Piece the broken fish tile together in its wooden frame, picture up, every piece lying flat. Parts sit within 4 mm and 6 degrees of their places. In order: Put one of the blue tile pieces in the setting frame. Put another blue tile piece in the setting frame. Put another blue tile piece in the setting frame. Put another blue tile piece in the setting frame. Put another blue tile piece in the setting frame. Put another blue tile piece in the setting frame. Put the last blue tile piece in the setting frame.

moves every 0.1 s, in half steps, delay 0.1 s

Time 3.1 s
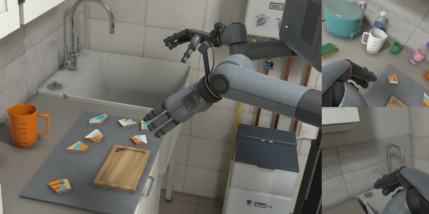C527 R527641644427563474450478584096t517487622i529606624m506607625r482607621e662613633 L517631506479563574576463553096t517513622i529394624m506393625r482393621e622593436

hold
B501500496
B504500485
B508500469
R498502502 L496500503 B511500454
B514499443
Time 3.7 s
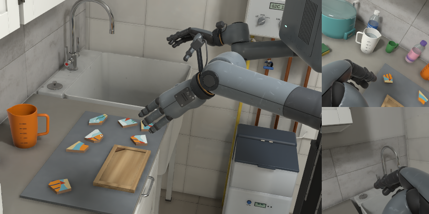C527 R531640650425563478455477586096t517487622i529606624m506607625r482607621e664613631 L513631512483563576579463549096t517513622i529394624m506393625r482393621e615593436

L495502505 B517499434
B519499429
R500500502 B519499427
R502500502 B519499427
B518499430
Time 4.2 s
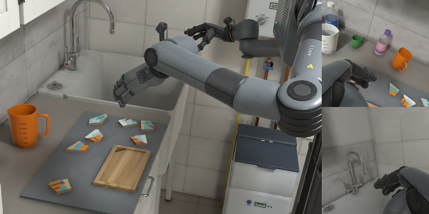C527 R549641675422563499481478596096t517487622i529606624m506607625r482607621e672612620 L493631548505563577589463525096t517513622i529394624m506393625r482393621e568593448

B516499437
B514499448
B511499461
R500498498 B507500476
L503498495 B503500491
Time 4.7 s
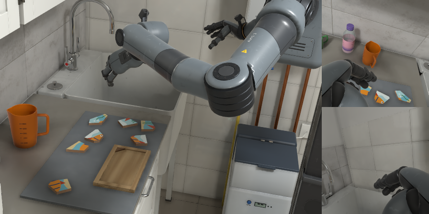C527 R563641688423563512497478597096t517487622i529606623m506607625r482607621e675612612 L486631573518563575592463509096t517513622i529394624m506393625r482393621e545593460

R499498496 L503498493
R501498496
hold
hold
hold
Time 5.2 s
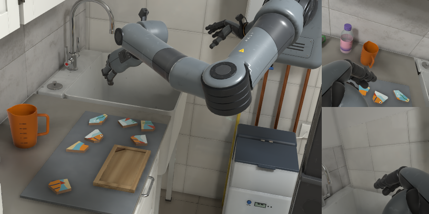C527 R563640688423563513498477597096t517487622i529606623m506607625r482607621e675613612 L486631573519563575592463509096t517513622i529394624m506393625r482393621e543593461

hold
hold
hold
R502502500 L502502500
R500512500e500512500 L500512500e500512500
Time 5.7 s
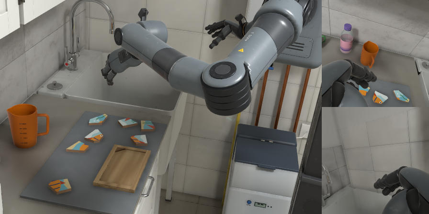C527 R563641688423563513498477597096t517487622i529606623m506607625r482607621e675613612 L486631573519563575592463509096t517513622i529394624m506393625r482393621e543593461

R498526500e500528502 L498526500e500528500
R498540500e500540500 L498540500e500540500
R500548500e497544494 L500548500e500544500
R500550500e495546493 L502552500e502546500
R500544500e497544496 L500544500e500544500
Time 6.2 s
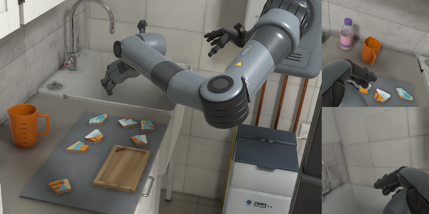C527 R563650688424563513498477597096t517487622i529606623m506607625r482607621e675620611 L486641573519563575592463509096t517513622i529394624m506393625r482393621e543600461

R502544500e500542498 L500542500e500542500
R502544500e500542500 L500542500e500542500
R500542500e500542502 L500542500e500542500
R500540500e500542502 L500540500e500542500
R500542500e500542502 L500542500e500542500
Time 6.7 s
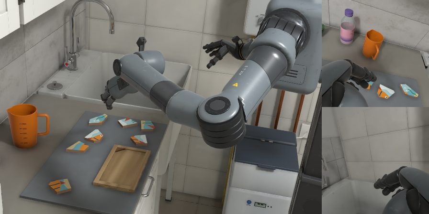C527 R563662688423563513498477597096t517487622i529606623m506607625r482607621e674632610 L486653573519563575592463509096t517513622i529394624m506393625r482393621e543612461

R500542500e500542500 L500542500e500542500
R500540500e500542502 L500540500e500540500
R500542500e500542500 L500540500e500542500
R500538500e502540502 L500538500e500542500
R500528500e506536509 L500530500e498538500
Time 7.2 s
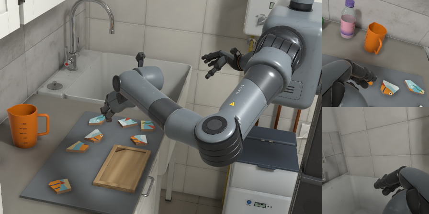C527 R563674688423563513498478597096t517487622i529606623m506607625r482607621e674644611 L486664573519563575592463509096t517513622i529394624m506393625r482393621e543623461

R500516500e506522509 L500516500e498522498
hold
hold
hold
R500500500
hold
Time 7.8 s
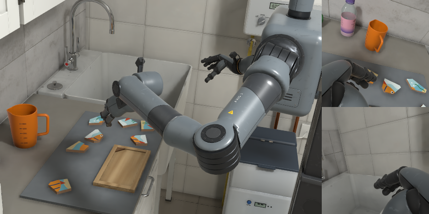C527 R563676688423563513498478597096t517487622i529606623m506607625r482607621e675649612 L486667573519563575592463509096t517513622i529394624m506393625r482393621e543628461

Lm500502500
Lm500519499r501511502
Lm500544486r504542495
Li500501500m500554464r505563468
Lm500540458r503550450
Lm500517470r501522458
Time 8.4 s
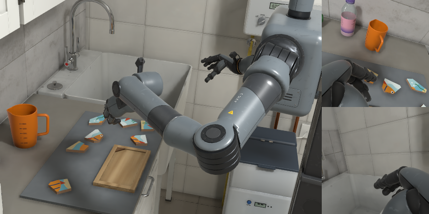C527 R563676688423563513498478597096t517487622i529606623m506607625r482607621e675648612 L486667573519563575592463509079t517513622i529395624m506439609r486439613e543628461

hold
Lm500501494r500501493
Lm500500496r500500495
L501500504m500500497r500499496
L504498511506500497500
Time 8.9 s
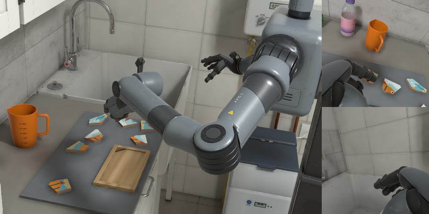C527 R563676688423563513498478597096t517487622i529606623m506607625r482607621e675648612 L486667573519563575592463509071t517513622i529395624m506456577r487461569e543628461

L506496523513500494500e497508505
L509492537525500490500e495510509
L512472555541490477500e494516513
L510446569560480459500e495526519
L505422574574472445500e496534523
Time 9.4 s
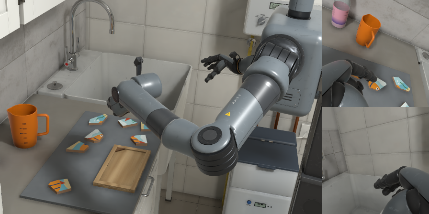C527 R563676688423563513498477597096t517487622i529606623m506607625r482607621e675648612 L488663582522546586588453503071t517513622i529395624m506456575r487460567e542631463

L492406568582466433500e497538529
L478400559589462419500e498542533
L459400544597460406500e497544539
L437412523601460395500e497546543
L418434506604458384500e498546549
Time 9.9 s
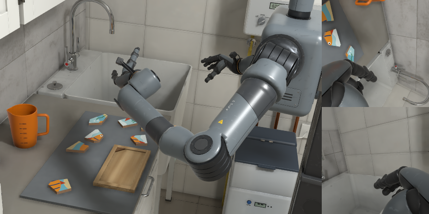C527 R563676688423563513498478597096t517487622i529606623m506607625r482607621e675649612 L482636598492464593543415471071t517513622i529395624m506456575r487460567e540641471

L407470492602458375500
L408504484601460371500
L418534482599464371500e508544556
L434556483598468373500e509540553
L454576490594470376500e509534549
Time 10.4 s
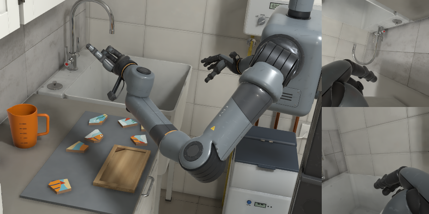C527 R563676688424563513498478597096t517487622i529606623m506607625r482607621e675648612 L456632594411463527487464408071t517513622i529395624m506456575r487460567e540652485

L472590501591470381500e508528547
L492598514584470386500e508526547
L510598523574470392500e510522545
L526594530566470399500e510520543
L536584534557470407500e507516539
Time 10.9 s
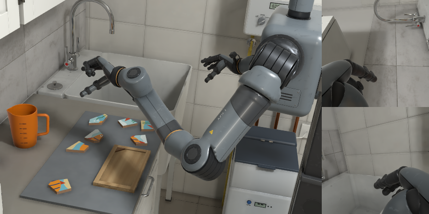C527 R563676688424563513498478597096t517487622i529606623m506607625r482607621e675648612 L452662595423563507531547417071t517513622i529395624m506456575r487460567e543661500

L541572536546472417500e506512535
L543558535539476430500e506510532
L542548531528480442500e506508525
L537536524520484454500e505506519
L525522518515488467500e502502514
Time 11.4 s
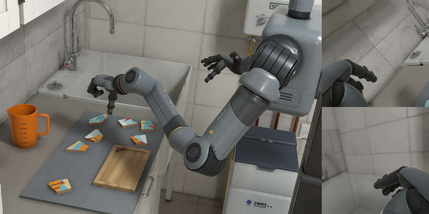C527 R563676688423563513498478597096t517487622i529606623m506607625r482607621e675648612 L465681605474593524578535448071t517513622i529395624m506456575r487460567e545664507

L516514511509494480500
hold
hold
hold
hold
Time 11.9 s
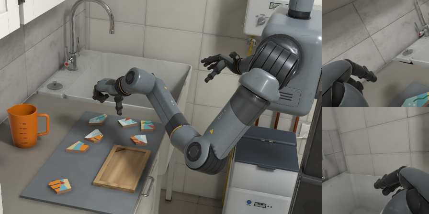C527 R563676688423563513498478597096t517487622i529606623m506607625r482607621e675648612 L469683607484594529584528453071t517513622i529395624m506456575r487460567e545664508

hold
hold
L500500498
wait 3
L490512512501492494500t500495501i499510501
L479530530505480485500t500490502i499515502
L465554557509466472500t500489501i499515501e488496583
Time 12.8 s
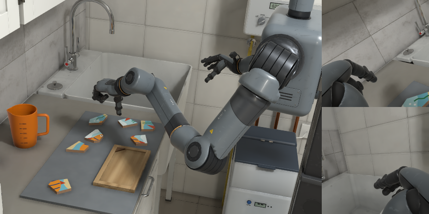C527 R563676688423563513498477597096t517487622i529606623m506607625r482607621e675648612 L467685608486595529586526457065t517510623i528402625m506456575r487460567e545664513

L455578579512454463500t500488500i500506500e458472597
L456596583510452462500t500489500i500504500e440450596
L459598570506456464500t500495500i500503500e443440593
L469578546504468475500t500496500e465452579
L482550525502480487500t500490500i499510500m500500498r500500498e488470557
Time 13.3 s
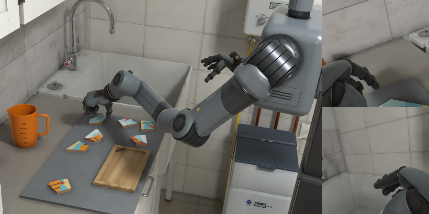C527 R563676689424563513498478597096t517487622i529606623m506607625r482607621e675649612 L458705625502595533600501492044t517495624i527413625m506456575r487460567e534655534

L494524511501492496500t500498500i500502500m500500499r500500499e499486531
L498506502i500499500r500500501
Lm500500501r500500501
Li500498500
hold
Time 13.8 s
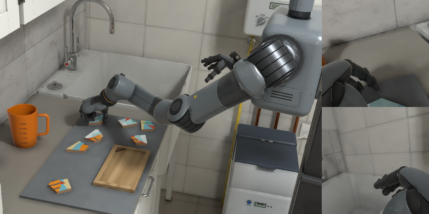C527 R563676688423563513498478597096t517487622i529606623m506607625r482607621e675649612 L456712629504594534600495501039t517492624i527416625m506456574r487460567e533651542

L499502496502498500500
L499506494
L499510496
L500514500t500497500i500502500
L500518500t499500500i499508500
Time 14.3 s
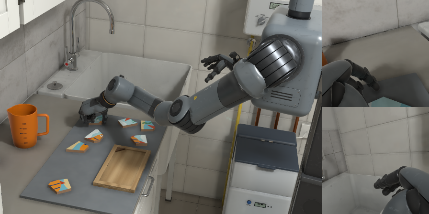C527 R563676688423563513498478597096t517487622i529606623m506607625r482607621e675649612 L455713628504594534600495502040t517492624i527415625m506456575r487460567e533652542

L500520500i499511500
Li499511500
Lt500493500i500502499m500500499
L500520500t500487500i500504499m500500497r500500497
Lt500485500i499506499
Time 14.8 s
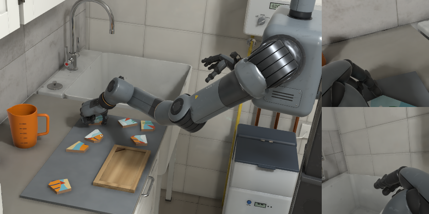C527 R563676688423563513498477597096t517487622i529606623m506607625r482607621e675649612 L455714628505593535600494501035t517492623i526427625m506456574r487460567e533651542

Lm500500497r500500497
Lt501486499i500505499m500500497r500500497
Lt501486499m500500497r500500497
Li500505499m500500497r500500497
L496504503500500500500t501485499m500500497r500500497
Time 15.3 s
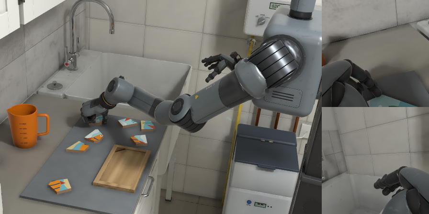C527 R564676688423563513498477597096t517487622i529606623m506607625r482607621e675649612 L456714628505593535600494501031t517490623i526430624m506456570r487460562e533651542

Lm500500497
Li500506499m500500497r500499498
Lt502489499m500500497r500499498
Li499508498
L500500500500500500500
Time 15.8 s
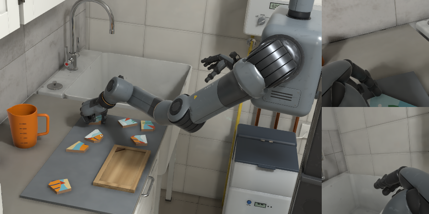C527 R563676688423563513498478597096t517487622i529606623m506607625r482607621e675649612 L456714628506593535600493501029t516487623i526428625m506456565r487459558e533651542

Lm500499499r500499499
hold
hold
hold
Lt501494500i500505500
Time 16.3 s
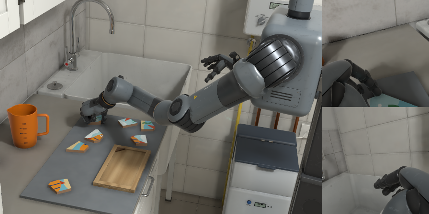C527 R563676688423563513498478597096t517487622i529606623m506607625r482607621e675649612 L456714628506593535600493501029t516487623i526428624m506455563r486458556e533651542

Lt500499500i500501500
Lt500501500i500499500
Lt500502500i500499500
Lt500502500i500498500
Lt500503500i500497500
Lt500507500i501489500m500501504r500501503
Lt500505500i501486500m500502507r500501505
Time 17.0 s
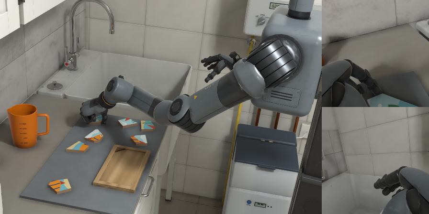C527 R563676688423563513498478597096t517487622i529606623m506607625r482607621e675649612 L456714628506593535600493501035t516491624i526424625m506455563r486458557e533651542

Lt500502500i501487500m500502507r500501505
Lt501500500i501494500m500500506r500501506
Li500501500m500499505r500501505
L499502496498498502500i500503500
L499500494i500503500m500500502r500500502
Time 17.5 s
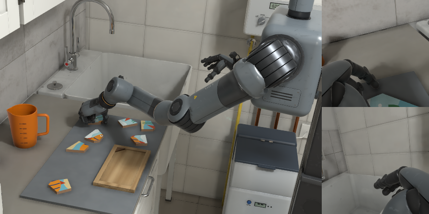C527 R563676688423563513498478597096t517487622i529606623m506607625r482607621e675649612 L456714628506593535600493501044t517494624i527412625m506456574r487460565e533651542

L499494496i500502500
L500490498500500502500t500498500i500503500
Lt500494500i500507500m500500498r500500498
Lt499500500i500499500m500500501r500500501
Li500497500m500500501r500500501
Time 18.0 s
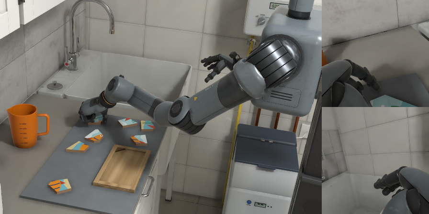C527 R563676688423563513498478597096t517487622i529606623m506607625r482607621e675649612 L455712627504594535600495502039t517492624i527416625m506456574r487460566e533652541

Lt500503500m500500501r500500501
Lt500501500i500499500
hold
L500500502
hold
L500500502
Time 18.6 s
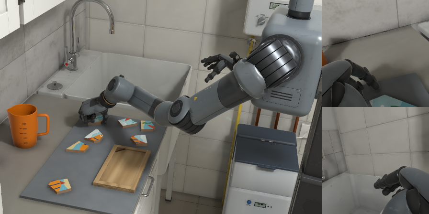C527 R563676688423563513498478597096t517487622i529606623m506607625r482607621e675649612 L455713628504594535600495502042t517494624i527414625m506456575r487460567e533652541

hold
hold
L500488498
L500474498
L500468500
L498472502t500499500i500501500
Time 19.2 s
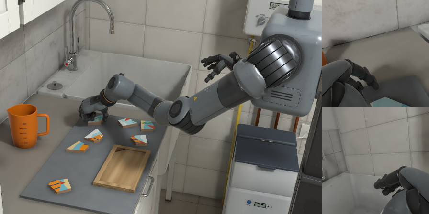C527 R563676688423563513498478597096t517487622i529606623m506607625r482607621e675649612 L455709628504594535600495502042t517494624i527414625m506456575r487460567e533652540

L496492503498502500500t500498500i500504500m500500499
L496512503498504500500t500499500i500501500m500500499
L497522505t500498500i500503500
L498522502500502500500t500501500i500499500m500500501
Lt500501500
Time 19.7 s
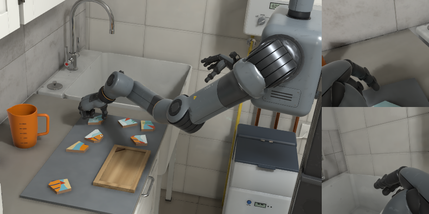C527 R563676688423563513498478597096t517487622i529606623m506607625r482607621e675649612 L455709629505594534600495500040t517492624i527416625m506456574r487460567e533651541

Lt500501500
L500502500
hold
L500500500
hold
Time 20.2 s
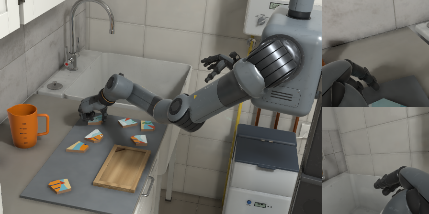C527 R563676688423563513498478597096t517487622i529606623m506607625r482607621e675649612 L455711629505594534600495500041t517493624i527415625m506456575r487460567e533651542

L500506500
L500512500500502500500
L500516500
L500518500t500499500i500503500
L500518502t500493500i499508500
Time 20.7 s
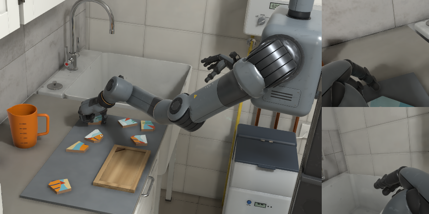C527 R563676688423563513498478597096t517487622i529606623m506607625r482607621e675649612 L455714629505594534600495499041t517493624i527416625m506456575r487460567e533651543

L502520500t500489500i499512500
L502522500i499511500
Lt500489500i500505500
Lt500489500i500502500
L496522503t500489500
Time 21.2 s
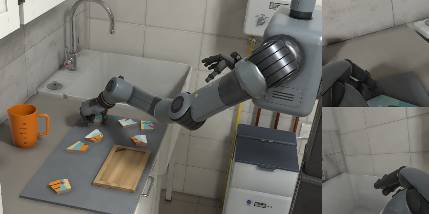C527 R564676688423563513498477597096t517487622i529606623m506607625r482607621e675649612 L455714629506594534600494498032t517491624i526428625m506456575r487460567e533650544

R496502503 Lt500488500
Lt500496500i500503500m500500499
Lt500492500i499507499m500500497r500500498
Lt500489499i499510498r500500497
L496504503500500500500t501488499m500500497r500500497
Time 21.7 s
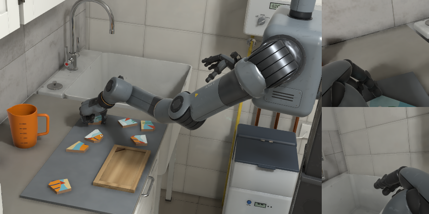C527 R564676688423563513498477597096t517487622i529606623m506607625r482607621e675648612 L455714629506594534600494498032t516492624i526430625m506456573r487460566e533650544

Lt501487499i499508498m500500497r500500497
Lm500500497r500500497
hold
R500500500 Li499508498m500500497r500500497
L498500500500500500500
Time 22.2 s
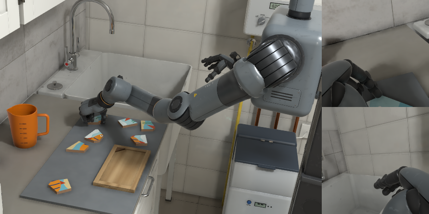C527 R564676688423563513498477597096t517487622i529606623m506607625r482607621e675648612 L455714629507594534600494498030t515490623i525431625m506456569r487460561e533650544

Lt502488500i499509498m500500497r500499497
hold
Lm500500497r500499498
hold
Lt501494500i499505499m500500499
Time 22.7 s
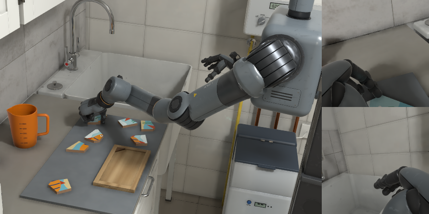C527 R563676688423563513498478597096t517487622i529606623m506607625r482607621e675648612 L454714629507594534600493498030t516490624i526431625m506456564r487458557e533650544

Lt500499500i500501500m500500502r500500501
Lt500501500i500499500m500500502
Lt500502500i500499500
Lt500502500i500498500
Lt500503500i500497500
Lt500507500i501487500m500500503r500501503
Lt501509500i502479500m500500506r500501505
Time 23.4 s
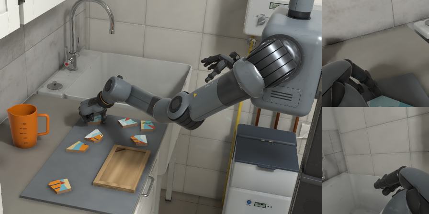C527 R563676688423563513498478597096t517487622i529606623m506607625r482607621e675648612 L454714629507594534600494498035t515494624i526428625m506456566r487458558e533650544

Lt501505500i502479499m500500506r500501506
Lt501500500i501485498m500500505r500500505
L502502500t501496500i500498500
L504502499500498502500i500505501m500500502r500500502
L504500497t500497500i499507501
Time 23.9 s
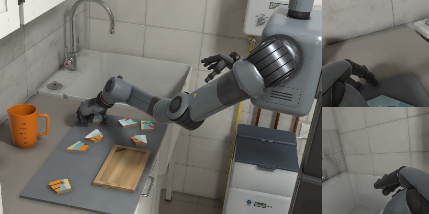C527 R563676688423563513498478597096t517487622i529606623m506607625r482607621e675648612 L455714629507594534600494498051t517498624i528406624m506456574r487459566e533650544

L502494498
L500492498
hold
hold
L500486500
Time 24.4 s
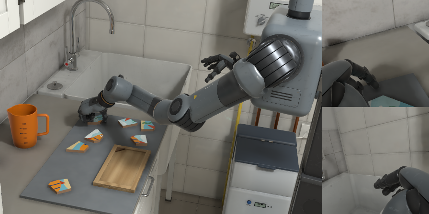C527 R563676688423563513498478597096t517487622i529606623m506607625r482607621e675648612 L455713629506594534600494499046t517496624i527412625m506456575r487460566e533651543

L500474500
L498468500
L498472498498500500500t500498500i500503500
L498490502498502502500
L498512502t500494500i499506500m500500498r500500498
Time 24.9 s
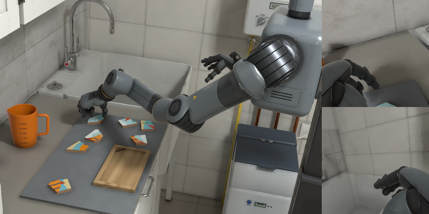C527 R563676688423563513498478597096t517487622i529606623m506607625r482607621e675648612 L454706629505594534600495499044t517495624i527413625m506456575r487460566e532651541

L498522502500502500500t500501500i500501500m500500501r500500501
L498522502500502500500t500497500i499504500m500500499r500501500
L500514500t500501500i500499500m500500501r500500501
Lt500499500
hold
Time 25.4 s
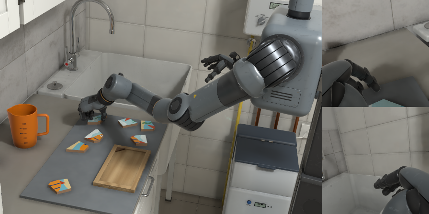C527 R563676688423563513498478597096t517487622i529606623m506607625r482607621e675648612 L454711629505594534600495497040t517493624i527417625m506456574r487460566e533650543

Li500499500
L500502500
L500506500
L502510500
L502514500500502498500
L500518500t500499500i500503500
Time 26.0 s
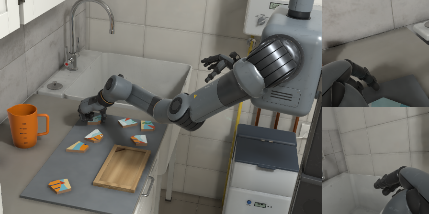C527 R563676688423563513498478597096t517487622i529606623m506607625r482607621e675648612 L454713629506594534600495497040t517492624i527415625m506456575r487460567e533651543

L500518502502500500500t500494500i499508500
L502520500t500490500i499512500
Lt500489500i499510500
L498520500t500489500
L496520503t500490500i500503500
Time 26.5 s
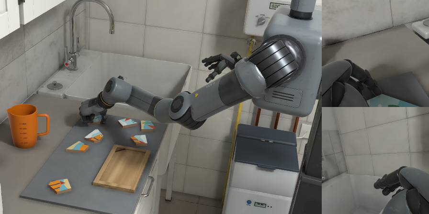C527 R564676688423563513498477597096t517487622i529606623m506607625r482607621e675648612 L455714629507594535600494496032t517490624i526427625m506456575r487460567e533650544

hold
R497502505 Lt501488500
R497502505 Lt501492500
Lt501495500i500505499m500500499r500500499
Lt501491499i499509498m500500497r500500497
L496504503500500500500t501489499i499510498
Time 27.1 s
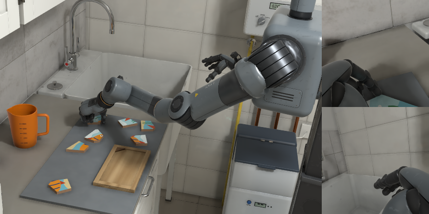C527 R564676688423563513498477597096t517487622i529606623m506607625r482607621e675648612 L455714629507594535600494496032t516491624i526428625m506456575r487460566e533650544

Li499509498m500500497r500500497
Lt501489499m500500497r500500497
Lm500500497r500500497
Lm500500497r500500497
L500500500500500500500
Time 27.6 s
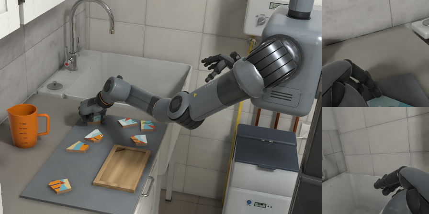C527 R564676689423563513498478597096t517487622i529606623m506607625r482607621e675648612 L454714630508593535600493496030t515490623i526431625m506456570r487460561e533650544

Lt502489500m500500497r500499497
L498500500
R500500498 Lm500500497r500499498
hold
hold
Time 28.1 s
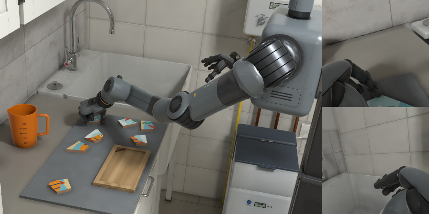C527 R564676688423563513498478597096t517487622i529606623m506607625r482607621e675648612 L454714630508593535600493496030t516490624i526431625m506456565r487459558e533650544

Lt502493500i500506499m500499499r500499499
Lt500498500i500501500m500500501r500499500
Lt500501500i500499500r500500501
Lt500501500i500499500r500501501
Lt500502500i500498500
Lt500503500i500497500
Lt501506500i501490500m500500502r500501502
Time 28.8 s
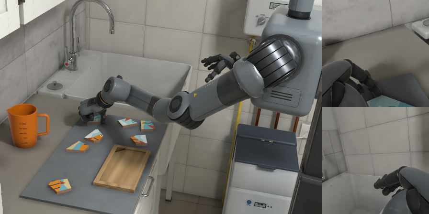C527 R563676688423563513498478597096t517487622i529606623m506607625r482607621e675648612 L454714629508593535600493496033t515492624i526428625m506456565r487459558e533650544

Lt501507500i502482500m500500506r500501505
Lt501503500i502482499m500500506r500501506
Lt500499500i501487499m500500506r500500506
Lt500497500i500499500m500500504
L502502498498500502500i499504501
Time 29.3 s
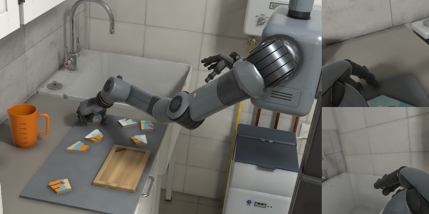C527 R563676688423563513498478597096t517487622i529606623m506607625r482607621e675648612 L454714629508593535600493496048t516497624i528407624m506456573r487460565e533650544

L502502498498498502500i499505501r500500501
L502496498t500499500m500500501
L500490498t500501500i500499500
L500492498500500502500t500497500i500503500m500499500
L500498500t500501500i500499500m500499500
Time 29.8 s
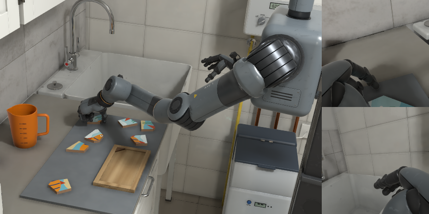C527 R563676688423563513498478597096t517487622i529606623m506607625r482607621e675648612 L454712629506594534600494497044t517495624i527412625m506456575r487460566e533650544

Lt500499500i500501500m500499500
Lt500495500i499505500m500501499r500500499
L500496500t500491500i499509500m500500497r500500497
L500486500t500501500i500499500m500501500r500500501
L500474498
L500470498m500500502r500500502
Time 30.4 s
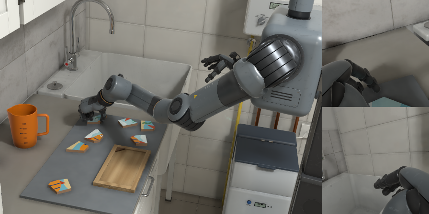C527 R563676688423563513498478597096t517487622i529606623m506607625r482607621e675648612 L454710629506594534600495497038t517491624i527417625m506456574r487460566e533651542

L500474500500502500500t500501500i500500499
L498496502t500499500i500501500
L499514504500502500500i500501500
L501524504
L500522502500502500500
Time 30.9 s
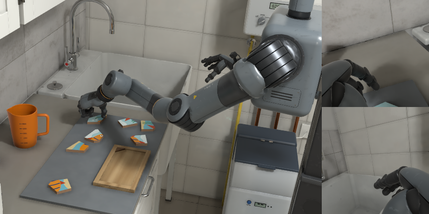C527 R563676688423563513498478597096t517487622i529606623m506607625r482607621e675648612 L454709630506594534600495495041t517493624i527415625m506456575r487460567e533650543

hold
L500502500
hold
hold
L500504500
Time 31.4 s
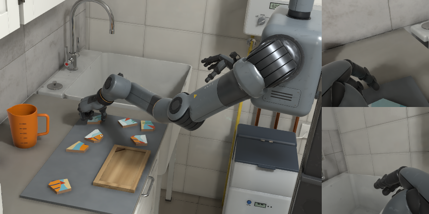C527 R563676688423563513498478597096t517487622i529606623m506607625r482607621e675648612 L454711630507594534600495495041t517493624i527415625m506456575r487460567e533650543

L500510500
L500514500
L500516500i500502500
L500518498t500494500i499508500
L500520498t500490500i499512500
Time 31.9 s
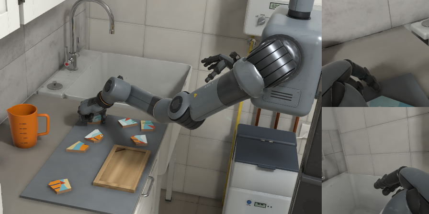C527 R563676688423563513498478597096t517487622i529606623m506607625r482607621e675648612 L454714630507594534600495495040t517493624i527416625m506456575r487460567e533650544

L500520498i499511500
L498520498498498500500t500490500i500505500
Lt500490500i500503500
L498520500
R496502503 Lt500489500
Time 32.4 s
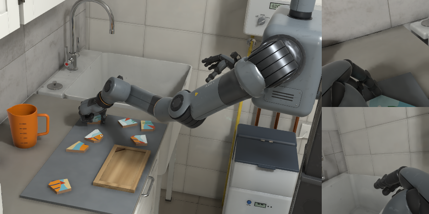C527 R564676688423563513498477597096t517487622i529606623m506607625r482607621e675648612 L454714630507594534600494495033t517491624i526427625m506456575r487460567e533649545

hold
Lt500488500
hold
Lt500488500
hold
Lt501496499i500505499
R494502503 Lt501492499i499509498m500500497r500500498
L498520498t501489499i499511498r500500497
Lm500500497r500500497
Lt501487500m500500497r500500497
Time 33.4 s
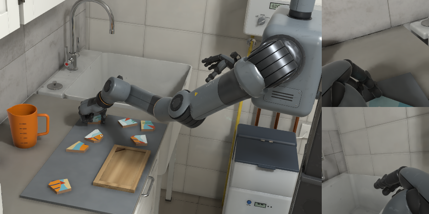C527 R564676688423563513498477597096t517487622i529606623m506607625r482607621e675648612 L454714630508594534600494494032t516492623i525431625m506456573r487460565e533649546

L498502502500500500500m500500497r500500497
Lm500500497r500500497
L496504503t501488499i499509498m500500497r500500497
hold
Lm500500497r500499497
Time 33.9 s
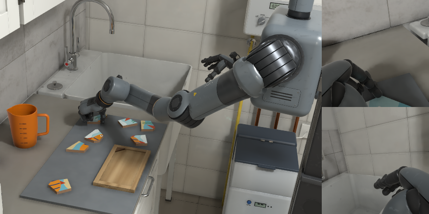C527 R563676688423563513498478597096t517487622i529606623m506607625r482607621e675648612 L454714630508594534600493494031t515491624i526431625m506456568r487460560e533649545

L500500500500500500500
Lm500500497
L498500500m500499498r500499499
hold
hold
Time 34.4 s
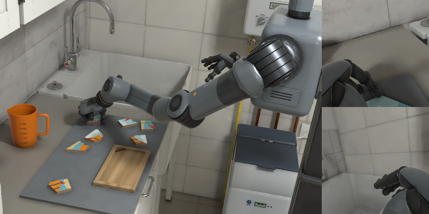C527 R563676688424563513498478597096t517487622i529606623m506607625r482607621e675648612 L454714630508594534600493494030t515490623i526431625m506456564r487458557e533649545

hold
Lt502493500i500506499
Lt501498500i500501500
Lt500501500i500499500
Lt500501500i500499500
Lt500502500i500498500
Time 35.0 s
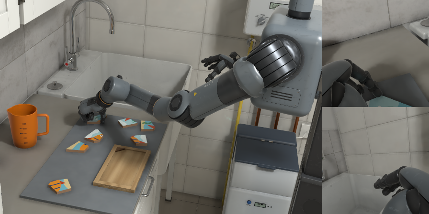C527 R563676688423563513498478597096t517487622i529606623m506607625r482607621e675648612 L454714630508594534600493494033t515491623i526429625m506455564r487458557e533649545

Lt500502500i500498500
Lt500506500i501490500m500501503r500501502
Lt501510500i502480499m500501507r500501505
Lt501506500i502479498m500502507r500502506
Lt501501500i501489499m500500506r500501506
Lt501497500i500500501m500500504r500500505
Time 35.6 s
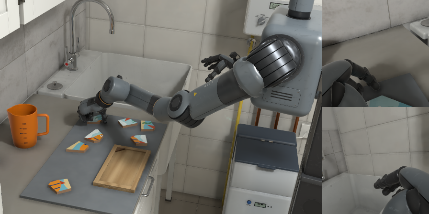C527 R563676688423563513498478597096t517487622i529606623m506607625r482607621e675648612 L454714630508594534600493494050t516500624i527411625m506457570r487459561e533649545

L502502498498498502500t501496500i500504501m500499503r500500503
L501502496m500500502
L501494496i500502500r500500501
L500490498t500498500i500502500
L498492498t500499500i500501500
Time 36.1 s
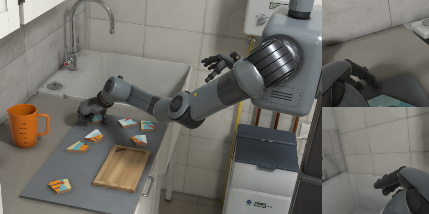C527 R563676688423563513498478597096t517487622i529606623m506607625r482607621e675648612 L454713630507594534600494495046t517496623i527411625m506456574r487460566e533650544

hold
L500498500500500502500
hold
hold
L500490500
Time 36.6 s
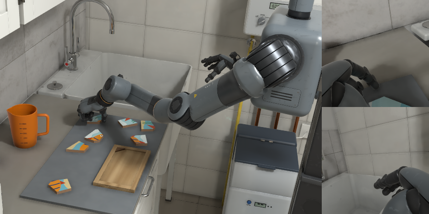C527 R563676688423563513498478597096t517487622i529606623m506607625r482607621e675648612 L454712630506594534600495495045t517495623i527412625m506456574r487460567e533650544

L500478500
L500470500
L500472500500502500500t500498500i500503500
L500492502500504500500t500497500
L498512502t500493500i500507500m500500498r500500498
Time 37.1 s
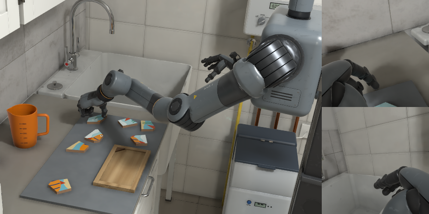C527 R563676688423563513498478597096t517487622i529606623m506607625r482607621e675648612 L454707630506594534600495495044t517495623i527413625m506456574r487460567e533650542

L498522502500502500500t499500500i500501500m500500501r500501500
L500522502500502500500t499500500m500500501r500500501
L502514502t500502500r500500501
hold
hold
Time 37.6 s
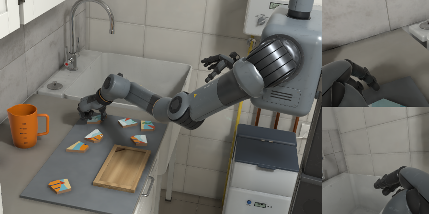C527 R563676688423563513498478597096t517487622i529606623m506607625r482607621e675648612 L454711630507594534600495493040t517493624i527415625m506456575r487460567e533650544

hold
L498506498
L498510498502502500500
L500514500
L500516500t500498500i500503500
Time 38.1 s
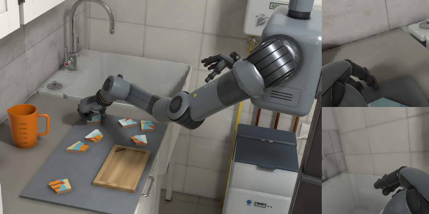C527 R563676688423563513498478597096t517487622i529606623m506607625r482607621e675648612 L454713630508594534600495492041t517493624i527415625m506456575r487460567e533650544

L502518502t500492500i499508500
L502518500t500488500i499512500
L500520500i499511500
Lt500489500i500505500
L496520499498498500500i500503500
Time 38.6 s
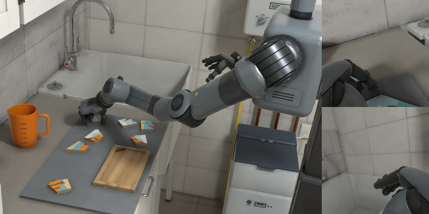C527 R564676688423563513498477597096t517487622i529606623m506607625r482607621e675648612 L454714630508593535599494491033t517491624i526428625m506456575r487460567e533649546

Lt500489500i500500499
L498520500t500499500i500501500
L498520498t500495500i499505500m500500499r500500499
Lt500491500i499509499m500500497r500500497
Lt500489499i499509498
L496504503500500500500t500487499m500500497r500500497
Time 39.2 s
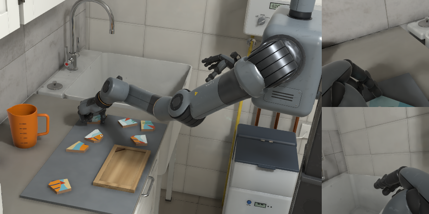C527 R564676688423563513498477597096t517487622i529606623m506607625r482607621e675648612 L454714630508593535599494491033t517493624i526430625m506456574r487460566e533649546

Lm500500497r500500497
Lt501487499i499508498m500500497r500500497
hold
Lm500500497r500500497
L500504500
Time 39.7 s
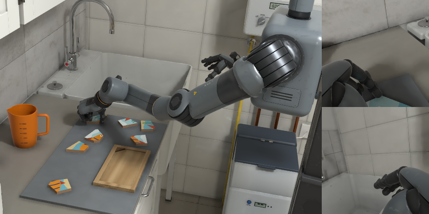C527 R564676688423563513498477597096t517487622i529606623m506607625r482607621e675648612 L454714631509593534599493491031t516491623i526431624m506456569r487460561e533649546

Lt502488500m500500497r500499497
L498502500500500500500
Lm500500497
Lm500499498r500499499
hold
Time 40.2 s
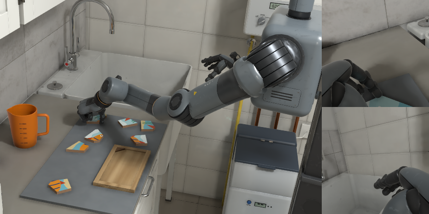C527 R564676688423563513498478597096t517487622i529606623m506607625r482607621e675648612 L453714631509593534599493491031t516491624i526431624m506455564r487458557e533649546

Lt502492500i500505499
Lt500498500i500501500m500501501
Lt500501500i500499500r500501501
Lt500502500i500499500
Lt500503500i500498500
Lt500503500i500498500
Lt500507500i501490500m500500502r500500502
Lt500513500i502479500m500500506r500501505
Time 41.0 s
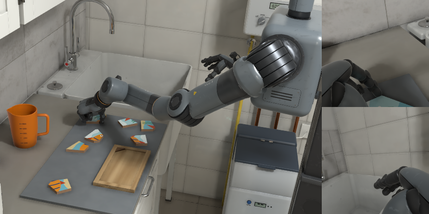C527 R563676688423563513498478597096t517487622i529606623m506607625r482607621e675648612 L453714631509593534599494491034t516493624i526429625m506456565r487459558e533649546

Lt500513499i502477499m500500506r500501506
Lt501504499i502480498m500500506r500500506
Lt501496500i501489498m500500504r500500504
L502500500t501494500i500502500m500500503
L506498497498498502500t500494501i499508502r500500501
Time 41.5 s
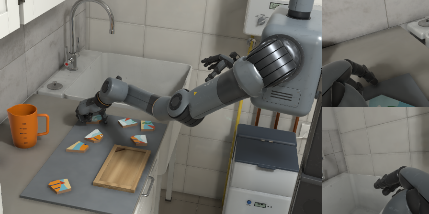C527 R563676688423563513498478597096t517487622i529606623m506607625r482607621e675648612 L453714631509593534599494491057t517502623i528401623m506457573r487460566e533649546

L503492495t500496500
L502488498i500505501
Li500502500
hold
hold
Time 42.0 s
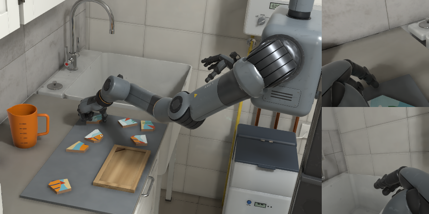C527 R563676688423563513498478597096t517487622i529606623m506607625r482607621e675648612 L454713630508594534600495492047t517497623i527410625m506457574r487460566e533650545

hold
L500486500m500499501
L500474500
L498470498
L498474498t500496500i500503500
L496490501500502500500t500497500
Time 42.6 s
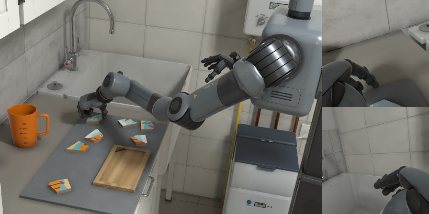C527 R563676688423563513498478597096t517487622i529606623m506607625r482607621e675648612 L454708630508594534600495492048t517497623i527410625m506456575r487460566e533650543

L496512503t500492500i500507500m500500498r500500499
L498522502500502500500t500499500i500501500m500501500r500500501
L498522502t500495500i500505500m500500499r500500499
L498514500t500501500i500499500m500500501r500500501
hold
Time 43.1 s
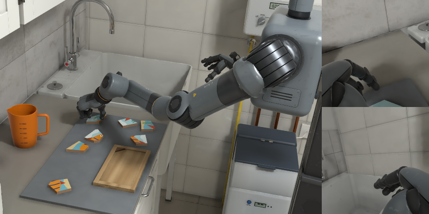C527 R563676688423563513498478597096t517487622i529606623m506607625r482607621e675648612 L453711631508594534599495491038t517491623i527417625m506456574r487460566e533649545

hold
hold
L502506500
L502512500
L502516500
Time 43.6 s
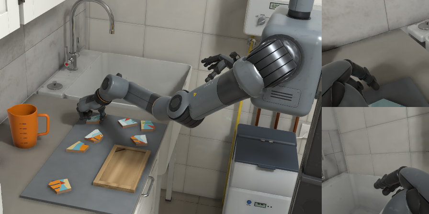C527 R563676688423563513498478597096t517487622i529606623m506607625r482607621e675648612 L453712630508594534599495491040t517492623i527415625m506456575r487460567e533649545

L502518500t500498500i500503500
L502518500t500492500i499508500
L500518500t500488500i499512500
L500520500i499511500
Li500505500
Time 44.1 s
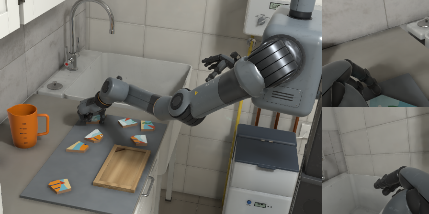C527 R564676688423563513498477597096t517487622i529606623m506607625r482607621e675648612 L454714630509594534599494490034t517491623i526424625m506456575r487460567e533648547

Lt500489500i500504500
hold
Lt500497500
L498520500498500502500t500493500i499507499m500500498r500500498
Lt500490500i499510498m500500497r500500497
L500520498m500500497r500500497
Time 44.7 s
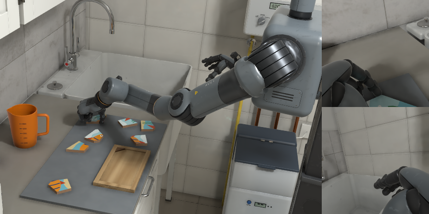C527 R564676688423563513498477597096t517487622i529606623m506607625r482607621e675648612 L453714630509594534599494490032t517491624i526430625m506456574r487460566e533648547

L500520498500498502500t500487499i499508498m500500497r500500497
Lm500500497r500500497
Lm500500497r500500497
L496504503500500500500i499508498m500500497r500500497
hold
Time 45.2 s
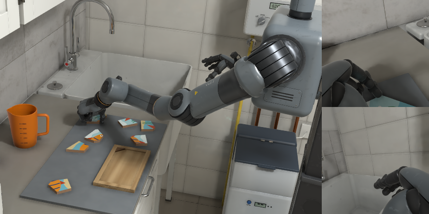C527 R564676688423563513498477597096t517487622i529606623m506607625r482607621e675648612 L454714630510593534599494490031t517490623i526431625m506456569r487460561e533648547

Lm500500497r500499497
hold
Lt503488500m500500497r500499498
L500500500500500500500
hold
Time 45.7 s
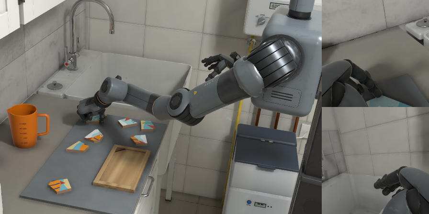C527 R564676688423563513498477597096t517487622i529606623m506607625r482607621e675648612 L453714631510593534599493489030t516490623i526431625m506456565r487459557e533648547

Lm500499499r500499499
hold
hold
Lt501494500i499505499
Lt500499500i500501500
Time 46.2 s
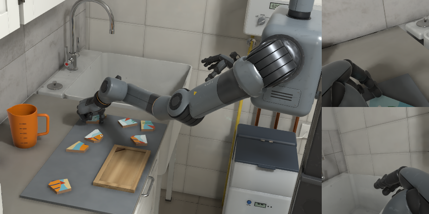C527 R563676688423563513498478597096t517487622i529606623m506607625r482607621e675648612 L453714631510593534599493489031t516490624i526430625m506455564r486457556e533648546

Lt500501500i500499500
Lt500502500i500499500
Lt500502500i500498500
Lt500503500i500498500
Lt500507500i501487500m500501504r500501504
Lt501507500i502482500m500502507r500501505
Lt501503500i502482499m500502508r500501505
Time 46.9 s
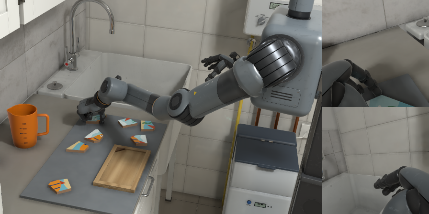C527 R563676688423563513498478597096t517487622i529606623m506607625r482607621e675648612 L453714631510593534599493489038t516495624i526425625m506455565r487458557e533649546

Lt501498500i501492499m500500506r500501505
Lt500496500i500501500m500499504r500501505
L500502498498498502500i500504501
L502500498499498504500r500500502
L502494498i500502500m500500501r500500501
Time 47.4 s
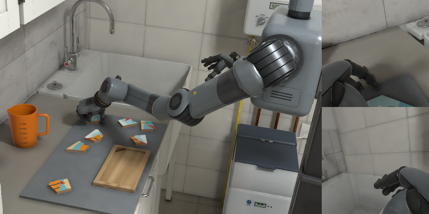C527 R563676688423563513498478597096t517487622i529606623m506607625r482607621e675648612 L453714631509594534599494490045t517495624i527411625m506456574r487460566e533649547

L500492498
L500494498
hold
hold
L500488500
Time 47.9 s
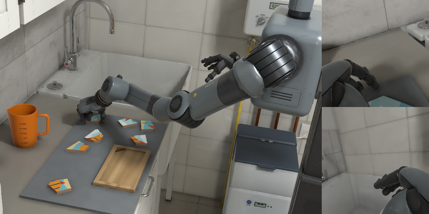C527 R563676688423563513498478597096t517487622i529606623m506607625r482607621e675648612 L453713630508594534599495490043t517494624i527413625m506456575r487460566e533650545

L500474500
L498468500
L498472498t500499500i500502500
L500490500500502500500i500503500
L500512502t500495500i499507500m500500498r500500498
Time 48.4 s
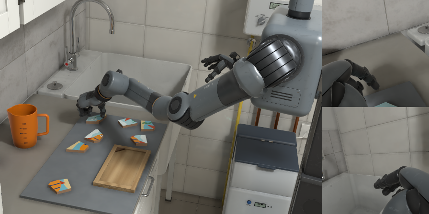C527 R563676688423563513498478597096t517487622i529606623m506607625r482607621e675648612 L453706630508594534599495490042t517494624i527414625m506456575r487460566e532650543

L499524504500502500500t500502500i500501500m500500501r500500501
L498522502t500499500i500498500m500500501r500500501
L500514500t500501500m500500501
Lt500499500
hold
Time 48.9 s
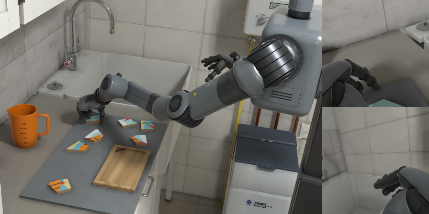C527 R563676689424563513498478597096t517487622i529606623m506607625r482607621e675648612 L453711631508594534599495489040t517493624i527415625m506456575r487460567e533649545

hold
L500506500
L500512500498502498500
L500516500
L500516502500500500500t500499500i500503500
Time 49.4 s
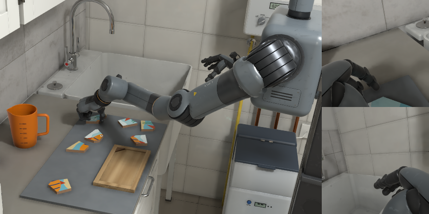C527 R563676688423563513498478597096t517487622i529606623m506607625r482607621e675648612 L453713631509594533599494488040t517492624i527415625m506456575r487460567e533649546

L502516502t500494500i499509500
L502520500t501490500i499512500
Lt501490500i499511500
Lt500490500i499505500
R495502505 L498520502t500490500i500503500
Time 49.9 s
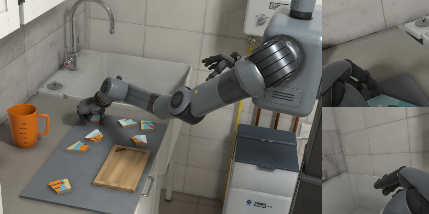C527 R564676688423563513498477597096t517487622i529606623m506607625r482607621e675648612 L454714631510594533599494488032t517491624i526428625m506456575r487460567e533648548

Lt500489500i500499500
Lt501499500i500502500
Lt501495500i500506499m500500498r500500499
Lt501491499i499510498m500500497r500500497
Lm500500497
L496504503500500500500t501488499i499508498m500500497r500500497
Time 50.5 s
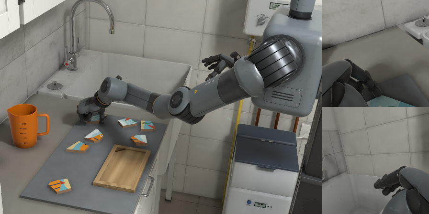C527 R564676688423563513498477597096t517487622i529606623m506607625r482607621e675648612 L453714631510594533599494488031t516491623i526431624m506456573r487460565e533648548

Lm500500497r500500497
Lt501488500i499509498m500500497r500500497
Lt502488500m500500497r500500497
hold
L500500500500500500500t503489500m500500497r500499497
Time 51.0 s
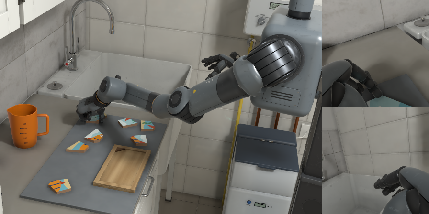C527 R564676688423563513498477597096t517487622i529606623m506607625r482607621e675648612 L453714631511594533599493487030t515490623i526431625m506456568r487460560e533647548

R498502500
Lm500500497r500499498
hold
Lm500499498r500499499
Lt501494500i500505499m500499500
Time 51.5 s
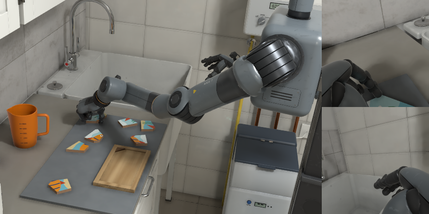C527 R564676688423563513498478597096t517487622i529606623m506607625r482607621e675648612 L453714631511594533599493487030t516490624i526431625m506456564r487458557e533647548

Lt500499500i500501500m500500501r500500501
Lt500501500i500499500r500501501
Lt500502500i500499500
Lt500502500i500498500
Lt500503500i500497500
Lt500506500i501487500m500501503r500501503
Lt501508500i502480500m500500506r500501505
Lt501504500i502480499m500500506r500501506
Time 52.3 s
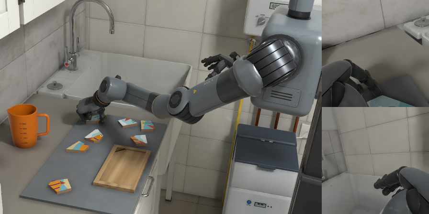C527 R563676688423563513498478597096t517487622i529606623m506607625r482607621e675648612 L453714631511594533599493487041t516496624i526421625m506456567r487459560e533648548

Lt501500500i502486499m500500506r500500505
Lt500497500i500499500m500500504
L502502498500498502500t500497500i499505501r500500502
L503500495501498504500i499506501m500500501
L501494496i500504500m500500501
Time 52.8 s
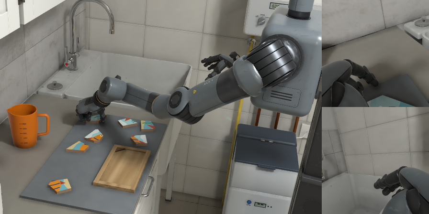C527 R563676689423563513498478597096t517487622i529606623m506607625r482607621e675648612 L453714631510594533599494488047t517497624i528409625m506456574r487460566e533649547

L500490498
hold
hold
hold
hold
L500488500
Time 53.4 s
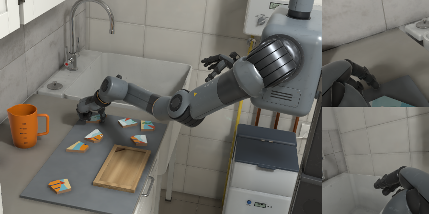C527 R563676689423563513498478597096t517487622i529606623m506607625r482607621e675648612 L453713631509594533599495488045t517496624i527412625m506456575r487460566e533649546

L500474500
L500468500
L500472500t500498500i500503500
L498492502
L499512504498502500500t500494500i499507500m500500498r500500499
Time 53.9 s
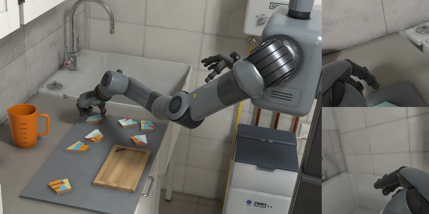C527 R563676688423563513498478597096t517487622i529606623m506607625r482607621e675648612 L453707631509594534599495488044t517495624i527414625m506456575r487460566e532649544

L499522504t500501500i500501500m500500501r500500501
L500522502t500497500i500503500m500500499r500500499
L502514500t500501500i500497500m500500501r500500501
Li500498500
L500500500
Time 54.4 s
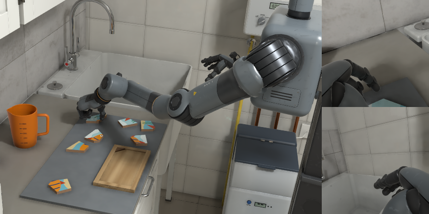C527 R563676689423563513498478597096t517487622i529606623m506607625r482607621e675648612 L453711631509594533599495487039t517492624i527417625m506456574r487460566e533649546

hold
hold
L500506500502500500500
L500512500
L500516500
L500516502t500499500i500503500
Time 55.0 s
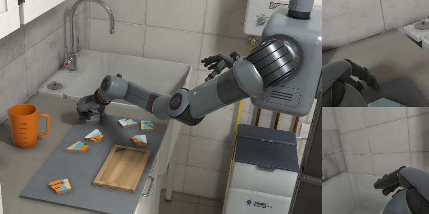C527 R563676688423563513498478597096t517487622i529606623m506607625r482607621e675648612 L453712631509594534599495488041t517493624i527415625m506456575r487460567e533648547

L500518500t500493500i499509500
L500520500t500489500i499512500
Li499510500
L500522498t500489500
L498522500t500489500
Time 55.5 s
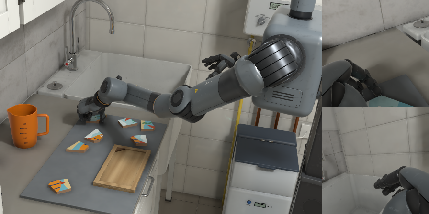C527 R564676688423563513498477597096t517487622i529606623m506607625r482607621e675648612 L453714632510594534599494487033t517492624i526428625m506456575r487460567e533647549

hold
Lt500488500
Lt500487500
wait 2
Lt500496499i500503499r500500499
Lt500492499i499507498m500500497r500500497
Lt500489499i499510498
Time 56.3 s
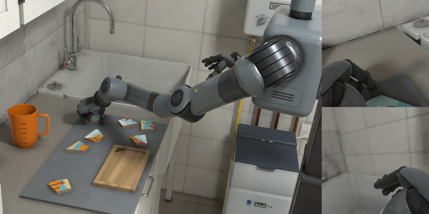C527 R564676688423563513498477597096t517487622i529606623m506607625r482607621e675648612 L453714632511593534599494487033t517491624i526428625m506456575r487460567e533647549

L498520498m500500497r500500497
Lt501487500m500500497r500500497
Lm500500497r500500497
L496504503500500500500m500500497r500500497
Lt501486500m500500497r500500497
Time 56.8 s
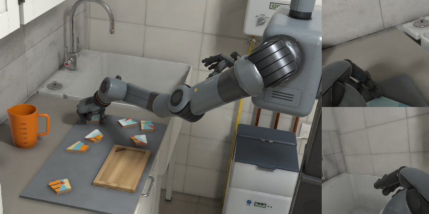C527 R564676688423563513498477597096t517487622i529606623m506607625r482607621e675648612 L453714632511594534599494487032t517492623i525432624m506456570r487460562e533647549

Li500507499m500500497
Lm500500497r500499498
hold
L498500500500500500500t502488499i499508498m500499498r500499498
hold
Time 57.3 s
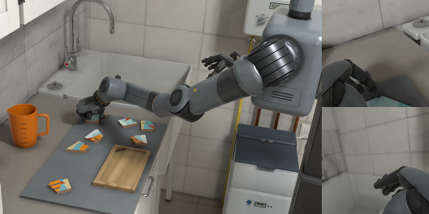C527 R564676688423563513498477597096t517487622i529606623m506607625r482607621e675648612 L453714632511593534599493486031t516490624i526431625m506456565r487459558e533647549

hold
Lt502489500m500500499r500498499
hold
Lt502491500i500507499r500499500
Lt501497500i500503500r500501500
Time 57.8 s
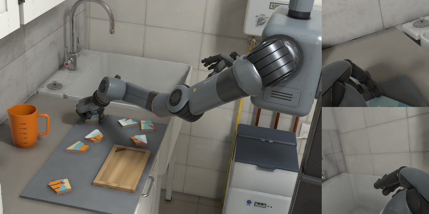C527 R564676688423563513498478597096t517487622i529606623m506607625r482607621e675648612 L453714632511593534599493486031t516490624i526430625m506455564r486457556e533647549

Lt500501500i500501500m500500501
Lt500502500i500499500r500501500
Lt500502500i500498500
Lt500502500i500497500
Lt500504500i501495500r500500501
Lt500508500i501483500m500501505r500501505
Lt501507500i502479499m500500506r500502507
Lt501503499i502481498m500500506r500502506
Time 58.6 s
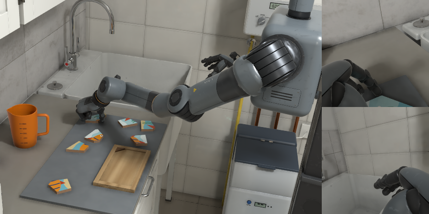C527 R563676688423563513498478597096t517487622i529606623m506607625r482607621e675648612 L453714632511593534599493486044t516498624i527418625m506456567r487459559e533647549

Lt501498500i501493499m500500505r500500505
L502502500t500496500i500503501m500501504
L504502497500498502500i499506501m500500503r500500502
L503498495501498504500
L501492496t500498500i500503500r500500501
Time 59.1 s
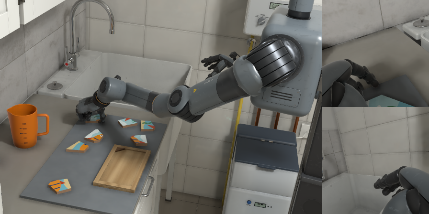C527 R563676688423563513498478597096t517487622i529606623m506607625r482607621e675648612 L453714632511593534599494487048t517497624i528409625m506456574r487460566e533647549

L500490498t500499500
Lt500501500
Lt500501500
hold
hold
L500490500
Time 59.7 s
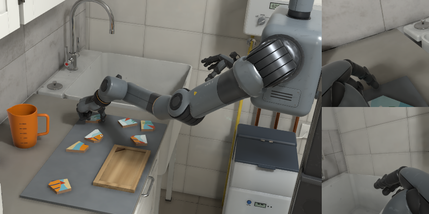C527 R563676689423563513498478597096t517487622i529606623m506607625r482607621e675648612 L453713632509594534599495487046t517496624i527412625m506456575r487460567e533648547

L500478500
L498470500
L498470500498500500500t500499500i500502500
L498488502498502500500
L498510502t500495500i499506500m500500499r500500499
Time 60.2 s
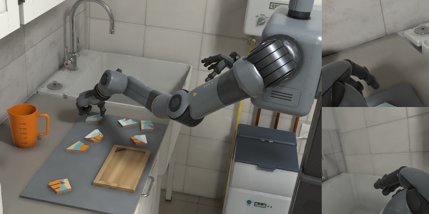C527 R563676688423563513498478597096t517487622i529606623m506607625r482607621e675648612 L453706632509594533599495487045t517496624i527413625m506456575r487460567e532649546

L498522502500502500500t500497500i500502500m500501500r500500501
L500522502i500504500r500500499
L500516500i500499500m500500501r500500501
hold
Li500498500
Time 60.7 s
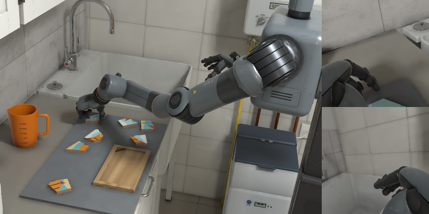C527 R563676688423563513498478597096t517487622i529606623m506607625r482607621e675648612 L452711632510594533599495486040t517493624i527416625m506456575r487460567e533648548

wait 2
L500504500r500500499
L500508500
L502512500500502498500
L502516500i500502500
L500518502t500494500i499508500
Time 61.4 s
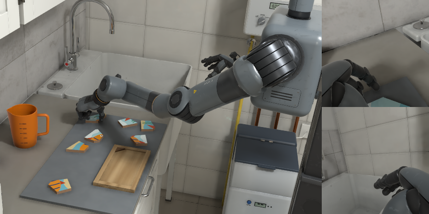C527 R563676688423563513498478597096t517487622i529606623m506607625r482607621e675648612 L453713632510594533599494486041t517493624i527415625m506456575r487460566e533647548

L500518502t500489500i499512500
L502518500t500489500i499511500e498498500
Lt500489500i499505500
Lt501490500i500504500
Lt501489500
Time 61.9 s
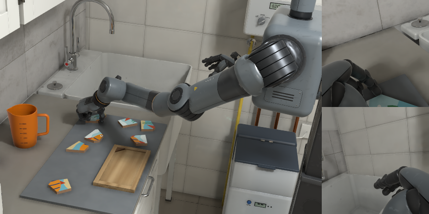C527 R564676688423563513498477597096t517487622i529606623m506607625r482607621e675648612 L453714632511594533599494485034t516491624i526426625m506456575r487460566e532646549

hold
L500520500t501487500
hold
hold
R494502503 L498520500
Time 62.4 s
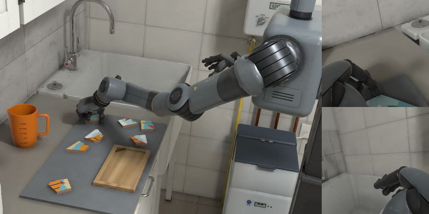C527 R564676688423563513498477597096t517487622i529606623m506607625r482607621e675648612 L453714632511594533599494485033t516491624i526427625m506456575r487460566e532646549

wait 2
L496504503500500500500t501497499i500503499
Lt501495499i500505499m500500497r500500498
Lr500500497
Lt501494500i500504500m500500497r500500497
Lm500500497r500500497
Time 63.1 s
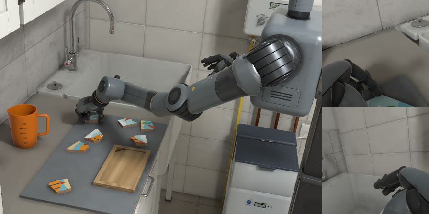C527 R563676689424563513498478597096t517487622i529606623m506607625r482607621e675649612 L452714632512594533599493485032t516491623i526429624m506456573r487460565e532646549

hold
hold
L498502500
hold
hold
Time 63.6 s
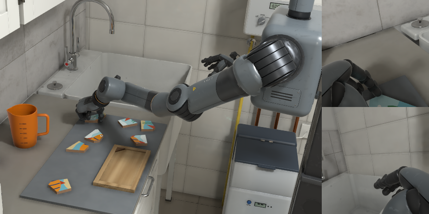C527 R564676688423563513498478597096t517487622i529606623m506607625r482607621e675648612 L452714632511594533599494485030t517489623i526429625m506456570r487460562e532646549

hold
hold
L500500500
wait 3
Lt500497500i500503500m500500499
Lt500499500i500501500m500500499
Lt500501500i500499500m500500501
Lt500502500i500498500m500500501
Lt500502500i500497500
Lt500503500i500497500
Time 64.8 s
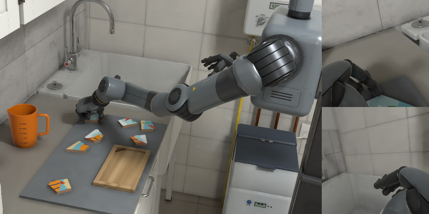C527 R563676688423563513498478597096t517487622i529606623m506607625r482607621e675648612 L452714632511594533599494485033t516491624i526428625m506456570r487460562e532646549

Lt500506500i501488500m500500501r500500502
Lt501507500i502482499m500500503r500500503
Lt501504500i502483499m500500503r500500504
Lt500499500i501493499m500500503
L500500500t500497500i500502500
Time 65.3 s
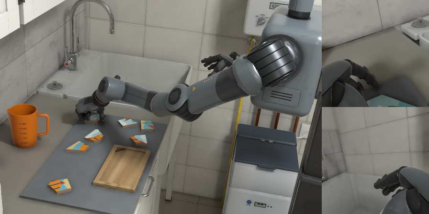C527 R563676688423563513498478597096t517487622i529606623m506607625r482607621e675648612 L452714632511594533599494485049t517498624i528409625m506456573r487460565e532646549

L502502498r500500501
L504500497498498502500i500503501
L502494498
L500490500i500501500
L500492500
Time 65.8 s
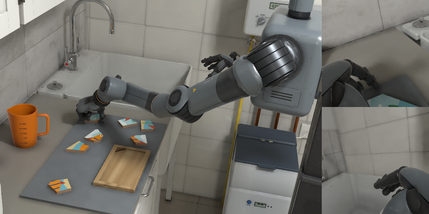C527 R563676688423563513498478597096t517487622i529606623m506607625r482607621e675648612 L452713632510594533599494486044t517495624i527413625m506456574r487460567e532647548

hold
hold
L504498499502502500500
L506498497502504500500t500498500i500502500
L506502497i500504500
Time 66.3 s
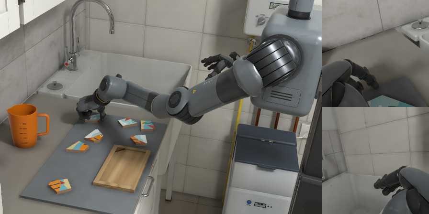C527 R563676689423563513498478597096t517487622i529606623m506607625r482607621e675648612 L453712632511594533599494484043t517495624i527413625m506456574r487460567e532648546

L502506500t500494500i500508500m500500498r500500497
L500510500t500497500i500504500m500500501r500500501
L500510500t499493500i499507500m500500501r500500501
Lt499491500i499507500
Lt500490500i500505500
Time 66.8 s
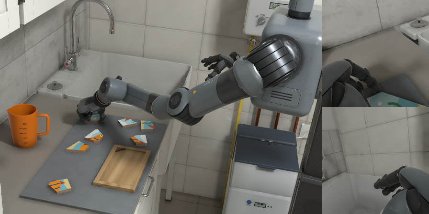C527 R563676688423563513498478597096t517487622i529606623m506607625r482607621e675648612 L454714632511594533599494484035t517490624i526422625m506456575r487460567e532648547

Lt500490500i499505500
L498506500t500501500i500501500
Lt500497499i499505499m500500499r500500499
Lt500493499i499508498m500500497r500500497
Lt500491499
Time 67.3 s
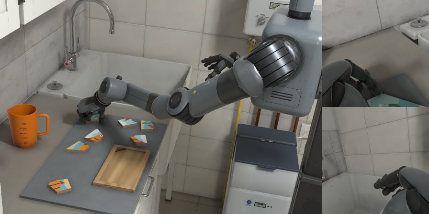C527 R563676688423563513498478597096t517487622i529606623m506607625r482607621e675649612 L454714632511594533598494484030t517488623i526428624m506456574r487460566e532648547

Lt500489499i499508499m500500497r500500497
L498502498m500500497r500500497
L498486498m500500497r500500497
L499468496500500502500t501489499m500500497r500500497
L506454487500506502500i499509498m500500497r500500497
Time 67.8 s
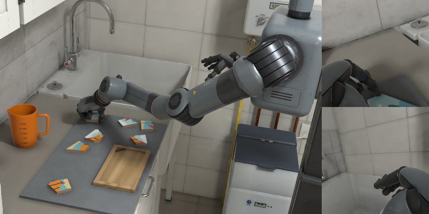C527 R563676689423563513498478597096t517487622i529606623m506607625r482607621e675649612 L453712632511594533599494484028t515486623i526428625m506456569r487460561e532648546

L517452469500512502500e491522437
L531462446500522502500m500500497r500499498e494530408
L543474423498532502500e503532388
L553488406499540504500e512528374
L559496396501546504500t503490499m500499498r500499499
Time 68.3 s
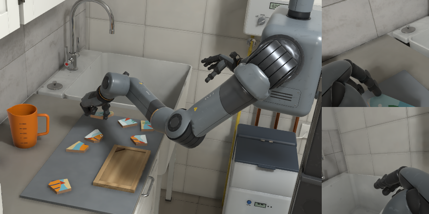C527 R563676689423563513498478597096t517487622i529606623m506607625r482607621e675648612 L463702616515594530592497462028t515486623i526428625m506456565r487459558e533656520

L563500394502548502500
L563500396502548500500
L563504396502548500500
L561508398504546499500
L553514409504540499500
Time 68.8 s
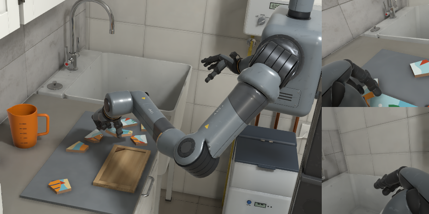C527 R563676688423563513498478597096t517487622i529606623m506607625r482607621e675648612 L478702590524594524571500429028t517486623i526428625m506455563r487458557e537654493

L540516428504532497500
L526516453504522497500
L514514473502512498500
L506510489
hold
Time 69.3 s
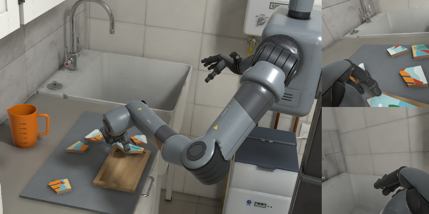C527 R563676688423563513498478597096t517487622i529606623m506607625r482607621e675648612 L487706576530593521554502416028t517486623i526428625m506455563r487458557e541648477

hold
hold
L498508498504500489500
L498516498509500480500
L498518498507500484500
L500516500
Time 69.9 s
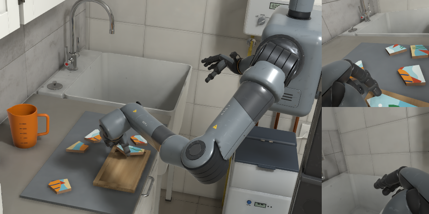C527 R563676688423563513498478597096t517487622i529606623m506607625r482607621e675648612 L487708576537590524554500416028t517486623i526428625m506455563r487458557e540648478

L500512500
L502508500
L502504502
L503502504
L503502504
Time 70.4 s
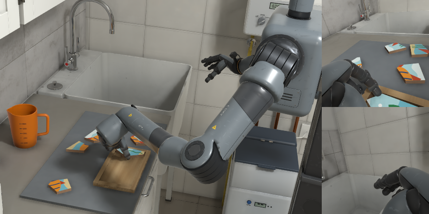C527 R563676688423563513498478597096t517487622i529606623m506607625r482607621e675648612 L487710576539588525554500416029t517486623i526428625m506455563r487458557e540649480

L505502505
L505502505
L505502505t501493500i499507499
Lt501498500i500502500
Lt500501500i500499500
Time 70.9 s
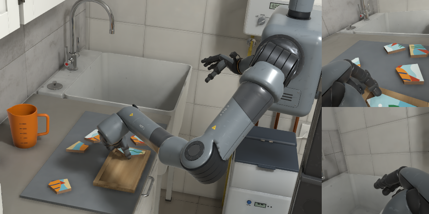C527 R563676688423563513498477597096t517487622i529606623m506607625r482607621e675648612 L488710577539588525554500416029t516487623i526428625m506455563r487458557e540649480

Lt501501500i500499500
Lt501502500i500498500
Lt500503500i500497500
Lt501507500i501493500m500500502r500501501
Lt501508500i501492500m500501505r500501505
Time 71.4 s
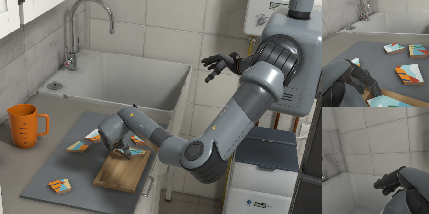C527 R563676688423563513498478597096t517487622i529606623m506607625r482607621e675648612 L488710577539588525554500416031t516488623i526425625m506455563r487458557e540649480

Lt501508500m500502507r500502506
Lt500506500m500501507r500501506
Lm500500506r500500505
hold
Lr500500502
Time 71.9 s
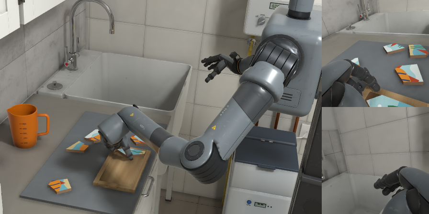C527 R563676688423563513498478597096t517487622i529606623m506607625r482607621e675648612 L488711577539588525554500416042t518495623i527417625m506457573r487460565e540649480

Lm500500501
Lt499501501
L500498500
L500486500t499500500
L498474500t499500500
L492472510498492500500t500497500
L479476522496482501500t500498500i500497500
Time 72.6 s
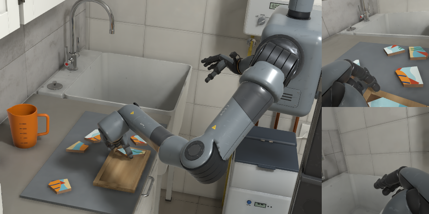C527 R563676688423563513498478597096t517487622i529606623m506607625r482607621e675648612 L488708577539588525554500416042t517495624i527417625m506457575r487460567e540649479

L461480541492468501500
L441484557488452502500
L425492570487440504500
L422504577489434504500
L429514569492440503500
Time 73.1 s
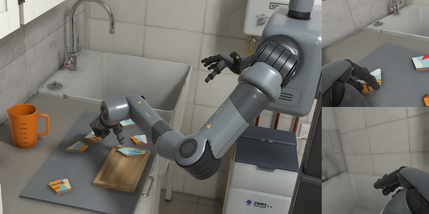C527 R563676688424563513498477597096t517487622i529606623m506607625r482607621e675648612 L475704589528592528580494440042t517493624i527414625m506457575r487460567e537653490

L445524554494450503500
L464526537496466503500
L479524522498480502500
L489514508
hold
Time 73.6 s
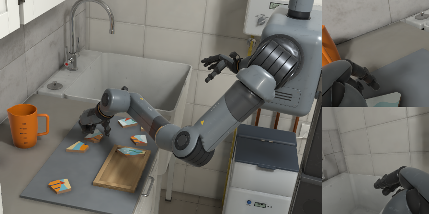C527 R563676689424563513498478597096t517487622i529606623m506607625r482607621e675648612 L461709602515594532597493475042t517493624i527414625m506457575r487460567e537659511

hold
hold
L500506500498498502500
L498510498499496504500i500502500
L497516496498498502500t500501500
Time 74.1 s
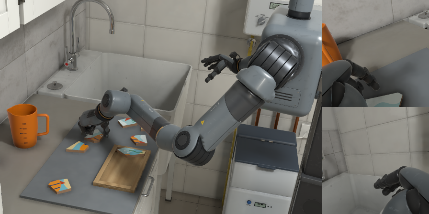C527 R563676688423563513498478597096t517487622i529606623m506607625r482607621e675648612 L461711602512594531597495477041t517493624i527415625m506457575r487460567e537660512

L500518498t500496500i499506500m500500498r500500498
L500516500t500498500i500504500m500500501r500500501
L500512500t500492500i499508500m500500501r500500501
Lt500491500i500505500r500500501
Li500505500
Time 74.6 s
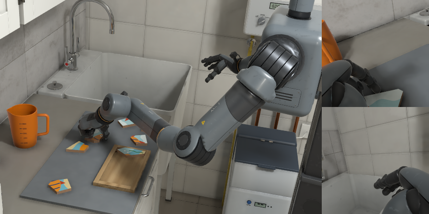C527 R564676688423563513498477597096t517487622i529606623m506607625r482607621e675648612 L461714602512594531597495477036t517492624i526422625m506457575r487460567e538660513

Lt500491500i500499500
Lt500490500
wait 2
Lt500489499
Lt500498499i500504499
Lt500494499i499508499m500500497r500500498
Lt500491499i499510499r500500497
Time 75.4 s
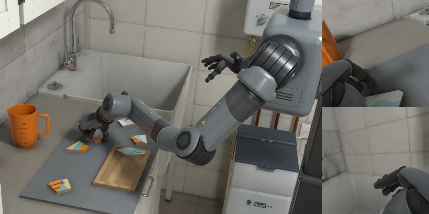C527 R564676688423563513498477597096t517487622i529606623m506607625r482607621e675649612 L461714602513594531597494477032t517489624i526424625m506456575r487460567e537660513

L498508498m500500497r500500497
Lt500488499i499507499m500500497r500500497
L498506498m500500497r500500497
Lt500487499m500500497r500500497
Li499507499m500500497r500500497
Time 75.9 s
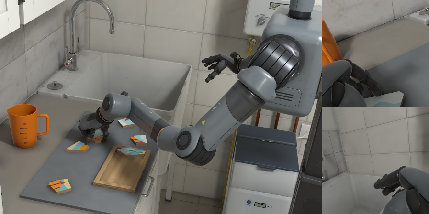C527 R564676688423563513498478597096t517487622i529606623m506607625r482607621e675648612 L461714602513594531597494477031t517489623i526428625m506456569r487460561e537660513

Lm500500497r500500497
hold
Lm500500497r500499498
hold
hold
L498488498m500499499r500499499
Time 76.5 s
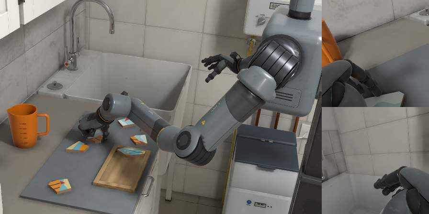C527 R564676688423563513498477597096t517487622i529606623m506607625r482607621e675648612 L461714602512594531597495477030t517489623i526429625m506456564r487459558e538660513

L499470496
L506456489500498502500
L518456475500494502500t502490499i499510498r500499499
L531462456501490504500e524508451
L542474438501486504500
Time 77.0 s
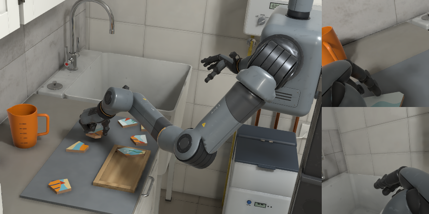C527 R563676689423563513498478597096t517487622i529606623m506607625r482607621e675648612 L463705598510594531598496480029t516487623i526427625m506455564r486457556e540661506

L552488424501484504500
L557496417501482504500
L558502415501482506500
L557506417501482506500e580506435
L548512429501484504500e570500445
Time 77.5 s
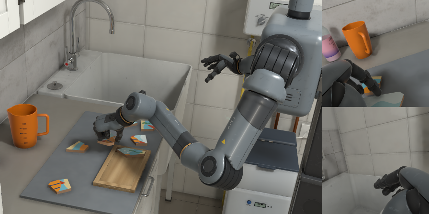C527 R563676688423563513498478597096t517487622i529606623m506607625r482607621e675648612 L475703579501595533600501494029t516487623i526427625m506455564r486457556e556665491

L539516442502488502500
L524518461502492502500t503490500
L515516479
L507510493498498500500
L502504498
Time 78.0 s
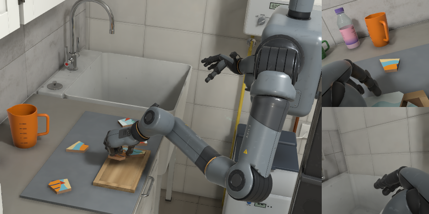C527 R563676688423563513498477597096t517487622i529606623m506607625r482607621e675648612 L484706566495594534600504504030t517487624i526427625m506455564r486457556e570664482

hold
hold
L502506498
L504510497500498502500
L504516499
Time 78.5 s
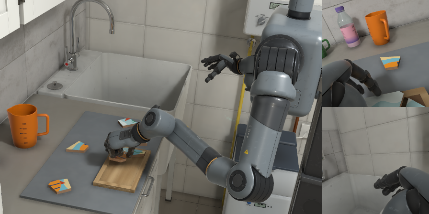C527 R563676688423563513498478597096t517487622i529606623m506607625r482607621e675649612 L485708565494594533600504505030t517487624i526427625m506455564r486457556e571665482

L502516502
L500512502
L500510500
L500506502
L501502504
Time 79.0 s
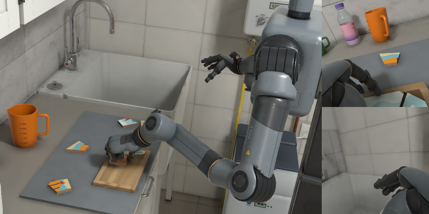C527 R563676688423563513498478597096t517487622i529606623m506607625r482607621e675649612 L485711565494594533600505506030t517487624i526427625m506455564r486457556e572665483

L499502506
L499502506
L499502506
L499502506t502492499i499508498
Lt501497500i500503500
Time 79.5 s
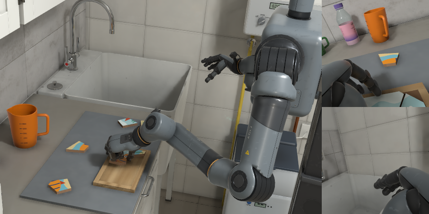C527 R563676688423563513498478597096t517487622i529606623m506607625r482607621e675649612 L485711566494594533600504506029t516487624i526427625m506455564r486457556e571666484

Lt500501500i500499500
L500502502t500501500i500499500
Lt500502500i500498500
Lt500503500i500497500
Lt501507500i501493500m500500502r500501502
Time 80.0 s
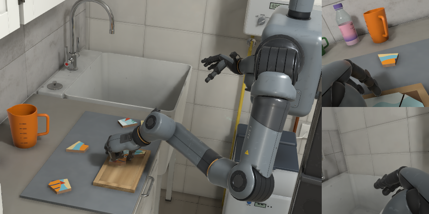C527 R563676688423563513498478597096t517487622i529606623m506607625r482607621e675649612 L485711567494594533600504506031t516488624i526425625m506455564r486457556e571666484

Lt501509500i501492500m500501506r500501505
Lt501509500m500500506r500501506
Lm500500506r500501505
Lm500500505r500501505
Lm500500504r500501504
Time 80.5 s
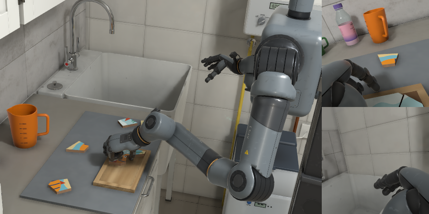C527 R563676688423563513498478597096t517487622i529606623m506607625r482607621e675649612 L485711567494594533600504506042t517495624i527417625m506456572r487459563e571666484

hold
Lr500500502
Lt499503499m500500501r500500501
L502500500t499502499
L502490500
L502478498502500500500
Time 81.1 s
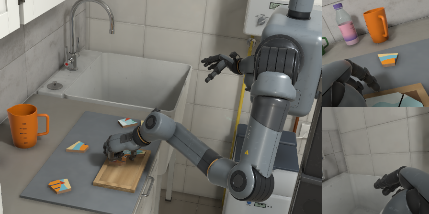C527 R563676688423563513498478597096t517487622i529606623m506607625r482607621e675649612 L485710567494594533600504506044t517497623i527417625m506456575r487460567e571666484

L505480485501500492500t500497501
L513492471499500484500t500495501
L516498465499500480500t500495501
L518498466499500480500t500497500
L518496466499500480500e493482473
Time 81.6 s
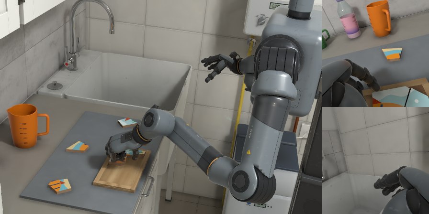C527 R563676688423563513498477597096t517487622i529606623m506607625r482607621e675649612 L489707560507594533599491506039t517492624i527417625m506456575r487460567e571663478

L517500469499500482500e494482475
L509506480498500488500
L503510493
L500512498
L500510502
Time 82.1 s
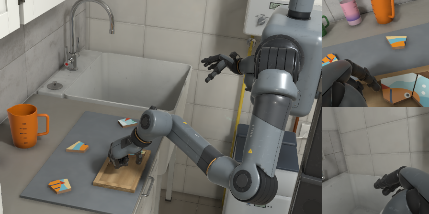C527 R563676688423563513498477597096t517487622i529606623m506607625r482607621e675649612 L492709556515593532598482506039t517491624i527417625m506456575r487460567e570660475

L501506506
L501502508
L503500508
L503500506
L500500500
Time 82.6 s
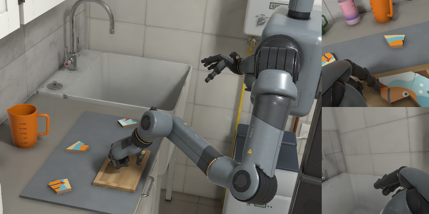C527 R563676688423563513498478597096t517487622i529606623m506607625r482607621e675649612 L492710557515594532598482506039t517491624i527416625m506456575r487460567e570661476

L499498494
hold
L500500498
hold
hold
L500488500
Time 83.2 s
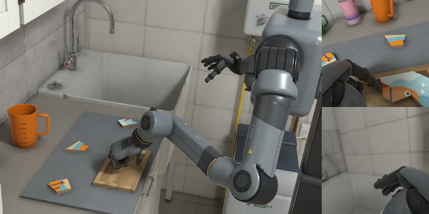C527 R563676688423563513498478597096t517487622i529606623m506607625r482607621e675649612 L492710556515594532598482506039t517491624i527416625m506456575r487460567e571661476

L500478500
L501476506501508504500
L502478514502520510500t500502500i500498500
L506482523505538517500
L510486535506554523500t500501500
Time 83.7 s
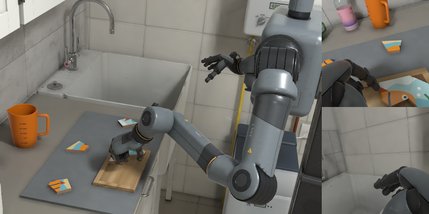C527 R563676688423563513498478597096t517487622i529606623m506607625r482607621e675649612 L492705558514594532599485499039t517492624i527416625m506456575r487460567e570660474

L512494543507568529500
L510498547508574533500
L513500549506578533500
L513500551506578532500
L513500551506578532500
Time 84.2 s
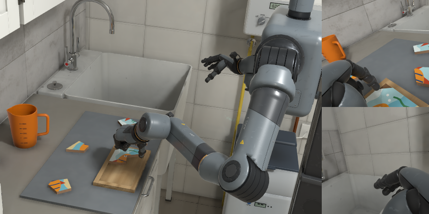C527 R563676688423563513498477597096t517487622i529606623m506607625r482607621e675649612 L494703569509595530580511441041t517493624i527414625m506456575r487460567e560650466

L510500547504576532500
L507500539503568528500e394416521
L506500533502560524500e404422533
L504502532500554522500e422440540
L502502532498554523500e443470545
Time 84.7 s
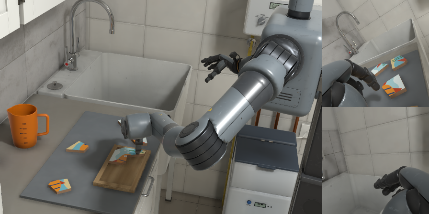C527 R563676688424563513498477597096t517487622i529606623m506607625r482607621e675649612 L497704581503595530522528407041t517493624i527414625m506456575r487460567e533630469

L506500535496556523500
L509498539496562525500
L510500545497572529500
L511502549495578529500
L511506549493578530500
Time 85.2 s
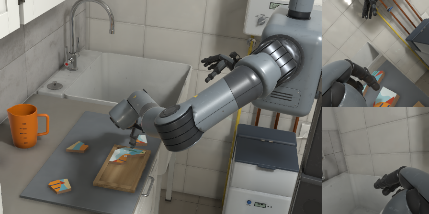C527 R563676688423563513498477597096t517487622i529606623m506607625r482607621e675649612 L499704592498596528454524414041t517493624i527414625m506456575r487460567e520631487

L508512545493572528500
L507522537494560523500
L505526528495544519500e485502564
L505526515498526511500e491500542
L501518508499512506500e496502523
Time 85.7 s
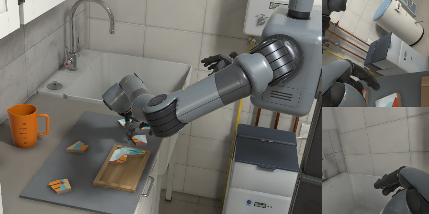C527 R563676689424563513498478597096t517487622i529606623m506607625r482607621e675648612 L500708602494596527414508450041t517493624i527414625m506456575r487460567e515633504

L502508502498504502500
hold
L500500500500500500500
hold
L500500500
L498500498i500501500
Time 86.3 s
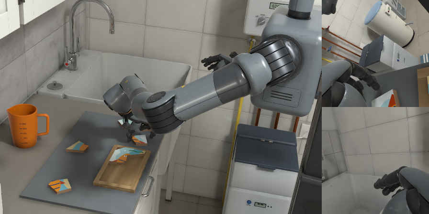C527 R563676688423563513498478597096t517487622i529606623m506607625r482607621e675648612 L501710603493596527411506455041t517493624i527414625m506456575r487460567e515633507

L494500499502502502500t500496500i499505500m500500499r500500499
L494502501504502501500i500504500m500501500r500501500
L498506500t500501500i500499500r500500501
L500510500t500497500i500503500m500500499r500500499
L500510500t500501500i500502500m500499500r500499500
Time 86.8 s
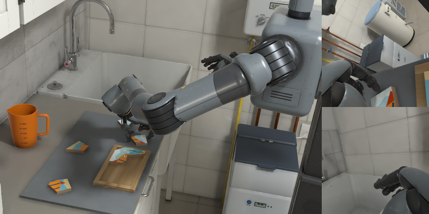C527 R563676688423563513498478597096t517487622i529606623m506607625r482607621e675648612 L500711603493595529411507456037t517491624i527417625m506457574r487460567e515634507

L500508500t500494500i499508500
Lt500490500i500505500m500500501r500500501
Lt500489500i499505500
Lt501500500
Lt501498500i499506499m500500499r500500499
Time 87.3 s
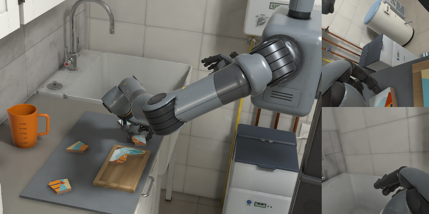C527 R563676688423563513498477597096t517487622i529606623m506607625r482607621e675648612 L499712602492595529411506455030t516486624i526423625m506456575r487460567e515634507

Lt501494499i499510498m500500497r500500497
Lt501492499
Lt501490499i499509499m500500497r500500497
Lm500500497r500500497
L500496500t501489499m500500497r500500497
L500480500t502488499m500500497r500500497
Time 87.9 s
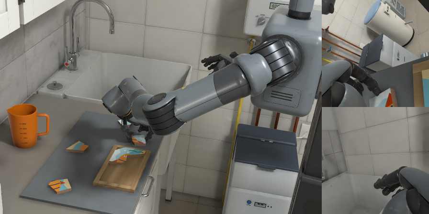C527 R563676688423563513498477597096t517487622i529606623m506607625r482607621e675648612 L500712603492595529411506456029t516487623i526427625m506456571r487459563e515635508

L500464498500494498500t502489499i499509498m500500497r500500497
L499458492499486496500
L494462479496470490500i499510498m500500497r500499497
L488470468493450485500
L483480458491434483500e510474431
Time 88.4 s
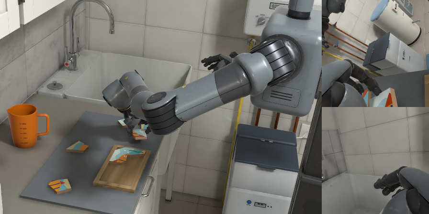C527 R563676689423563513498478597096t517487622i529606623m506607625r482607621e675648612 L499703600493597525420509441029t516486623i526427625m506456566r487459558e515630498

L482490454491424483500m500499498r500499499e514468427
L484496452491420483500
L485498452491420485500
L486498454492420489500e544512438
L486498454492418491500e559542443
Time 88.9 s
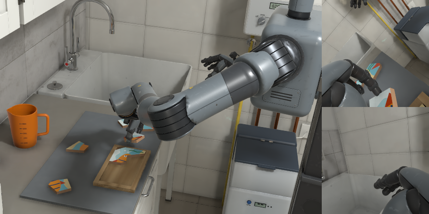C527 R563676688423563513498478597096t517487622i529606623m506607625r482607621e675649612 L494701588492599510473508404029t516486623i526427625m506455564r486458556e519624483

L484498452491416495500
L481498450489414498500
L479500451488414502500
L477502449489412504500
L477502449489412508500
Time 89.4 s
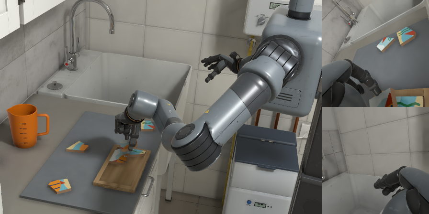C527 R563676688423563513498478597096t517487622i529606623m506607625r482607621e675649612 L489701573493600493555498417029t516486623i526427625m506455563r486458556e537640473

L479504449488414510500e530552523
L479504449486414513500e518548535
L477506449487414517500e514548546
L480512453487420517500e513546551
L485518458488434514500e509538549
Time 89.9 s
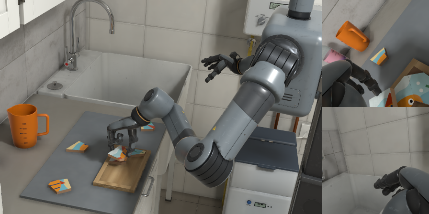C527 R563676688424563513498478597096t517487622i529606623m506607625r482607621e675649612 L484701560493597479596501473029t516486623i526427625m506455563r486458556e543651479

L489520470490450512500e505528540
L495518481493468509500
L498512490495482505500
L499506494
L500502498
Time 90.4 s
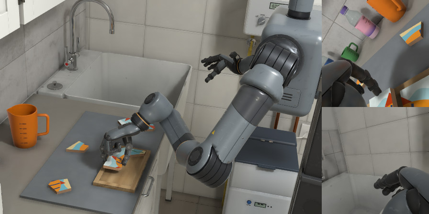C527 R563676688423563513498478597096t517487622i529606623m506607625r482607621e675648612 L482705553493595469598511513029t516486623i526427625m506455563r486458556e544657488

hold
L500500500
L502502500498500500500
L506506497494496501500
L508510497494496501500
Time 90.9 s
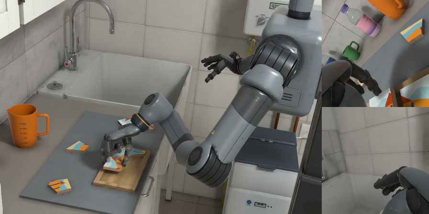C527 R563676688423563513498478597096t517487622i529606623m506607625r482607621e675648612 L482706552493594467598512513029t516486623i526427625m506455563r486458556e544657488

L504514497
L502516500
L500512500
L500508500
L498504502
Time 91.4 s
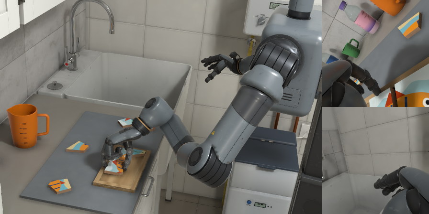C527 R563676688423563513498478597096t517487622i529606623m506607625r482607621e675648612 L482709552493594465598512515029t516486623i526427625m506455563r486458556e545658489

L499502504
L499500504
L497500505
L497500505
L499502504t501495500i499505499
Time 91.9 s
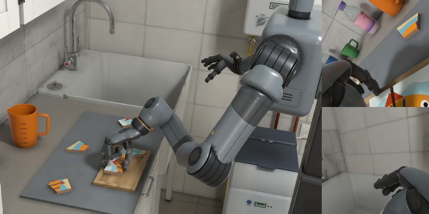C527 R563676688423563513498478597096t517487622i529606623m506607625r482607621e675648612 L482709553493594465598512515029t515486623i526427625m506455563r486458556e545659490

Lt500499500i500501500
Lt500501500i500499500
Lt500502500i500499500
Lt500503500i500498500
Lt501504500i500498500
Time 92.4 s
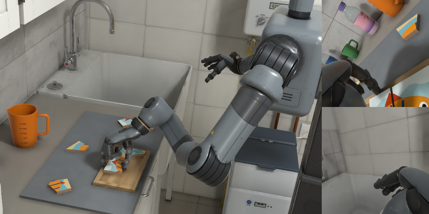C527 R563676688423563513498478597096t517487622i529606623m506607625r482607621e675648612 L482709553493594465598512515031t514487623i526424625m506455563r486458556e544659490

Lt502508500i501491500m500501504r500501503
Lt503509500m500501507r500502506
Lt503509500i500495500m500502507r500502508
L500502500t503508500m500500506
Lm500500504r500500504
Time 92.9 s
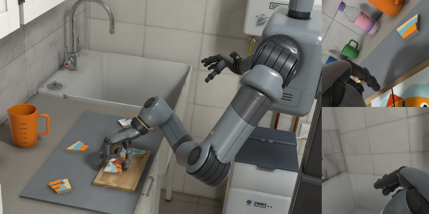C527 R563676688423563513498478597096t517487622i529606623m506607625r482607621e675648612 L482709553493594465598512515038t516491623i527416625m506457571r487460563e544659490

Lt503507500m500499503
hold
Lt503506500m500500501r500500501
hold
L502496502t503505500
L502484500
L501476506500502500500t501501500
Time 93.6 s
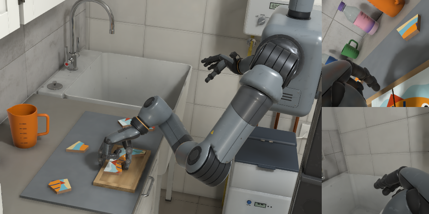C527 R563676688423563513498478597096t517487622i529606623m506607625r482607621e675649612 L482708553494594465598512514045t518497624i527416625m506456575r487460567e544659490

L501482520500506500500t499495500
L504490544500516498500t498496501i500502500
L507492574500526498500t498499500i500499500e475498531
L509492600502536498500t499500500i500500499e469496542
L510494616501542496500t500495500i500504500m500500499r500500499e469496554
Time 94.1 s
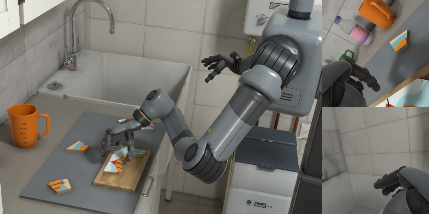C527 R563676688423563513498477597096t517487622i529606623m506607625r482607621e675649612 L482705562491594466599511503042t517495624i527417625m506456575r487460567e541658494

L511498622499544496500t500491500i499508500m500500497r500500497e470496562
L512500624499546496500t500499500i500497500m500500501r500500501e471492566
L512500626499546496500r500500501e473490568
L510498626500546498500m500500502e476486571
L510500626498546498500i500498500e479482575
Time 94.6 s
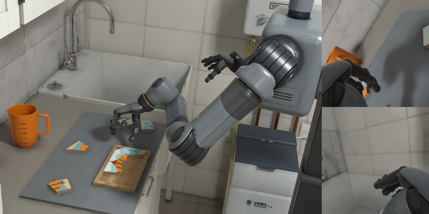C527 R563676688424563513498477597096t517487622i529606623m506607625r482607621e675649612 L485704595482594471593506464038t517491624i527417625m506456575r487460567e533657511

L512504626498548498500e481480578
L512512616498544498500e487480575
L509520596498536498500e494482568
L506526572498526500500
L504526546500518500500
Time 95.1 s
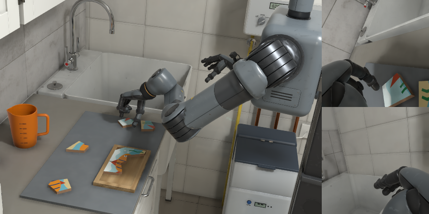C527 R563676689423563513498478597096t517487622i529606623m506607625r482607621e675649612 L486707626474594476572502431041t517493624i527415625m506456575r487460567e529651532

L502520522500510500500
L501510506
L500502502
hold
hold
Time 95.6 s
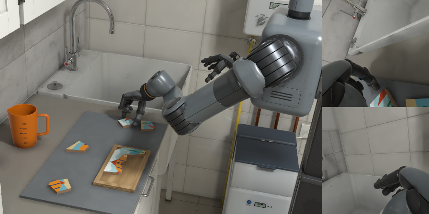C527 R563676688423563513498478597096t517487622i529606623m506607625r482607621e675648612 L487711633472593478566502425041t517493624i527415625m506456575r487460567e530650537

L498500498502500502500t500501500i500501500
L497500496t500496500i500505500m500500499r500500499
L497504496t500499500i500502500m500500499r500500501
L500506500t500495500i500505500m500499500r500500501
L500508500t500491500i499509500m500500501
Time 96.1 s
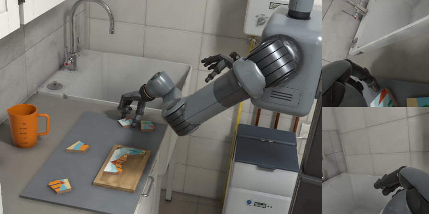C527 R563676688423563513498478597096t517487622i529606623m506607625r482607621e675648612 L486711633471593479566503425038t517491624i527418625m506456574r487460567e530651537

L500508500i499511500
L500506500t500492500i500505500
Lt501501500i500501500
Lt502498499i500505499m500500498r500500498
Lt501494499i499509498m500500497r500500497
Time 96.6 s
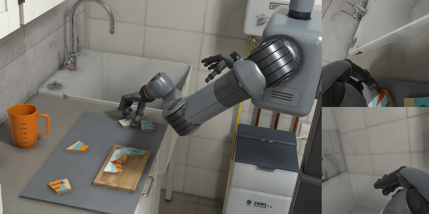C527 R563676688423563513498477597096t517487622i529606623m506607625r482607621e675648612 L486712633471593479566503425029t516487624i526425625m506456575r487460567e530651537

Lm500500497r500500497
Lt502490499i499510498m500500497r500500497
Lt502489499i499509499m500500497r500500497
Lm500500497r500500497
L500500498m500500497r500500497
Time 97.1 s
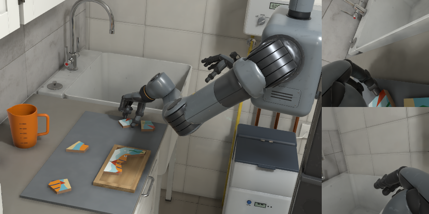C527 R563676688423563513498478597096t517487622i529606623m506607625r482607621e675649612 L486712633471593479566504425028t516486623i526427625m506456570r487460562e530651537

L500484498500500500500
L497466496m500500497r500499497
L497452484500504500500
L499452462500508500500i499510498m500500497r500499498
L498460431502512500500e475494415
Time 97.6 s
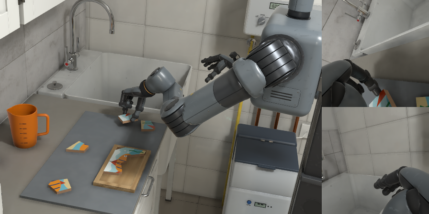C527 R563676689423563513498478597096t517487622i529606623m506607625r482607621e675649612 L486705631470593480564504423028t516486623i526427625m506456566r487459558e529650534

L495472403500518498500e478490386
L493486381500522498500m500499498r500499499e488484364
L496496371500524498500e499474354
L497502367500526498500
L497502367500528498500
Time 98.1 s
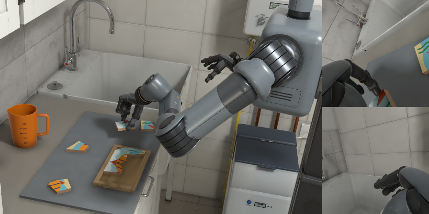C527 R563676688423563513498478597096t517487622i529606623m506607625r482607621e675648612 L485700602468594486549504413029t516486623i526427625m506455563r486458557e525647503

L497502367500526498500
L495502367500526498500
L495502365498526498500
L495502365498526500500
L497506367500526500500
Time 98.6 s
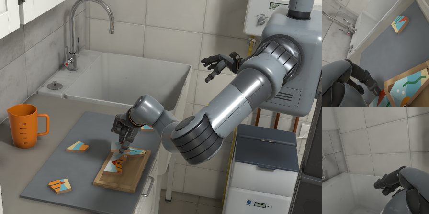C527 R563676688423563513498478597096t517487622i529606623m506607625r482607621e675648612 L484700567467594494526503403029t516486623i526427625m506455563r486458557e532629469

L496508371500526500500
L495512387500522500500
L494516410500518500500
L495518438500512500500
L498514464500506500500
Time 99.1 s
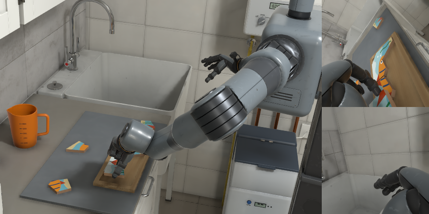C527 R563676688423563513498477597096t517487622i529606623m506607625r482607621e675648612 L483703538466594501506504400029t516486623i526427625m506455563r486458557e540605456

L499508484
hold
L502500500498500500500
hold
hold
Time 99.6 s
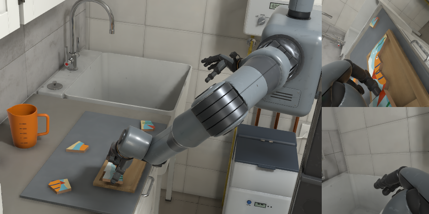C527 R563676688423563513498478597096t517487622i529606623m506607625r482607621e675648612 L483704535466594502504503400029t516486623i526427625m506455563r486458557e540603456

L494504499500502502500
L489510498
L491514497500502502500
L496514499
L500512500
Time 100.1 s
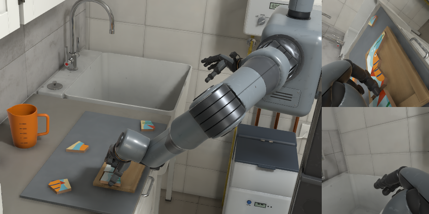C527 R563676688423563513498478597096t517487622i529606623m506607625r482607621e675648612 L482707534465593502502503400029t516486623i526427625m506455563r486458557e539604456

L500510500t502493500i499507499
Lt501498500i500502500
Lt500501500i500499500
Li500499500
Lt499502500i500498500
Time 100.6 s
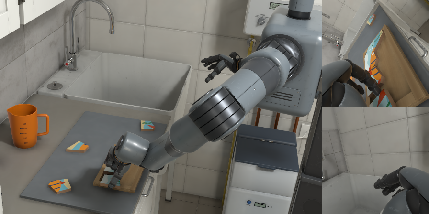C527 R563676688423563513498478597096t517487622i529606623m506607625r482607621e675648612 L482708534464593502502503400031t516487623i526425625m506455563r486458557e539606457

Lt499502500i500498500
Lt500505500i501493500m500500502r500501502
Lt501503500i501493500m500501506r500501505
Lt501501500m500500506r500501505
Lm500500506r500501506
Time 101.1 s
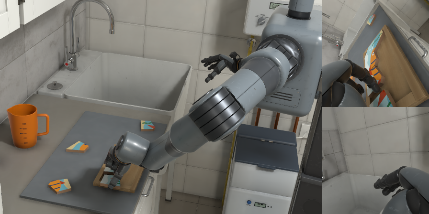C527 R563676688423563513498478597096t517487622i529606623m506607625r482607621e675648612 L482708534464593502502503400038t516491623i527418625m506456567r487459560e539606456

Lt500499500m500500506r500501505
Lr500501504
Lm500500503
Lr500500501
hold
L500500500502500500500
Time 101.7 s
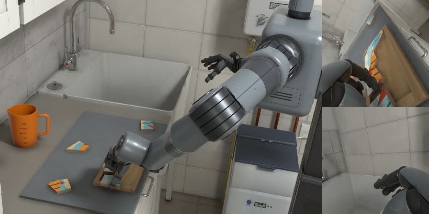C527 R563676688423563513498478597096t517487622i529606623m506607625r482607621e675648612 L482708534464593502502503400037t517490623i527417625m506456574r487460566e539606456

L500496498510500498500
L502492498516500497500
L501492496518500499500
L499492496518500499500
L499496504512500498500
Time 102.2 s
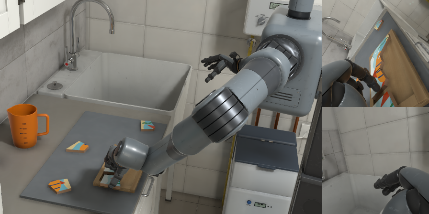C527 R563676688423563513498478597096t517487622i529606623m506607625r482607621e675648612 L482707534466593514503516401037t517490623i527417625m506456574r487460566e541606455

L498498514
L498500521
L497500519
L497500519
L497500517
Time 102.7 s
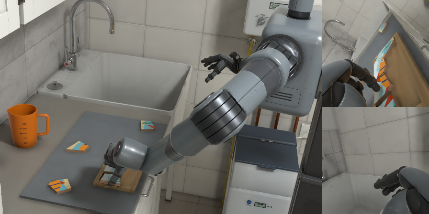C527 R563676688423563513498478597096t517487622i529606623m506607625r482607621e675648612 L481707538466593516503518402037t517490623i527417625m506456574r487460566e540608456

L497500517
L499500516
L498500513
L499500506
L501500496
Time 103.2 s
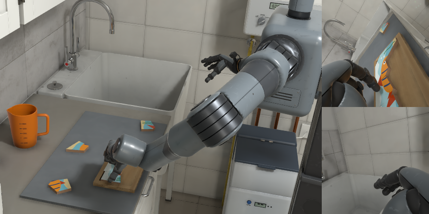C527 R563676688423563513498478597096t517487622i529606623m506607625r482607621e675648612 L480707542466593516503518402038t516491623i527417625m506456574r487460566e539610457

L502500489
L502498489
hold
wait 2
L500498500
L502494502
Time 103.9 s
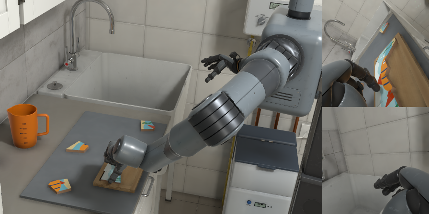C527 R563676688423563513498478597096t517487622i529606623m506607625r482607621e675648612 L481706540466593516503518402038t516491623i527417625m506456574r487460566e539609457

L517494515502500500500
L533498529
L541500536502500502500
L538500534
L524504520
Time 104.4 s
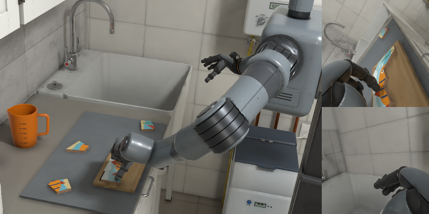C527 R563676688423563513498478597096t517487622i529606623m506607625r482607621e675648612 L487706546466593517502519402038t516491623i527417625m506456574r487460566e543614455

L507510507
L500512500
L498510498
L494508499
L490508500t501500500
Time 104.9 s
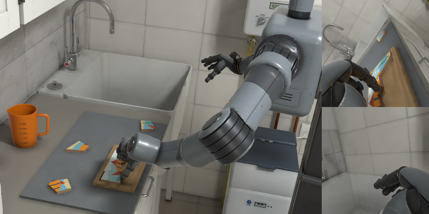C527 R563676688423563513498478597096t517487622i529606623m506607625r482607621e675648612 L490707548466592517502519402037t516490623i527417625m506456574r487460566e546618455

L488508500
L486508498
L486508498
L488508500
L496508499
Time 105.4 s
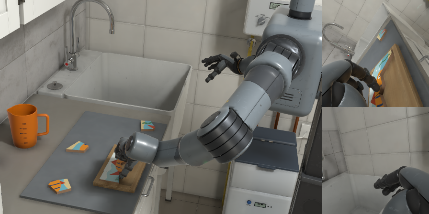C527 R564676688423563513498478597096t517487622i529606623m506607625r482607621e675648612 L488707548466592517503519402037t518490623i527417625m506456574r487460566e544618456

L504508497t498500501
hold
hold
L500506498
hold
Lt501501500
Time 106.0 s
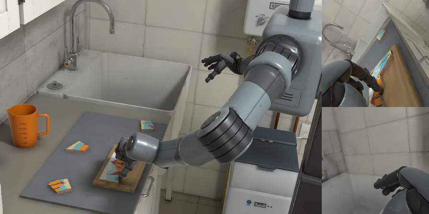C527 R564676688423563513498478597096t517487622i529606623m506607625r482607621e675648612 L489707548466592517502519402036t515489624i527417625m506456574r487460566e545618455

L498504498
L498498498
L498490502t502501500
L503488516500506498500
L507490531498514498500t500502500i500498500
L511492553496524499500
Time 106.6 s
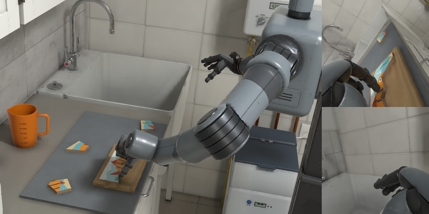C527 R563676688423563513498477597096t517487622i529606623m506607625r482607621e675648612 L489706550467593518500519402037t517490624i527417625m506456574r487460566e543616456

L514494567494530499500
L515496573494532499500
L517498576494534499500
L518498580492536499500
L519500586492540499500
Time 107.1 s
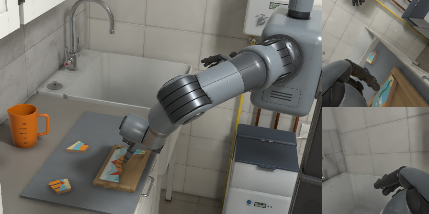C527 R563676688424563513498477597096t517487622i529606623m506607625r482607621e675649612 L493704572473594522469513406040t517492624i527416625m506456574r487460566e518604476

L524500601491548497500
L524500614492556499500
L523500618492558501500
L525502619494556501500
L525504621496556503500e508512659
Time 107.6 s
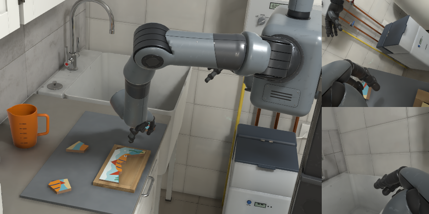C527 R563676689424563513498478597096t517487622i529606623m506607625r482607621e675649612 L498704599484595526431508428040t517492624i527416625m506456574r487460566e505592513

Re500500502 L524510616498554502500e518548629
L521520596498546502500e525566597
L515528575500536502500e528574568
L509526549500522502500e523564541
L505520528500512502500e516548522
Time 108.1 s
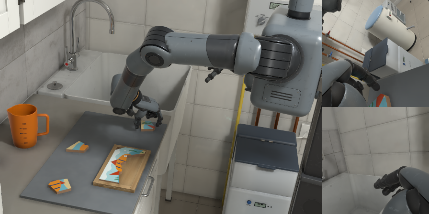C527 R563676689424563513498478597096t517487622i529606623m506607625r482607621e675649612 L504709627494595530407506463040t517492624i527416625m506456574r487460566e511607547

Le507520507
L500502502
hold
hold
hold
L497500507t500501500
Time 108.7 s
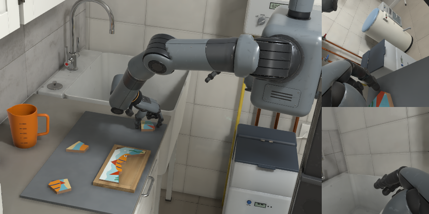C527 R563676689423563513498478597096t517487622i529606623m506607625r482607621e675648612 L504710629494595531406506465040t517492624i527416625m506456574r487460566e512610548

L496500511502502500500t500500499i500501500
L498500513t500496500i500505500m500501499r500500499e505522505
L498500513t500497500i500504500m500500501r500500501e505520503
L497502509i500502500r500500501e504516501
L500506502t500494500i500505500m500500498r500500498e502516500
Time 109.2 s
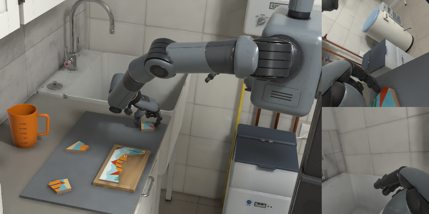C527 R563676688423563513498478597096t517487622i529606623m506607625r482607621e675649612 L503710632495595532406506466035t517489624i527419625m506456575r487460567e513614549

L500508500t500498500m500501500r500500499e502516500
L500512500t500492500i500505500m500500501r500500501e504520499
Lt500498500i500502500m500500501r500500501e504514499
Lt501496500i500505499m500500499
Lt501491499i499510498m500500497r500500497
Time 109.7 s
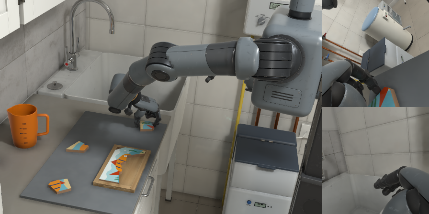C527 R564676688423563513498477597096t517487622i529606623m506607625r482607621e675648612 L503711631494595532406505466030t516487624i526424625m506456575r487460567e513616548

Lt501490499i499510498m500500497
Lt501490499m500500497r500500497
Lt501489499m500500497r500500497
Li499508499m500500497r500500497
Lm500500497r500500497
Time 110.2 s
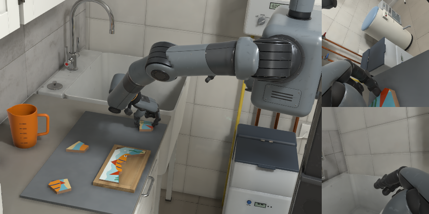C527 R563676688423563513498477597096t517487622i529606623m506607625r482607621e675648612 L503711631493595531406505466028t516486623i526428624m506456570r487460562e513615548

L504508501m500500497r500500497
L504492501
L502474500501500496500m500500497r500499498
L498458490499492494500
L498454476496478490500
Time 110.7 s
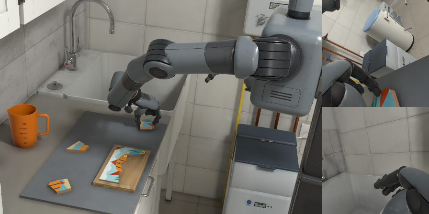C527 R563676689424563513498478597096t517487622i529606623m506607625r482607621e675648612 L503708631495595531407506465027t516486623i526428625m506456566r487459558e512613547

L498462454492458487500t502490499m500499498r500499499
L497470436489440482500
L494482422486428480500
L493492416484418480500
L495498414485414482500
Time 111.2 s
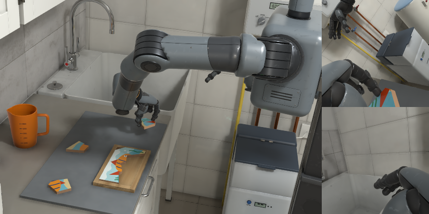C527 R563676688423563513498478597096t517487622i529606623m506607625r482607621e675648612 L502700615496598519437512423028t516486623i526428625m506455563r487458557e505601527

L495498414483414485500
L493498414482414489500
L493500414483414493500
L493500414481414497500
L491502412482414499500
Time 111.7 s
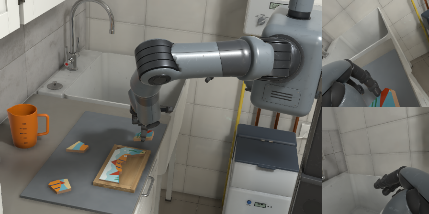C527 R563676688423563513498478597096t517487622i529606623m506607625r482607621e675648612 L500700587499600499523500403028t516486623i526428625m506455563r487458557e509597494

L491502412480412503500
L491502412479412506500
L491502412479414510500e512514478
L489504413480414512500e505514493
L489508413478414516500e497518507
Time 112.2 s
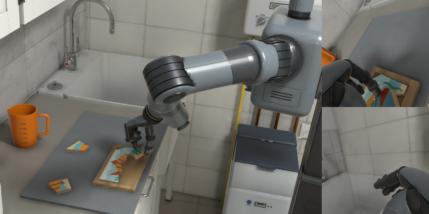C527 R563676688423563513498478597096t517487622i529606623m506607625r482607621e675648612 L499700564500599483582490444028t516486623i526428625m506455563r487458557e514600483

L489510415477416518500e493526516
L491516426479428518500e491532520
L492520443484444515500e493532519
L493520463488462512500
L496516478491478508500
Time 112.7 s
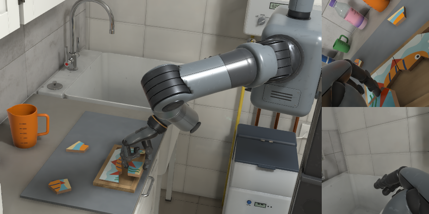C527 R563676688423563513498478597096t517487622i529606623m506607625r482607621e675648612 L497703544502595468600500507028t516486623i526428625m506455563r487458557e513607485

L499510492
hold
hold
L500500500
hold
L503500495497500505500
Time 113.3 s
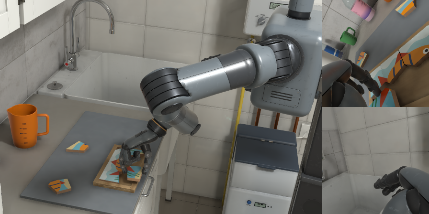C527 R563676688423563513498478597096t517487622i529606623m506607625r482607621e675648612 L497705542502594465599503513028t516486623i526428625m506455563r487458557e513609487

L505502493493500507500
L505506495495500505500
L502512498
L500512498
L500510500t502492500i500507499r500499499
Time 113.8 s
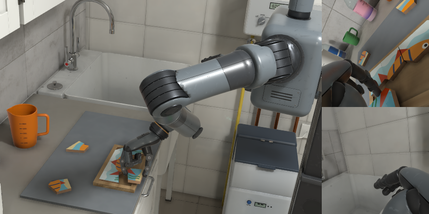C527 R563676688423563513498478597096t517487622i529606623m506607625r482607621e675648612 L497706541499593462599507513028t516486623i526428625m506455563r487458557e513612488

Lt501497500i500502500r500499500
Lt500501500i500499500r500501500
Lt500501500i500499500r500501501
Lt500502500i500499500
Lt500503500i500498500
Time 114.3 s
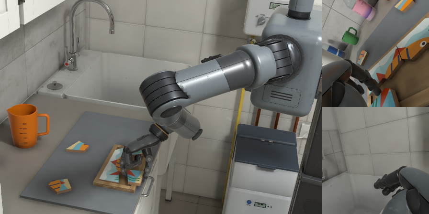C527 R563676688423563513498478597096t517487622i529606623m506607625r482607621e675648612 L497707541499593462599507513030t516487624i526426625m506455563r487458557e513612488

Lt500505500i501493500m500500502r500500501
Lt500504500i501493500m500501506r500501505
Lt501500500m500502507r500502506
Lm500501507r500501506
Lm500500505r500500504
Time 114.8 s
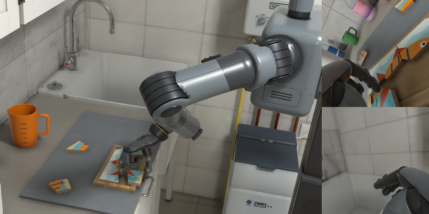C527 R563676688423563513498478597096t517487622i529606623m506607625r482607621e675648612 L497707541499593462599507513037t517491624i527419625m506457570r487460563e513612488

Lt500499500m500499504r500500503
hold
hold
L502496500499500508500
L504494497501500518500
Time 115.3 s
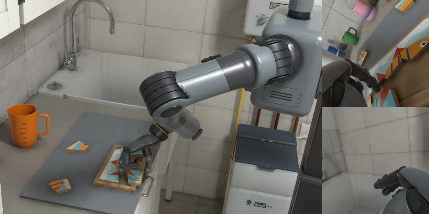C527 R563676688423563513498478597096t517487622i529606623m506607625r482607621e675648612 L497707541498593462599507513036t517490624i527419625m506456574r487460566e513612488

L506494497501500520500
L503494495499500518500
L493496495500500512500e497500507
L485498497
L481500497
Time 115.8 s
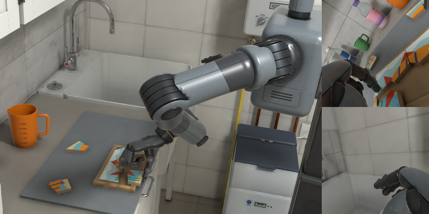C527 R563676688423563513498478597096t517487622i529606623m506607625r482607621e675649612 L496705540484591463597522512036t517490624i527419625m506456575r487460566e513614489

L482500499
L482500499
L482500499
L482500499
L484498499
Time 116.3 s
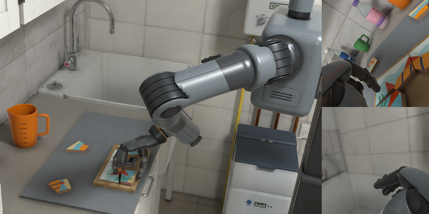C527 R563676688423563513498478597096t517487622i529606623m506607625r482607621e675649612 L492705540484591463597522513036t517490624i527419625m506456575r487460566e513613489

L488498500
hold
L502500502t501496500
L508500501t502495500
L508500501
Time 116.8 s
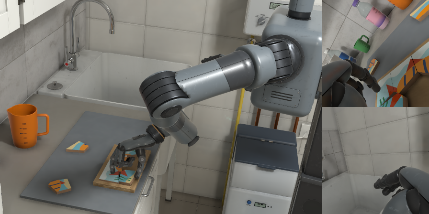C527 R563676688423563513498478597096t517487622i529606623m506607625r482607621e675649612 L490705539484591463597522513038t516491623i527419625m506456575r487460566e513612488

Lt502497500
hold
hold
L506500509
L509500519
L509500519498500502500
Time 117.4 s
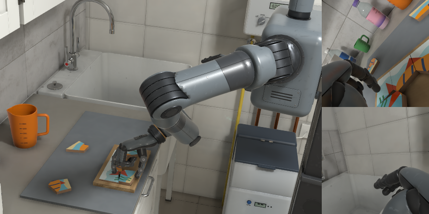C527 R563676688423563513498477597096t517487622i529606623m506607625r482607621e675649612 L492705541484592463597522513035t517488623i527419625m506456575r487460566e512614490

L507500515t500500501
L502502510500500500500
L495502505t500501500
L490500502e495492509
L488500502e495492509
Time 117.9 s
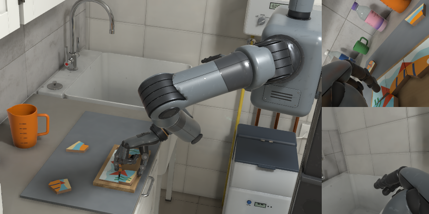C527 R563676688423563513498478597096t517487622i529606623m506607625r482607621e675649612 L493705544484591462597522512036t517490624i527419625m506456575r487460566e512615492

L489500504t500499500e498498502
hold
L506500497
L513498496
L511498496
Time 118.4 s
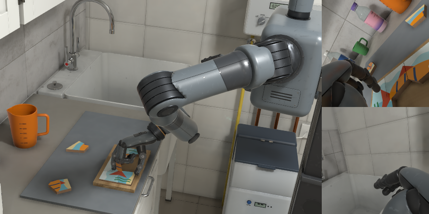C527 R563676689423563513498478597096t517487622i529606623m506607625r482607621e675649612 L491705544484591462597522512036t517490624i527419625m506456575r487460566e511614492

hold
hold
hold
L500492500
L498484498
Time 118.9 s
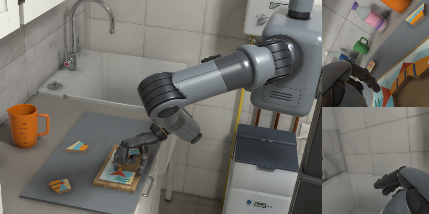C527 R563676688424563513498478597096t517487622i529606623m506607625r482607621e675649612 L492705544484591462597522512036t517490624i527419625m506456575r487460566e512614492

L485480495506496501500
L469480487513490504500t500503500i500496500
L443484477524484508500t500507500i501493500
L417488468534476508500t500506500e518470454
L399492459544470509500e524468449
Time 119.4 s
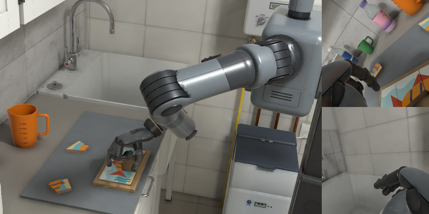C527 R563676689423563513498478597096t517487622i529606623m506607625r482607621e675649612 L483701540483595473594524524043t517494624i527413625m506456575r487460566e514609484

L389496456548468508500e526472451
L386502453549466504500e524484461
L389506455549466502500e518490473
L404516460543472501500
L423524469535478500500
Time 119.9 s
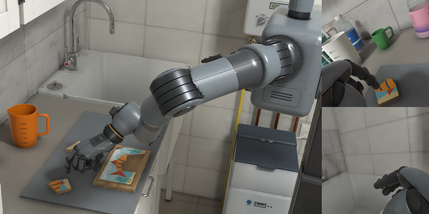C527 R563676688423563513498478597096t517487622i529606623m506607625r482607621e675649612 L457701531481598507582512557046t517496624i527412625m506456575r487460566e519605476

L450526478524484498500
L472524489514492498500
L487514496506496499500
L498506498
hold
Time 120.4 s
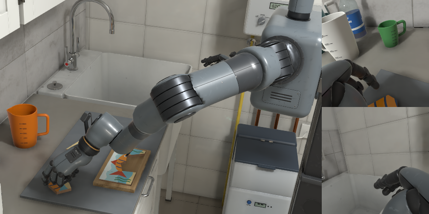C527 R563676688424563513498478597096t517487622i529606623m506607625r482607621e676649612 L444707526480595524573499568046t517496624i527412625m506456575r487460566e519608476

hold
L503510504t500498500i500501500
L505520505t500497500i500502500
L503522504t500499500i500501500
L500518500t500495500i499505500
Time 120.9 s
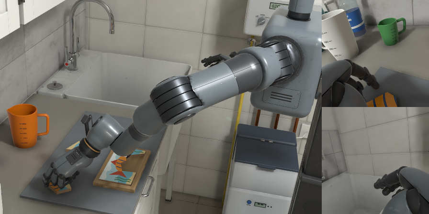C527 R563676688423563513498478597096t517487622i529606623m506607625r482607621e676649612 L445709526480595523573499568044t517495624i527413625m506456575r487460566e519610476

L500514500t500490500i499510500
L500512500t500490500i499511500
Lt500492500i500504500
Lt501500500
Lt501496500i500505499m500500498r500500498
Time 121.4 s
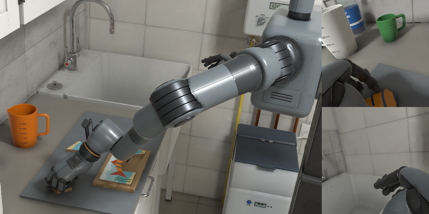C527 R564676688423563513498478597096t517487622i529606623m506607625r482607621e676649612 L445712527480595524573499568034t517489624i526421625m506456575r487460566e519612477

Lt500494500i499508499m500500497r500500497
Lm500500497r500500497
Lt500490499i499509499m500500497r500500497
Lm500500497r500500497
Lt500489499m500500497r500500497
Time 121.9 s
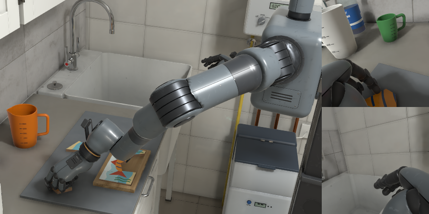C527 R564676688423563513498478597096t517487622i529606623m506607625r482607621e676649612 L445712526480595524573499568033t517489624i526423625m506456571r487460563e519612477

L500502500m500500497r500500497
L500490500m500500497
L502474500m500500497r500499498
L511462506500504500500e506472487
L529460513500510498500t502490499m500499498r500499498e509466482
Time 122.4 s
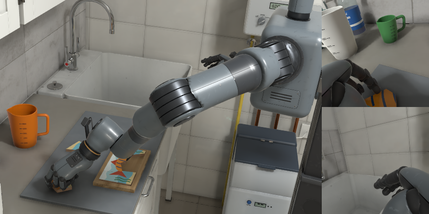C527 R563676688424563513498478597096t517487622i529606623m506607625r482607621e676649612 L445710527480595524573499568032t515488624i526423625m506456566r487460559e519611476

L553466527497516496500e513470480
L574476538497522494500e511476482
L587488546499528492500i499510498m500500499r500498499
L598498550498532490500
L603500553501534492500
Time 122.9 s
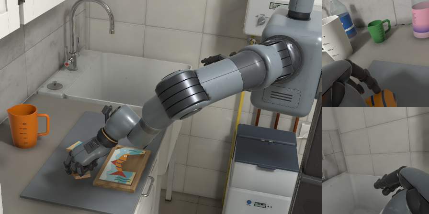C527 R563676688423563513498478597096t517487622i529606623m506607625r482607621e675649612 L460702534488596525584496555033t515488623i526423625m506455564r487458557e522604471

L603500553501534492500
L603502553502534489500e504500497
L598506552503532491500e500502500
L585510544505528493500e500512502
L567516535505522493500e497512505
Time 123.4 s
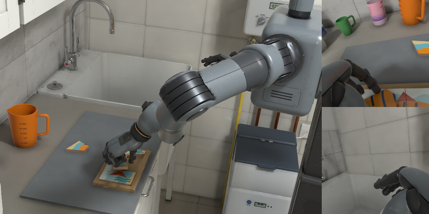C527 R563676688423563513498477597096t517487622i529606623m506607625r482607621e675648612 L488703549503596527596489527033t515488623i526423625m506455563r486457556e524604470

L545516523503514493500e497512505
L524514512501508496500
L511508506
L502502502
hold
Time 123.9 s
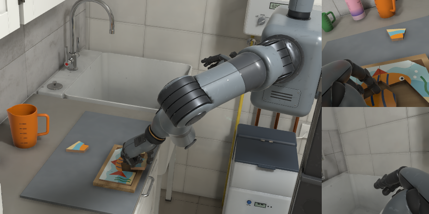C527 R563676688423563513498478597096t517487622i529606623m506607625r482607621e675649612 L499707555511595528598485515033t515488623i526423625m506455563r486457556e523607471

hold
Lt503490500i499509499
hold
hold
hold
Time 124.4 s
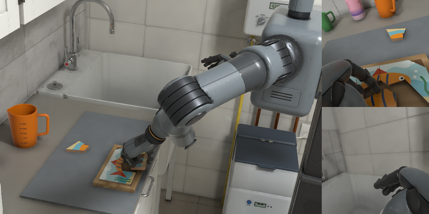C527 R563676688423563513498478597096t517487622i529606623m506607625r482607621e675649612 L499707555511595528598484515033t516488624i526423625m506455563r486457556e523607470

L495500497500498500500
L493500495500496500500
L495506497
L500512498
L502512500
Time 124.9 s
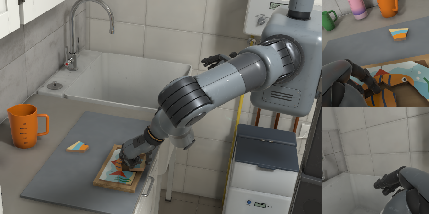C527 R563676688423563513498478597096t517487622i529606623m506607625r482607621e675649612 L498708554510595528597485516033t517488624i526422625m506455563r486457556e523608471

L500508500t501492499i499507499
L500504500t500497500i500502500
Lt500501500i500499500
Lt500501500i500499500
L500500500t500502500i500498500
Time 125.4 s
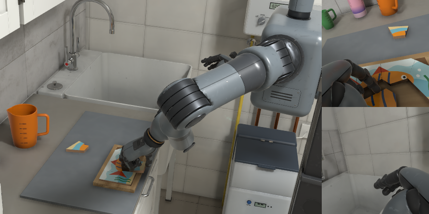C527 R563676688423563513498478597096t517487622i529606623m506607625r482607621e675649612 L498709554510595528597485516035t516489624i526421625m506455563r486457556e523609471

Lt500503500i500498500
Lt500503500i500497500
Lt500501500i500497500m500501504r500501503
Lm500501507r500503506
Lt501499500m500502507r500503506
Lm500500506r500501506
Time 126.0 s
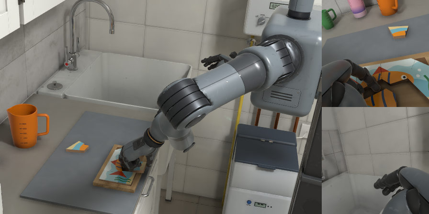C527 R563676688423563513498478597096t517487622i529606623m506607625r482607621e675649612 L498709554510595528597485516039t516492624i527417625m506456567r487458559e523609471

Lm500500504r500500505
Lm500499503
hold
L502498500500500510500m500500501
L504494499500500520500
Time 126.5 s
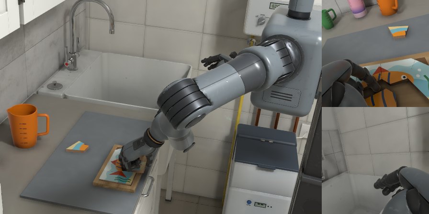C527 R563676688423563513498478597096t517487622i529606623m506607625r482607621e675649612 L498709554510596528598485516038t517491624i527417625m506456574r487460566e523609471

L506494501498500525500
L506494501499500527500e501520504
L506494499501500526500
L502494500500500524500
L498498498501500516500
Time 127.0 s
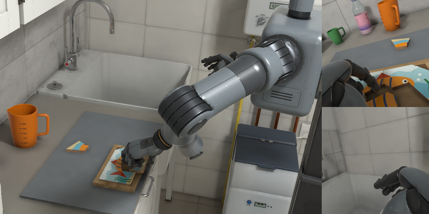C527 R563676688423563513498478597096t517487622i529606623m506607625r482607621e675648612 L498707554487595527598509516038t517491624i527417625m506456575r487460566e524615471

L489500498
L486500498
L486500498
L486500498
L486500498
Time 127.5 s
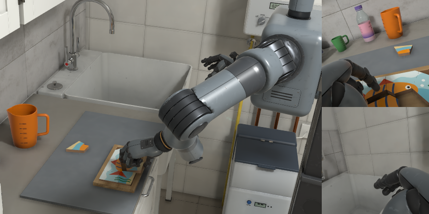C527 R563676688423563513498478597096t517487622i529606623m506607625r482607621e675648612 L496707554482595527598514516038t517491624i527417625m506456575r487460566e525615471

L486500498
L486498498
L487498498
L494500499
L504500501
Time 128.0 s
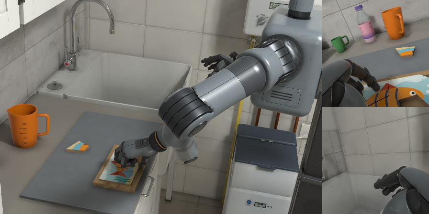C527 R563676688423563513498478597096t517487622i529606623m506607625r482607621e675648612 L492707553483595527598513516038t517491624i527417625m506456575r487460566e524614471

L513500502e496498503
L510500500
L504498501
hold
hold
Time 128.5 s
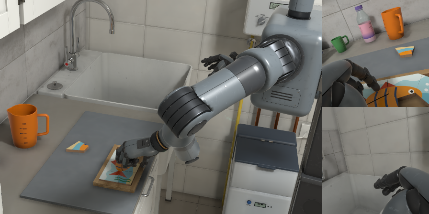C527 R563676688423563513498478597096t517487622i529606623m506607625r482607621e675648612 L494707553482595527598514516038t517491624i527417625m506456575r487460566e524614471

L500494500
L498484500498500500500
L487478508494504501500
L471480519486508502500t500503500i500497500
L446484538476512502500
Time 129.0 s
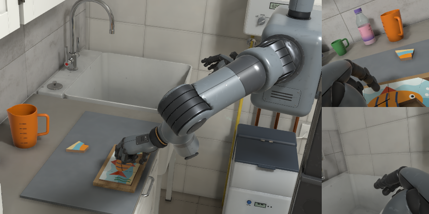C527 R563676688423563513498477597096t517487622i529606623m506607625r482607621e675648612 L492703554483595525598514514038t517491624i527417625m506456575r487460566e524612471

L422488552466518504500e451488565
L404494564458524503500e443486589
L394500569454526502500e445488603
L391504572451524500500e453494614
L394510569453524498500e464498618
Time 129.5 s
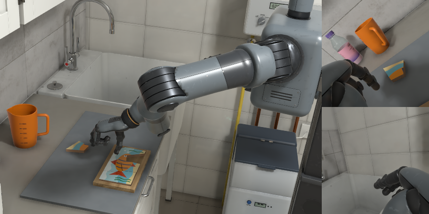C527 R563676688424563513498477597096t517487622i529606623m506607625r482607621e675648612 L468702568484598493598516489042t517494624i527414625m506456575r487460566e511610490

L409518561459522497500e477506612
L427524547467518498500e490514595
L453526531479512498500
L472524515489506498500
L489516504496502501500
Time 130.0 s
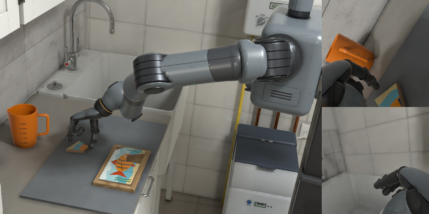C527 R563676689424563513498478597096t517487622i529606623m506607625r482607621e675648612 L449707581485593466595505471042t517494624i527414625m506456575r487460566e506612517

L498506500
hold
hold
L502500502t500499500i500501500
L505502503t500497500i500503500
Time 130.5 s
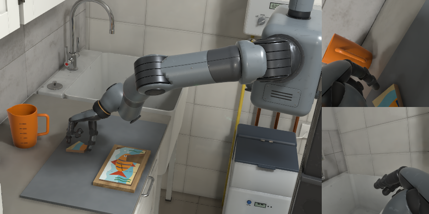C527 R563676688423563513498478597096t517487622i529606623m506607625r482607621e675648612 L448708581484592465595505470042t517494624i527414625m506456575r487460566e506614519

L503508504t500499500i500502500
L502514502t500494500i500505500
L500514500t500490500i499510500
L500510500i499511500
L500506500t500492500i500500499
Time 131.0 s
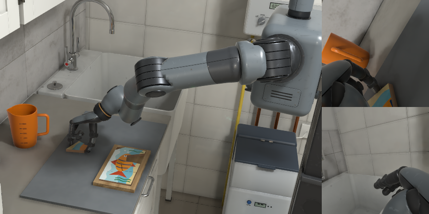C527 R563676688423563513498478597096t517487622i529606623m506607625r482607621e675648612 L448711582484593466595505470032t516487624i526422625m506456575r487460566e507616520

Lt501500500i500501500
Lt502496499i500506499m500500497r500500497
Lt502495499i499509499
Lt502491499i499511498m500500497r500500497
Li499510499m500500497r500500497
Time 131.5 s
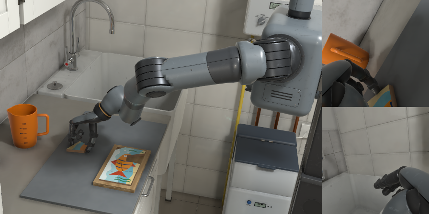C527 R563676688423563513498478597096t517487622i529606623m506607625r482607621e675648612 L448711582484593466595505470031t516487623i526424625m506456572r487460564e507616521

Lt502490499m500500497r500500497
Lm500500497r500500497
L502502498500498500500
L500488498m500500497r500499497
L500472498500502500500
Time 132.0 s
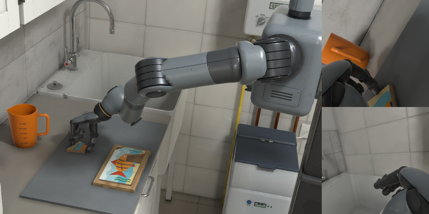C527 R563676688423563513498478597096t517487622i529606623m506607625r482607621e675648612 L448711582484593466595506471030t516486623i526424625m506456568r487459560e507616520

L506460497501510496500m500500497r500499498e490462479
L517458495503520491500
L529464491503538483500m500499498r500499499
L541474489504556477500
L548484485507570472500
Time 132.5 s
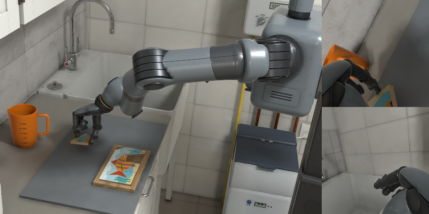C527 R563676689423563513498478597096t517487622i529606623m506607625r482607621e675649612 L453702581486595471587498451030t516486623i526424625m506456564r487458557e505607512

L554494482509578472500e508450442
Re500500502 L556498482512582474500e507442468
L560500485512582476500e501422508
L561500487515582479500
L552498483517580481500e495420588
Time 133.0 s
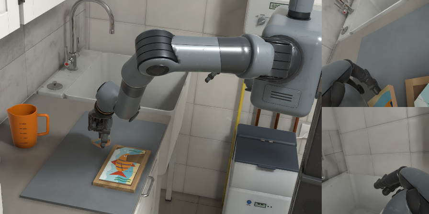C527 R563676688423563513498477597096t517487622i529606623m506607625r482607621e675648612 L468701577493599488530490405030t516486623i526424625m506455564r486458557e507592501

L545496480516578485500e498462557
L549498477514576487500e497504519
L553502477516576489500e495532495
L553502477519580491500e495550483
L555502478521582494500e498554476
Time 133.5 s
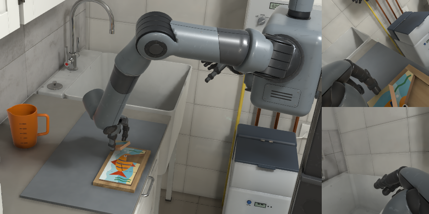C527 R563676688423563513498478597096t517487622i529606623m506607625r482607621e675648612 L481700575501600506460506409030t516486623i526424625m506455564r486458557e506585511

L555502480522584498500e499558480
Re500500502 L554504482525584502500e500558480
L551506481527582505500e502554486
L546512482525572506500e502538498
L538516485521558506500
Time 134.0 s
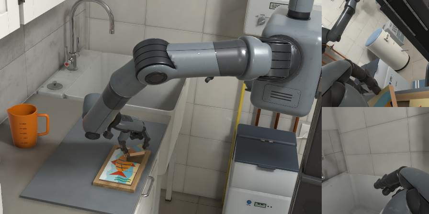C527 R563676688423563513498478597096t517487622i529606623m506607625r482607621e676648612 L496701571510597524408518465030t516486623i526424625m506455564r486458557e506599504

L527516493515542505500
L516514497509526503500
L508508499504512501500
L504504499
hold
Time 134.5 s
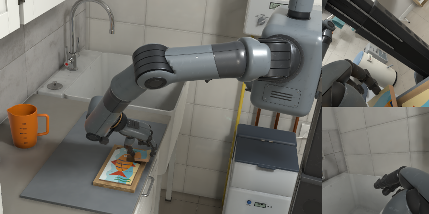C527 R563676689423563513498478597096t517487622i529606623m506607625r482607621e676648612 L502704570514594530402517493030t516486623i526424625m506455564r486458557e506603506

hold
L495502505502502500500
L490504510504504499500
L493510509
L499516504
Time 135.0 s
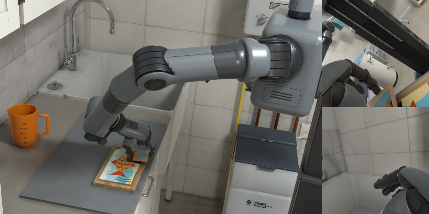C527 R563676688423563513498478597096t517487622i529606623m506607625r482607621e676648612 L500705571515594532402517495030t516486623i526424625m506455564r486458557e506604507

L500514500
L500508498t501493500i500507499
L500504498t500498500i500502500
L500502500t500501500i500499500
Lt500501500i500499500
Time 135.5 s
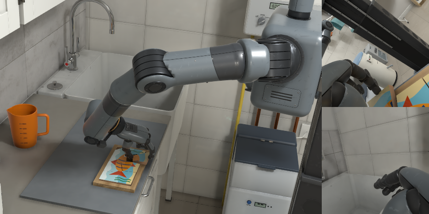C527 R563676688423563513498478597096t517487622i529606623m506607625r482607621e676648612 L500708571515594532402517495032t516487623i526423625m506455564r486458557e506607509

Lt500502500i500498500
Lt500503500i500498500
Lt500504500i500496500
Lt500505500
hold
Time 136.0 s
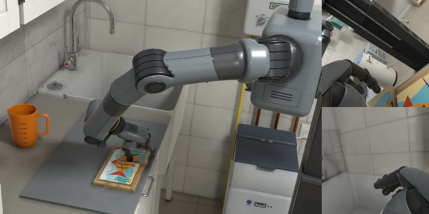C527 R563676688423563513498478597096t517487622i529606623m506607625r482607621e676648612 L500708571515594532402517495038t516491623i527419625m506455564r486458557e506607509

hold
Lt501503500
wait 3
L500498500502500510500
L502496500502500522500t501502499
L504492499503500526500
L506492499503500526500
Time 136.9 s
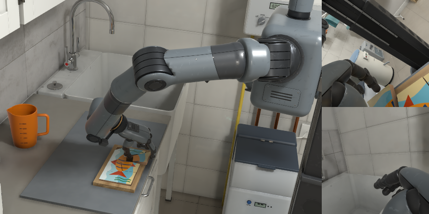C527 R563676689423563513498478597096t517487622i529606623m506607625r482607621e676648612 L500708571508594532401509495039t517492623i527419625m506455564r486458557e506604506

L506492499503500526500
L504492499504500524500t499497501i500499500m500501505r500501504
L494494499502500514500m500500506r500501505
L484498501m500500506r500501505
L480500501m500500506r500501505
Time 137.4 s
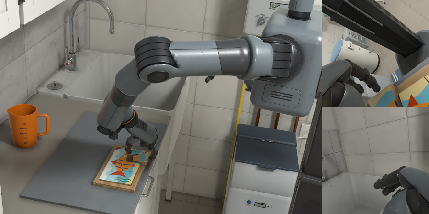C527 R563676688423563513498478597096t517487622i529606623m506607625r482607621e675648612 L500706571488593534401489495038t516492623i527418625m506456568r487458560e507596501

L482500501t500499500r500501504
L482500499
L482500499
L488500500
L494500501
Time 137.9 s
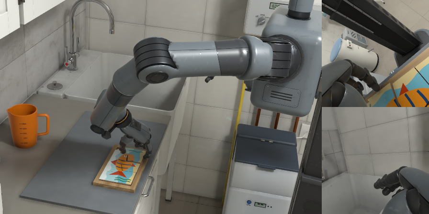C527 R563676688423563513498478597096t517487622i529606623m506607625r482607621e676648612 L494705571488593534401489495037t516490623i527417625m506456574r487460565e506598503

L504500499r500500501
L512498500m500500501
L510498500
hold
hold
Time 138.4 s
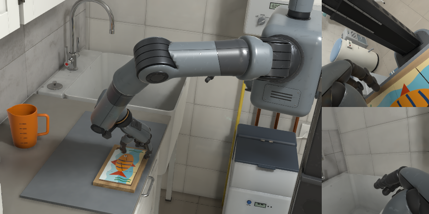C527 R563676688423563513498478597096t517487622i529606623m506607625r482607621e676648612 L496705571488593534401489495037t516490623i527417625m506456574r487460566e506597502

hold
L500482500r500500501
L500462498500498500500
L499450496500492500500e507460481
L499446494500482498500t500503500i500497500e510458476
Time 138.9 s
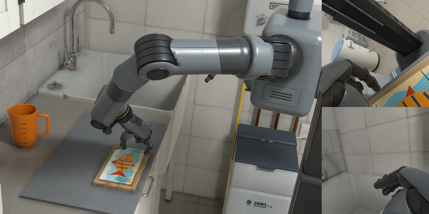C527 R563676688424563513498478597096t517487622i529606623m506607625r482607621e676648612 L495700571487593534401489494037t516490623i527417625m506456574r487460567e507594501

L494448489501464496500t500509500i501491500
L489452484503448493500t500514500i501486500
L488460480505436493500t501514500i501487500
L488466480509430492500t501514498i501489499
L488470478511428492500i501492498
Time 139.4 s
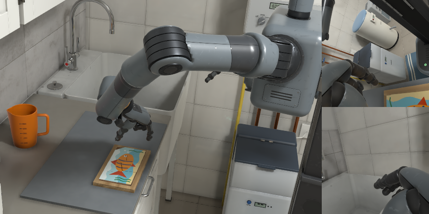C527 R563676688423563513498478597096t517487622i529606623m506607625r482607621e675648612 L492687566477593528416495446063t517508623i528400625m506456574r487460567e515585484

L486470480511430494500
L489476484512440498500i500497499
L492480487512452500500t500501500
L494488491508468499500
L495492495504482499500
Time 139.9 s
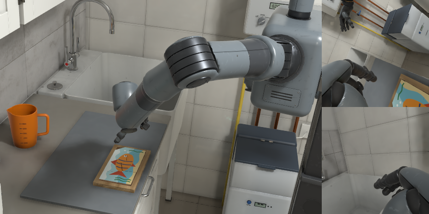C527 R563676688423563513498478597096t517487622i529606623m506607625r482607621e675648612 L490681561467592523451504413071t517513622i529395623m506456574r487460567e524585470

L498496498502492500500
hold
hold
hold
hold
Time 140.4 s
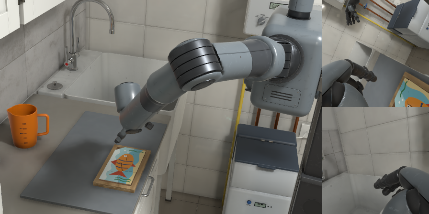C527 R563676688423563513498478597096t517487622i529606623m506607625r482607621e675648612 L489680560466591522456505410071t517513622i529395623m506456574r487460567e527585468

hold
hold
hold
hold
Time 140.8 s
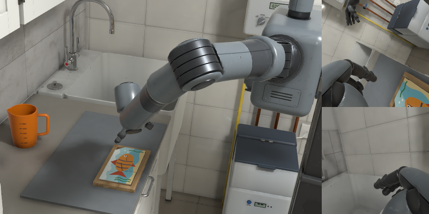C527 R563676688423563513498478597096t517487622i529606623m506607625r482607621e675648612 L489680560466591522456505410071t517513622i529395623m506456574r487460567e527585468

hold
hold
hold
hold
hold
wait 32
done
